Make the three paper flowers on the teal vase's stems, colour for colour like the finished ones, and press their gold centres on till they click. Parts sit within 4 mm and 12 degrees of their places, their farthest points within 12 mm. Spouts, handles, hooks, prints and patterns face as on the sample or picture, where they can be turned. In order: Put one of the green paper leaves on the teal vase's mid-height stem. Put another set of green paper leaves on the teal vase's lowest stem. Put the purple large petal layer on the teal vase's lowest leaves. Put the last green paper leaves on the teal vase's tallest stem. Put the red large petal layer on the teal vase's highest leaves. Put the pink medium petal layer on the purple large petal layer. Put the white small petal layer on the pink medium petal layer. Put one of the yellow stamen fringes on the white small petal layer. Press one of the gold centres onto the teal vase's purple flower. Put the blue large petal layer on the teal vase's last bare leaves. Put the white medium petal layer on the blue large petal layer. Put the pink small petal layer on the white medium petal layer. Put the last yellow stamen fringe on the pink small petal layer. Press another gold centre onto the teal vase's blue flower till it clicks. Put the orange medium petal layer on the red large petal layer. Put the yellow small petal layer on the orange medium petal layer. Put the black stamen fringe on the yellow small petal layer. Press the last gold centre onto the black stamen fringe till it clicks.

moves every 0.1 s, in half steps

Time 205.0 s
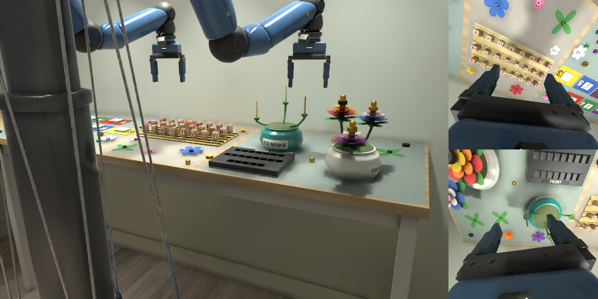C517 R563541540500600500403500523094e501506495 L449542595500600500403500523094e398500536

hold
B502496497
B506487489
B512475478
B518463468
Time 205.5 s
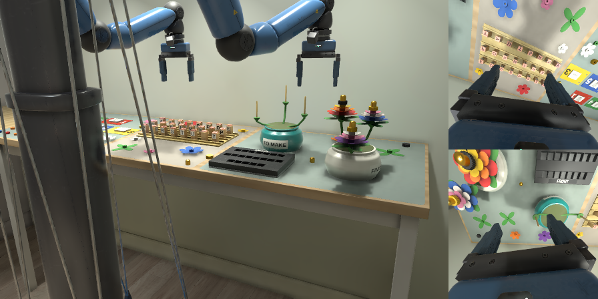C517 R573540535501600500404501528094e508506494 L461541595501600500404501528094e406500537

B522453460
B525447455
B525445453
B524447454
B522452458
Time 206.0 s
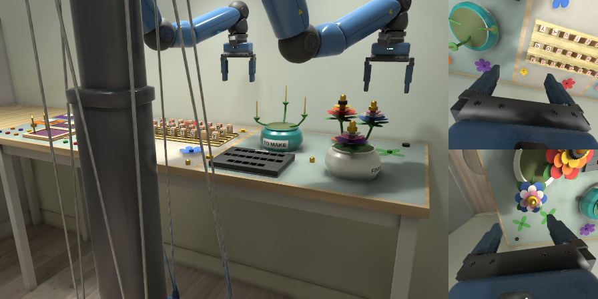C517 R617542512500600500410500544094e542506483 L517542591499600500410500544094e449500543

B518460465
B514470473
B509481483
hold
hold
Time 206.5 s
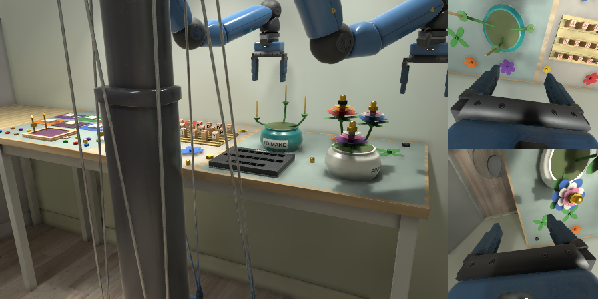C517 R632542500500600500413499550094e559506474 L538542585499600500413499550094e472499542

hold
hold
hold
hold
hold
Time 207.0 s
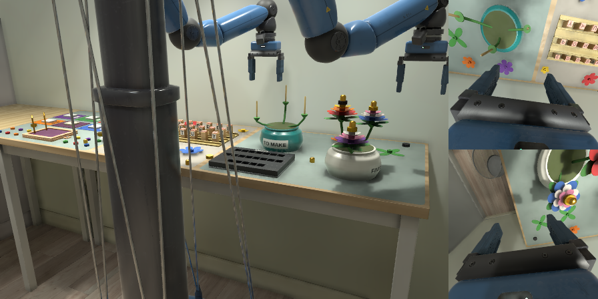C517 R631542500500600500413500550094e558506475 L536542585500600500413500550094e471500543

hold
hold
hold
L496500500
R500510500e500512500 L500510500e500512500
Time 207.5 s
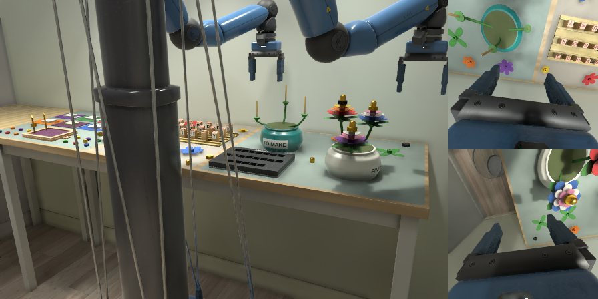C517 R630541500501600500413500550094e558506475 L536542585500600500413500550094e471500543

R502530499e500528500 L502528499e500528500
R502544499e497540499 L502542499e500540500
R502548499e497542499 L502548499e499542498
R500546500e499542498 L500546500e500542500
R498536501e500540500 L498538501e500540500
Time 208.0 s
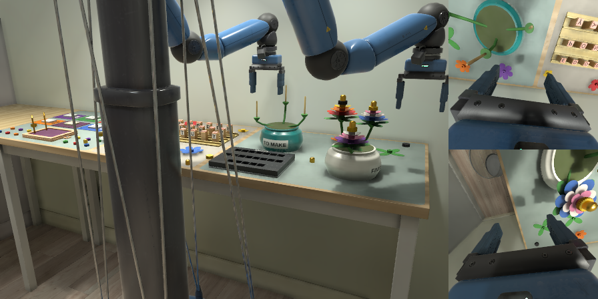C517 R631554500500600500413500550094e558516474 L537554585500600500413500550094e471509542

R498522501e503534501 L498522501e501534502
hold
hold
hold
hold
hold
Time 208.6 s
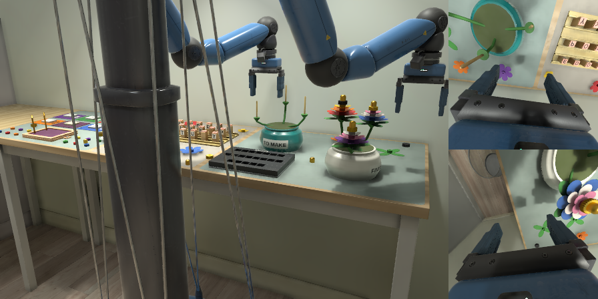C517 R631556500500600500413500550094e558520475 L537556585500600500413500550094e471514543

R499508513502498499460
R501520530502494499460
R501538555505488498460
R502552578509480496500
R500554588514474496500
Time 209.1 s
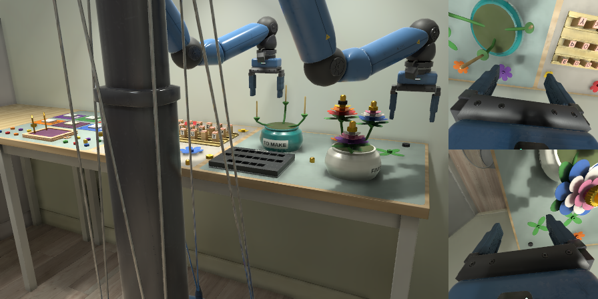C517 R631564511502600504409500542084e558520478 L537556585500600500413500550094e471514543

R502550591517470494460
R504548591519468494460
R504550586519468494468
R503564573517472494500
R505574559515476495500
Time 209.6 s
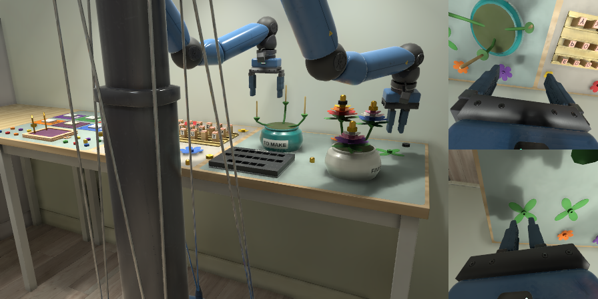C517 R632579535502598520401499514023e561517484 L537556585500600500413500550094e471514543

R502564534512484497500
R501542513506492499500
R501522502
hold
hold
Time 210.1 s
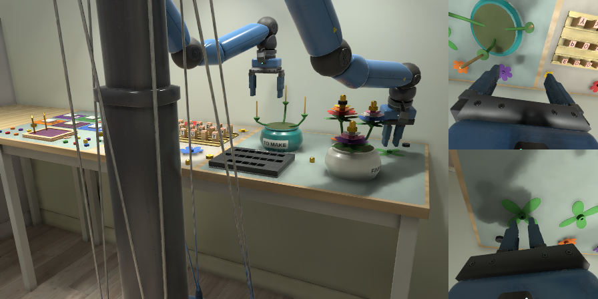C517 R632589540501597525400500506023e564515486 L537556585500600500413500550094e471514543

hold
hold
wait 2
R502498499
hold
hold
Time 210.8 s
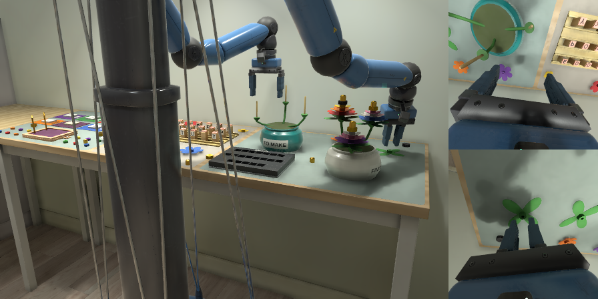C517 R632589539501597525400500506023e564515486 L537556585500600500413500550094e471514543

hold
R498512501502498499500
R499524503
R500524500
R500516500
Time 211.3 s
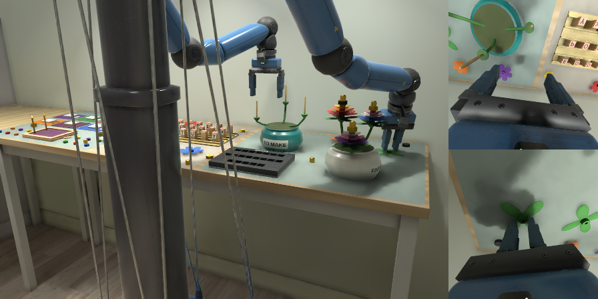C517 R632593540501597526400500506023e565514486 L537556585500600500413500550094e471514543

hold
R500502500
R500500500500500500490
hold
hold
hold
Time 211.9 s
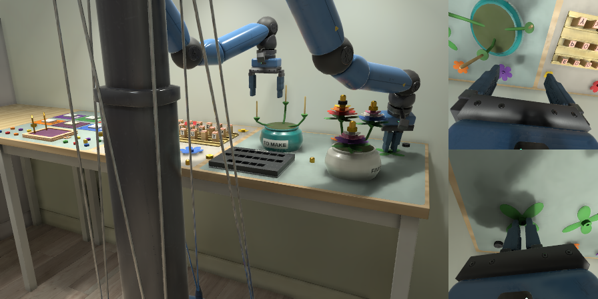C517 R632594540501597526400500506015e565514486 L537556585500600500413500550094e471514543

R500500500500500500496
hold
R500496500
R500484500
R497468499
R489444500500504500500
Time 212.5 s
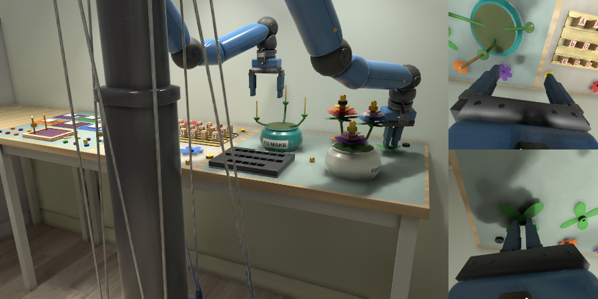C517 R632589540501597526400500506015e564515486 L537556585500600500413500550094e471514543

R479422503500506500500
R462416504502508499500
R443420506502510499500
R431428507502512499500
R423436509502512499500
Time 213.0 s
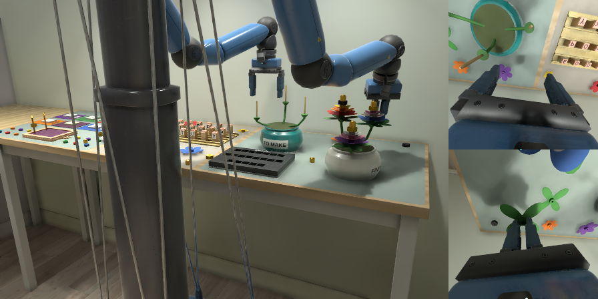C517 R618568541506596527401501516015e551521481 L537556585500600500413500550094e471514543

R416442509502514499500
R415446510502514499500
R415448512501514502500
R414450513501514502500
R412452514499512503500
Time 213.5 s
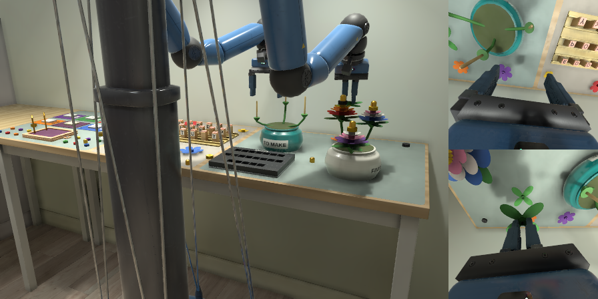C517 R595553544510596527404502529015e538526476 L537556585500600500413500550094e471514543

R412452514497508503500
R410454515497506503500
R408460515
R408478515499502503500
R414496515
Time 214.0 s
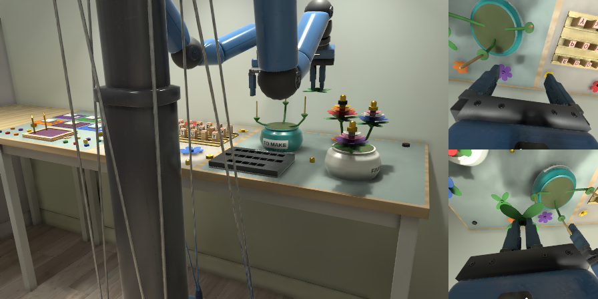C517 R570544547509596525406501533015e531527473 L537556585500600500413500550094e471514543

R440510512499500503500
R468520508
R488516503
hold
hold
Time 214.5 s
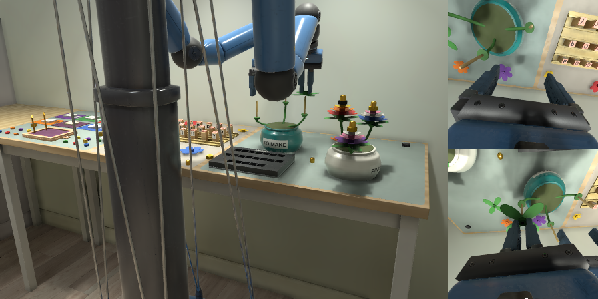C517 R564547549508597525406500533015e528527471 L537556585500600500413500550094e471514543

hold
R499502503
R499506503
R501512502
R500520500
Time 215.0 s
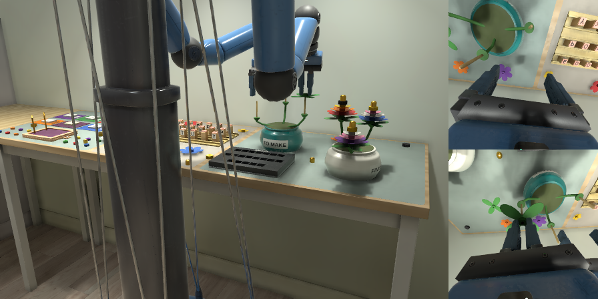C517 R564549549508597525406500533015e528527471 L537556585500600500413500550094e471514543

R500536500
R499548498
R500554500
R500552500
R500534500
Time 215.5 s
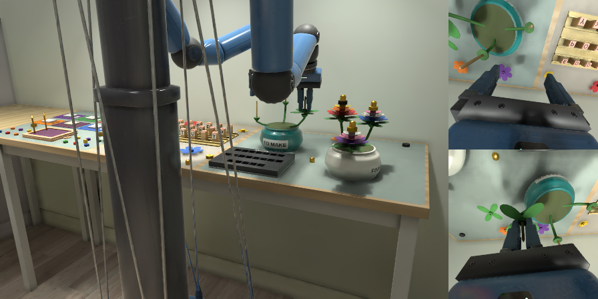C517 R564562549508597524406500533015e526527466 L537556585500600500413500550094e471514543

R500512500500500500510
R499502498500500500508
hold
R500500500
hold
hold
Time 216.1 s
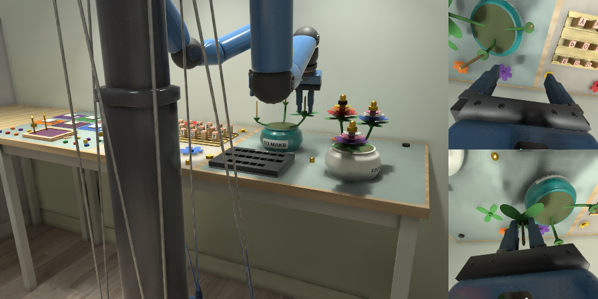C517 R564562549508597525406500533023e526528466 L537556585500600500413500550094e471514543

hold
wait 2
R500486500 L484504503502500499460
R502472505 L465510505504500498460
R513466529 L436518509505500496460
R529472555 L412522514510500493500
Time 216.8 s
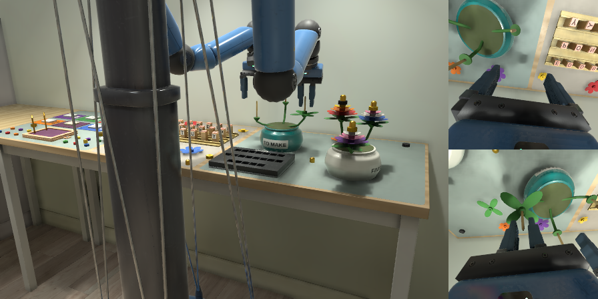C517 R566557554508597525406500533023e527527470 L526558587502600503413501550086e464518540

R552496556496498502500 L398518518514500492460
R571522540493498503500 L396510517516500491460
R580548512490498502500 L396498512516500491470
R581564485490498502500 L396488508516500493500
R575572468492500501500 L395482501515498493500
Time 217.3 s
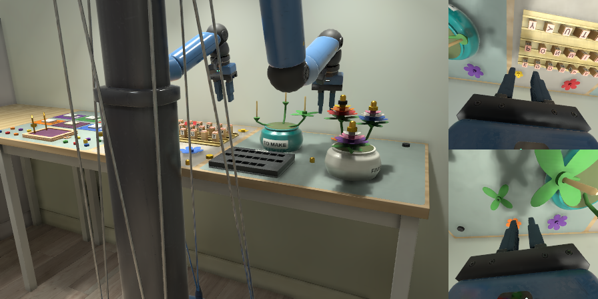C517 R586568559505598517405499531023e538524483 L497559590511598518413501550034e441526526

R569576462496500500500 L395478495512498497500
R559582465 L394478489507500501500
R550582469 L396482484503500503500
R532566479 L399488476502500504500
R515546489 L405492469
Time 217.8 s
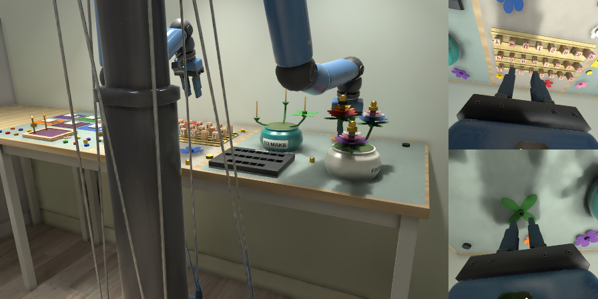C517 R599588551505599516405500531023e543523483 L469554585512597523413499550034e426527509

R505522496 L429496473
R499506498 L456500480
L480500489499500503500
hold
L501502502
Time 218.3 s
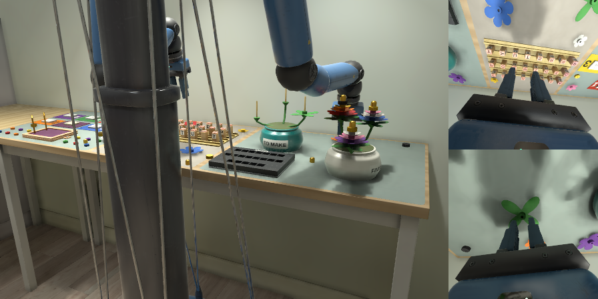C517 R599589551506599516405500531023e543523483 L460553582510597523413498550034e423526501

hold
R500502500
R500512500
R500522500
R500524500
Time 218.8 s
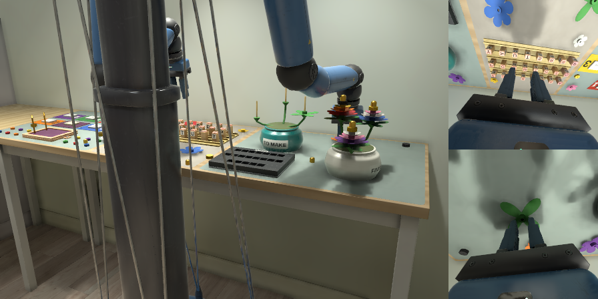C517 R599593551505599516405500531023e543523483 L460553582510597523413498550034e424526501

R500518500
R500508500
hold
hold
R499500498500500500489
hold
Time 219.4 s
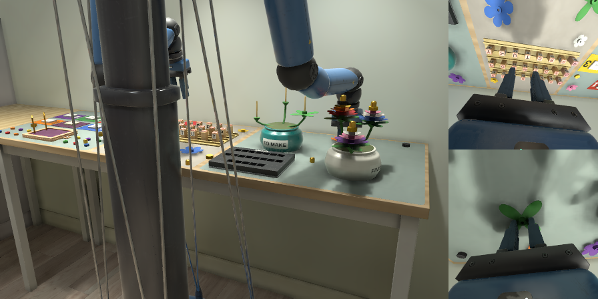C517 R599595551505599516405500531023e543523484 L460554582510597523413498550034e423526501

hold
hold
hold
hold
R500490500500500500496
R500474500
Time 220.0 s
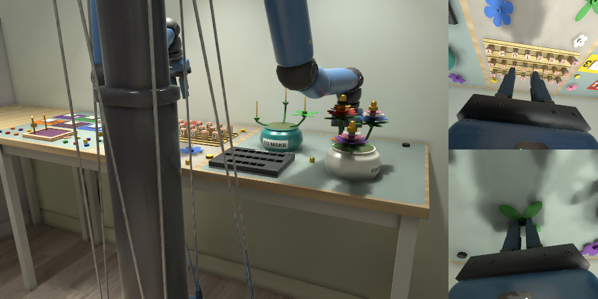C517 R599594551505599516405500531015e543523483 L460554582510597522413498550034e423526501

R500450500
R498420501502500499500
R491400504506500499500
R485394507508500499500
R475396509507500497500
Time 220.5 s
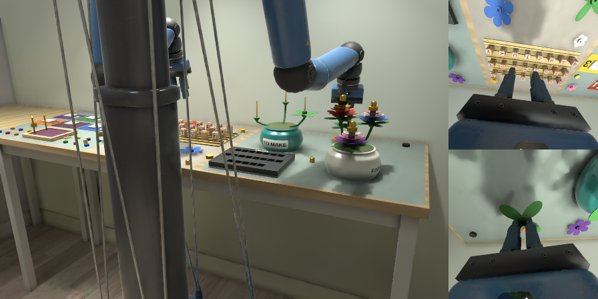C517 R598572552507598520405500531015e541524481 L460554582510597522413498550034e424526501

R466400511509500496500
R452406515509500496500
R439414517508500499500
R424426511506502499500
R413438502
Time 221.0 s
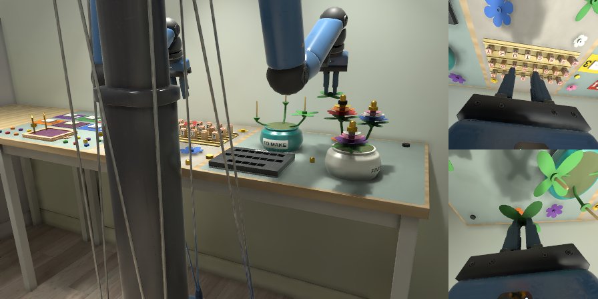C517 R583547555510596527405501532015e536525480 L460554582510597522413498550034e424526501

R404458497500504500500
R395480497497504503500
R392500505494504505500
R396516517491504504500
R400526530489504505500
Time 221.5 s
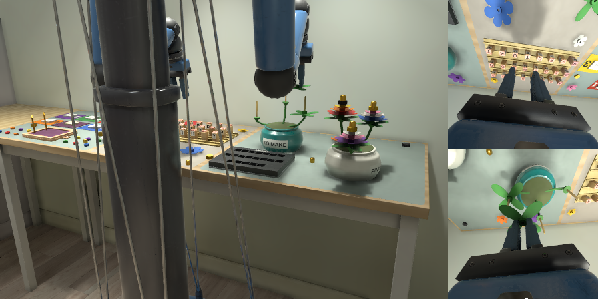C517 R555543556510597523407501536015e529526477 L460553582510597523413498550034e424526501

R401530538490504507500
R405532543492504506500
R411532545493502503500
R425528538496502502500
R448522526
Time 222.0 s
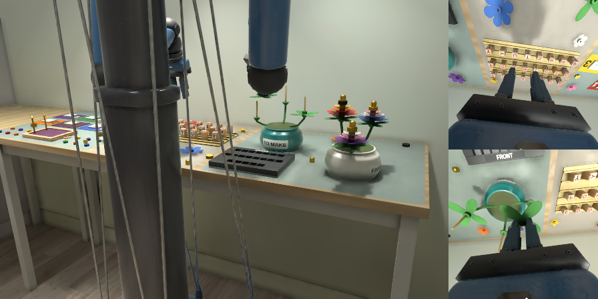C517 R531551567507599515408501539015e524525484 L460554582510597522413498550034e424526501

R472514515501500502500
R490504507
hold
hold
hold
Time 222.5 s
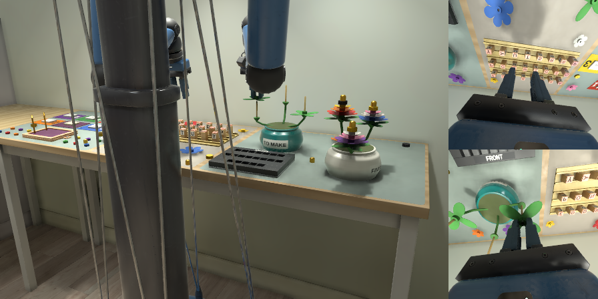C517 R527553569507599516408500539015e524525485 L460554582510597523413498550034e423526501

R500504500
R502510499
R502514499
R500518500
R500532500
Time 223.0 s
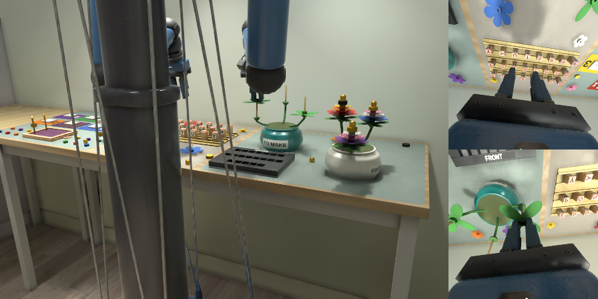C517 R527556569507599516408500539015e524525484 L460554582510597522413498550034e423526501

R500548500
R500554500
R499552498
R499534498
R500512500500500500510
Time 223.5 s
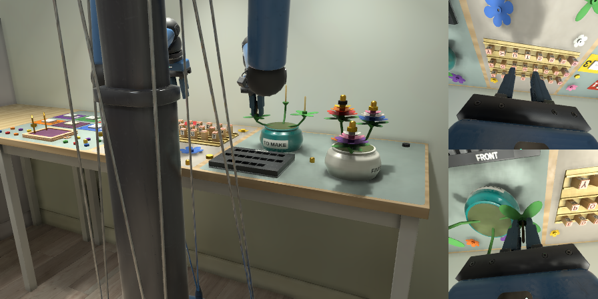C517 R527569568507599516408500539015e524526481 L460554582510597522413498550034e423526501

R500502500500500500508
hold
hold
hold
hold
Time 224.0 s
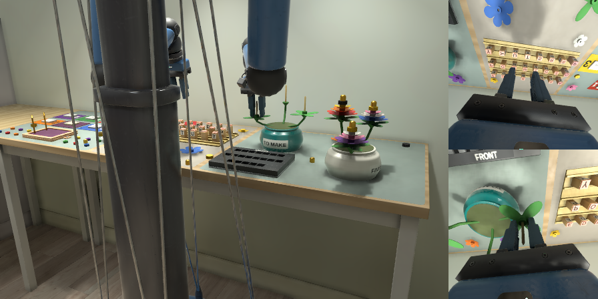C517 R527569568507599516408500539023e524526481 L460554582510597522413498550034e423526501

hold
hold
R500484500
R502470505500498500500
R512462527500492500500
R525458550498486501500
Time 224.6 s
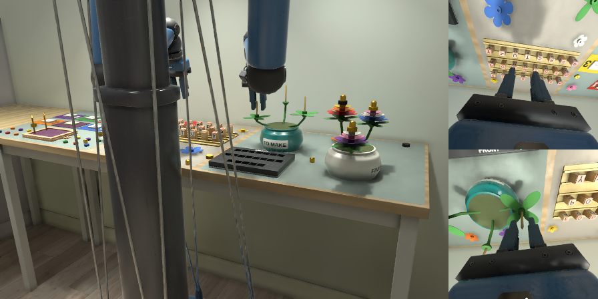C517 R529562572506599516406500535023e524525484 L460553582510597523413498550034e423526501

R546462567498478501500
R562474573498472501500
R574496565498468501500
R580514551500464500500
R586532540500464500500
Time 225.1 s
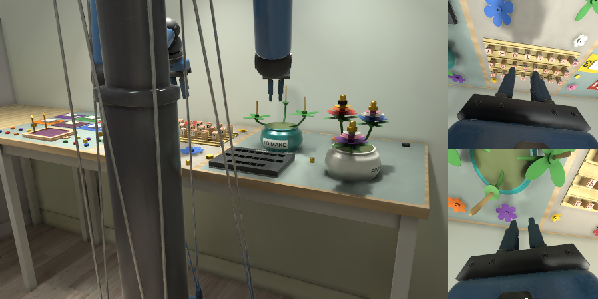C517 R548561590501599515400500506023e531518503 L460554582510597522413498550034e423526501

R584546534500468500500 L499498498
R571560536503474501500
R557574538504482500500
R537586529504490498500
R518590516
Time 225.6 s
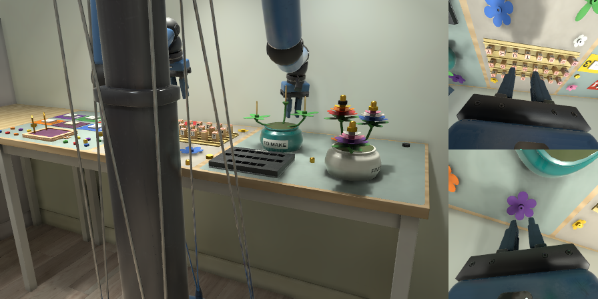C517 R564580599497599516401499488023e540510513 L460553582510597522413498550034e424526501

R504574505
R498548501
R497524499
hold
hold
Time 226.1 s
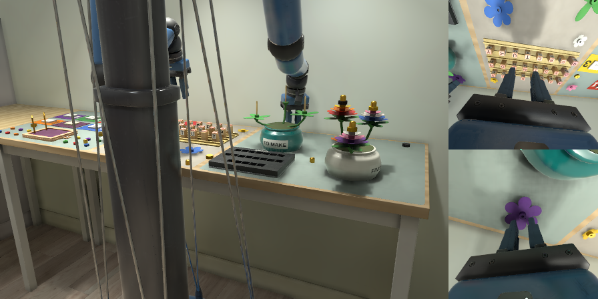C517 R564589599498599517401500488023e542507517 L460553582510597523413498550034e424526501

hold
R499514498
R499526498
R499524498
R500516500
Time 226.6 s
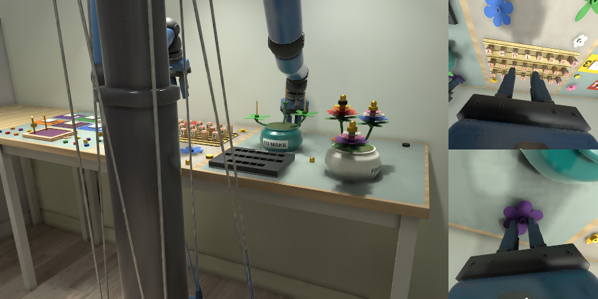C517 R564594599498599517401500488023e542506519 L460553582510597522413498550034e424526501

R500508500
hold
hold
R499498498500500500489
hold
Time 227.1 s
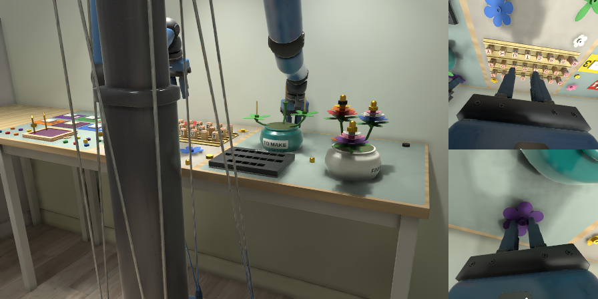C517 R564594599498599517401500488023e542505519 L460553582510597522413498550034e424526501

R500500500
hold
hold
hold
R500490500
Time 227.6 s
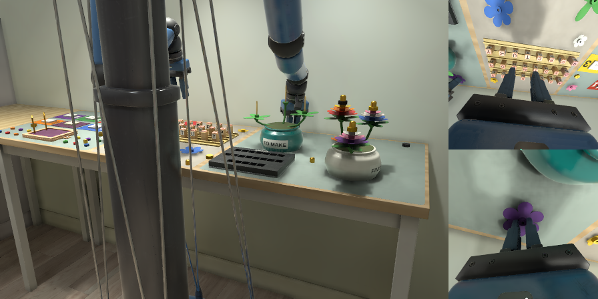C517 R564594599498599517401500488015e542505519 L460553582510597522413498550034e424526501

R500474500500500500496
R497448499
R495418498
R489400494
R476398487498502501500
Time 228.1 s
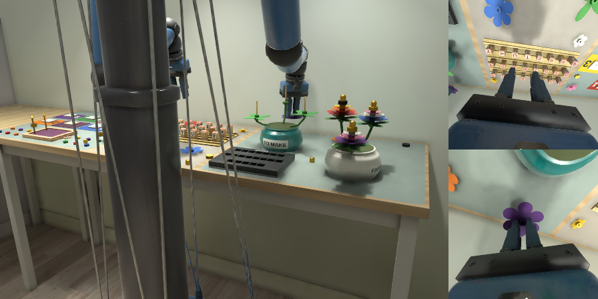C517 R562575598498599517401500489015e540511513 L460553582510597522413498550034e424526501

R459406477498504501500
R441418463498508501500
R432428452498512501500
R430434446498516501500
R427442441498518501500
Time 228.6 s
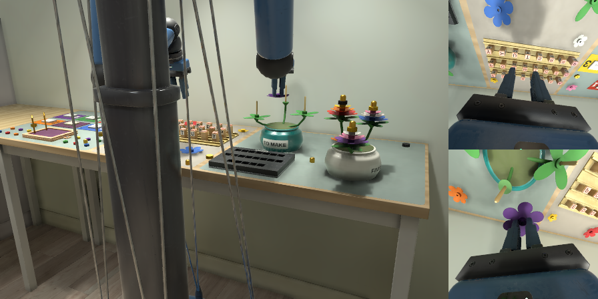C517 R546553586500599517400500500015e532518503 L460553582510597522413498550034e424526501

R425450437500518500500
R426468433500516500500
R427496430500514500500
R441518443500510500500
R466530465498506501500
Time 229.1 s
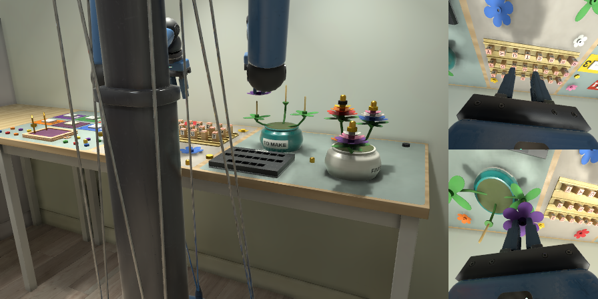C517 R528550570503598517401501512015e525524487 L460553582510597522413498550034e424526501

R484526485
R494512496
hold
R500500500500502500500
hold
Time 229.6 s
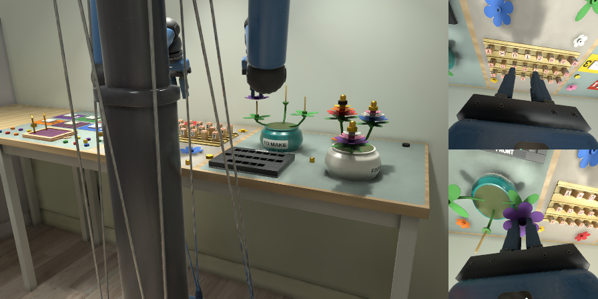C517 R527553569502599516401500514015e524525485 L460553582510597522413498550034e424526501

hold
R502504499
R502508499
R500512500
R500516500
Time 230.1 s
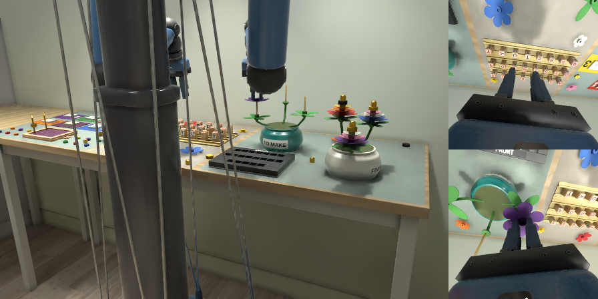C517 R527555568502599516401500514015e524525484 L460553582510597522413498550034e424526501

R500528500
R500540500
R500544500
R499542498
R499526498
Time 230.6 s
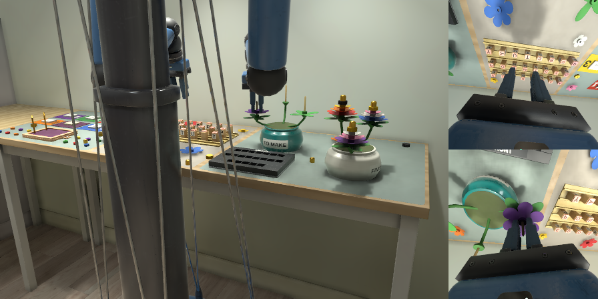C517 R527566568502599516401500514015e524526481 L460553582510597522413498550034e424526501

R500510500502500499510
R500502500500500500508
R500500500
hold
hold
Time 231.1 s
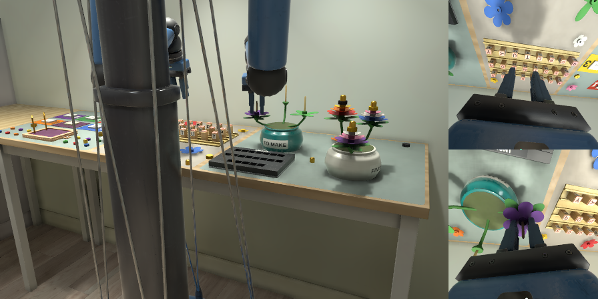C517 R527566568502599516401500514023e524526481 L460553582510597522413498550034e424526501

hold
R500484500 L494510505498500501490
R499464498 L484526514495498502500
R500440491 L471546522490498507500
R505422482502500499500 L455562527486500508500
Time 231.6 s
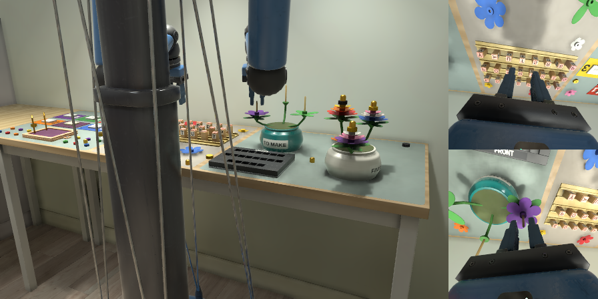C517 R527556567502599517401500514023e524526482 L456561585507598517413498549030e425526503

R528432470 L443570524483500510500
R553456456502500499500 L434572515478498514500
R577476456504500498500 L429566499474498516500
R594486464504500498500 L426556483473498517500
R602490473503500497500 L423544471471498518500
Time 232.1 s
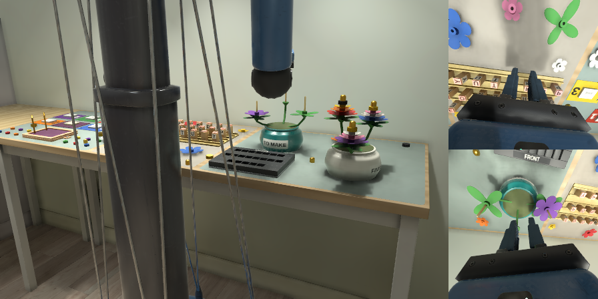C517 R546547557503598520401501514023e527526477 L437579585494600493413498549024e430527510

R602494478503500497500 L422534463469498519500
R602496478 L418528456470498516500
R603498480501500497500 L416522450470498516500
R603498480 L418518449474498514500
R602500478 L422516454479500512500
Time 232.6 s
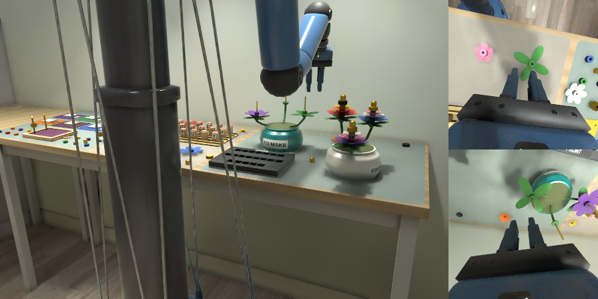C517 R574546551505597522401502513023e533526478 L414586573482593467412500547024e431528513

R601504476498500501500 L443516467486500508500
R602506473 L469516481492500506500
R601510472496500502500 L488512492
R598514469
R594520466496500500500
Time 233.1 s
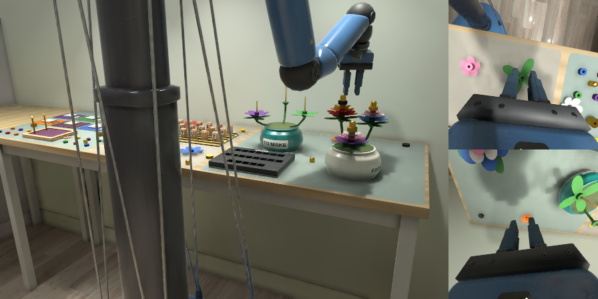C517 R602549544503598520401500513023e545523482 L408589569479590462412500548024e431528513

R591526463496500500500
R585536464496500502500
R571544468
R546542479
R522534490
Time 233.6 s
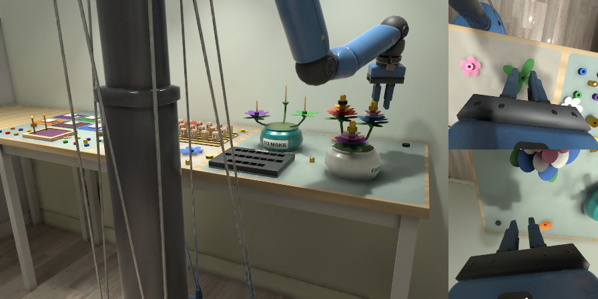C517 R620559536501598518401499513023e554520483 L408589569479590462412500548024e431528513

R505520498
R499506498
hold
hold
L500512500
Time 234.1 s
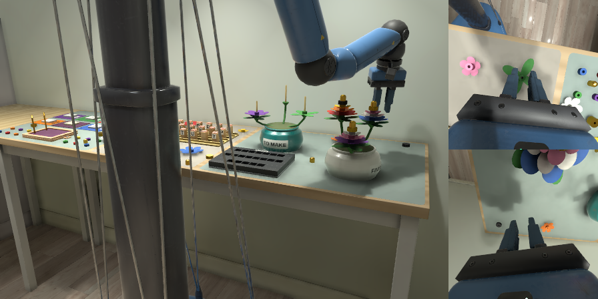C517 R620561535502598517401500513023e554520482 L408590569479590462412500548024e431528513

L500524500
L499522503
L498516501
hold
hold
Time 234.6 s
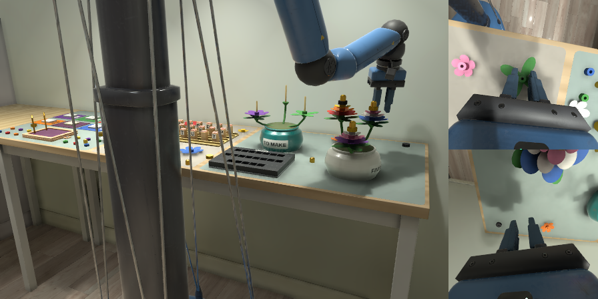C517 R620561536502598517401500513023e554520482 L408594569479590462412500548024e431528514

hold
L500500500500500500489
hold
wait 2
L500498500500500500497
hold
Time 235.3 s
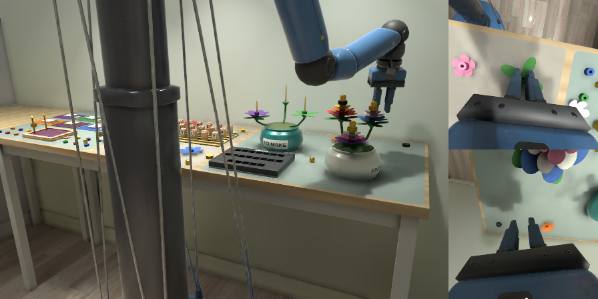C517 R620561536502598517401500513023e554520482 L408594569479590462412500548015e431528514

L500492500
L500480500
L512476497
L532480492
L559490491501500497500
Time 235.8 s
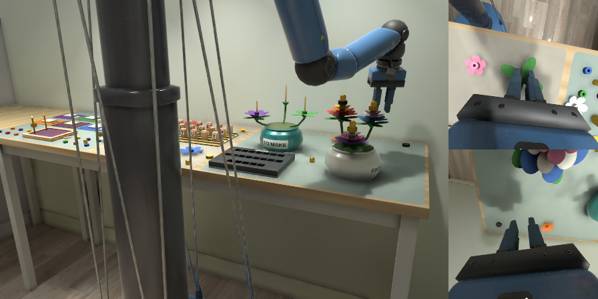C517 R620561536502598517401500513023e554520482 L413589569479590462412500548015e431528512

L587496489505500496500
L605496490507500492500
L610494492508500490500
L610490496509494487500
L611486502510486484500
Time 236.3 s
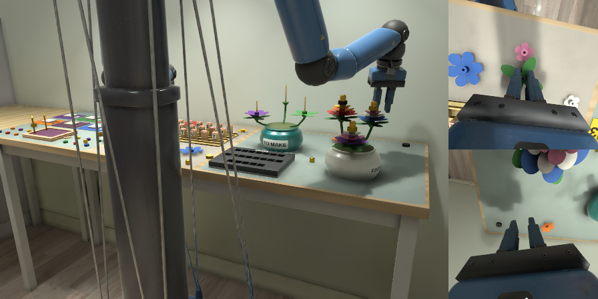C517 R620561536502598517401500513023e554520482 L442587567487594469411502546015e428527508

L612480509511480482500
L612472515511474482500
L609466518509470481500
L607464522507468481500
L603460524503466483500
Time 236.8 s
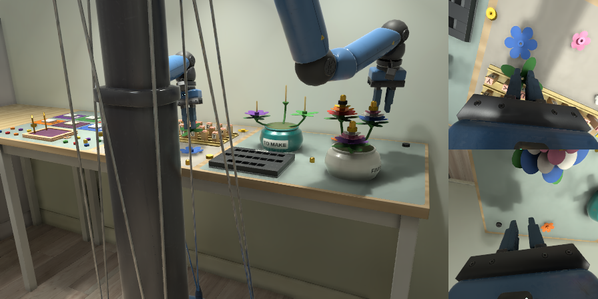C517 R620561536502598517401500513023e554520482 L471579571508597477403513522015e429528513

L598458523498466486500
L592458524494464487500
L588460524493464490500
L584458521492464493500
L582456520489464494500
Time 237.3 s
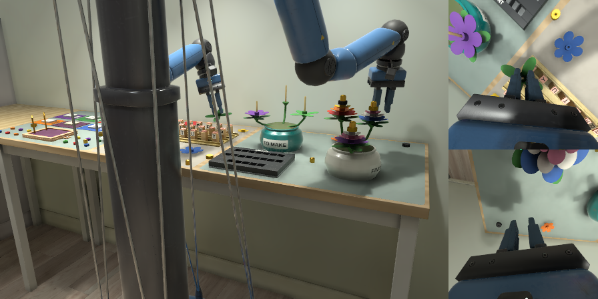C517 R620561536502598517401500513023e554520482 L495568577524594477403522488015e436527525

L583456517486464498500
L584454515485466500500
L587450513484468503500
L590448510483468506500
L593446502484470509500
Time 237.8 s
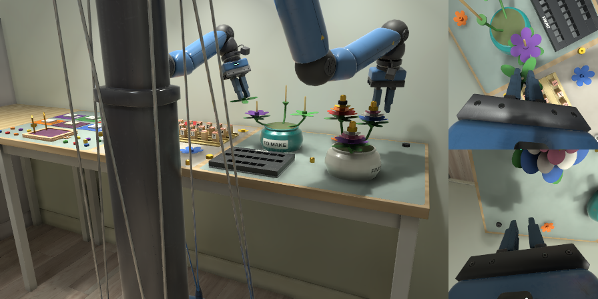C517 R620561536502598517401500513023e554520482 L520555581529591472412515456015e450523538

L593446491484474509500
L591446483486476508500
L590448475488480508500
L587452465490486507500
L583460456494494505500
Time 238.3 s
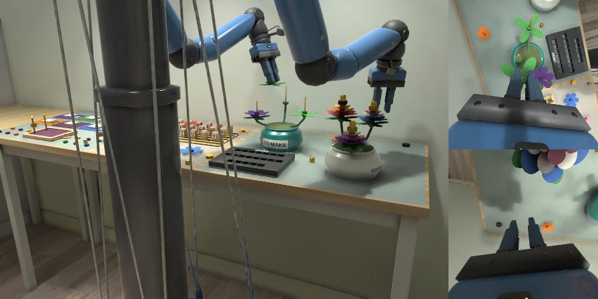C517 R620561536502598517401500513023e554520482 L545541574527590466420501440015e468514547

L567476459497498503500
L541498470
L519510485
R498498501 L506506495
hold
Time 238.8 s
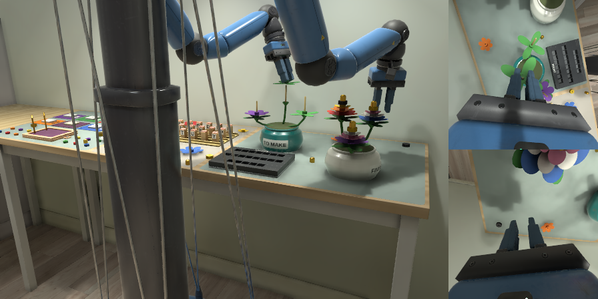C517 R620561536502598517401500513023e554520482 L553540569526590466421500439015e474511546

hold
hold
L499504498
L499508498
L497512499
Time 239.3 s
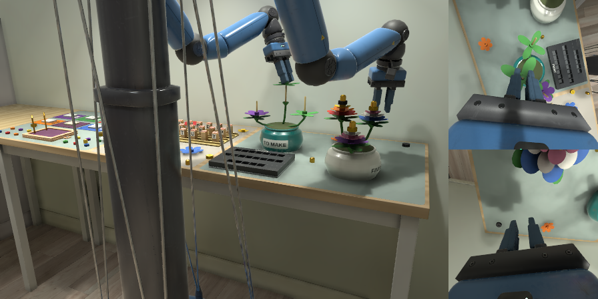C517 R620561536502598517401500513023e554520482 L553541569526590466421500439015e474511546

L497516499
L497532499
L500548500
L500556500
L500552500500500500500
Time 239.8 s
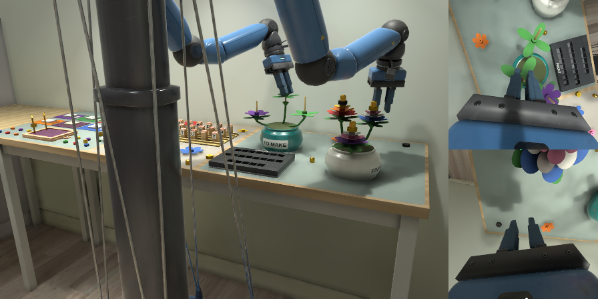C517 R620561536502598517401500513023e554520482 L553553568526590465420500439015e472512545

L500534500
L500514500500500500510
L498502501500500500509
hold
hold
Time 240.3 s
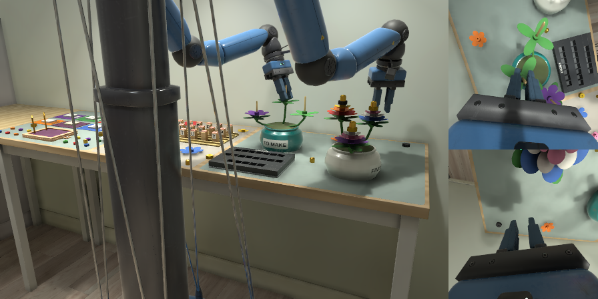C517 R620561536502598517401500513023e554520482 L553556569526590465420500440022e472513544

hold
hold
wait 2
L500486500
L497476503
L482476523
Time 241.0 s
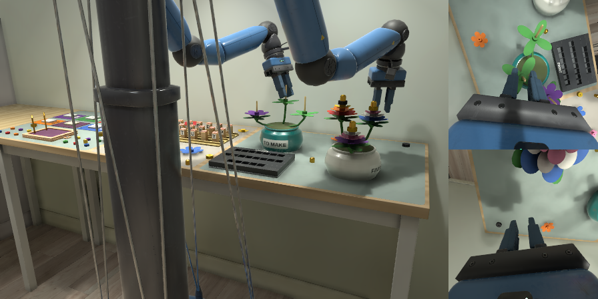C517 R620561536502598517401500513023e554520482 L552553569526590465420500440024e472512545

L462482548503502501500
L446486569506508504500
L434490583509512505500
L430494587511514506500
L429500585512514508500
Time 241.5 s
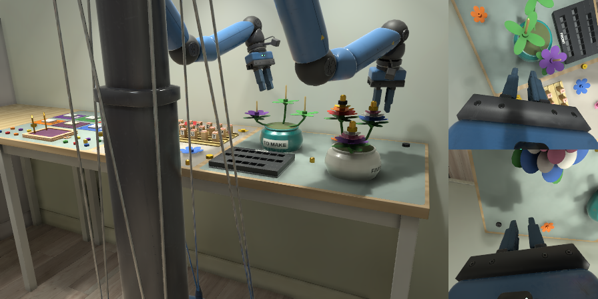C517 R620561536502598517401500513023e554520482 L536550590520593470415501447024e468511552

L426506584514516507500
L426510584517520508500
L425516582519522507500
L422524579521522508500
L419534574521522508500
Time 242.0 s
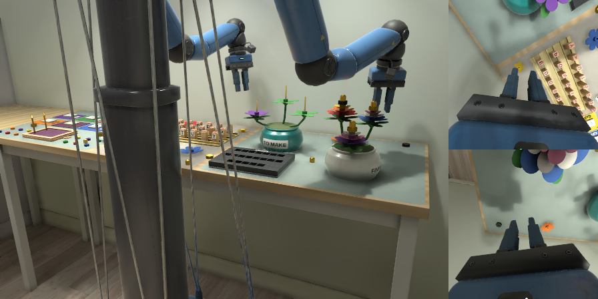C517 R620561536502598517401500513023e554520482 L514555613509598483407502465024e463510559

L420538569521524508500
L420542565523524507500
L421546562522524505500
L420550561520524506500
L418548561518522505500
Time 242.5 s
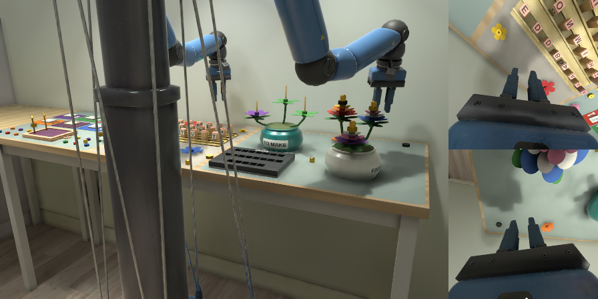C517 R620561536502598517401500513023e554520482 L492567630501600501401501487024e454513559

L420546561517520503500
L420544561517518503500
L421542562514514502500
L423542562512514501500
L428548559511512500500
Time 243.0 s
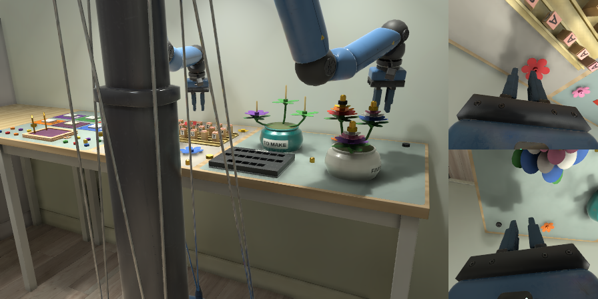C517 R620561536502598517401500513023e554520482 L470580647500599513400500503024e446513563

L435554551509510500500
L458548534
L483536516
L495518504
L500504500502500499500
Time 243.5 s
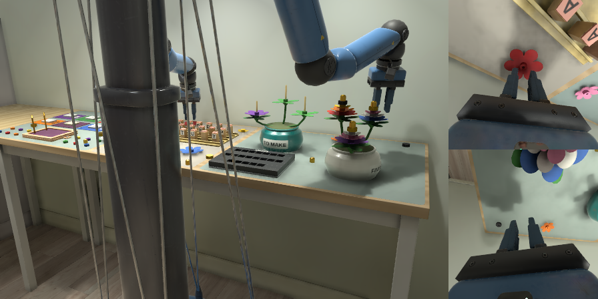C517 R620561536502598517401500513023e554520482 L462590654501599516400500506024e443509570

hold
hold
hold
hold
L502500499
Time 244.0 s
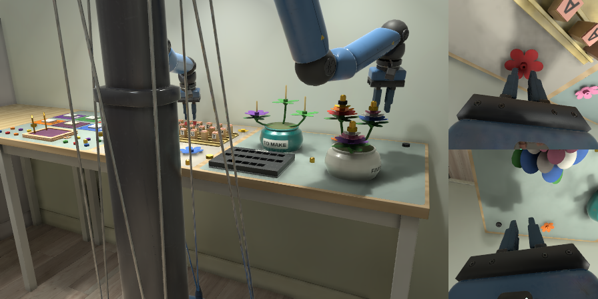C517 R620561536502598517401500513023e554520482 L462590654501599517400500506024e443509569

hold
hold
hold
L502512499
L502524499
L502522499
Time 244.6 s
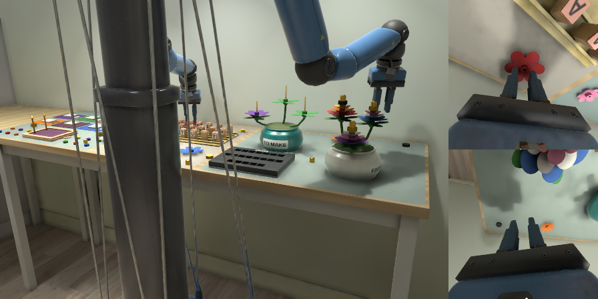C517 R620561536502598517401500513023e554520482 L462592653501599516400500506024e444509570

L500514500
L499508498
hold
hold
L500500500500500500489
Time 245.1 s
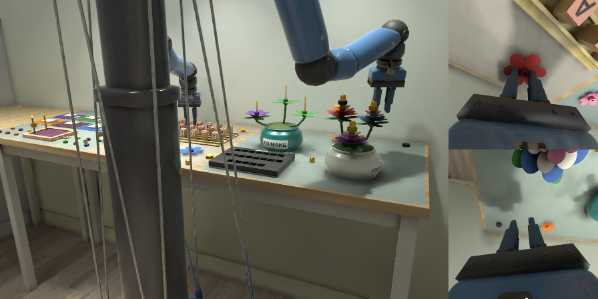C517 R620561536502598517401500513023e554520482 L462594653501599517400500506024e444508571

hold
hold
hold
L500496500
L499484498
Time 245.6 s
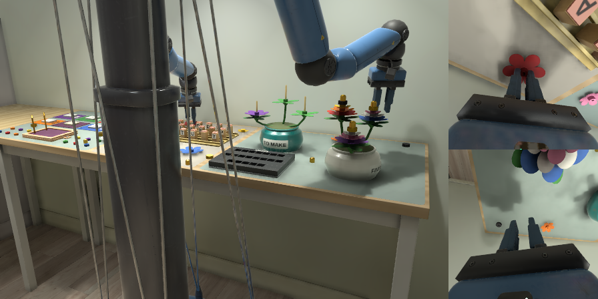C517 R620561536502598517401500513023e554520482 L463594653501599516400500506015e444508571

L501466497
L516446486500506500500
L533430472500512500500
L549430458500514500500
L563436450500518500500
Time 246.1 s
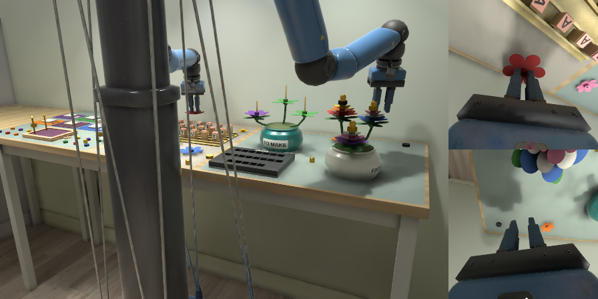C517 R620561536502598517401500513023e554520482 L469580648502599517401500513015e444514562

L571444444500520500500
L573448443500520500500
L573452443500522500500
L576452444500526500500
L576452444499528498500
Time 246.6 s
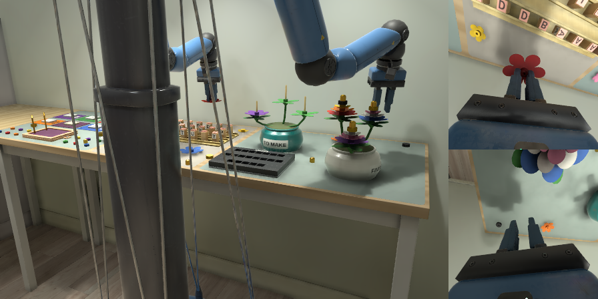C517 R620561536502598517401500513023e554520482 L489565633505598517406500533015e449518552

L576452446499528498500
L576454446500530500500
L576454444500530500500
L576456441500530500500
L574458440500532500500
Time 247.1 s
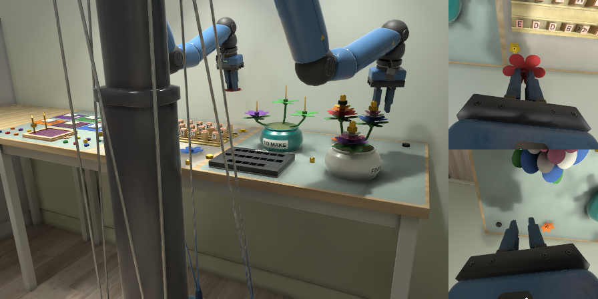C517 R620561536502598517401500513023e554520482 L510552617510598515419500558015e456518548

L572460436500532500500
L571462433498530501500
L570464431498528501500
L569466429497526499500
L568468427497524499500
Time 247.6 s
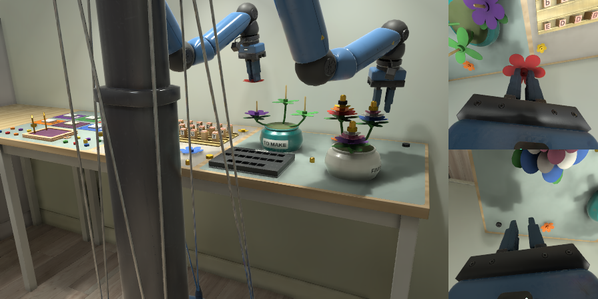C517 R620561536502598517401500513023e554520482 L530542599513598511438500579015e465516545

L567472426500524500500
L568476423500522500500
L566482422498518501500
L562492424498516501500
L556504431500514500500
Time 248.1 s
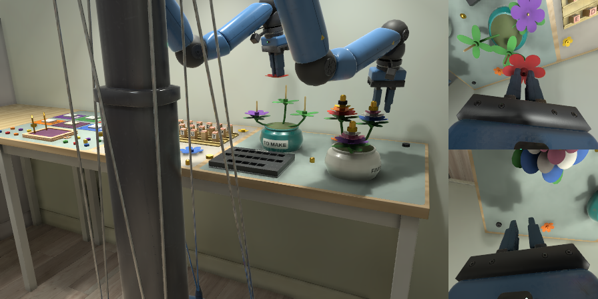C517 R620561536502598517401500513023e554520482 L548537578514599508455500589015e475512540

L539516451499510498500
L520522476499508498500
L505518491
hold
hold
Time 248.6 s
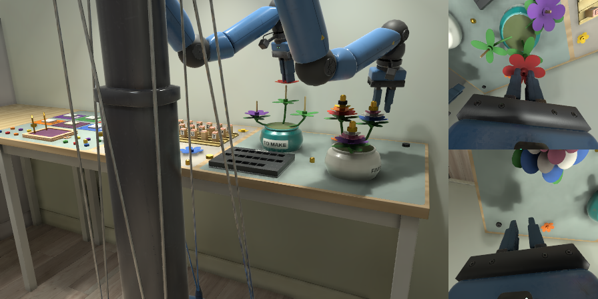C517 R620561536502598517401500513023e554520482 L554541571515599507460500592015e477512537

hold
hold
hold
L498504501
L498508501
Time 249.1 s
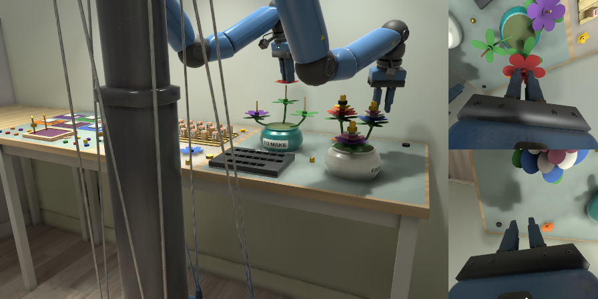C517 R620561536502598517401500513023e554520482 L554541571515599507460500592015e477512537

L498512501
L498516501
L499528498
L499540498
L500544500
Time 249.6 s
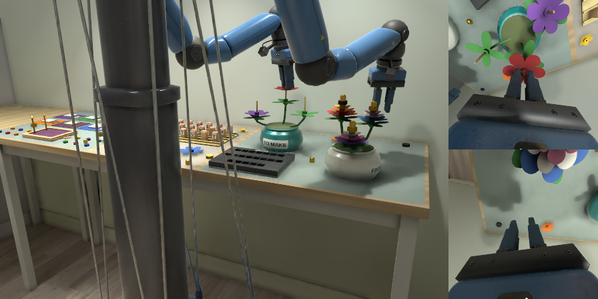C517 R620561536502598517401500513023e554520482 L554548571515599507460500592015e475514536

L500542500
L500526500
L497510499500500500509
L500502500
L500500500
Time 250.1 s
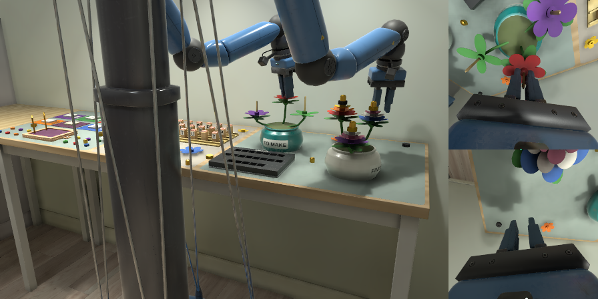C517 R620561536502598517401500513023e554520482 L554554571515599507460500592015e473515535

hold
hold
hold
hold
hold
L497500499
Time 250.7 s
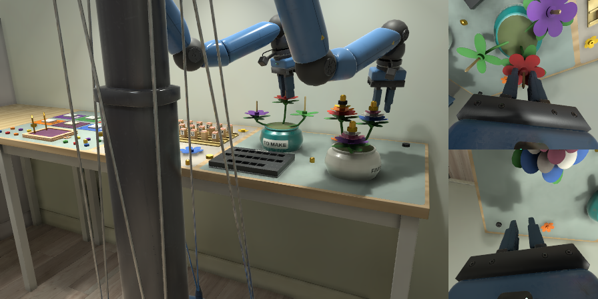C517 R620561536502598517401500513023e554520482 L554554571515599507460500592024e473515535

hold
hold
L500498500
hold
hold
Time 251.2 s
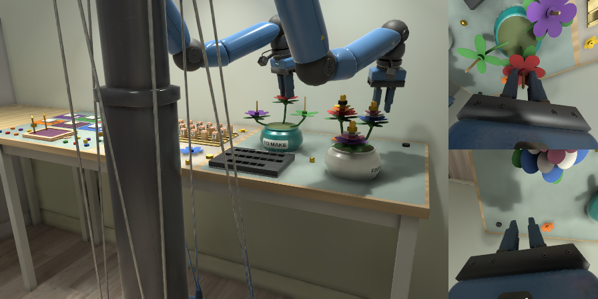C517 R620561536502598517401500513023e554520482 L553554571515599507460500592024e473515535

L500482500
L497462499500498500500
L490438498501494497500
L477426497501490497500
L450448501502488499500
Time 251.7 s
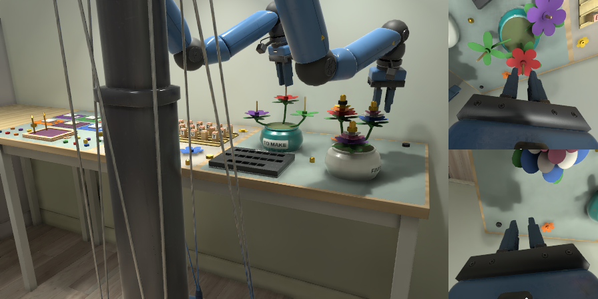C517 R620561536502598517401500513023e554520482 L551542570517598508456500590024e474514535

L424484506502488499500
L408516515501488497500
L405534528503486497500
L406540536503484497500
L410540543503482497500
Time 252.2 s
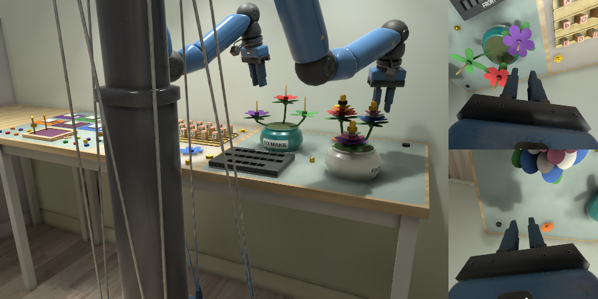C517 R620561536502598517401500513023e554520482 L527545576518598512445500583024e455523531

L414536552503482497500
L416530558505482496500
L416524562505480496500
L417522564505478498500
L419518568507476497500
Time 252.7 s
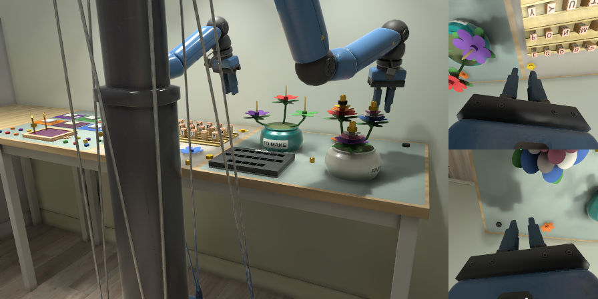C517 R620561536502598517401500513023e554520482 L504553592519596519430500572024e441526527

L420518571506474495500
L421516573505474496500
L421516573505474498500
L421516573505474498500
L422516575505474498500
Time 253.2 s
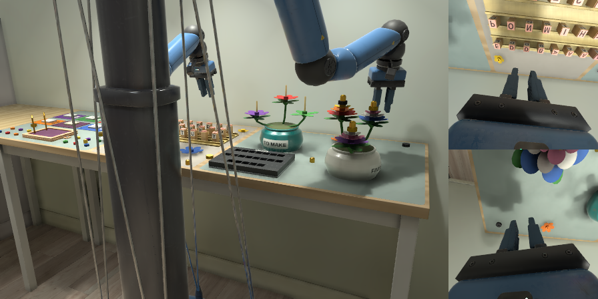C517 R620561536502598517401500513023e554520482 L482558612518594528415500553024e436527527

L423514577505474498500
L423514577505474498500
L422516575505476498500
L422518575506476499500
L422520575506476499500
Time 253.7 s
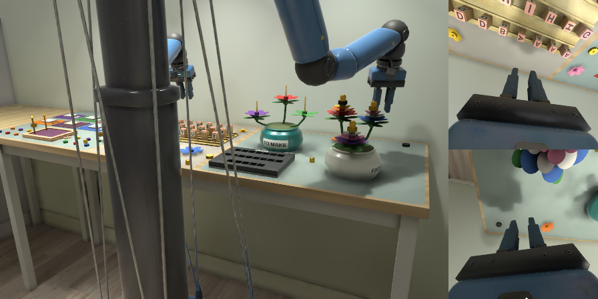C517 R620561536502598517401500513023e554520482 L460563632513592536405501531024e435526535

L424522574504478500500
L423524572504480500500
L422526570504482500500
L421532569504482500500
L421534569503482501500
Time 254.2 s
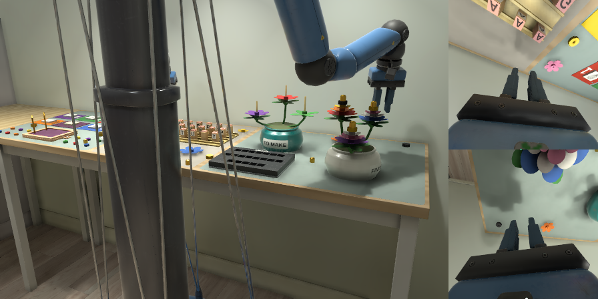C517 R620561536502598517401500513023e554520482 L438570651506591541401501513024e432522547

L422538564503484501500
L424544561504486500500
L429550556503488501500
L436552549503488501500
L458546532503492501500
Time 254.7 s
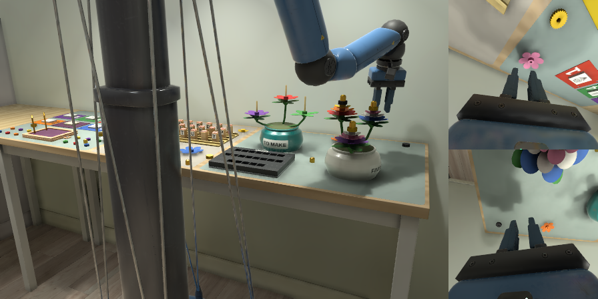C517 R620561536502598517401500513023e554520482 L417583667500590543400500499024e426514563

L479534516503496501500
L494516507
hold
hold
hold
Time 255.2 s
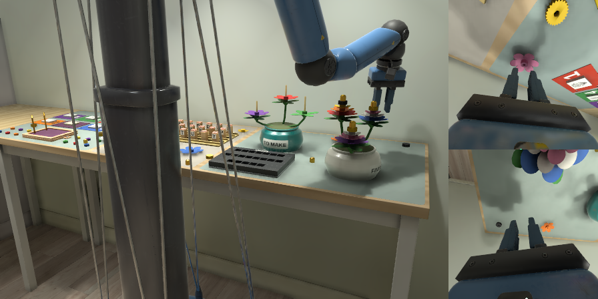C517 R620561536502598517401500513023e554520482 L415588669499590544400500498024e424512567

L500500500
hold
L501500502
L501500502
hold
hold
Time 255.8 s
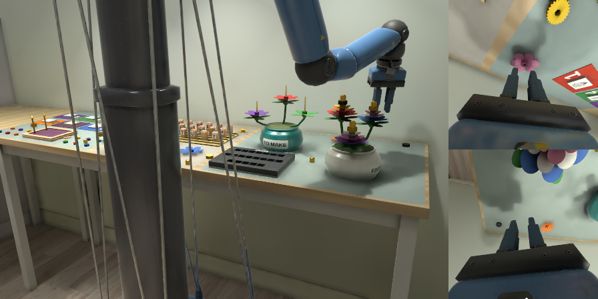C517 R620561536502598517401500513023e554520482 L415588669499590544400500498024e424512567

L500512500
L501524502500498500500
L501524502
L500516500500500500500
L502508499
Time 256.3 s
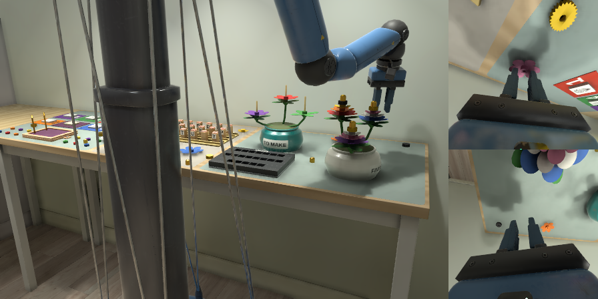C517 R620561536502598517401500513023e554520482 L415593670499590544400500497024e424510570

hold
hold
L499500498500500500489
hold
hold
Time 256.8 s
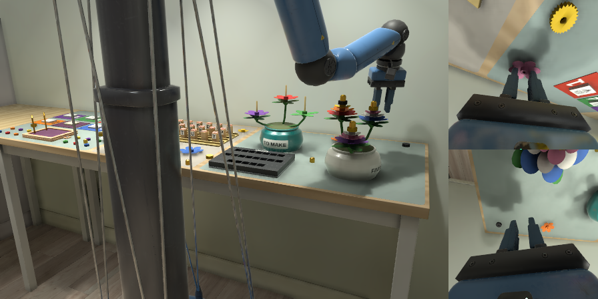C517 R620561536502598517401500513023e554520482 L415593669499590544400500497024e424510570

hold
hold
hold
L500496500
L500482500500500500496
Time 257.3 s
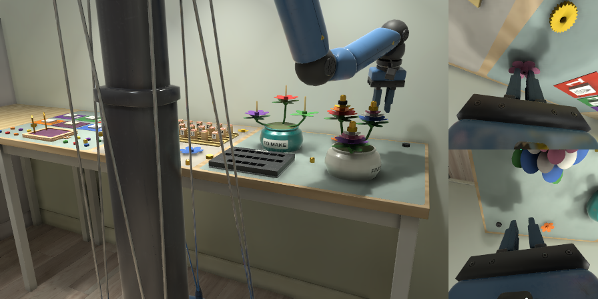C517 R620561536502598517401500513023e554520482 L415593669499590544400500497015e424510570

L503466497
L522452481500502500500
L544442460500504500500
L562444443500506500500
L573452434500510500500
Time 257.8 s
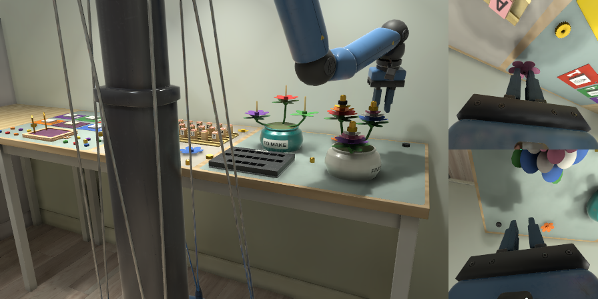C517 R620561536502598517401500513023e554520482 L425579660500590544400500501015e428518556

L576458430500512500500
L576462430500512500500
L579466431501512497500
L580468429501514497500
L581468428500516500500
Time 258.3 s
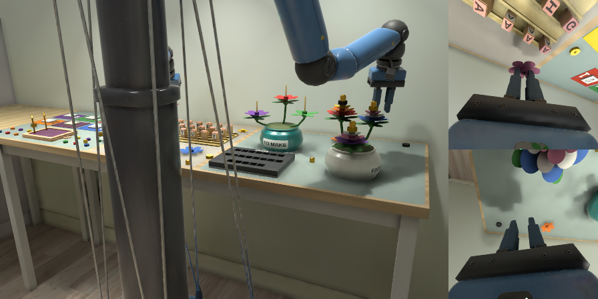C517 R620561536502598517401500513023e554520482 L447569641506589545401500513015e433525537

L581468428500518500500
L581468428499518498500
L581470428499518498500
L581472428500520500500
L581472428500522500500
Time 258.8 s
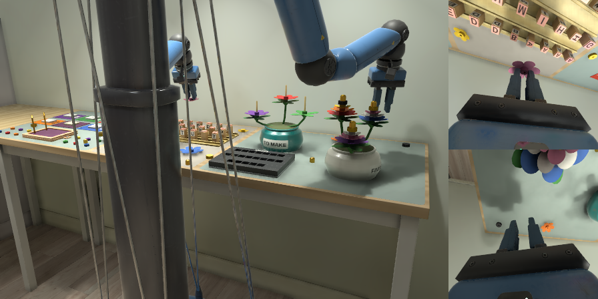C517 R620561536502598517401500513023e554520482 L469561621513589544405499530015e433527524

L583472427499520498500
L582472425499520498500
L581472428500520500500
L581472428498520501500
L583474427497518499500
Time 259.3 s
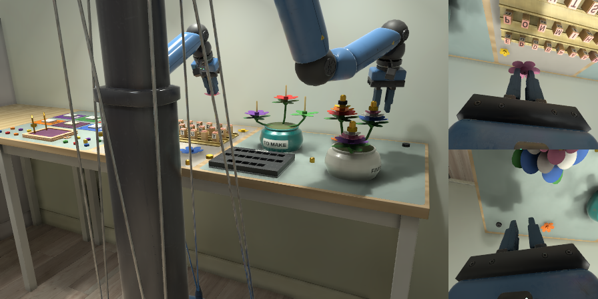C517 R620561536502598517401500513023e554520482 L491553601520589540411499546015e432528519

L583476427497518499500
L582478425497518499500
L584478424499516498500
L584482424500514500500
L585488426498512501500
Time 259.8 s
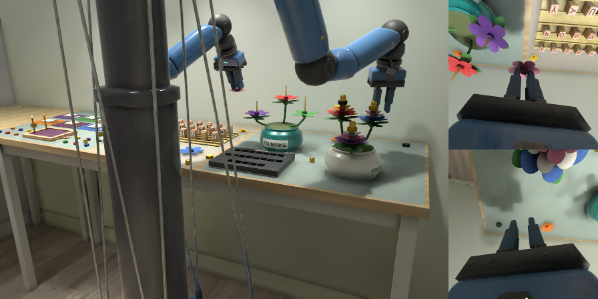C517 R620561536502598517401500513023e554520482 L514547581526589537419499559015e436527520

L581500428497510499500
L575510433497510499500
L551522453499508498500
L526526475
L509518491500502500500
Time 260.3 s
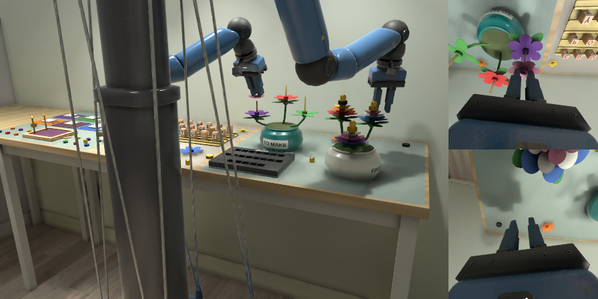C517 R620561536502598517401500513023e554520482 L528551568528590534423500563015e442527521

hold
L500500500
hold
hold
hold
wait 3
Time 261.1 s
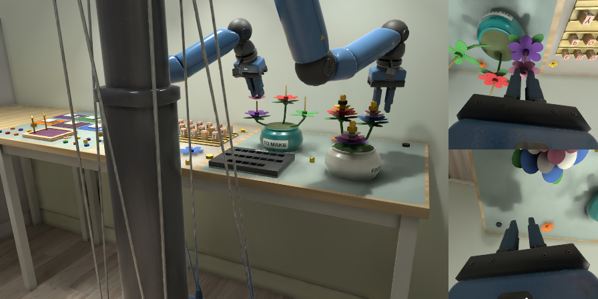C517 R620561536502598517401500513023e554520482 L528552568528590534423500564015e442527521

L499504498
L499508498
L500512500
L498516501
L498524501
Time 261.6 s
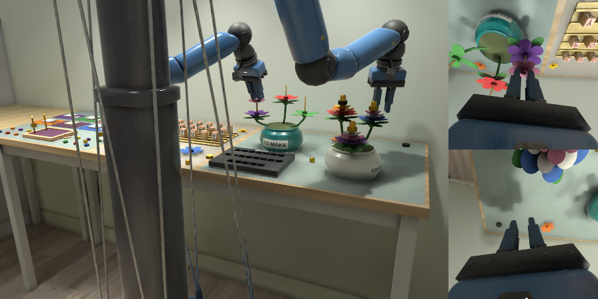C517 R620561536502598517401500513023e554520482 L528555568528590534423500564015e441527520

L500530500
L500532500
L500530500
L499522498
L499510498500500500510
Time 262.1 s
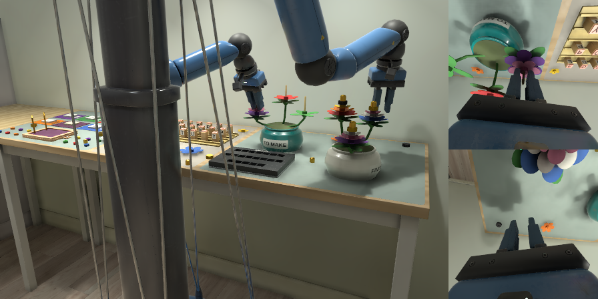C517 R620561536502598517401500513023e554520482 L528563568528590534423500564015e439527519

L500502500500500500509
hold
hold
hold
hold
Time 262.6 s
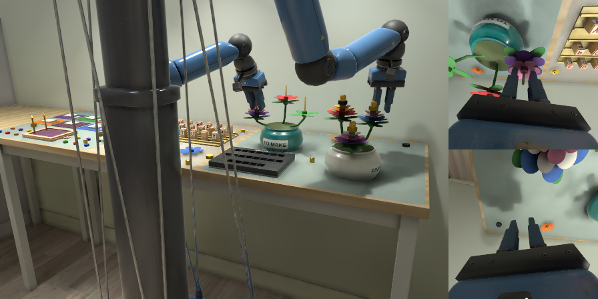C517 R620561536502598517401500513023e554520482 L528563568528590534423500564024e439527519

hold
hold
L500482500
L497462499500502500500
L487434499498504501500
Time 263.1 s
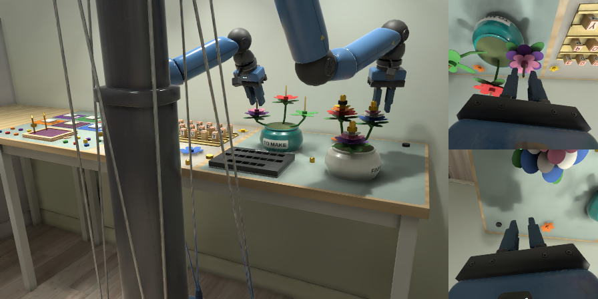C517 R620561536502598517401500513023e554520482 L527557568528590534423500564024e439527520

L471418500496506502500
L440434503496508502500
L413464507495510504500
L396496512494514507500
L392518518494514507500
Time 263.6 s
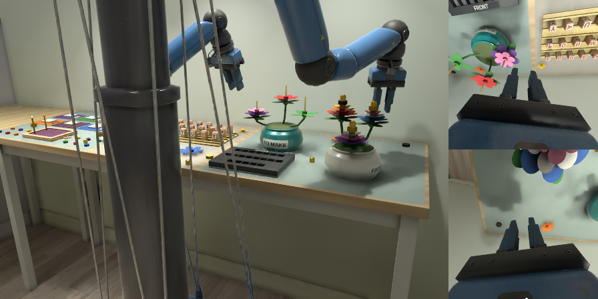C517 R620561536502598517401500513023e554520482 L507546570528592527431500572024e432528517

L395528526494514505500
L400532530494516507500
L400532537495518509500
L402532540493520508500
L403532542493520508500
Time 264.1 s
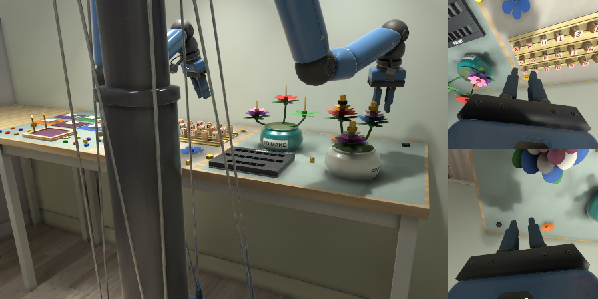C517 R620561536502598517401500513023e554520482 L479555579527595516444502583024e424527506

L403532544495520509500
L403534544497522508500
L403536542497522508500
L401538538498520510500
L400540537498518510500
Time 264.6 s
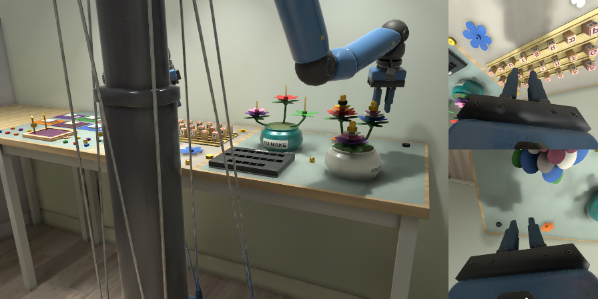C517 R620561536502598517401500513023e554520482 L452564590523597508461502592024e429527508

L400542532500518509500
L400546526501516506500
L402550520501514506500
L403554518501514506500
L409560513501512506500
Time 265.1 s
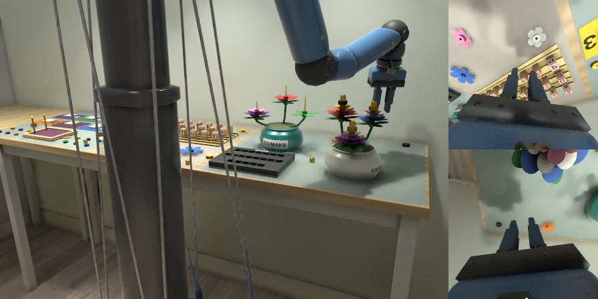C517 R620561536502598517401500513023e554520482 L426578596520598504475501597024e431528515

L420566508499510507500
L447556504501508506500
L472542502
L489522500500502504500
hold
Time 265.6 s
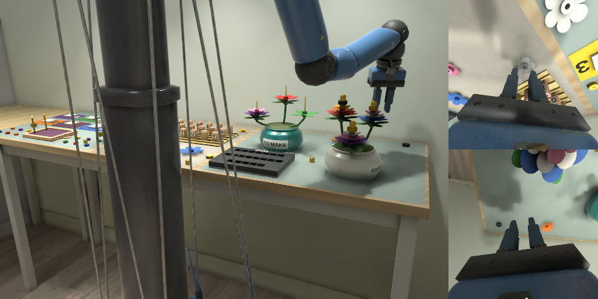C517 R620561536502598517401500513023e554520482 L416589596517599503480500598024e430528518

hold
hold
L500512500
L499526503
L501524502
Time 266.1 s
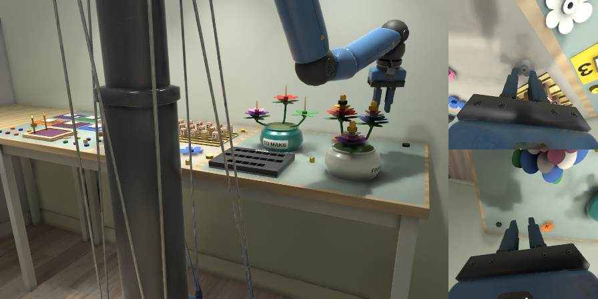C517 R620561536502598517401500513023e554520482 L416593597516599503480500598024e430528519

L500516500
hold
L500502500
L500500500502500499489
hold
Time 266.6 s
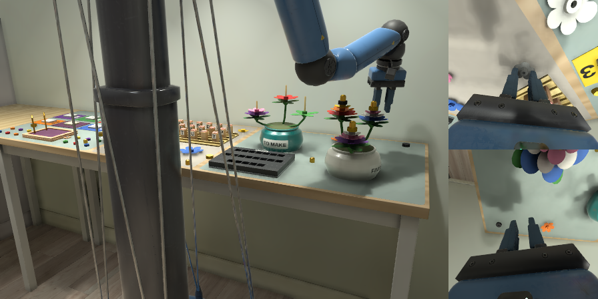C517 R620561536502598517401500513023e554520482 L416594597517599504480500598024e430528519

hold
hold
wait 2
L500500500500500500496
hold
L500496500
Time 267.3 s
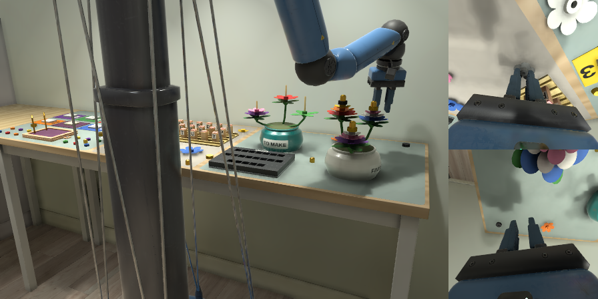C517 R620561536502598517401500513023e554520482 L416594597517599504480500598016e430528519

L500484500
L504468500
L524450500
L550440499
L574444499501498497500
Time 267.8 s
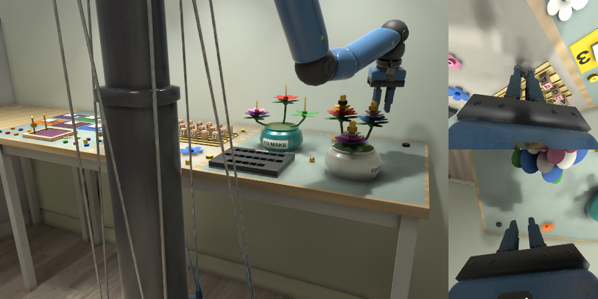C517 R620561536502598517401500513023e554520482 L421584597516599504480499598016e430528517

L589452497503498497500
L594458495505496496500
L595460492505494496500
L595456487504494494500
L591452483504494494500
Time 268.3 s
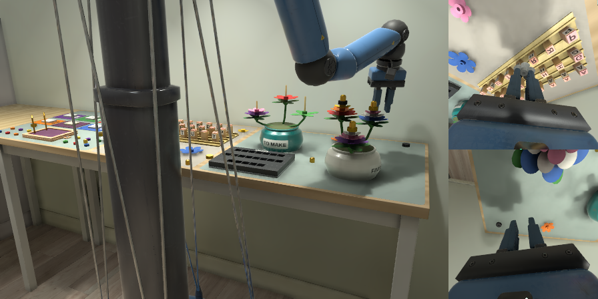C517 R620561536502598517401500513023e554520482 L447571595518598508476496597016e430527511

L589450477505492496500
L587448474503490497500
L587450469500490496500
L586452467500490496500
L587458465499490498500
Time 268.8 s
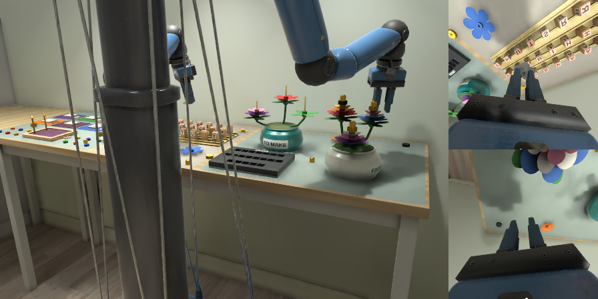C517 R620561536502598517401500513023e554520482 L470558587520597513467494594016e428527511

L591466463497490499500
L594474464496490500500
L596480465494492501500
L599488466495492502500
L599492466495492502500
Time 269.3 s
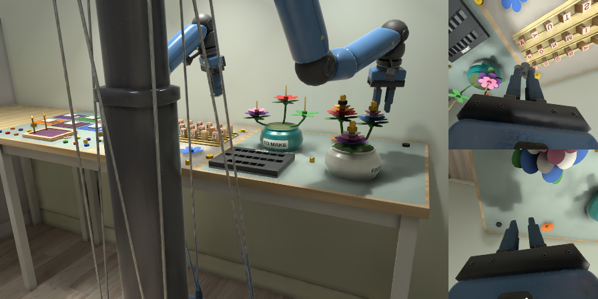C517 R620561536502598517401500513023e554520482 L496551578517598511459497591016e434527520

L600496468494494501500
L600500468494496501500
L596504470496498502500
L589506473
L567506478497500499500
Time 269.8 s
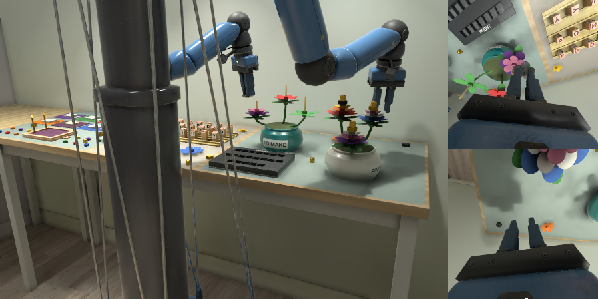C517 R620561536502598517401500513023e554520482 L522552569515599508456499590016e450525527

L543506487
L520504495
hold
hold
hold
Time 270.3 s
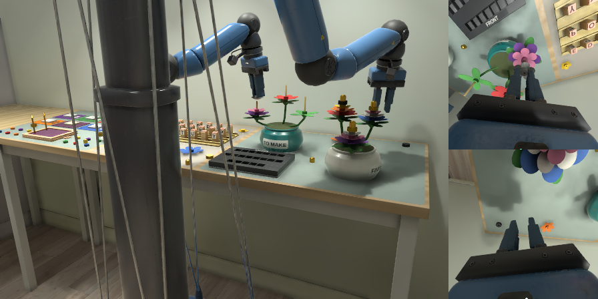C517 R620561536502598517401500513023e554520482 L528552568516599507456500590016e453524528

L499506498
L499510498
L499514498
L500516500
L500528500
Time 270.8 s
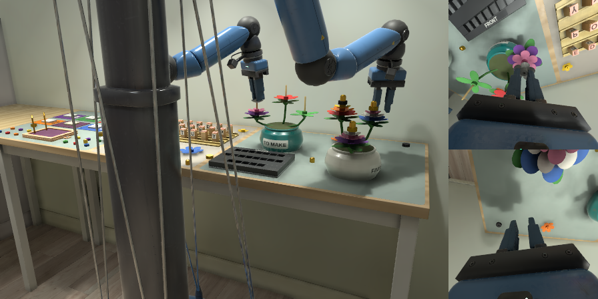C517 R620561536502598517401500513023e554520482 L528555567515599507456500590016e452524528

L500536500
L498526501
L498512501500500500510
L499504498500500500508
hold
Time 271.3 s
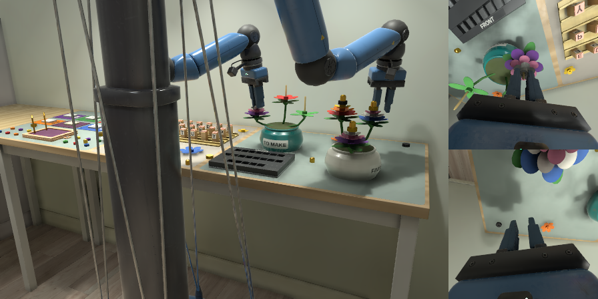C517 R620561536502598517401500513023e554520482 L528561567515599507456500590016e451525527

hold
hold
hold
hold
hold
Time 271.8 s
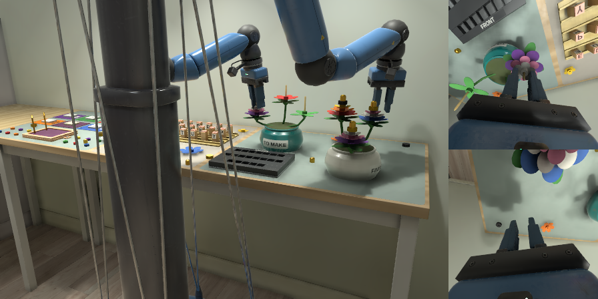C517 R620561536502598517401500513023e554520482 L528561567515599507456500590024e451525527

L500482500500500500509
L495462504
L472452520
L447452537
L425470552
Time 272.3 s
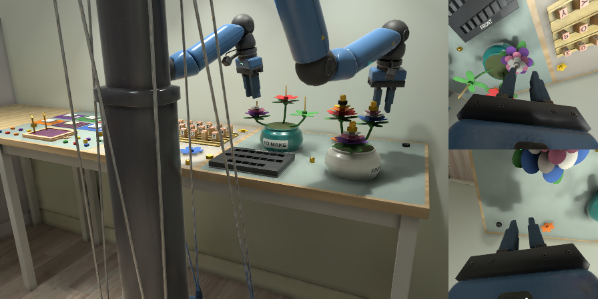C517 R620561536502598517401500513023e554520482 L522552571516599507456500590033e450525528

L413492559
L407508562501498502500
L407516562501494502500
L409522561500492500500
L411526560500490500500
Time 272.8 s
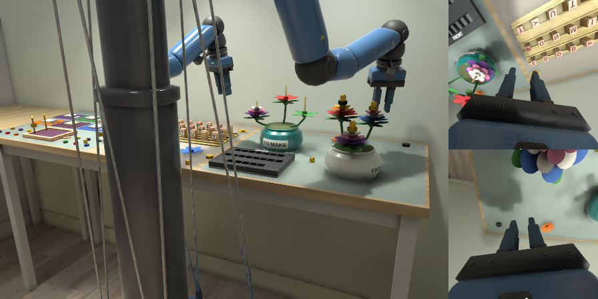C517 R620561536502598517401500513023e554520482 L497554588516599507453501588033e440526528

L412528562501490502500
L410530563501488502500
L410532563501488502500
L412532562501486502500
L411530560501486502500
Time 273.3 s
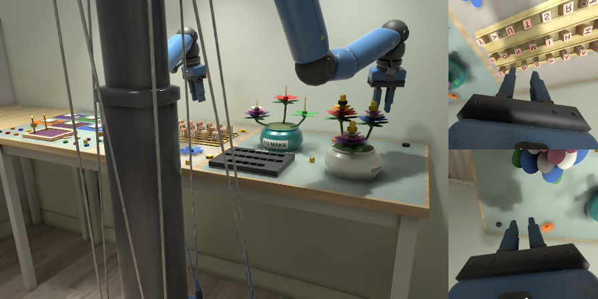C517 R620561536502598517401500513023e554520482 L473562605514599508443501582033e436527529

L411528560501486502500
L409528561501486502500
L409530561501486502500
L409530561503486501500
L409532561503488501500
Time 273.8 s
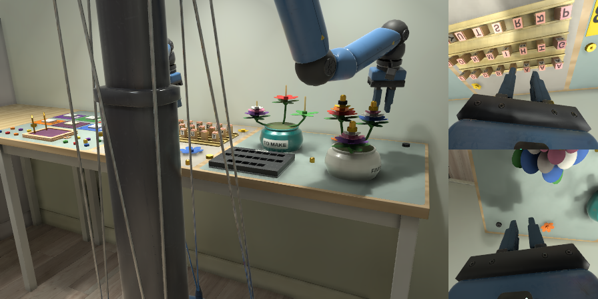C517 R620561536502598517401500513023e554520482 L448570621513599510433501574033e432525536

L409534561501490502500
L411534560501492502500
L413536559501492502500
L415540559503494501500
L418546557503496501500
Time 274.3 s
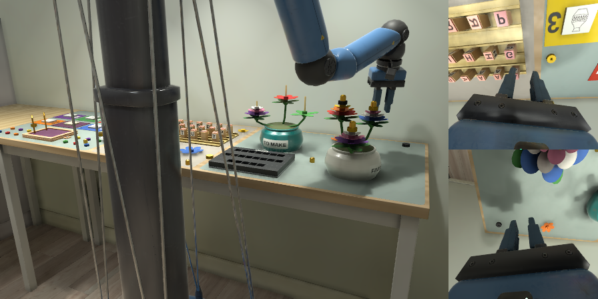C517 R620561536502598517401500513023e554520482 L423580637512599512428500569033e426521550

L425548552
L448542535
L472534520
L489518509
L499504503500500500500
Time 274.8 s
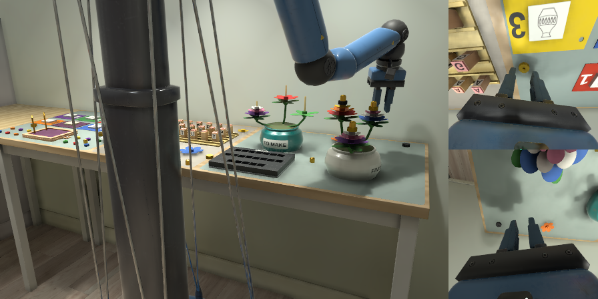C517 R620561536502598517401500513023e554520482 L411590645512599512427500569033e421515561

hold
hold
L503512501
L503524501
L502524499
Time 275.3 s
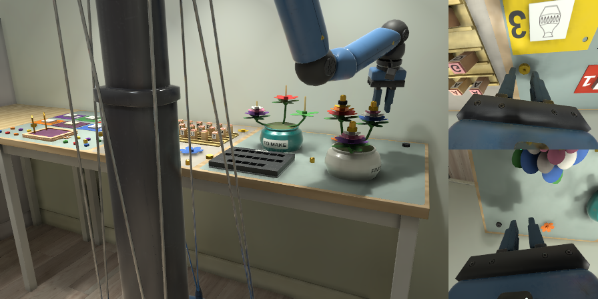C517 R620561536502598517401500513023e554520482 L412593645512599512427500569033e421514562

L500516500
L500508500
hold
hold
L500498500500500500489
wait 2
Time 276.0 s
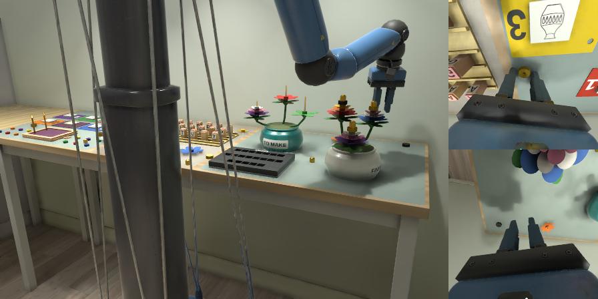C517 R620561536502598517401500513023e554520482 L412595645512599512427500569033e421514563

hold
hold
L500500500500500500497
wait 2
L499496498
L499482498
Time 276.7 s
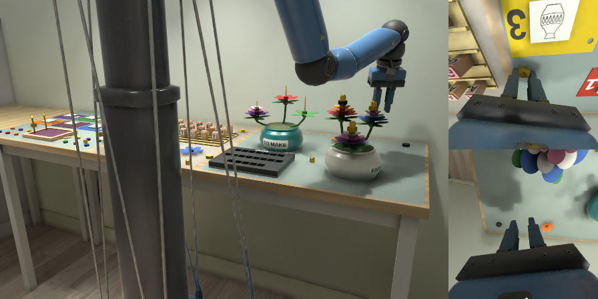C517 R620561536502598517401500513023e554520482 L412595645512599512427500569022e421514563

L503466497
L524446485
L548434470
L567438454
L578450445
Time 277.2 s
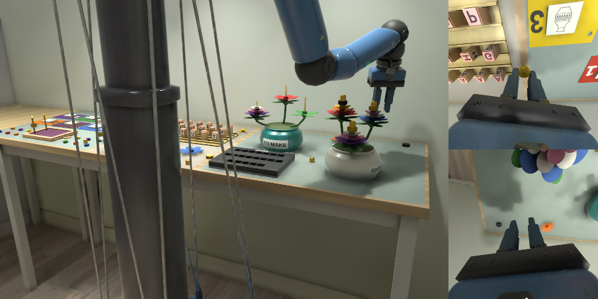C517 R620561536502598517401500513023e554520482 L421581639511599512427500569022e425520553

L584458442
L585462441
L585464441
L585466440
L585464440
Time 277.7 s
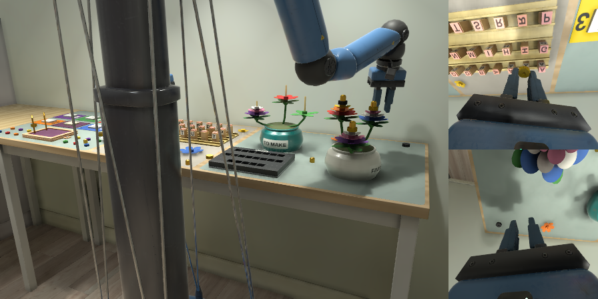C517 R620561536502598517401500513023e554520482 L444570623511599513427500569022e432525537

L584464438
L586466439
L588472438
L590478437
L591480439
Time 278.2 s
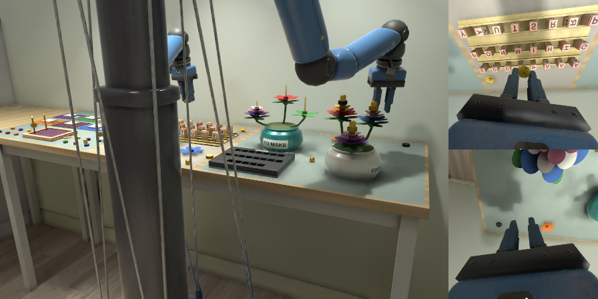C517 R620561536502598517401500513023e554520482 L467561607511599513427499569022e435527527

L592482441
L592486441
L594486440
L594486440
L594488440
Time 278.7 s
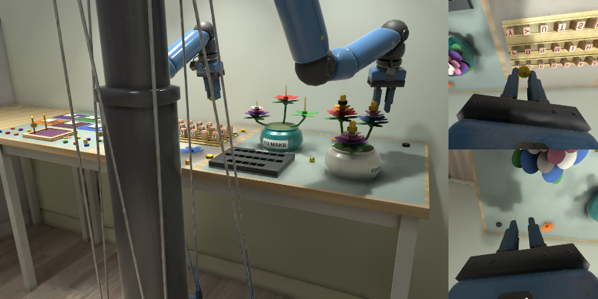C517 R620561536502598517401500513023e554520482 L492557590511599513427499569022e438527525

L594488440
L594488440
L594490442
L592492441
L585492446
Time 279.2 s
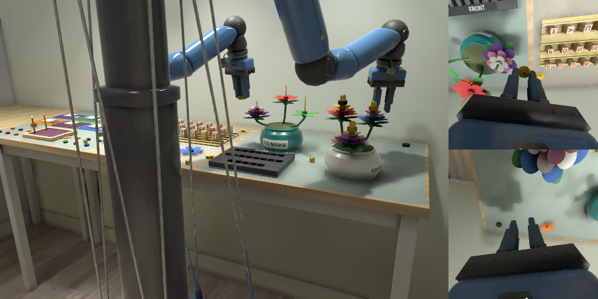C517 R620561536502598517401500513023e554520482 L518554574511599513427500569022e448525527

L565494459
L542496472
L520498486
L506500495
hold
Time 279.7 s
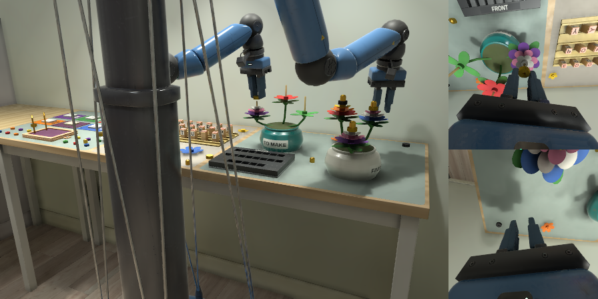C517 R620561536502598517401500513023e554520482 L528553568512599512427500569022e454524528

hold
L498502501
L501506502
L501512502
L500514500
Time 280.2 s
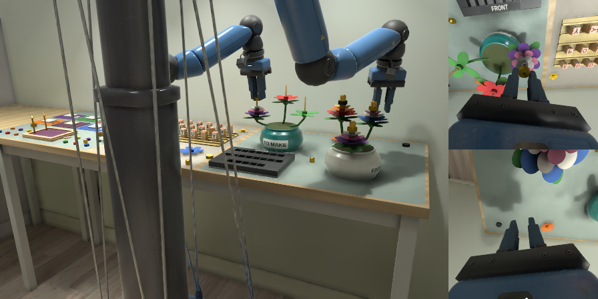C517 R620561536502598517401500513023e554520482 L528555568512599512427500569022e454524528

hold
hold
hold
L500510500
L500518500
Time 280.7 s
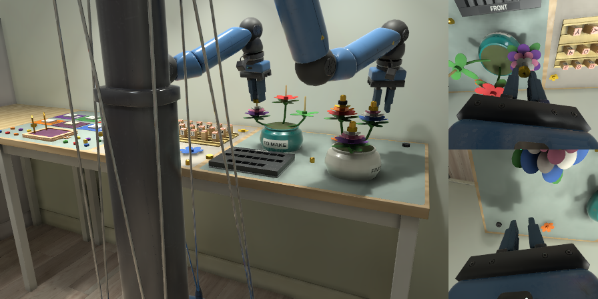C517 R620561536502598517401500513023e554520482 L528557568512599512427500569022e453524527

L500516500
L500508500500500500510
hold
hold
hold
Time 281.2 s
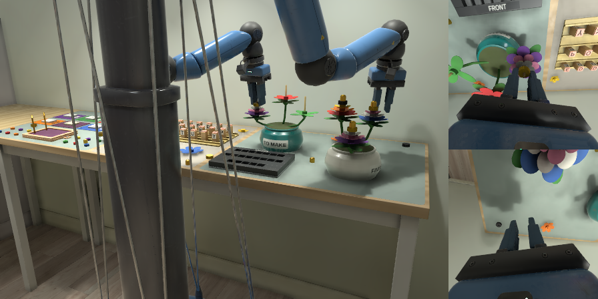C517 R620561536502598517401500513023e554520482 L528559568512599512427500569022e452524527

hold
hold
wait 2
L497482499
L492466501
L466460513
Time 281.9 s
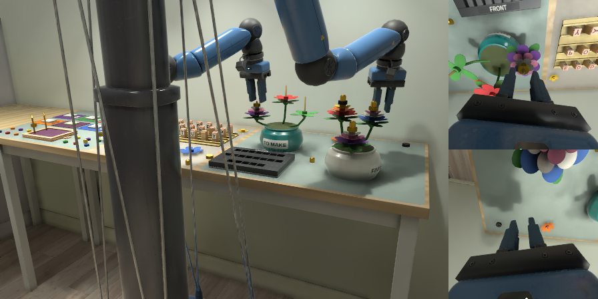C517 R620561536502598517401500513023e554520482 L527555568512599512427500569032e453524527

L436464524500500500491
L411480532498502501500
L399496535498504501500
L397508534498506501500
L396514532499508503500
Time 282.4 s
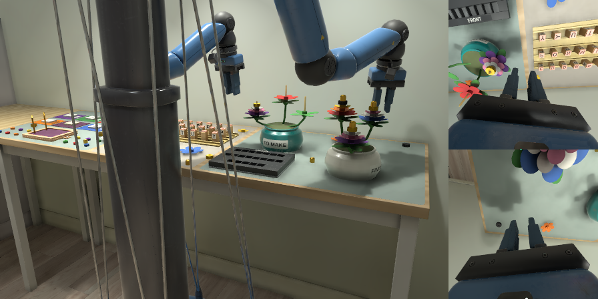C517 R620561536502598517401500513023e554520482 L504551576512599510429502571023e440527524

L397518529499510503500
L396520527498512501500
L396520527498512501500
L395522526499514503500
L396524523499514503500
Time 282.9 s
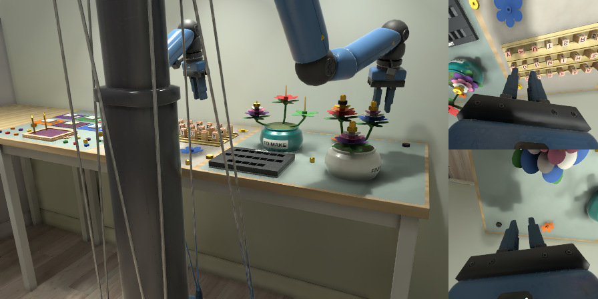C517 R620561536502598517401500513023e554520482 L475557583513599507438503578023e430528515

L395524521498516501500
L395524519498518501500
L394524518499518503500
L395526515501518502500
L394526513500518500500
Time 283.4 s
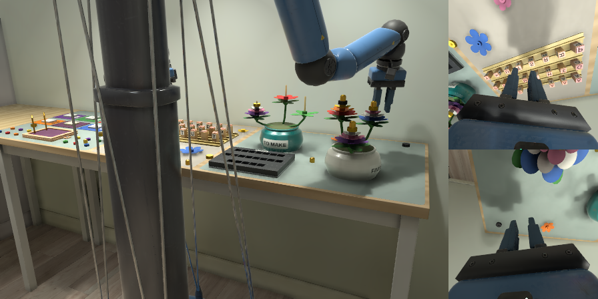C517 R620561536502598517401500513023e554520482 L446563588514599503452504587023e430527510

L394524513501518502500
L393524511503518501500
L392526509503516501500
L391526508503514501500
L391524506503514501500
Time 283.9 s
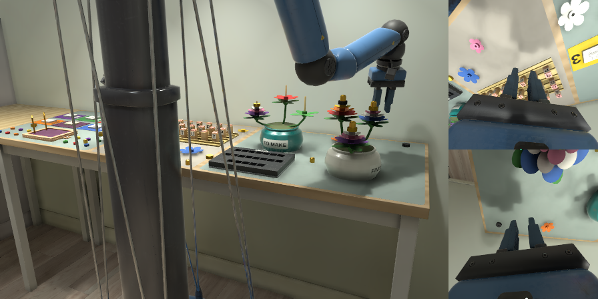C517 R620561536502598517401500513023e554520482 L417570590516599503466503594023e431528514

L391522506503514501500
L392522503503512501500
L391524501503512501500
L393528500501510502500
L394534500501508502500
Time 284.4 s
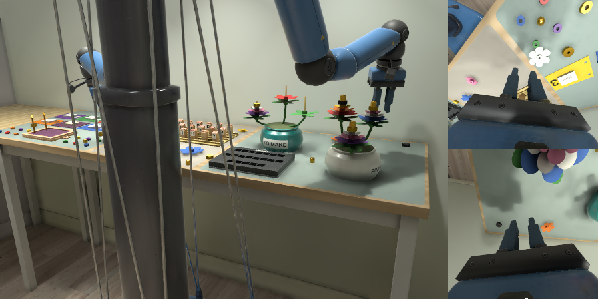C517 R620561536502598517401500513023e554520482 L388577591517599503477501597023e424527524

L403544498501506502500
L415552497501504502500
L446548498
L476538500
L492522501
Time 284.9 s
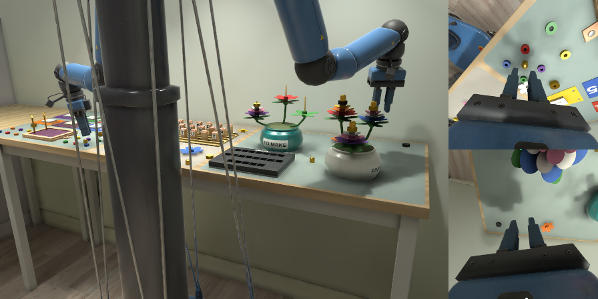C517 R620561536502598517401500513023e554520482 L370589590517598503480500598023e416525531

hold
L500500500
hold
L500502500
L500514500
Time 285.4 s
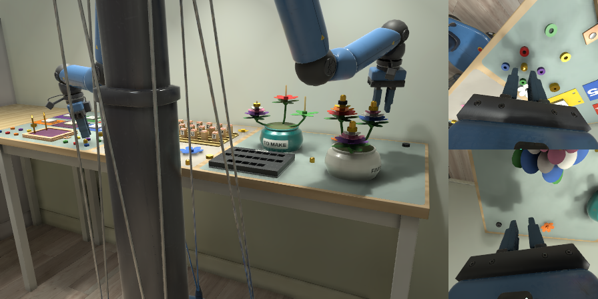C517 R620561536502598517401500513023e554520482 L369590590516599503480500598023e416525531

L500524500
L500522500
L500516500
hold
hold
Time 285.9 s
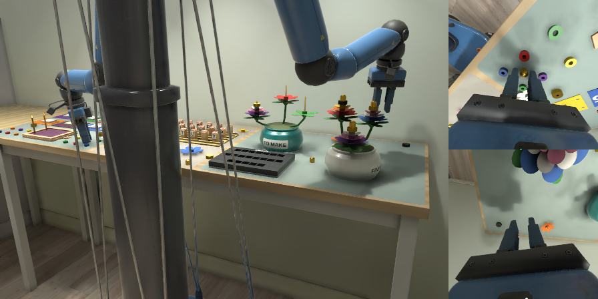C517 R620561536502598517401500513023e554520482 L370595590516599503480500598023e415525532

L500500500502500499477
L500500500
hold
hold
L500496500
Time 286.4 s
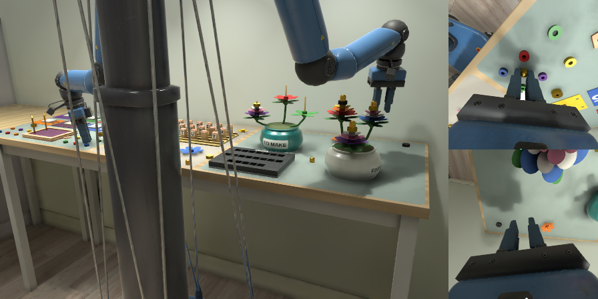C517 R620561536502598517401500513023e554520482 L370595590517599504480500598015e415525531

L500484500
L504472498
L522468499
L547468501
L573464502498500501500
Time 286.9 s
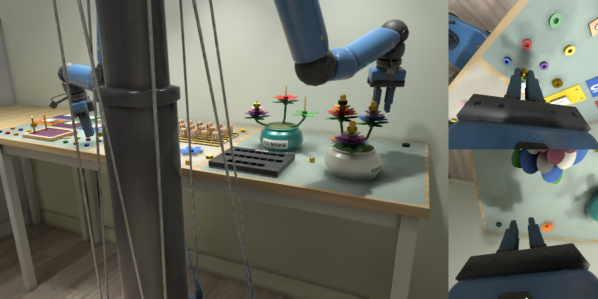C517 R620561536502598517401500513023e554520482 L374588590516599504480500598015e419526529

L592460500
L600462498497500499500
L603464499
L603464499497500499500
L602464498
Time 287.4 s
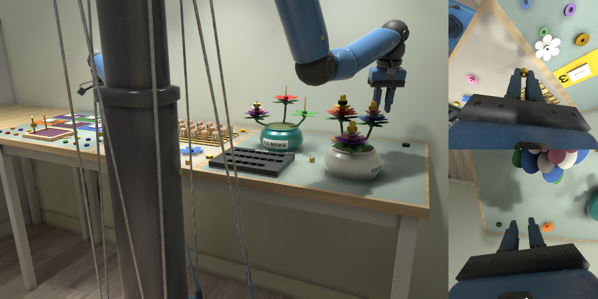C517 R620561536502598517401500513023e554520482 L401577590515599502480501598015e429528519

L603466495497500499500
L605466494497500499500
L604466492
L604468488497500499500
L603470486
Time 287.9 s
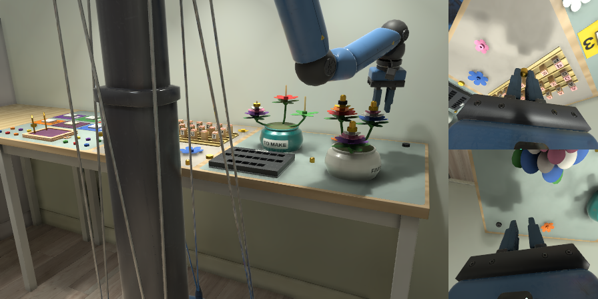C517 R620561536502598517401500513023e554520482 L430568588514599500480503598015e431527511

L604472483
L605474481
L605476479
L604478477
L606480476
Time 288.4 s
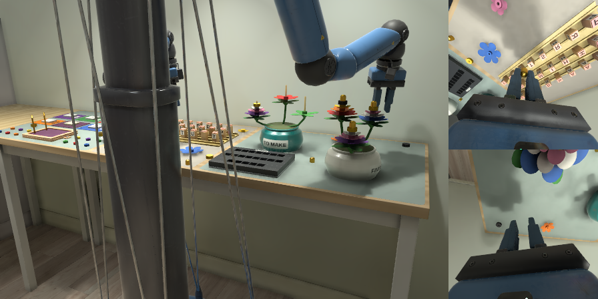C517 R620561536502598517401500513023e554520482 L458561583514599499480503598015e429527510

L606482476501500497500
L607484475
L607484475503500497500
L608484477
L608486477501500497500
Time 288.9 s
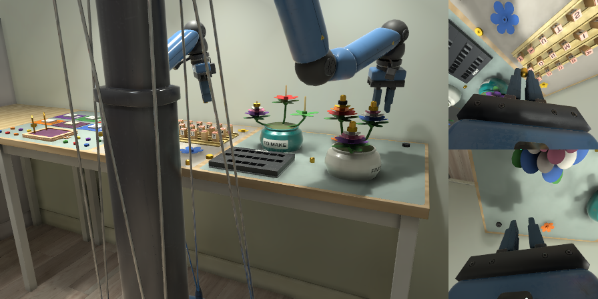C517 R620561536502598517401500513023e554520482 L487557576515599501480502598015e431528517

L608488477501500497500
L608488477503500497500
L608488477
L606490478
L600492479
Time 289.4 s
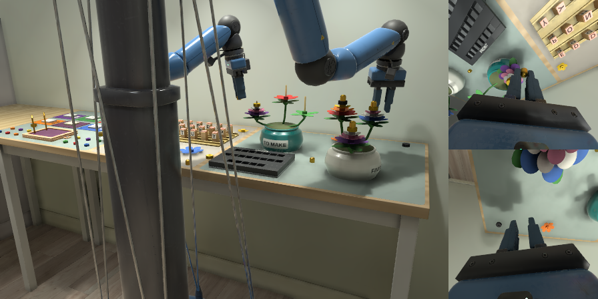C517 R620561536502598517401500513023e554520482 L516554570516599503480500598015e445526526

L576494483
L549498491
L523500496
hold
hold
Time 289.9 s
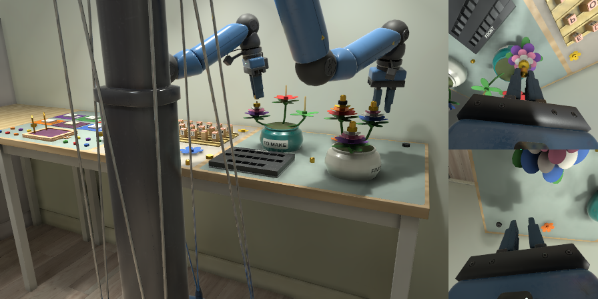C517 R620561536502598517401500513023e554520482 L528553567516599503480500598015e453524529

hold
L502504499
L502508499
L500512500
L500514500
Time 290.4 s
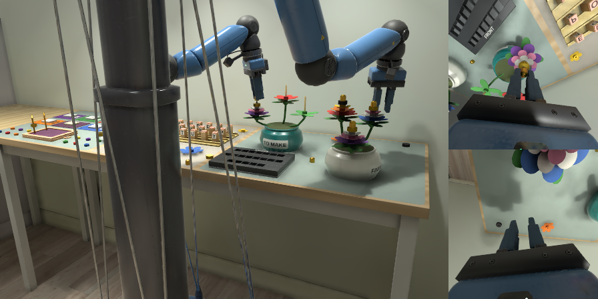C517 R620561536502598517401500513023e554520482 L528555567517599503480501598015e453524529

L500518500
L500520500
L500520500
L502524499
R501502502498500501500 L502526499
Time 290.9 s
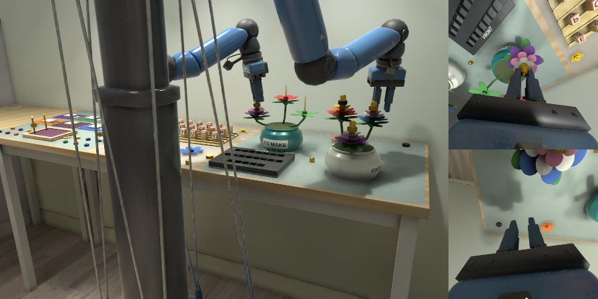C517 R620560535502598518401500513023e554520482 L528557567517598504480500598015e452524528

L500524500
R504502505 L500510500
L500496500
L499492498
hold
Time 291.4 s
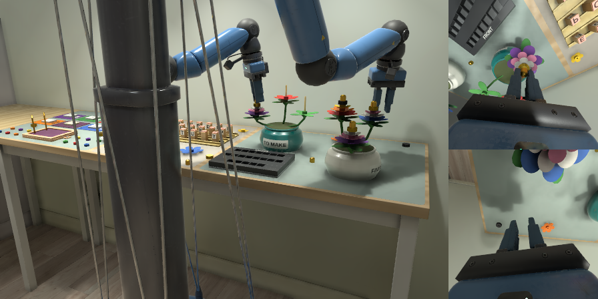C517 R620561536502599517401500513023e554520483 L528557567516599503480501598015e452524528

L499492498502500499500
hold
hold
L500496500
L501498502500500500510
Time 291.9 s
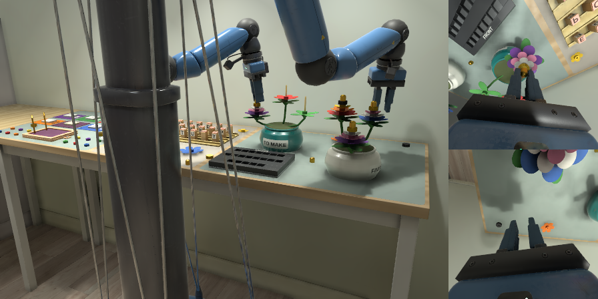C517 R620561536502599517401500513023e554520483 L528556567516599504480500598015e452524528

L500498500500500500509
hold
hold
hold
hold
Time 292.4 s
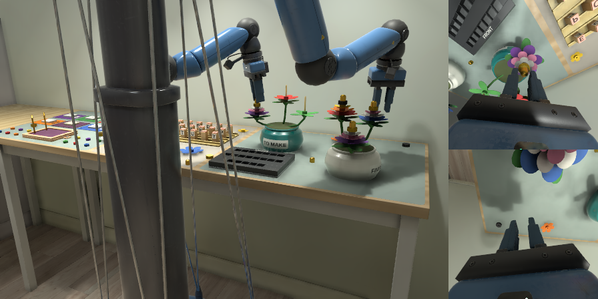C517 R620561536502599517401500513023e554520483 L528556567517599504480500598024e452524528

L500502500
R500500500
hold
hold
L499484498
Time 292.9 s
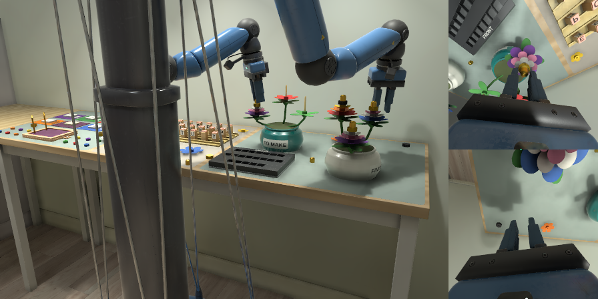C517 R620561536502599517401500513023e554520483 L528556567516599503480500598024e453524528

L496470500
L480464496
L459468492
L433492489501500497500
L416518483
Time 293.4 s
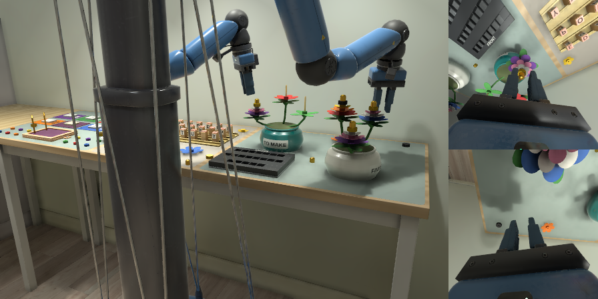C517 R620561536502599517401500513023e554520483 L518550565518598504480500598024e447525526

L411536479503500497500
L414546480503500497500
L417552483501500497500
L419556482
L422558483
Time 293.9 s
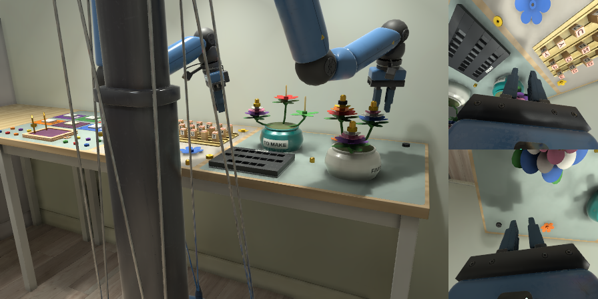C517 R620561536502599517401500513023e554520483 L494564560520598505480499598024e423527511

L422562483501500502500
L425564484500500504500
L427566485498500505500
L434570486497500503500
L446570487499500503500
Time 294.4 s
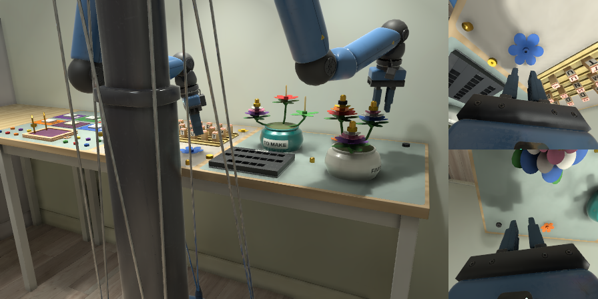C517 R620561536502599517401500513023e554520483 L475583555517598503480500598024e411523496

L465554492
L485536496
L496518500
hold
hold
hold
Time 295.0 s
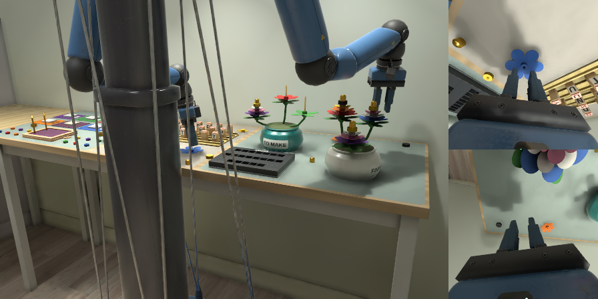C517 R620561536502599517401500513023e554520483 L472589555517599504480500598024e410522492

L500512500
L500524500498500501500
L501522502
L501516502
hold
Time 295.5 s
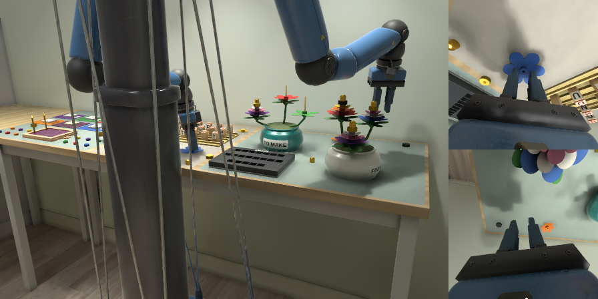C517 R620561536502599517401500513023e554520483 L472594555516599503480500598024e411522493

hold
L499500498500500500489
hold
hold
hold
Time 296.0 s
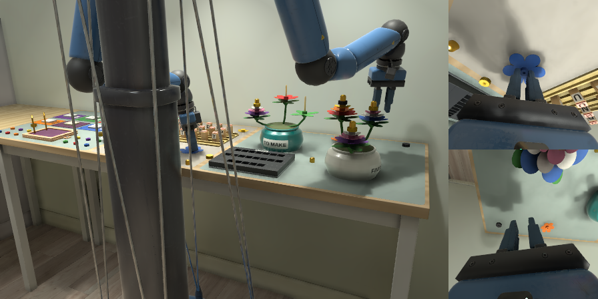C517 R620561536502599517401500513023e554520483 L472594555516599503480500598016e411522493

L500496500
L500482500
L503464501502500499496
L523442498
L548424498
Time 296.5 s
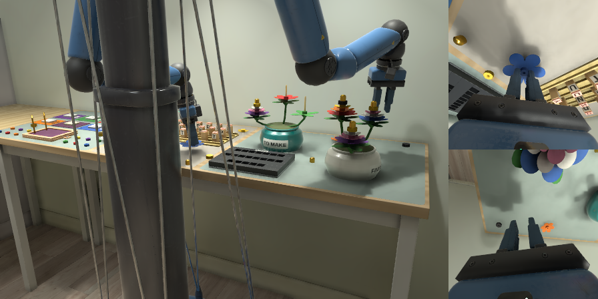C517 R620561536502599517401500513023e554520483 L474587555517599504480499598016e410522494

L569424497
L584434497499500498500
L592438495
L594442495499498498500
L594442495499496498500
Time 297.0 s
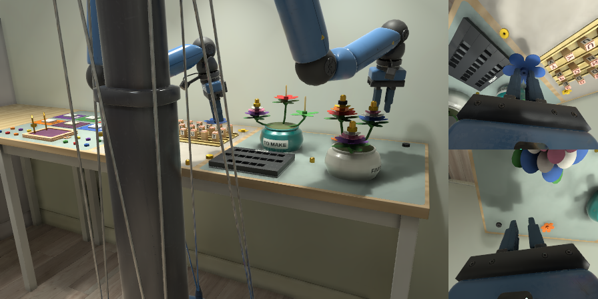C517 R620561536502599517401500513023e554520483 L496568554517598504479499598016e420527509

L593442493499494498500
L593444493499492498500
L593444493499490498500
L594446495500490500500
L594448495500490500500
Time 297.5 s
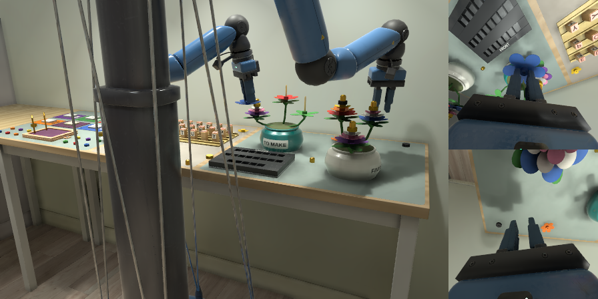C517 R620561536502599517401500513023e554520483 L522553552518598506471500596016e444526521

L597452491498488501500
L599458490498488501500
L601466491500492500500
L603474490500492500500
L603490490500492500500
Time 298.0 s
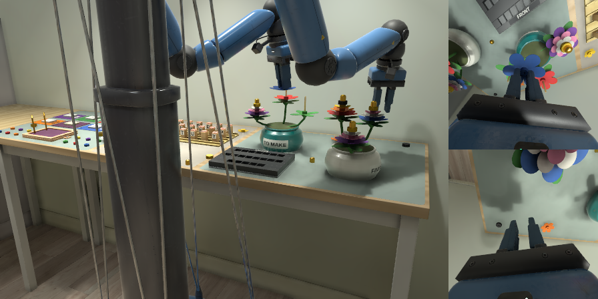C517 R620561536502599517401500513023e554520483 L550542550515599507462500592016e471517527

L594504490500494500500
L563520493
L531528497
L509520500
hold
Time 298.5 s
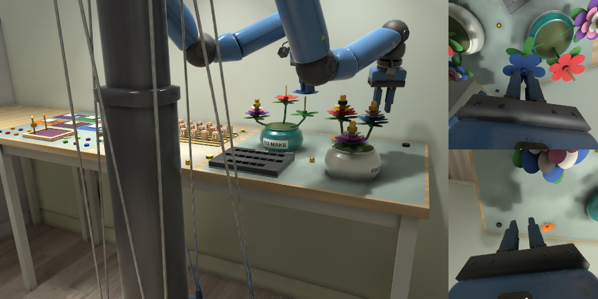C517 R620561536502599517401500513023e554520483 L566546548515599507459500591016e482511527

hold
hold
L500506500
L499510498
L499514498
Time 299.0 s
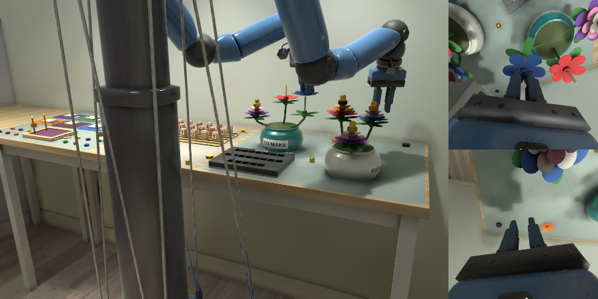C517 R620561536502599517401500513023e554520483 L565548548515599507459500591016e481511527

L500516500
L498526501
L498538501
L500544500
L500542500
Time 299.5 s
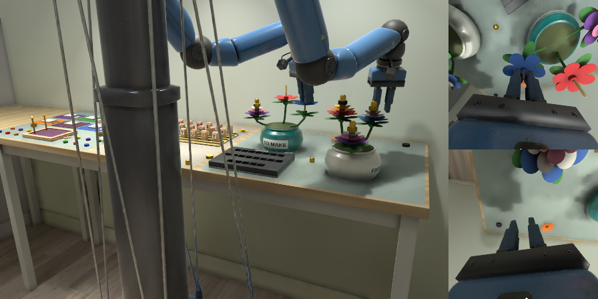C517 R620561536502599517401500513023e554520483 L565556548515599507459500591016e479513527

L500528500
L499512498500500500510
L499502498500500500508
hold
hold
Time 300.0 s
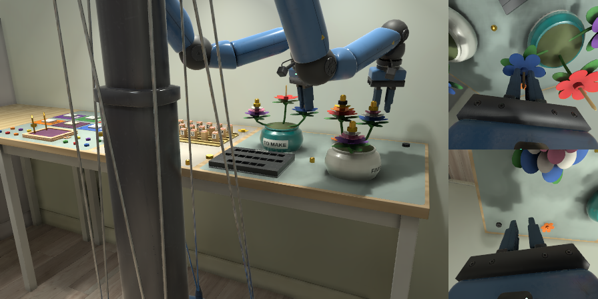C517 R620561536502599517401500513023e554520483 L565560548515599507459500591020e479513527

hold
hold
hold
hold
L498482501
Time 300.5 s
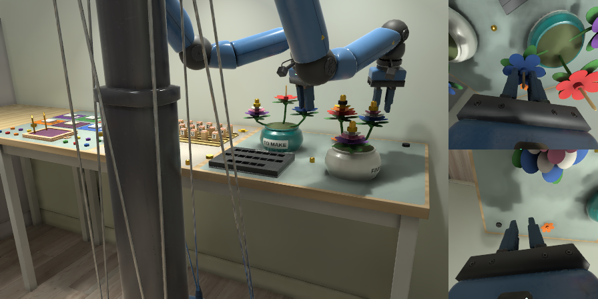C517 R620561536502599517401500513023e554520483 L565560548515599507459500591024e479513527

L498460501
L496430502
L486412504
L464422512
L439448521
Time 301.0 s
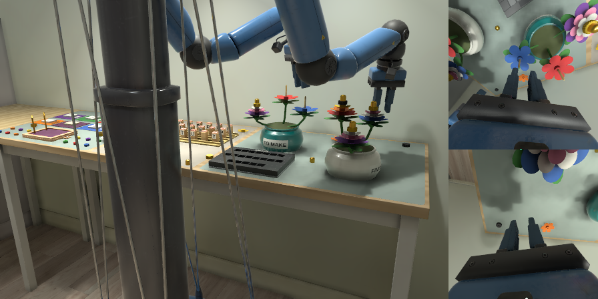C517 R620561536502599517401500513023e554520483 L560541550516599507459500591024e479513528

L417486529
L404518535
L400534537500500500500
L402538536
L403536538
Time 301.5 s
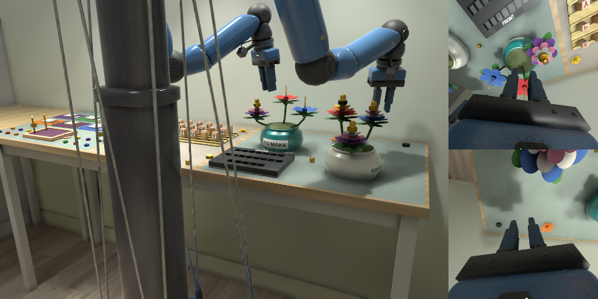C517 R620561536502599517401500513023e554520483 L534547559516598507459500591024e460522528

L403532538
L401528538500498500500
L400524541500494500500
L400520541501492502500
L400518541501492502500
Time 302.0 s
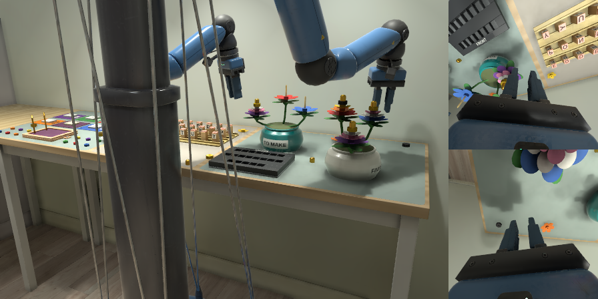C517 R620561536502599517401500513023e554520483 L506554570516598507456500590024e439527523

L400518541501492502500
L400516541501492502500
L397516540501490502500
L397514540500490500500
L397514540500490500500
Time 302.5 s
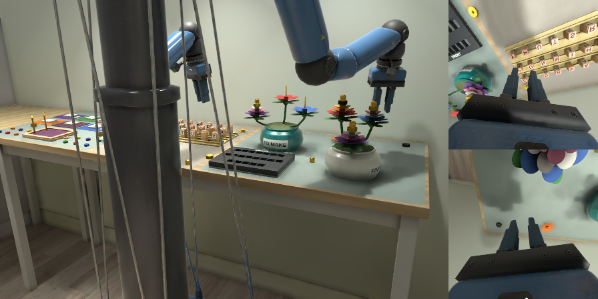C517 R620561536502599517401500513023e554520483 L478558581516598508448501586024e429528514

L398516542503488501500
L399516539501488502500
L398516537501488502500
L397518538501486502500
L396520536501486502500
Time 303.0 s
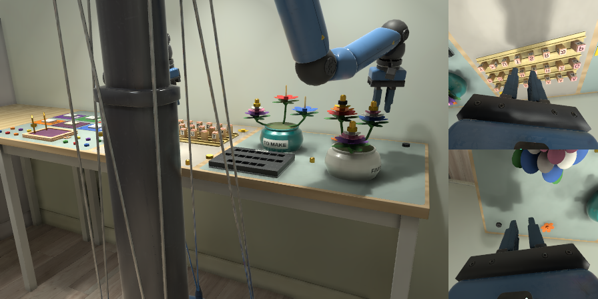C517 R620561536502599517401500513023e554520483 L450563591515598510439501579024e429527509

L397522534501488502500
L396524532499490503500
L395528530499490503500
L395532526501490502500
L396536523501492502500
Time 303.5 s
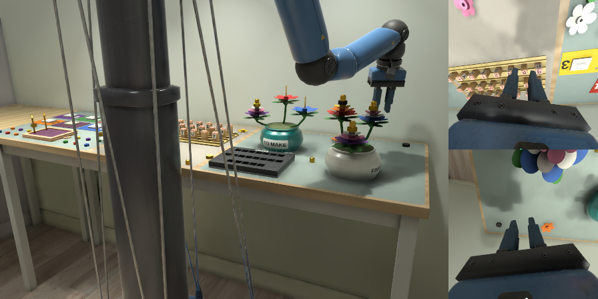C517 R620561536502599517401500513023e554520483 L421570598514598511432501573024e431528514

L399540519499492503500
L399544515499492503500
L400548512501494502500
L403552509501496502500
L412552505
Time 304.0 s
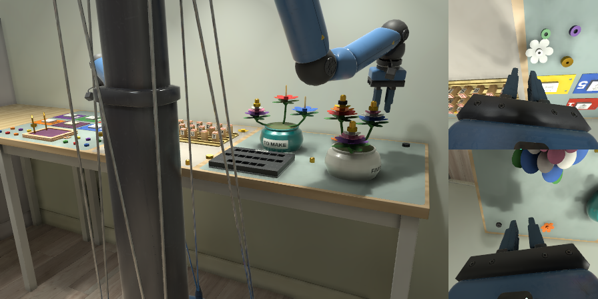C517 R620561536502599517401500513023e554520483 L395584601513598512428501569024e427527523

L437544502501498502500
L463532501
L483516501
L494504501
hold
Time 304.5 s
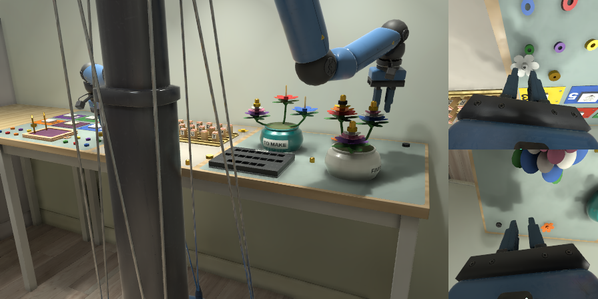C517 R620561536502599517401500513023e554520483 L387589601512598512427500569024e424527527

hold
L501512502
L499524503
L499522503
L500516500
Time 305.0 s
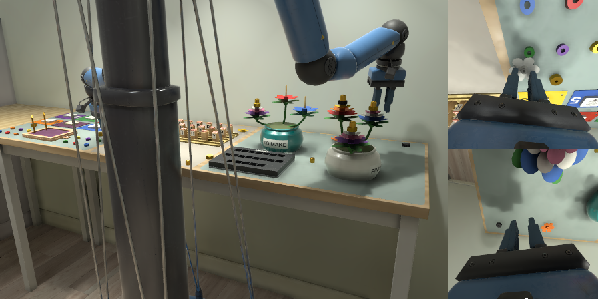C517 R620561536502599517401500513023e554520483 L387594602512599512427500569024e423527527

hold
hold
L500498500500500500489
hold
hold
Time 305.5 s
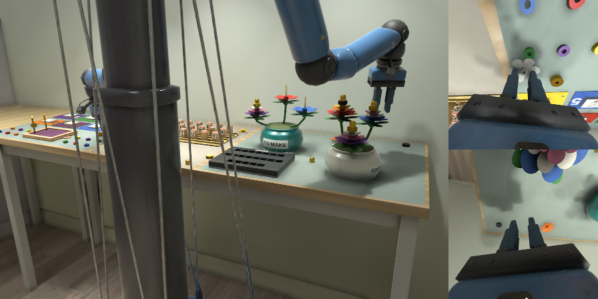C517 R620561536502599517401500513023e554520483 L387594601512599512427500569018e423527527

hold
L500498500
L500482500
L504464498500500500496
L528448498
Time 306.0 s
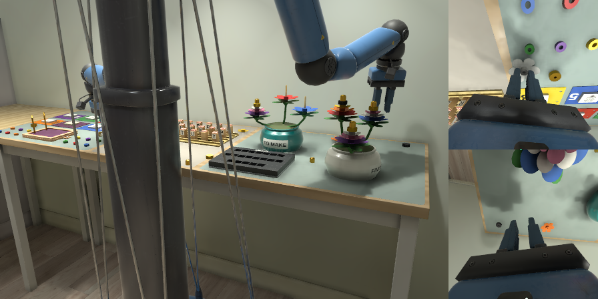C517 R620561536502599517401500513023e554520483 L388589601512599512427500569016e424527527

L556438499
L582444498
L599456495
L607468493501500497500
L609472492503500497500
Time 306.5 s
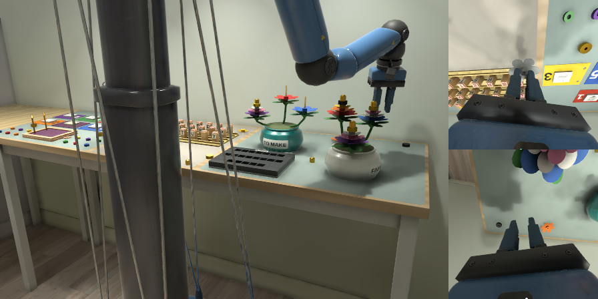C517 R620561536502599517401500513023e554520483 L413576600511598513427499568016e430528518

L608474491503500497500
L607474489503500497500
L606474487503500497500
L607472484503502497500
L607470484
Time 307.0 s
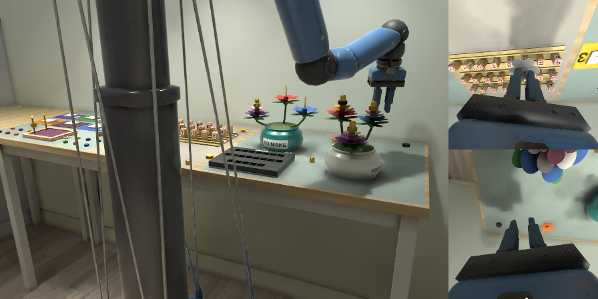C517 R620561536502599517401500513023e554520483 L442568597513598516427499569016e430527510

L606468482502500495500
L605468481
L605468479501500497500
L605466479
L603466475
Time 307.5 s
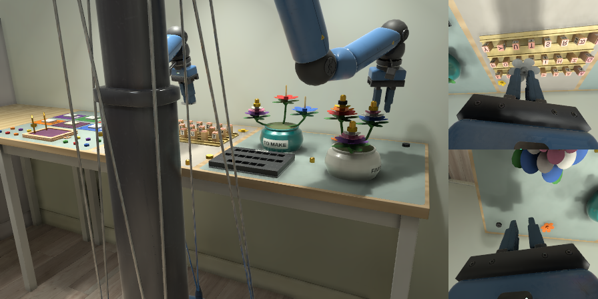C517 R620561536502599517401500513023e554520483 L470559592514598517427499569016e429528513

L604466473
L603466471
L602468469
L601470467
L602474464497500499500
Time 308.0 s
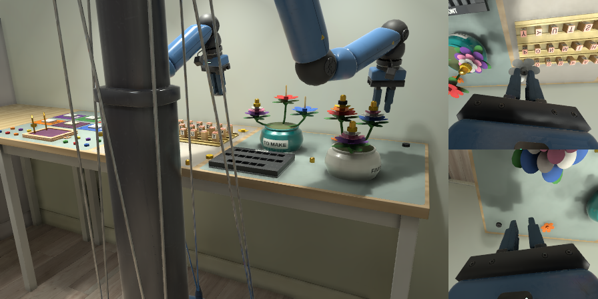C517 R620561536502599517401500513023e554520483 L498551583514597517427499568016e436527522

L603476462
L602478458496502502500
L599480457
L598484454496500502500
L599488451
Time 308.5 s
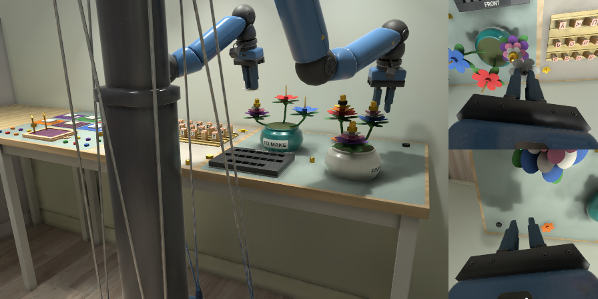C517 R620561536502599517401500513023e554520483 L526546571512598514427499569016e453524529

L598492449498500501500
L595494448498500501500
L594498446497500499500
L593500444497500499500
L592502445
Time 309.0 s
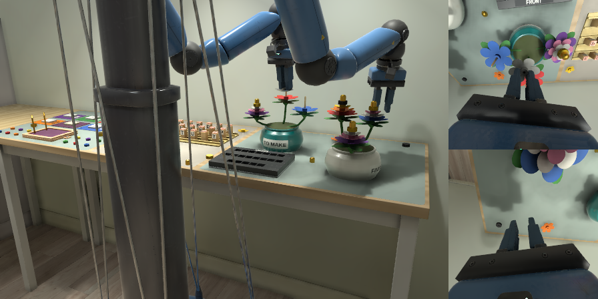C517 R620561536502599517401500513023e554520483 L552545557511599513427499568016e472517529

L586506448497502499500
L564506458
L540506473
L517504490
L504500498500500500500
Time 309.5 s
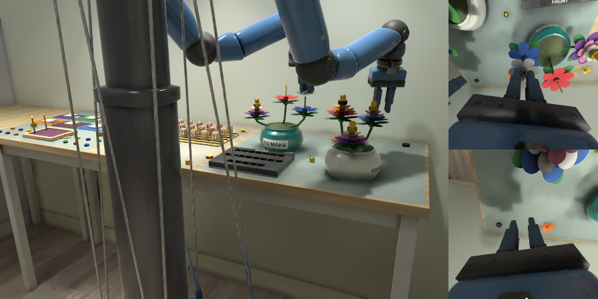C517 R620561536502599517401500513023e554520483 L565546549511599512428500569016e483510527

hold
hold
L498504501
L500510500
L500514500
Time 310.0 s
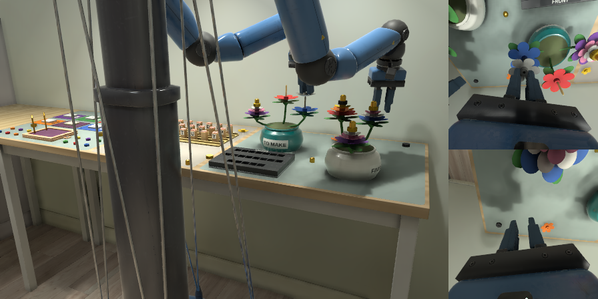C517 R620561536502599517401500513023e554520483 L565548549511599512428500569016e483510527

L498516501
L498522501
L500528500
L500532500
L499532498
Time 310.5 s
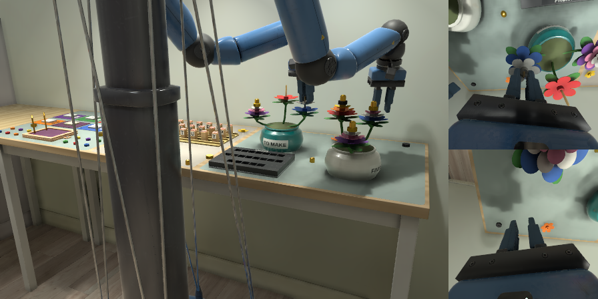C517 R620561536502599517401500513023e554520483 L565555549511599512428500569016e481511526

L497522499
L500510500500500500510
L500502500500500500508
hold
hold
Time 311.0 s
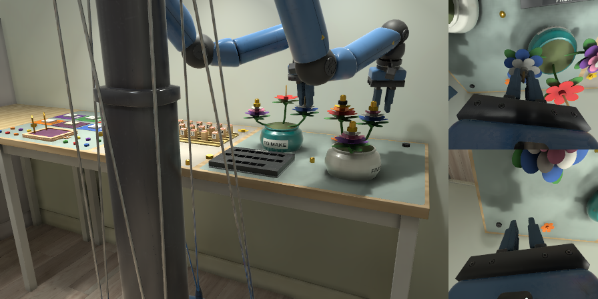C517 R620561536502599517401500513023e554520483 L565557549511599512428500569022e481512526

hold
hold
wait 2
L500482500
L497462499500496500500
L487440495501490497500
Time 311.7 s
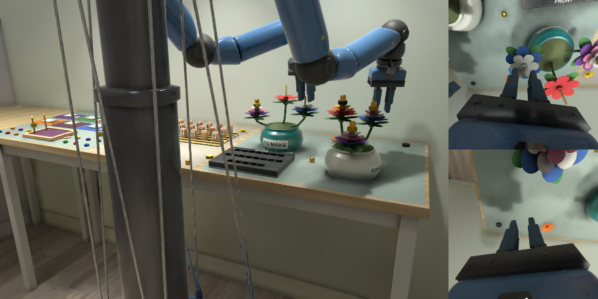C517 R620561536502599517401500513023e554520483 L564552549511599512426500567024e481511526

L468430488501484497500
L439452482502480499500
L412486476504478498500
L400518477504474498500
L397534481504472498500
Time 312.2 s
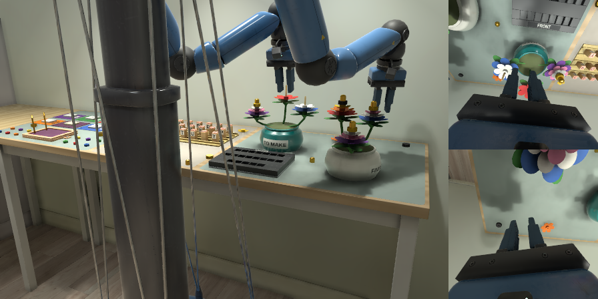C517 R620561536502599517401500513023e554520483 L544546543511598517414501550024e468519522

L396540488504470498500
L397538496504468498500
L400534502504466498500
L400530508504464498500
L403526513504462498500
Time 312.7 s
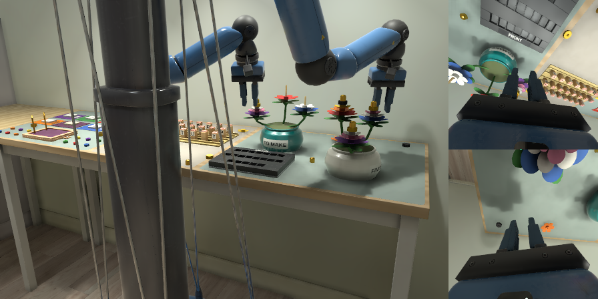C517 R620561536502599517401500513023e554520483 L516555543507597523402502520024e441527518

L406524516504462498500
L409520517504464498500
L410518519504464500500
L409518522503462503500
L409518522503462501500
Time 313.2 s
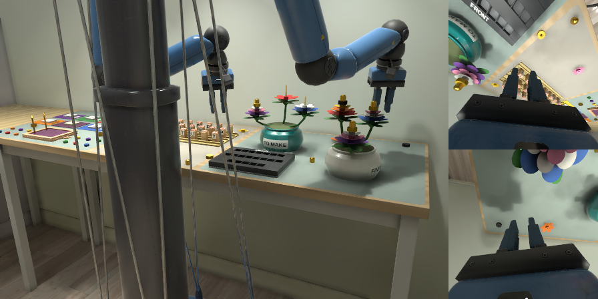C517 R620561536502599517401500513023e554520483 L491561549498596527401502485024e420527513

L407518522503464501500
L405520523503464503500
L402524522503464503500
L397528520503464503500
L396532518504466505500
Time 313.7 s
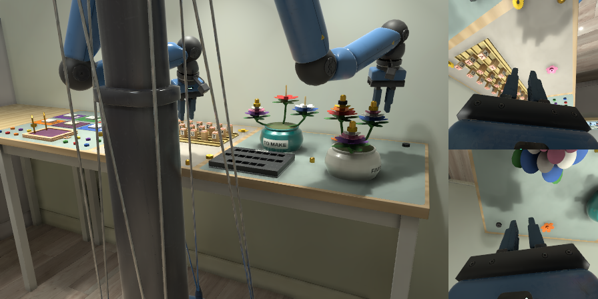C517 R620561536502599517401500513023e554520483 L463568555487595527412502452024e403522502

L397538516502470505500
L400544512502472504500
L405550508502474504500
L412558505502478504500
L424562502503480503500
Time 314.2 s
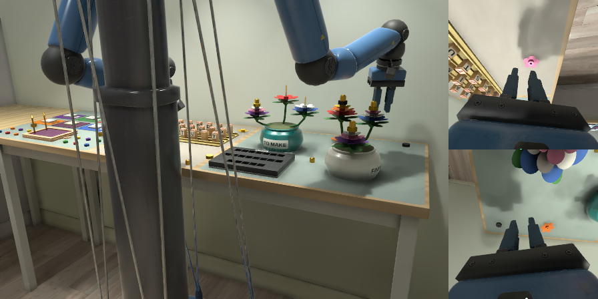C517 R620561536502599517401500513023e554520483 L438582557478595524427500432024e402516481

L450554501503486503500
L477540502501492502500
L492522501501496502500
hold
L500500500
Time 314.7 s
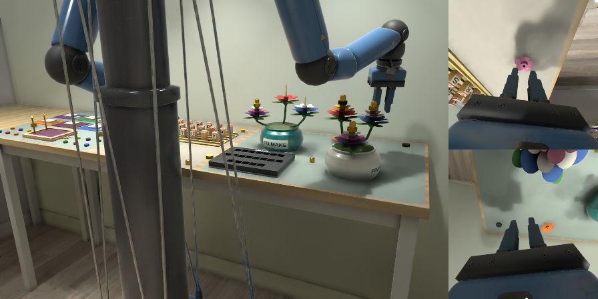C517 R620561536502599517401500513023e554520483 L432589557475594523431500427024e406515477

hold
L500500500
L501510502
L501522502
L501522502
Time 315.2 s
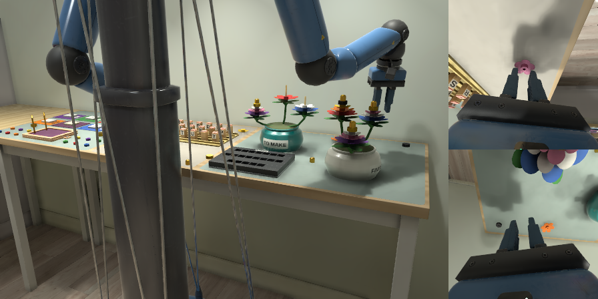C517 R620561536502599517401500513023e554520483 L433592557475594523431500427024e406516478

L500516500
hold
hold
L500500500500500500489
L500500500
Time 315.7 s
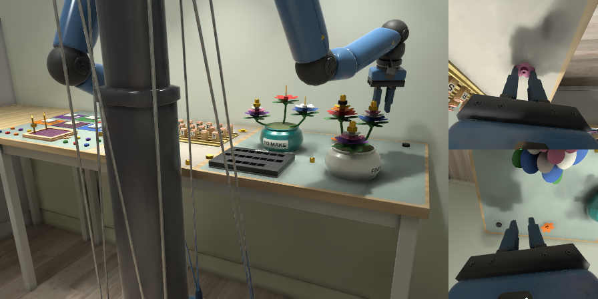C517 R620561536502599517401500513023e554520483 L433594557475594523431499427024e407516478

hold
hold
L500496500
L500482500
L504464500500502500496
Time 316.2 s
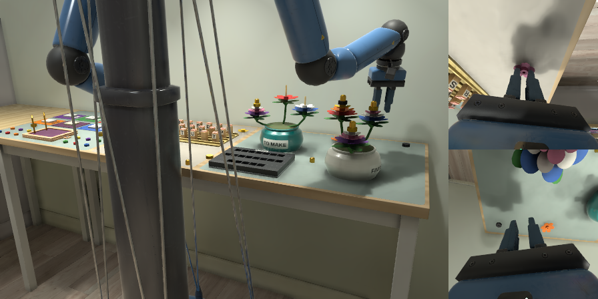C517 R620561536502599517401500513023e554520483 L433591557475594524431500428016e406516478

L525442497500512500500
L551426497500522500500
L573426496500528500500
L586436496499530498500
L595442496497532499500
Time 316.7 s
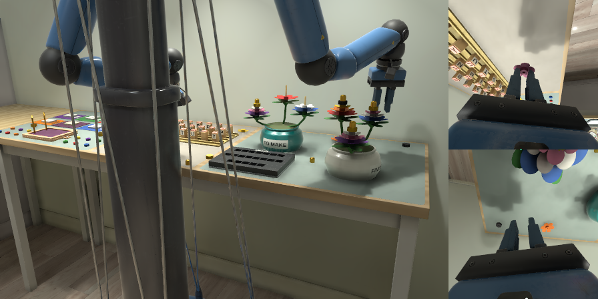C517 R620561536502599517401500513023e554520483 L450572556481594529416500445016e397517489

L599448495498536501500
L596452494500538500500
L590456494500538500500
L585460494500538500500
L581462494499538498500
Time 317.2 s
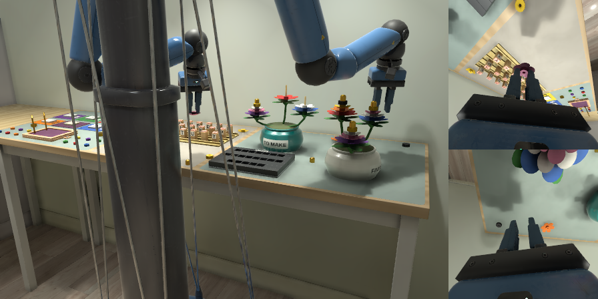C517 R620561536502599517401500513023e554520483 L475560555492594534402500478016e406524506

L574464495497538499500
L573466496500538500500
L571468496500538500500
L570470495500536500500
L570470495500536500500
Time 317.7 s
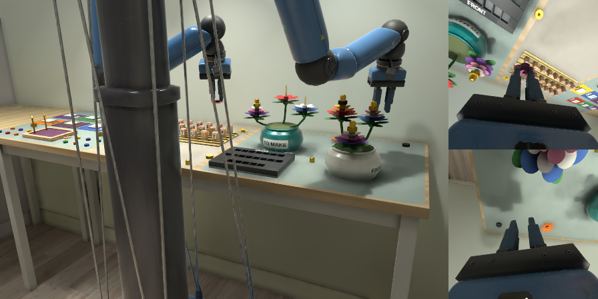C517 R620561536502599517401500513023e554520483 L495551554504594534401500514016e420527513

L570470495500538500500
L570472495499538498500
L573472496499538498500
L576472494500538500500
L578474493500538500500
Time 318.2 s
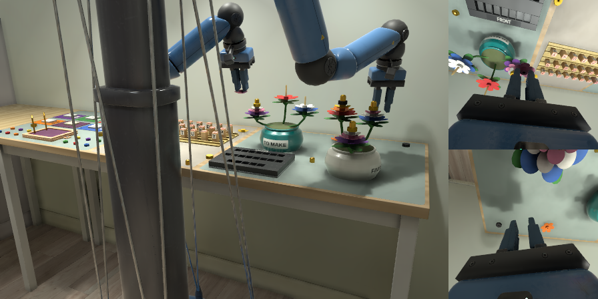C517 R620561536502599517401500513023e554520483 L515543552516594530413500548016e436527518

L583476493500538500500
L589478493499538498500
L595480492499538498500
L602482493500536500500
L608488491500534500500
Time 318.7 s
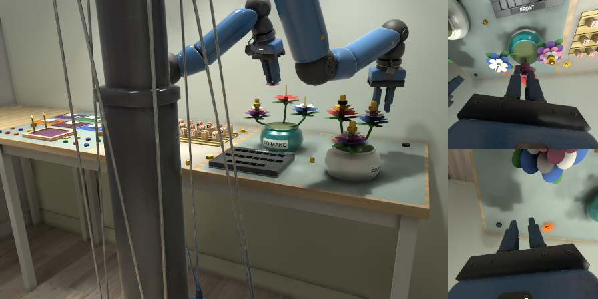C517 R620561536502599517401500513023e554520483 L542538550525594522435499576016e457523522

L610498490499534498500
L605514490499530498500
L593528491499526498500
L561534494501520497500
L525534497501512497500
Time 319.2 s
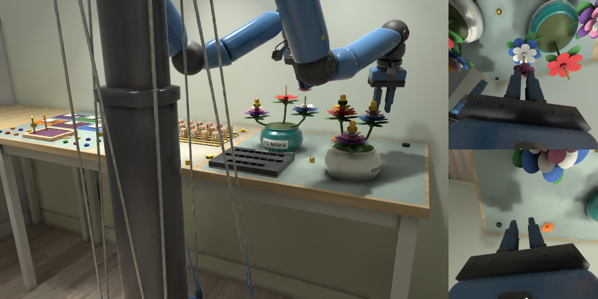C517 R620561536502599517401500513023e554520483 L565544548530594515455500590016e473516525

L506522499499506498500
hold
hold
hold
L499504498
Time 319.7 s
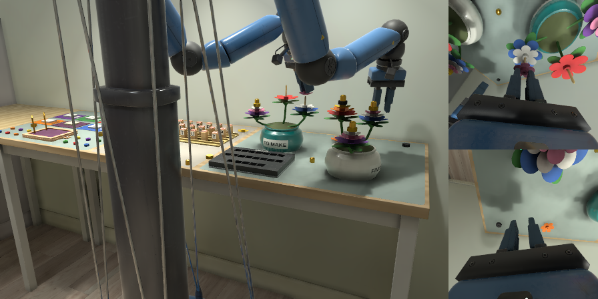C517 R620561536502599517401500513023e554520483 L565546548531594514457500590016e473517525

L499510498
L497514499
L498516501
L500528500
L500536500
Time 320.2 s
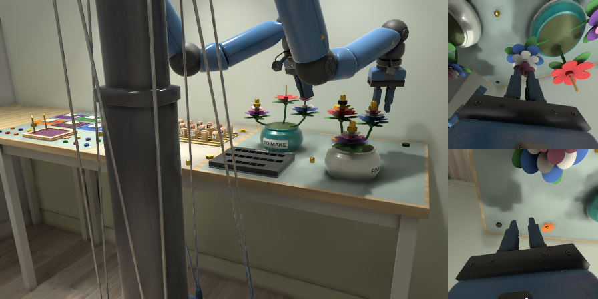C517 R620561536502599517401500513023e554520483 L565552548531594514457500590016e472517524

L500528500
L500512500500500500510
L500502500500500500508
hold
hold
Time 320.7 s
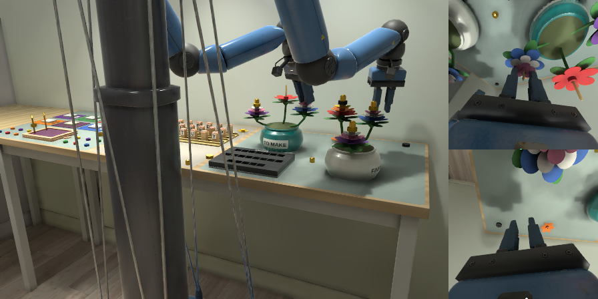C517 R620561536502599517401500513023e554520483 L565554548531594514457500590026e471518524

hold
hold
hold
hold
hold
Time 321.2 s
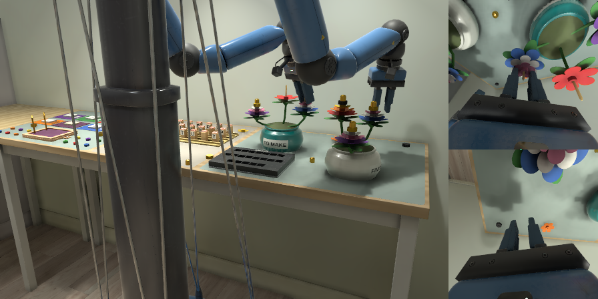C517 R620561536502599517401500513023e554520483 L565554548531594514457500590024e471518524

L497484499500500500509
L493468499
L466458498501500502500
L435458497499500503500
L412482494497502503500
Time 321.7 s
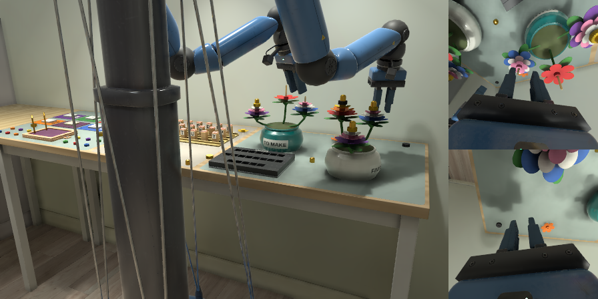C517 R620561536502599517401500513023e554520483 L556546548530594514457500590033e467520524

L400510493498502505500
L397530492499502507500
L401542490497502508500
L406550486497502508500
L409554484497504508500
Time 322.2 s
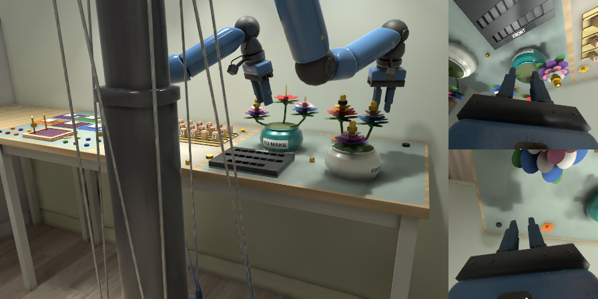C517 R620561536502599517401500513023e554520483 L529556544525596511459500591033e444527520

L410556486497504508500
L411558488497502508500
L412560485497502508500
L416560483496502506500
L418562484498502505500
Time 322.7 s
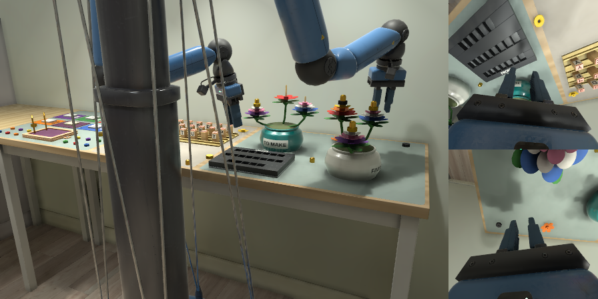C517 R620561536502599517401500513023e554520483 L505572540519598508462500592033e421527513

L419564486498502505500
L424566486498502505500
L432564487
L452552491
L476536496
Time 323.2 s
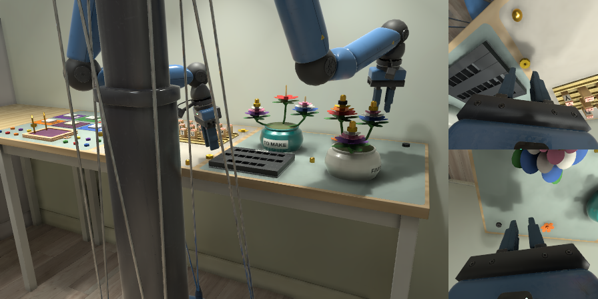C517 R620561536502599517401500513023e554520483 L488588537516599506463500593033e404523507

L490518498
hold
L500500500
hold
L500502500
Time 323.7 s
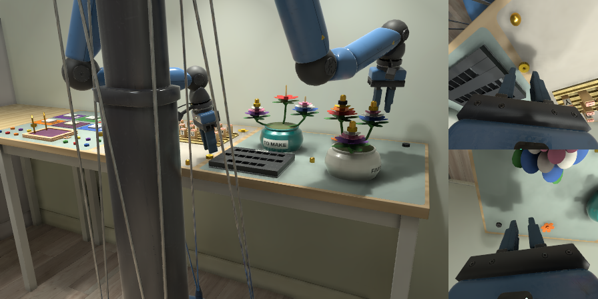C517 R620561536502599517401500513023e554520483 L487590537516599506463500593033e403523506

L501512502
L503522501500502500500
L503522501
L502516499
L500508500
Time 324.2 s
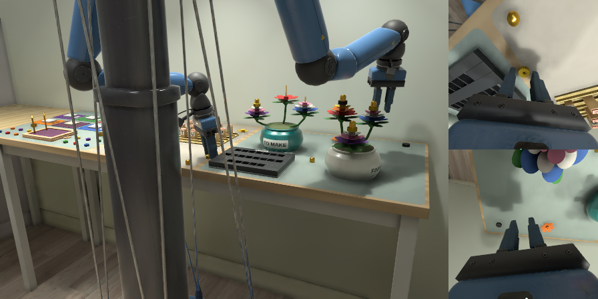C517 R620561536502599517401500513023e554520483 L487595537516599506464500593033e404523507

hold
hold
L500500500500500500488
hold
hold
L500498500
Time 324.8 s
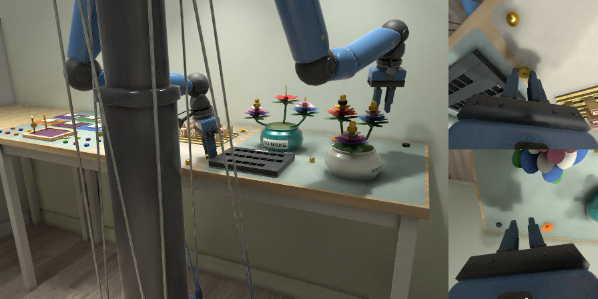C517 R620561536502599517401500513023e554520483 L487595537516599506464500593023e404523506

hold
hold
L499498498
L500484500
L504464500
L523442503
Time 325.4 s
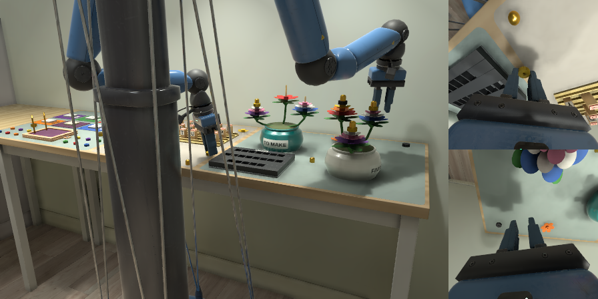C517 R620561536502599517401500513023e554520483 L488591537516599506464500593023e404523506

L545426506
L563422509
L577428509
L585436512
L588438510499500503500
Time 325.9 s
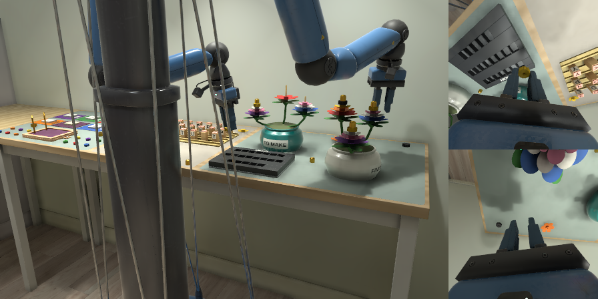C517 R620561536502599517401500513023e554520483 L505571540516598506464500593023e420527513

L588438510
L588438510
L588438510
L589440512
L589442512
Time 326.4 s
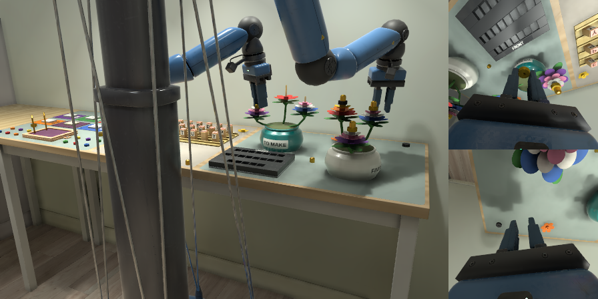C517 R620561536502599517401500513023e554520483 L530554543515599506463500593023e449526521

L589442512499500498500
L594448512
L595458512
L595480512
L589502512
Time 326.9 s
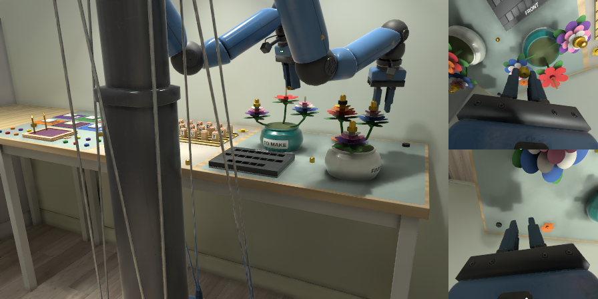C517 R620561536502599517401500513023e554520483 L556543546515599506463500593023e475515526

L561520509
L533526505
L512518503
hold
hold
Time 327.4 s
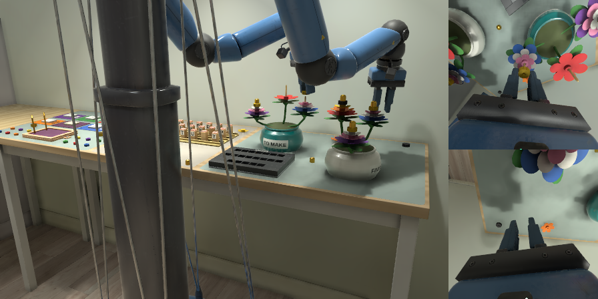C517 R620561536502599517401500513023e554520483 L565547548515599506463500593023e481511528

hold
L499504498
L497510499
L498514501
L498514501
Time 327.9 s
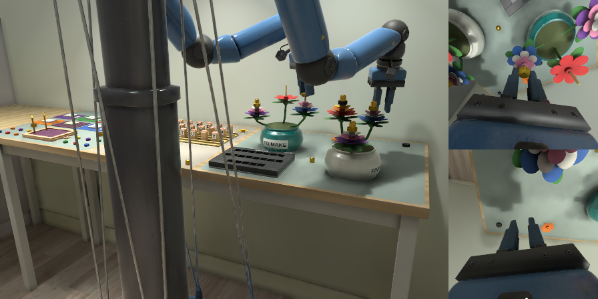C517 R620561536502599517401500513023e554520483 L565549548515599506463500593023e480512527

L500518500
L499520498
L499514498
L500508500502500499510
hold
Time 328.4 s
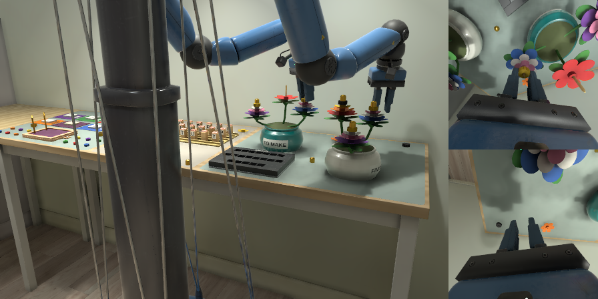C517 R620561536502599517401500513023e554520483 L565553548516599506463500593023e479512527

hold
hold
hold
hold
L497482499
L492464497
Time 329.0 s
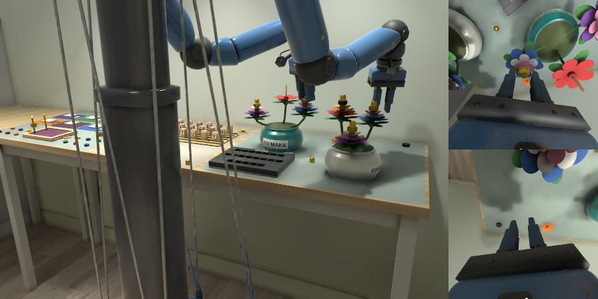C517 R620561536502599517401500513023e554520483 L565552548516599506463500593033e479513527

L465452490500502500500
L431452483500506500491
L409476478500508500500
L396504475500508500500
L395526471500508500500
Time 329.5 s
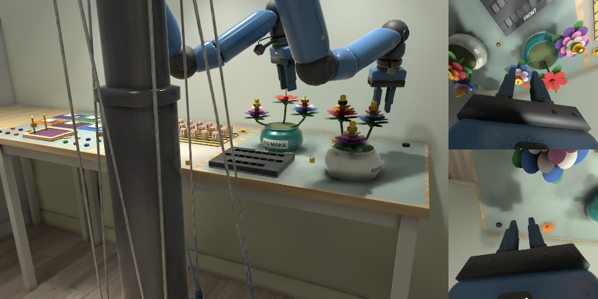C517 R620561536502599517401500513023e554520483 L546544543517598506468500595030e466520524

L397538472500510500500
L400544473500512500500
L403548474500512500500
L404550473501512502500
L404550473501514502500
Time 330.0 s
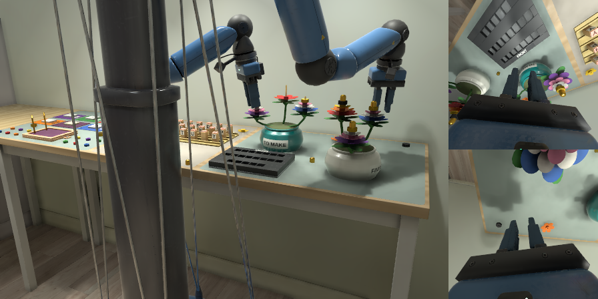C517 R620561536502599517401500513023e554520483 L519556535518598504478500598024e436527517

L404552473498514501500
L405552475498512501500
L405552475501512502500
L405554475501510502500
L407556474499510503500
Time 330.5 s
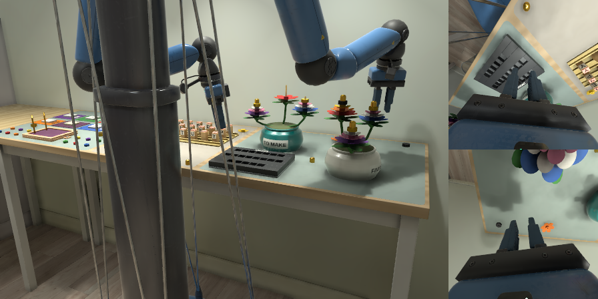C517 R620561536502599517401500513023e554520483 L493571528518598502490500600024e405524511

L410558475498508501500
L415564477500508500500
L426566481500506500500
L450554487500504500500
L475538494
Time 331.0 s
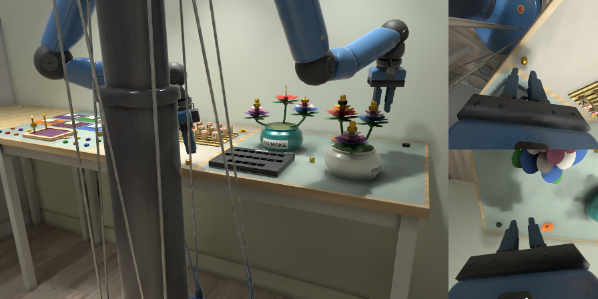C517 R620561536502599517401500513023e554520483 L472587523517598501497500600024e385515507

L492520497
hold
L500500500
hold
L500502500
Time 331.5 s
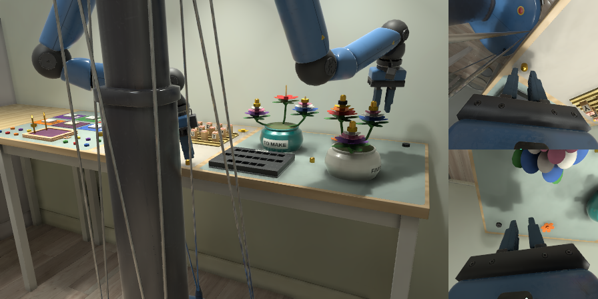C517 R620561536502599517401500513023e554520483 L471590522517599501497500600024e384514507

L500512500
L500520500
L501520502
L501516502
hold
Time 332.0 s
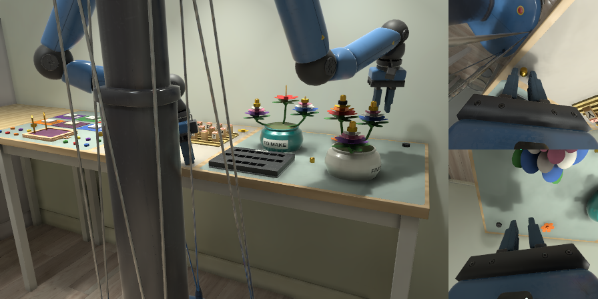C517 R620561536502599517401500513023e554520483 L471595523517599501497500600024e385515507

L499502498
L499500498500502500477
hold
hold
hold
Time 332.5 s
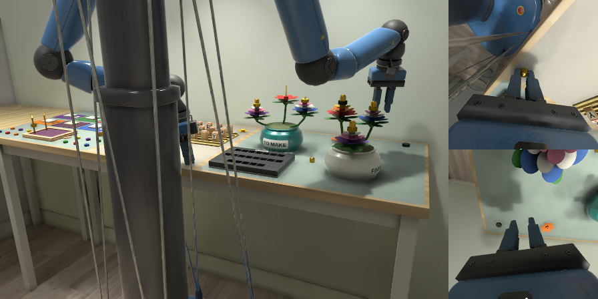C517 R620561536502599517401500513023e554520483 L471595522517599500498500600015e385515507

hold
hold
L500496500
L500484500
L503470501
L520456506
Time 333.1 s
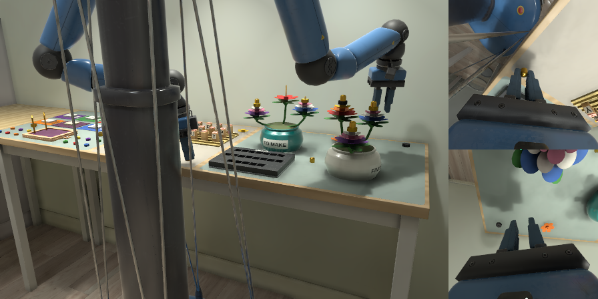C517 R620561536502599517401500513023e554520483 L472590523517599500498500600015e385515507

L543446511
L565442517
L579444519501500502500
L584446521
L585446523
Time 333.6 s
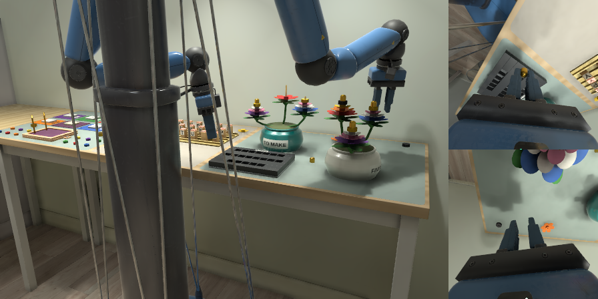C517 R620561536502599517401500513023e554520483 L491575528517599501498500600015e401522510

L585448523
L585448523
L587450522
L587452522
L587452522
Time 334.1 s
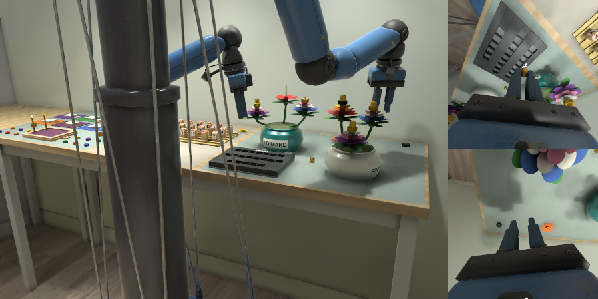C517 R620561536502599517401500513023e554520483 L515561534516599501498500600015e428528516

L587450522
L587452522
L587452522
L590452523
L590454523
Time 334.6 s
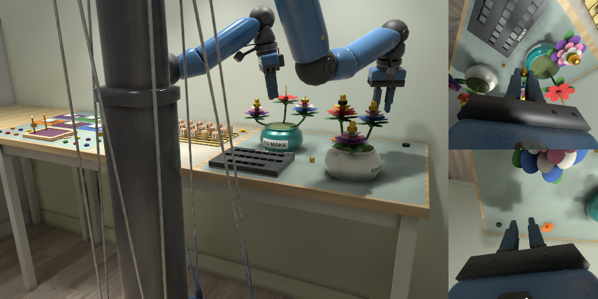C517 R620561536502599517401500513023e554520483 L539548541516599501498500600015e456524522

L591458522
L591466522
L589486521
L582506520
L555520515
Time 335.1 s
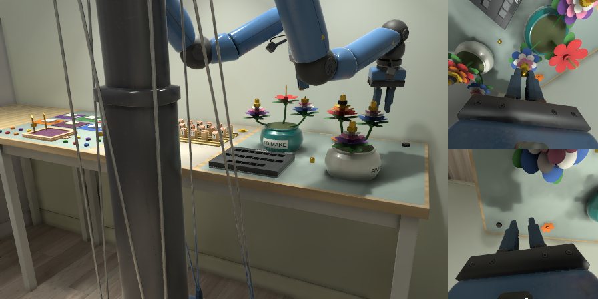C517 R620561536502599517401500513023e554520483 L563544547516599501498500600015e479513528

L526526508
L507518501
L500506500
hold
hold
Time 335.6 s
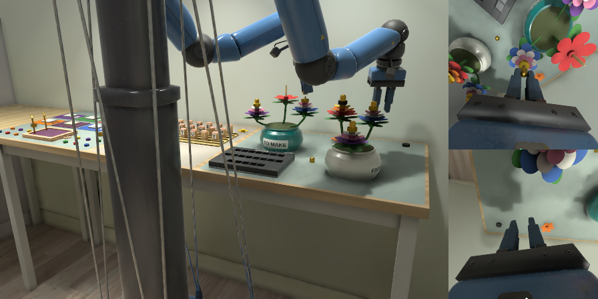C517 R620561536502599517401500513023e554520483 L565547547517599501498500600015e481511529

L499506498
L499510498
L498514501
L498514501
L500516500
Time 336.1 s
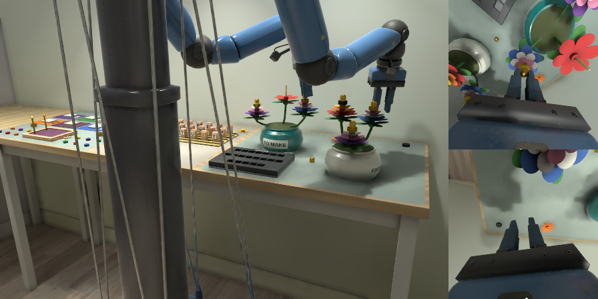C517 R620561536502599517401500513023e554520483 L565550547517599501498500600015e480512528

L500520500
L500522500
L500528500
hold
L500526500
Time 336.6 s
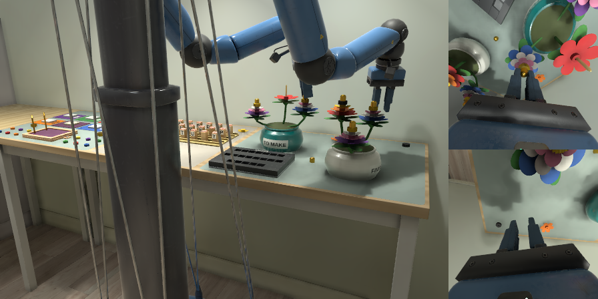C517 R620560535502599517401500513023e554520483 L565550547518598501498499600015e480512528

L498514501
L498500501
L498496501
hold
hold
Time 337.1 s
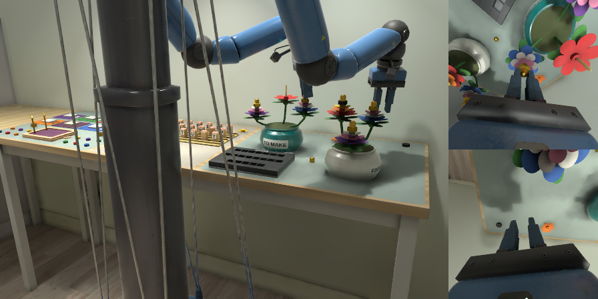C517 R620561536502599517401500513023e554520483 L565550547517599501498500600015e480512528

L499498498
L500500500500500500510
L500500500500500500509
hold
hold
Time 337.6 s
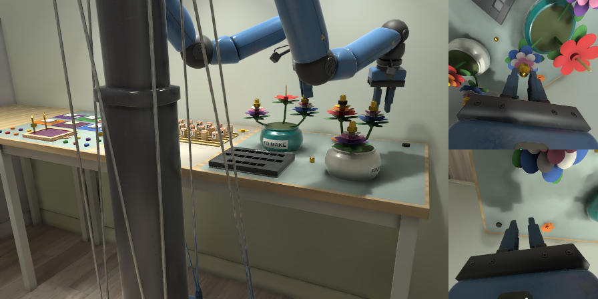C517 R620561536502599517401500513023e554520483 L565550547517599501498500600024e480512528

hold
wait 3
R496508515502502499500 L500482500
R491518533 L495464498
R481530559505502498500 L475448494500500496500
R474538582509504496500 L449442490501500493500
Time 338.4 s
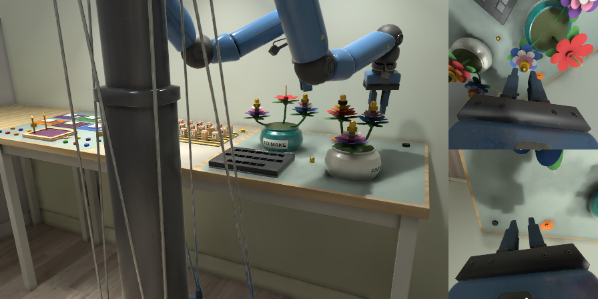C517 R618565543503598519401500514023e553520485 L563543547518598501498500600024e479513528

R462534594514506496500 L421452485503500488500
R455524599515506495500 L403468480504498485500
R454528598514508496500 L396480479503498483500
R458538592513508499500 L396488479503500483500
R466558579511506500500 L396496479504500485500
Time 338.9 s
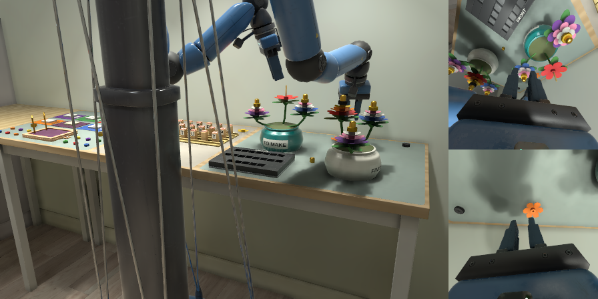C517 R607575569507595530402501521023e550519492 L538535542532594504497496600024e455524522

R474570564508504499500 L396502479503500488500
R484562538 L395508477502500490500
R494542516503502501500 L395516477
R499520503 L401530479501500497500
R500506500502500499500 L412540481
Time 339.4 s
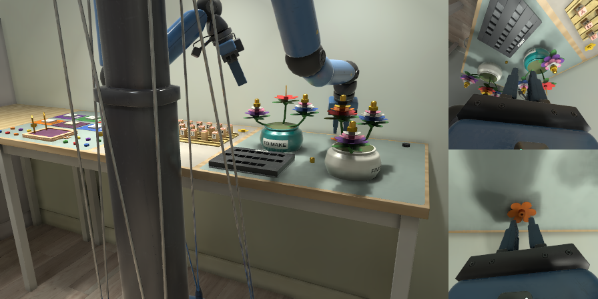C517 R603588578508594533403500523023e551516497 L510538536540591506496495600024e421527514

L441542487
L472536495
L491522500
hold
hold
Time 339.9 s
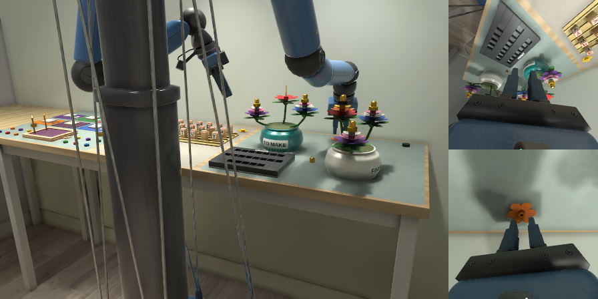C517 R603589578508594533403500523023e551516497 L502546534540591506496495600024e408524509

hold
R499510498
R499522498
R501524497
R502516499
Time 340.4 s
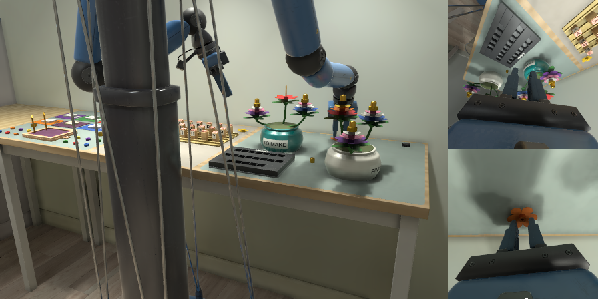C517 R603592578508594533403500523023e551516498 L501545534540591507496495600024e408525510

R500508500
hold
hold
R499498498500500500489
hold
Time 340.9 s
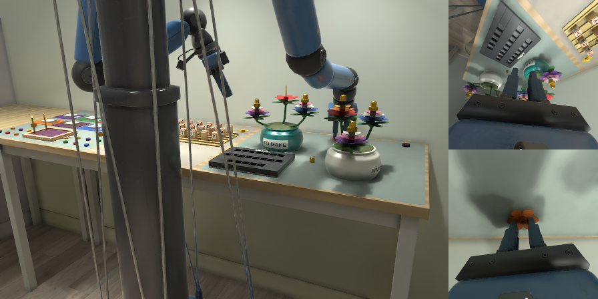C517 R603593578508594533403500523023e551516498 L502545534540591507496495600024e408525510

R500500500
hold
hold
hold
R500498500500500500496
R500484500
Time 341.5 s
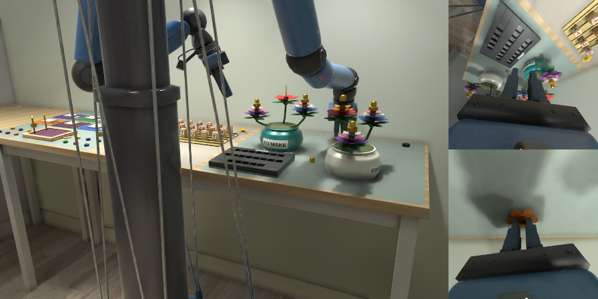C517 R603593578508594533403500523015e551516498 L502545534540591507496495600024e408525510

R498466501
R488442499
R474422496
R459412497500502500500
R449412495500504500500
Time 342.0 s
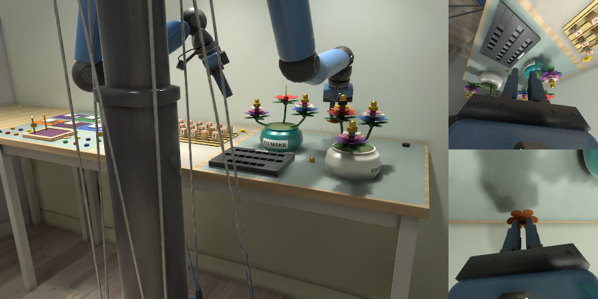C517 R597574577509594534403500524015e546519493 L502545534540591506496495600024e408525510

R445414494500506500500
R442418493498506501500
R438420493498508501500
R436420494501510502500
R433422493500510500500
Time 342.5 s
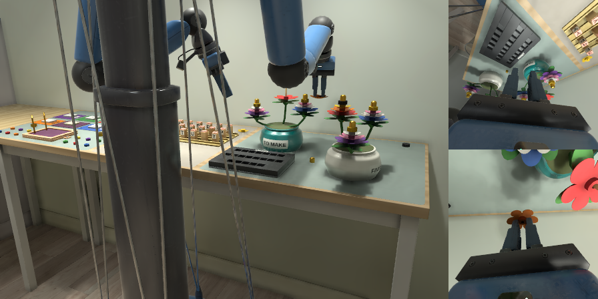C517 R580551575511594533405500532015e539522489 L502545534540591506496495600024e408525510

R430426492500508500500
R426430492498506501500
R422438492
R419462491
R419490491
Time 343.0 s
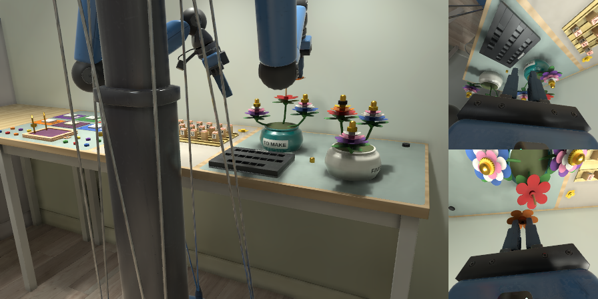C517 R559537572512594532406501535015e533523489 L502545534540591506496495600024e408525510

R442510493
R468520497
R488516499
hold
R500500500
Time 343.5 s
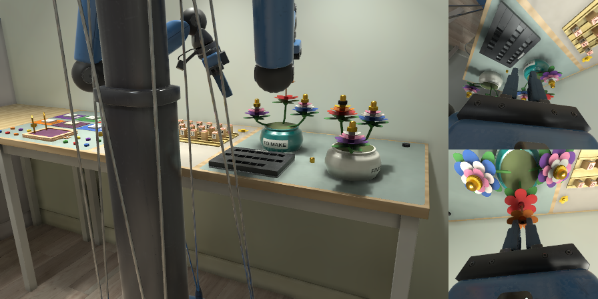C517 R553540572512594532406500535015e529524486 L502545534540591507496495600024e408525510

hold
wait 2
R500502500
R501508502
R501512502
R500516500
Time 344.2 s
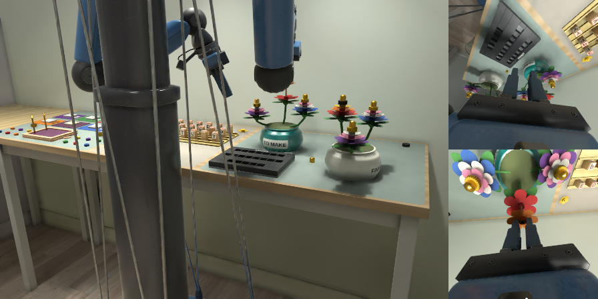C517 R553541572512594532406500535015e529525485 L502545534540591507496495600024e408525510

R499524498
R499530498
R500532500
R500530500
R500520500
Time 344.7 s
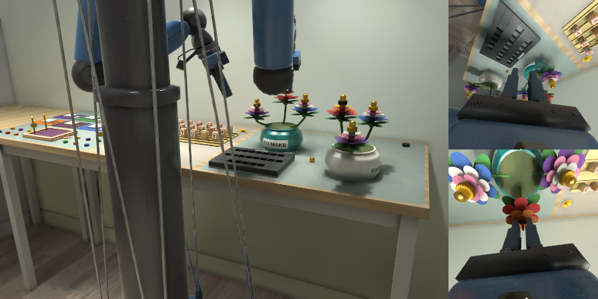C517 R553549572512594532406500535015e529525482 L502545534540591507496495600024e408525510

R500510500500500500510
R500504500500500500508
R500500500
hold
hold
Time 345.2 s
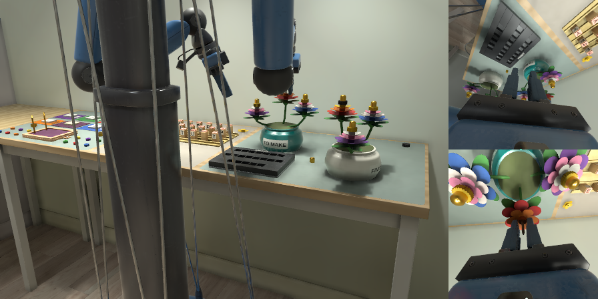C517 R553550572512594532406500535025e528525481 L502545534540591507496495600024e408525510

hold
hold
hold
R500484500 L497496512
R501466502 L490490531499500503500
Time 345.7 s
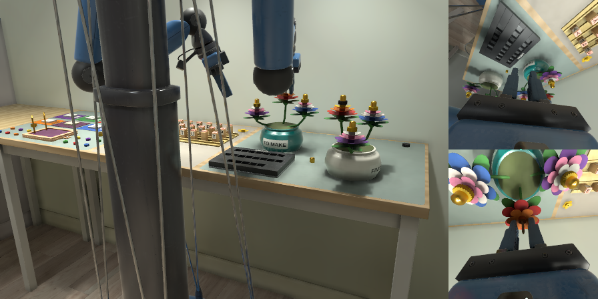C517 R553549572512594532406500535023e528525482 L501545535540591507496494600024e408525509

R504444514 L480482553496500506500
R510434531 L469476571493500510500
R511458559502500499500 L458476583497500508500
R504496582 L454482587
R486528585504498498500 L451498581503500497500
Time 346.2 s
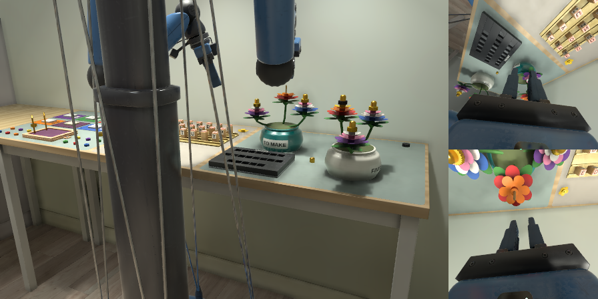C517 R554539584512594532406500535023e531521496 L492540554535593504497497600024e420527507

R468548578508498499500 L454516569505500491500
R450558569508498499500 L468528541506500493500
R441560560509498496500 L485528516
R438564552509498496500 L495518502502498499500
R436568549508496499500
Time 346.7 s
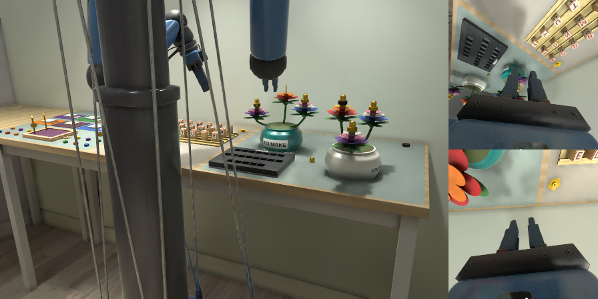C517 R541554602514591539406501533023e527518502 L485545564540591506496495600024e420526501

R436568547506496499500
R434570543506498499500
R434574539
R440576536
R447578533
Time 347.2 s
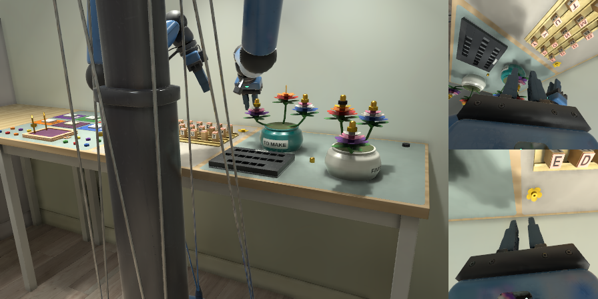C517 R525574614514590542405500532023e521514510 L485545564540591507496495600024e420526501

R458578528
R473564517
R487542506
R496520500
R499506498
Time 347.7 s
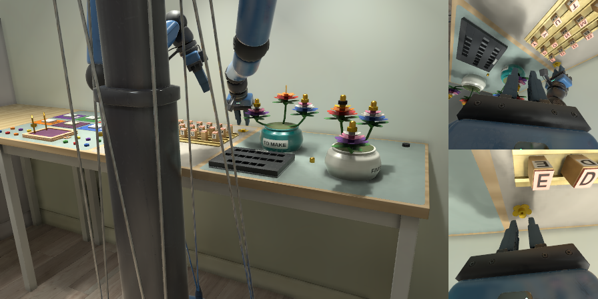C517 R518588619514590542405500532023e518507519 L485545564540591506496495600024e420526501

hold
hold
R498514501
R498528501
R500526500
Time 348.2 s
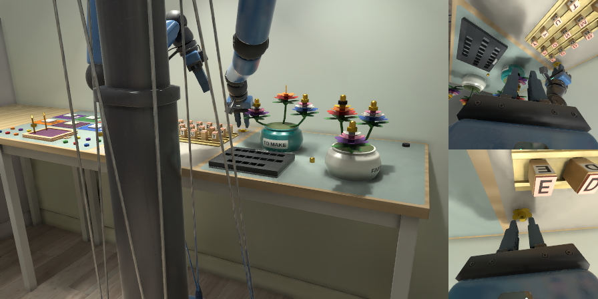C517 R518591619514589542405500532023e518506521 L485545564540591507496495600024e420526501

R499516498
R499506498
R499502498
hold
R500500500500500500489 L500500500
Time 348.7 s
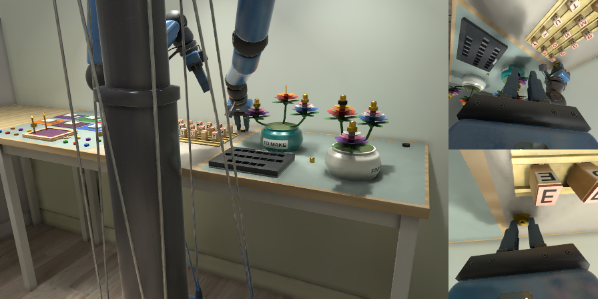C517 R518593619514589542405500532023e517504523 L485545564540591507496495600024e420526501

hold
hold
hold
hold
hold
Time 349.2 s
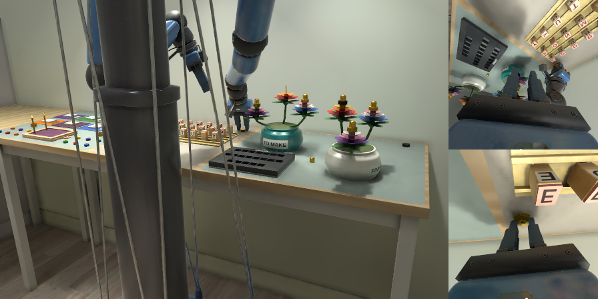C517 R518593619514589542405500532023e517504523 L485545564540591506496495600024e420526501

hold
hold
hold
hold
R500498500500500500496
R500484500
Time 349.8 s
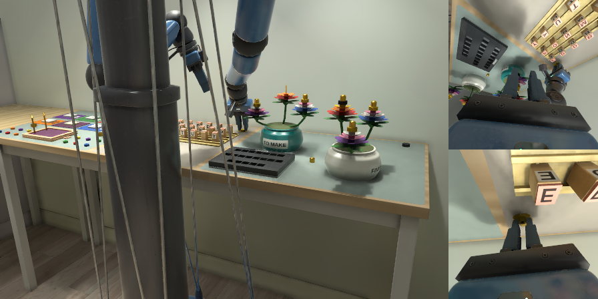C517 R518593619514590542405500532015e517504523 L485545564540591506496495600024e420526501

R501466497
R508446490
R515430480
R523420468
R532414455499504498500
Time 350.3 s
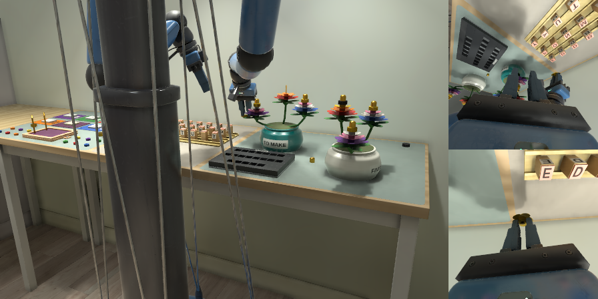C517 R522575613514589543405500532015e520514511 L485545564540591506496495600024e420526501

R538414448499508498500
R540416447500508500500
R541418446500510500500
R544420443500510500500
R545422440500510500500
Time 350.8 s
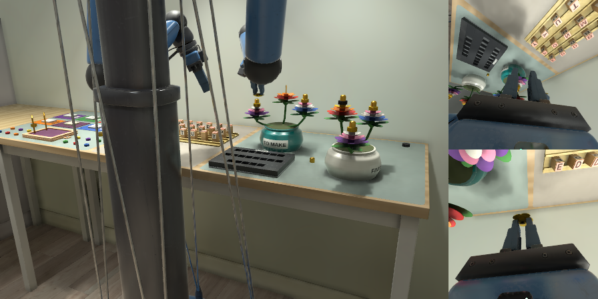C517 R533552598517589542408499539015e523521497 L485545564540591506496495600024e420526501

R547424439497508499500
R550430436497506499500
R553436432
R555454429
R556482426
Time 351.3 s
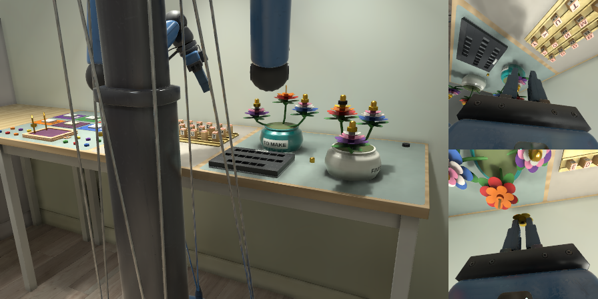C517 R547536579518589541409500542015e527524488 L485545564540591506496495600024e420526501

R547506439
R529520463
R515520484
hold
R500502500
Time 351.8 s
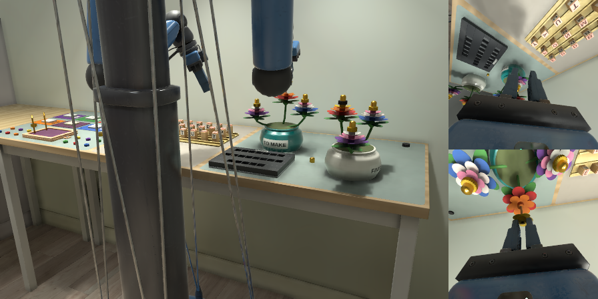C517 R553539572519590540409500542015e527526480 L485545564540591506496495600024e420526501

hold
hold
R502502499
R500506500
R500512500
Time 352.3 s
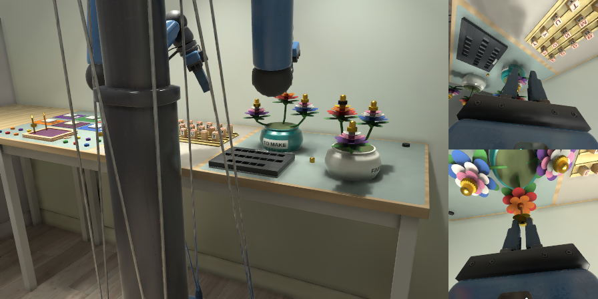C517 R553540572519590540409500542015e527526480 L485545564540591507496495600024e420526501

R500514500
R500522500
R500536500
R500532500
R500516500500500500510
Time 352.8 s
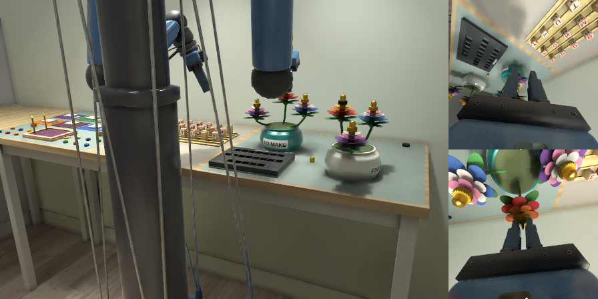C517 R553548572519590540409500542015e527526477 L485545564540591506496495600024e420526501

R500506500500500500508
hold
hold
hold
hold
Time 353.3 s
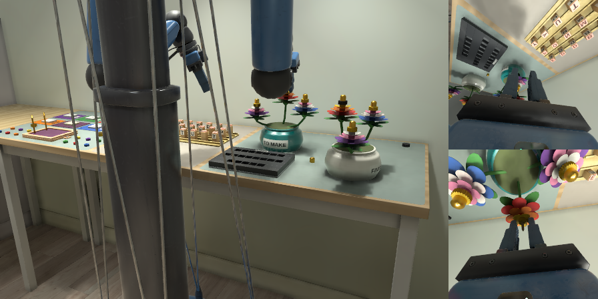C517 R553548572519590540409500542023e527526476 L485545564540591506496495600024e420526501

hold
hold
R500482500500500500509
R504466498
R527452497500504500500
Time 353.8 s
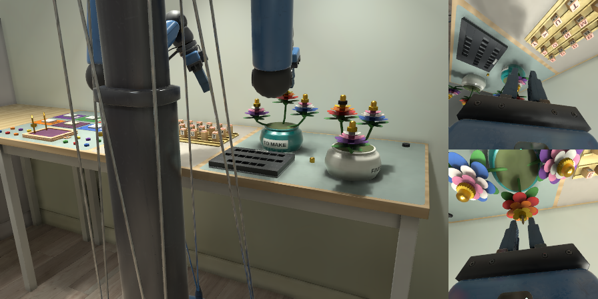C517 R554543572519590540410500543023e527526478 L485545564540591506496495600024e420526501

R554450493502506499500
R579472490502508499500
R595504486502510499500
R600528483504512498500
R598540484503512497500
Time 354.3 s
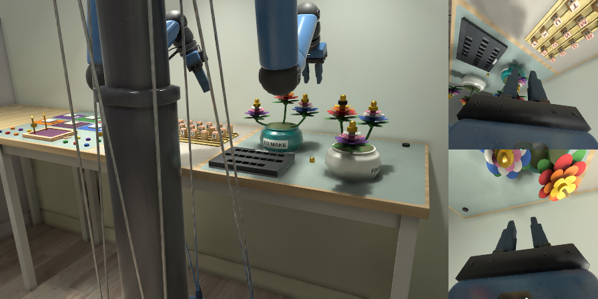C517 R577542568523588540414500551032e532525480 L485545564540591506496495600024e420526501

R596548483503514497500
R593548482505514496500
R591550483505516496500
R594550484505518496500
R594550484505518496500
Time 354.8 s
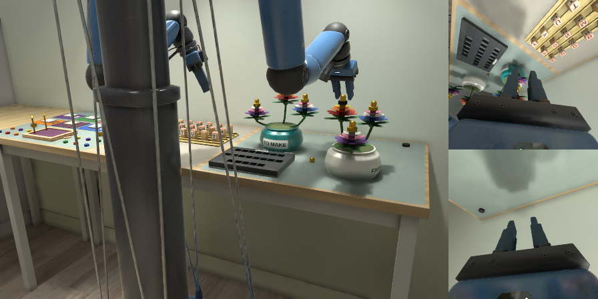C517 R603556564532586540422500563032e537525480 L485545564540591507496495600024e420526501

R593550482503516497500
R593552482503516497500
R594552484503516497500
R592552485503516497500
R592552485503514497500
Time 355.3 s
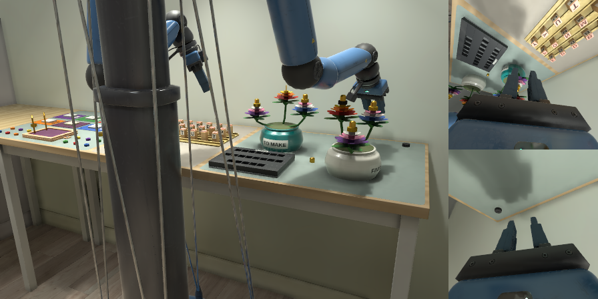C517 R629570559539584536432500574032e546522483 L485545564540591507496495600024e420526501

R589552484503512497500
R589554484503512497500
R584558486501510497500
R576556488501508497500
R552546489501506497500
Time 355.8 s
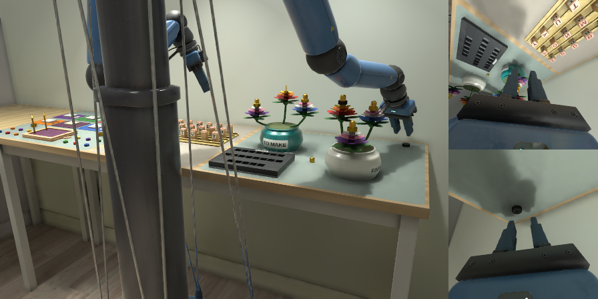C517 R652585555544583534440500580032e562514490 L485545564540591507496495600024e420526501

R526532495
R510518498
hold
hold
hold
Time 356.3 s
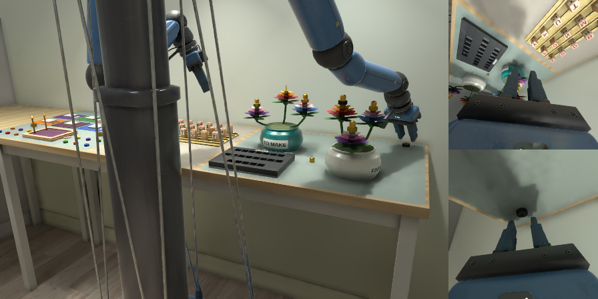C517 R654588555545583534440500580032e567511492 L485545564540591506496495600024e420526501

hold
hold
R499512503
R499524503
R501524502
R500516500
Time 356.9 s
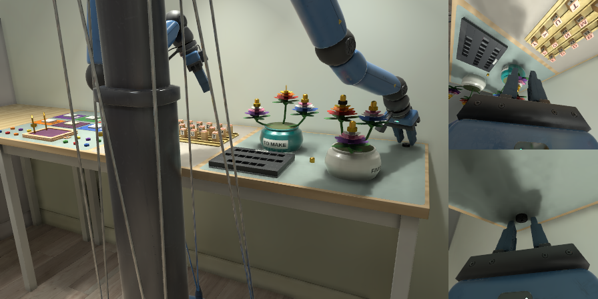C517 R654593555545583534440500580032e569509494 L485545564540591507496495600024e420526501

R499508498
hold
hold
R500498500500500500489
hold
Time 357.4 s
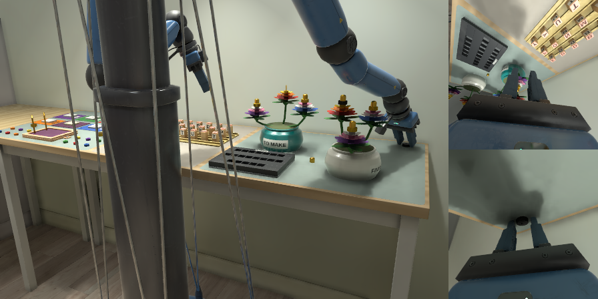C517 R654593555545583534440500580032e570508495 L485545564540591507496495600024e420526501

hold
hold
R498498501500500500497
R498484501
R496466500
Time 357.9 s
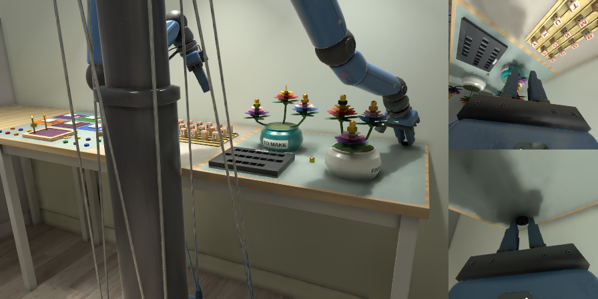C517 R654591555545583534440500580023e569509494 L485545564540591506496495600024e420526501

R479446503
R457434506
R436430509
R421434514
R414438515
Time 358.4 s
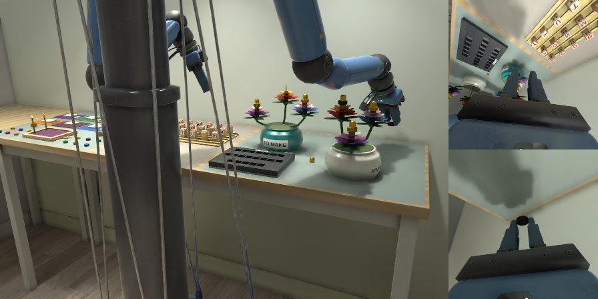C517 R638573558545583534440500580023e553519487 L485545564540591506496495600024e420526501

R411442516
R408444515
R408446515
R408446515500500500500
R408446515
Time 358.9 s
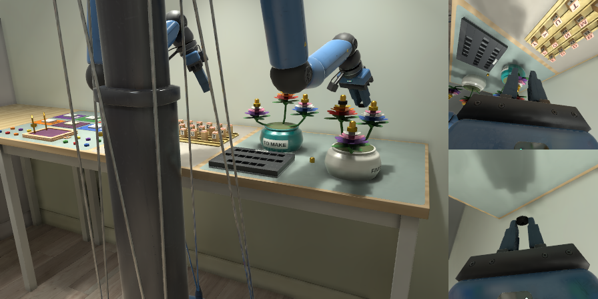C517 R613558561545582534440500580023e539525481 L485545564540591506496495600024e420526501

R409446517
R407446518
R406448516
R407448518
R406448516
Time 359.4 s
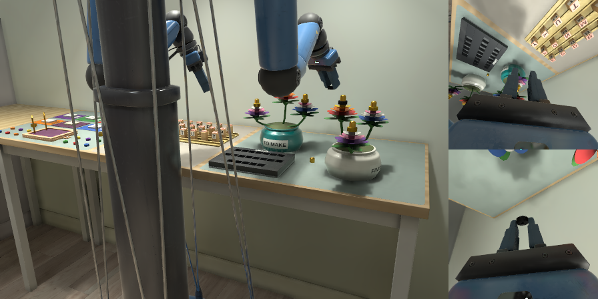C517 R588543565545582534440500580023e532526478 L485545564540591506496495600024e420526501

R404450517
R403458518
R401466519
R399486519
R403508518
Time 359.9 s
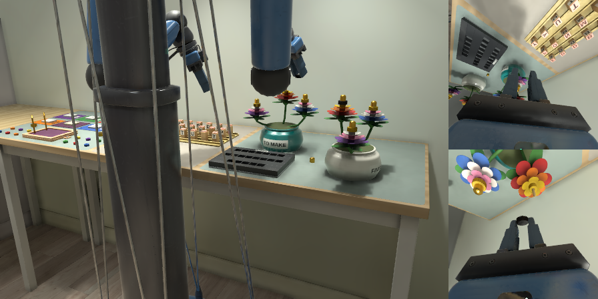C517 R561535570545582534440500580023e527526481 L485545564540591506496495600024e420526501

R429524513500500500500
R461530507
R484520503
hold
hold
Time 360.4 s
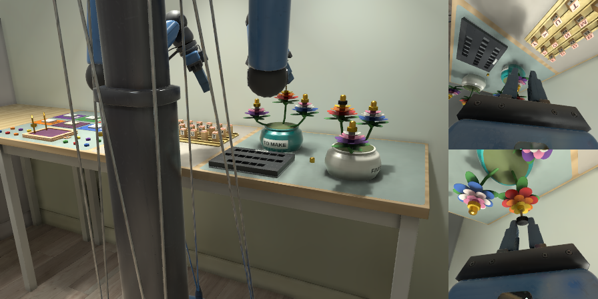C517 R553540571545582534440500580023e524526479 L485545564540591507496495600024e420526501

R500500500
hold
R500500500
R503502501
R503508501
R502516499
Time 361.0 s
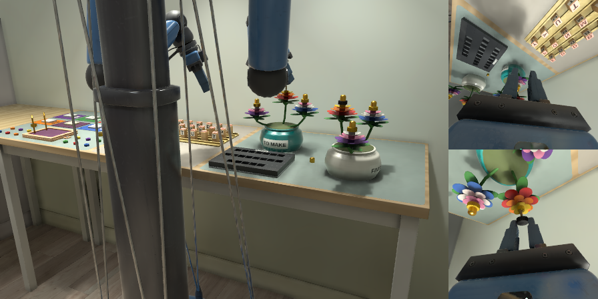C517 R553541571545583534440500580023e524526479 L485545564540591506496495600024e420526501

R499520498
R500522500
R500516500
R500508500500500500510
hold
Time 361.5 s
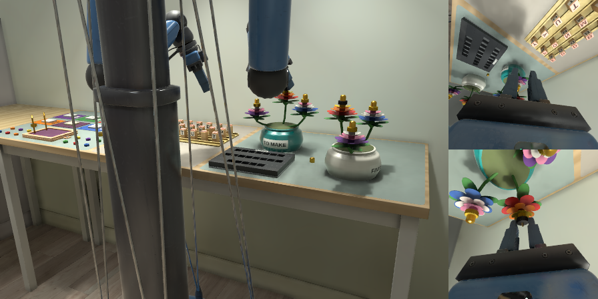C517 R553545571545582534440500580023e524526477 L485545564540591506496495600024e420526501

R500502500
hold
hold
hold
R499482498
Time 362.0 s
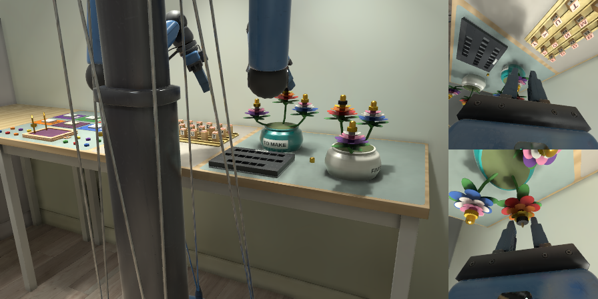C517 R553545571545583534440500580033e524526477 L485545564540591506496495600024e420526501

R501466493
R506462469497502503500
R512470440495504504491
R520488414493506508500
R526506398491508509500
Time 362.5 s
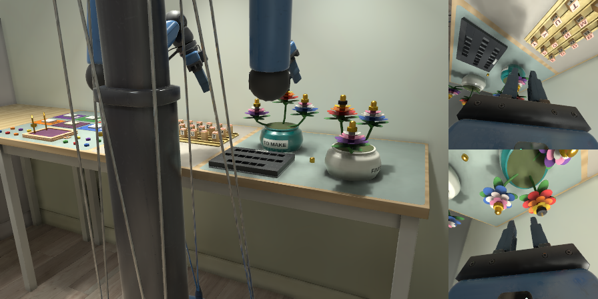C517 R557539556542586529443500582025e525527472 L485545564540591506496495600024e420526501

R528520393490508511500
R528532397489510514500
R526550407488512512500
R524566417490510511500
R520582432493510510500
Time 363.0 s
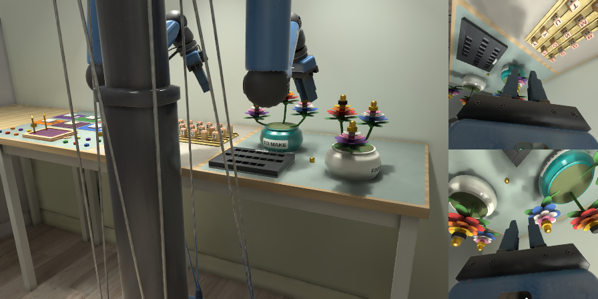C517 R564552530534592517450502587024e521527452 L485545564540591506496495600024e420526501

R515592445495510509500
R510600458499508507500
R506604471500504504500
R505604482501502502500
R502598490
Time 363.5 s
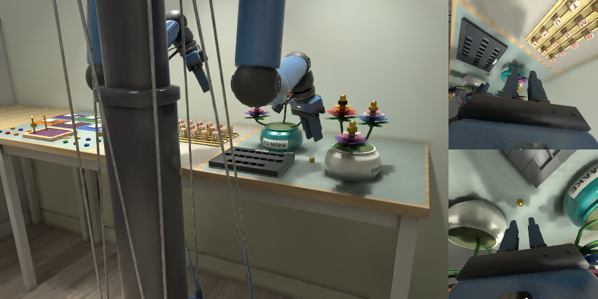C517 R566580522530594514455501589024e514525442 L485545564540591507496495600024e420526501

R499574494502500499500
R501546497502500499500
R500520500
R500504500
hold
hold
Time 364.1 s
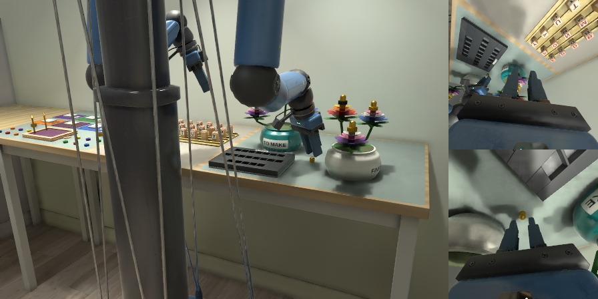C517 R566589521531594515455500589024e514524441 L485545564540591507496495600024e420526501

R498512501
R498524501
R501522502
R500514500
R500506500
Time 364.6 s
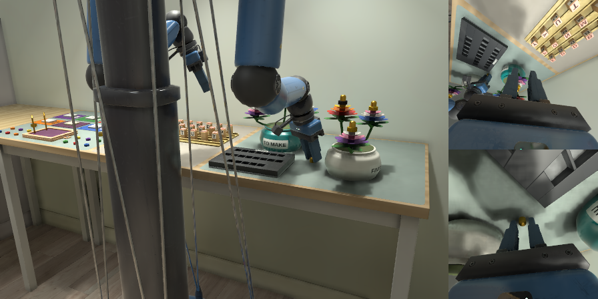C517 R566594521531594515455500589024e514525442 L485545564540591506496495600024e420526501

R499502498
hold
R500500500500500500476
hold
hold
hold
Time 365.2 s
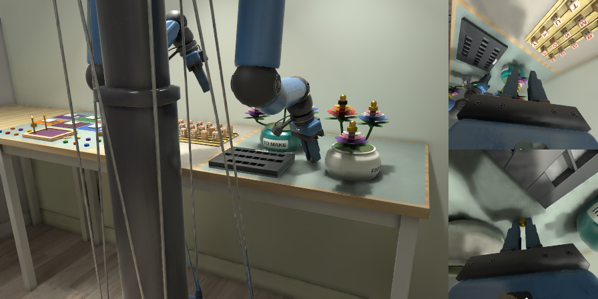C517 R566594521531594515455500589014e514525442 L485545564540591506496495600024e420526501

hold
hold
R500496500
R500484500
R500468500
R500442500
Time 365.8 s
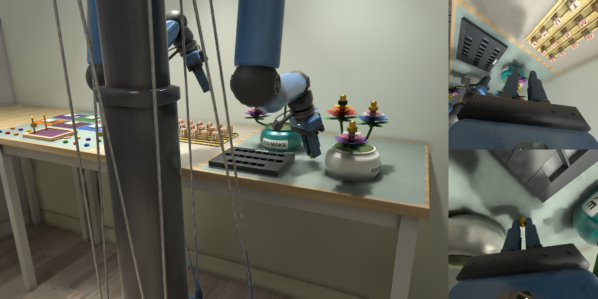C517 R566589521530594515455500589014e514525441 L485545564540591506496495600024e420526501

R499418503
R497406508500498500500
R497402512500494500500
R497402521500490500500
R494404529498486501500
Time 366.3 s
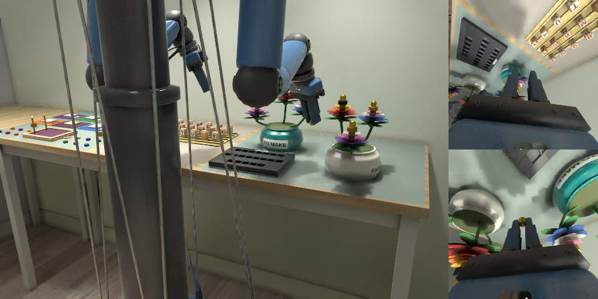C517 R565562525530594517450500587014e515525443 L485545564540591507496495600024e420526501

R491408539498484501500
R489414549500482500500
R484424562500480500500
R481436574500478500500
R478450587500480500500
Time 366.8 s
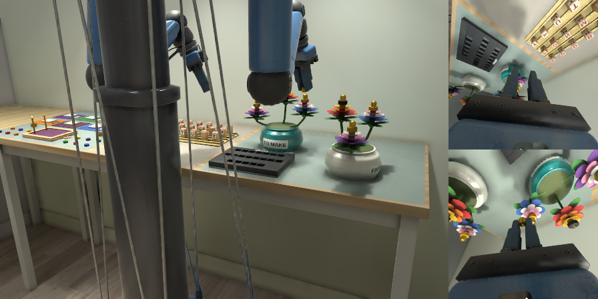C517 R561541541526594522435500576014e523528461 L485545564540591507496495600024e420526501

R476464592500482500500
R475476595500486500500
R475484595501488502500
R477492585
R481502570
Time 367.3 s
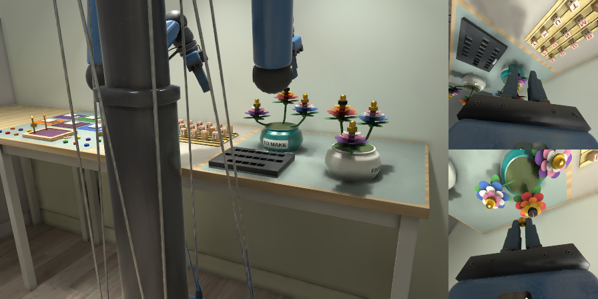C517 R554537566523594524427500569014e528525484 L485545564540591507496495600024e420526501

R488514545502500499500
R493520523
R497514508
hold
hold
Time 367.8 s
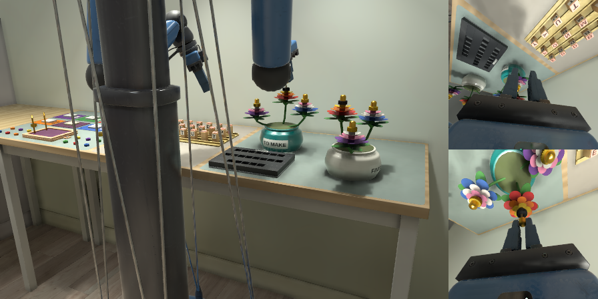C517 R553540571524594525427500569014e528524488 L485545564540591507496495600024e420526501

hold
R502504499
R502510499
R502514499
R500516500
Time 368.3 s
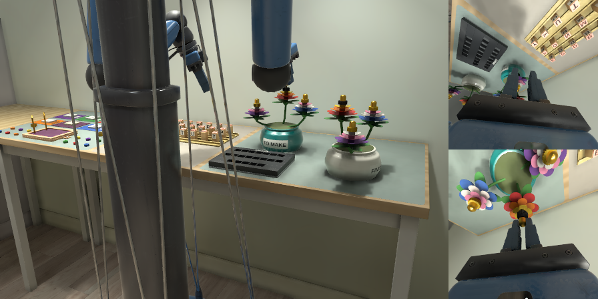C517 R553542571524594525427500569014e528524487 L485545564540591506496495600024e420526501

R500518500
R501518502
R503520501
R503526503
hold
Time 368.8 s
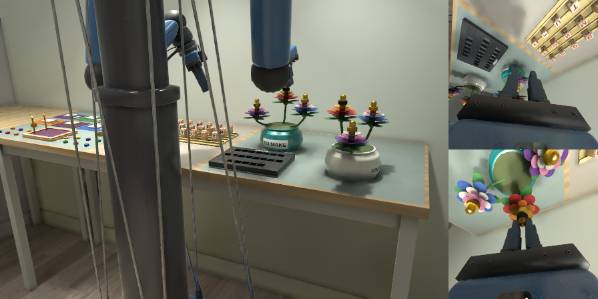C517 R553544571524593526427500569014e528524486 L485545564540591507496494600024e420526501

R503524503
R503512501
R500498500
R500494500
hold
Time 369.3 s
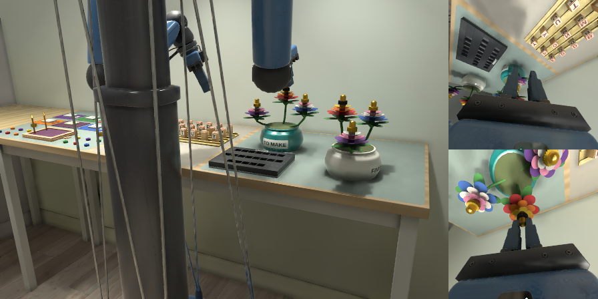C517 R553544571524594524427500569014e528524486 L485546565540592506496495600024e420526501

R499494498
hold
hold
R500496500
R501498502500500500510
R501500502500500500509
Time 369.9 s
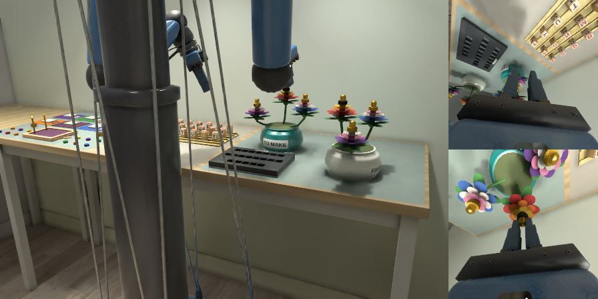C517 R553544571524594525427500569014e528524486 L485545564540591506496495600024e420526501

hold
hold
hold
hold
R499500498
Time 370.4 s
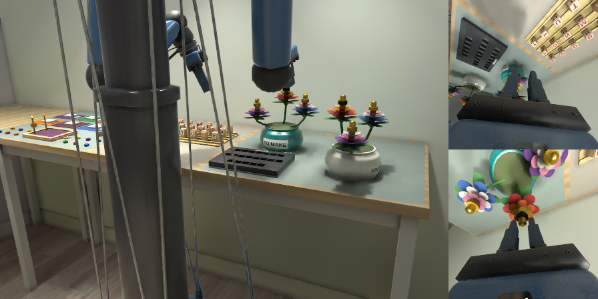C517 R553544572524594525427500569023e528524487 L485545564540591506496495600024e420526501

hold
hold
hold
R500484500
R502466504
R505450522502500499500
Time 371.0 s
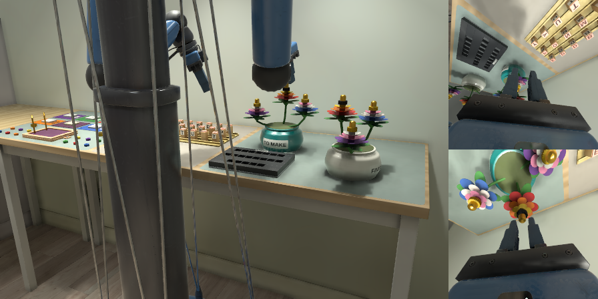C517 R553540572524594525427500569023e528524488 L485545564540591506496495600024e420526501

R509442544502500499540
R512440569502500499540
R512446585502500499540
R509450588500500500540
R507454583498500501540
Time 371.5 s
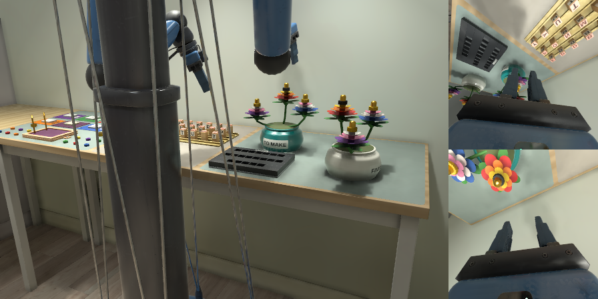C517 R556525590524594526427500569056e531514510 L485545564540591507496495600024e420526501

R507468563498500501538
R505482540
R502492519
hold
hold
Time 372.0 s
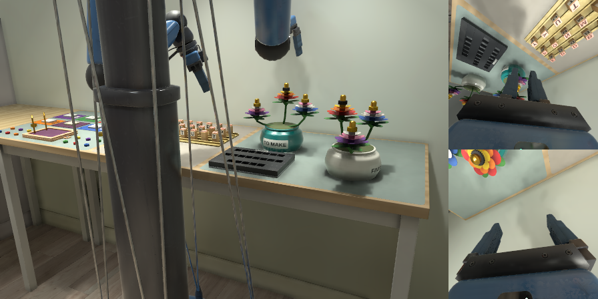C517 R557520601524594525427500569094e533507519 L485545564540591506496495600024e420526501

hold
hold
hold
hold
hold
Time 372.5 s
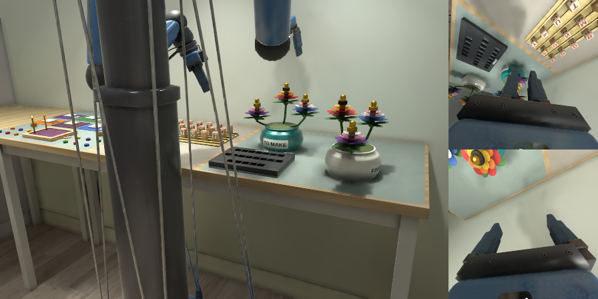C517 R557520601524594525427500569094e533507519 L485545564540591506496495600024e420526501

hold
hold
hold
hold
hold
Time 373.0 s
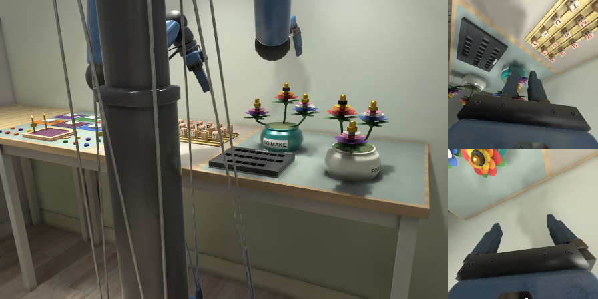C517 R557520600524594525427500569094e533507519 L485545564540591507496495600024e420526501

done
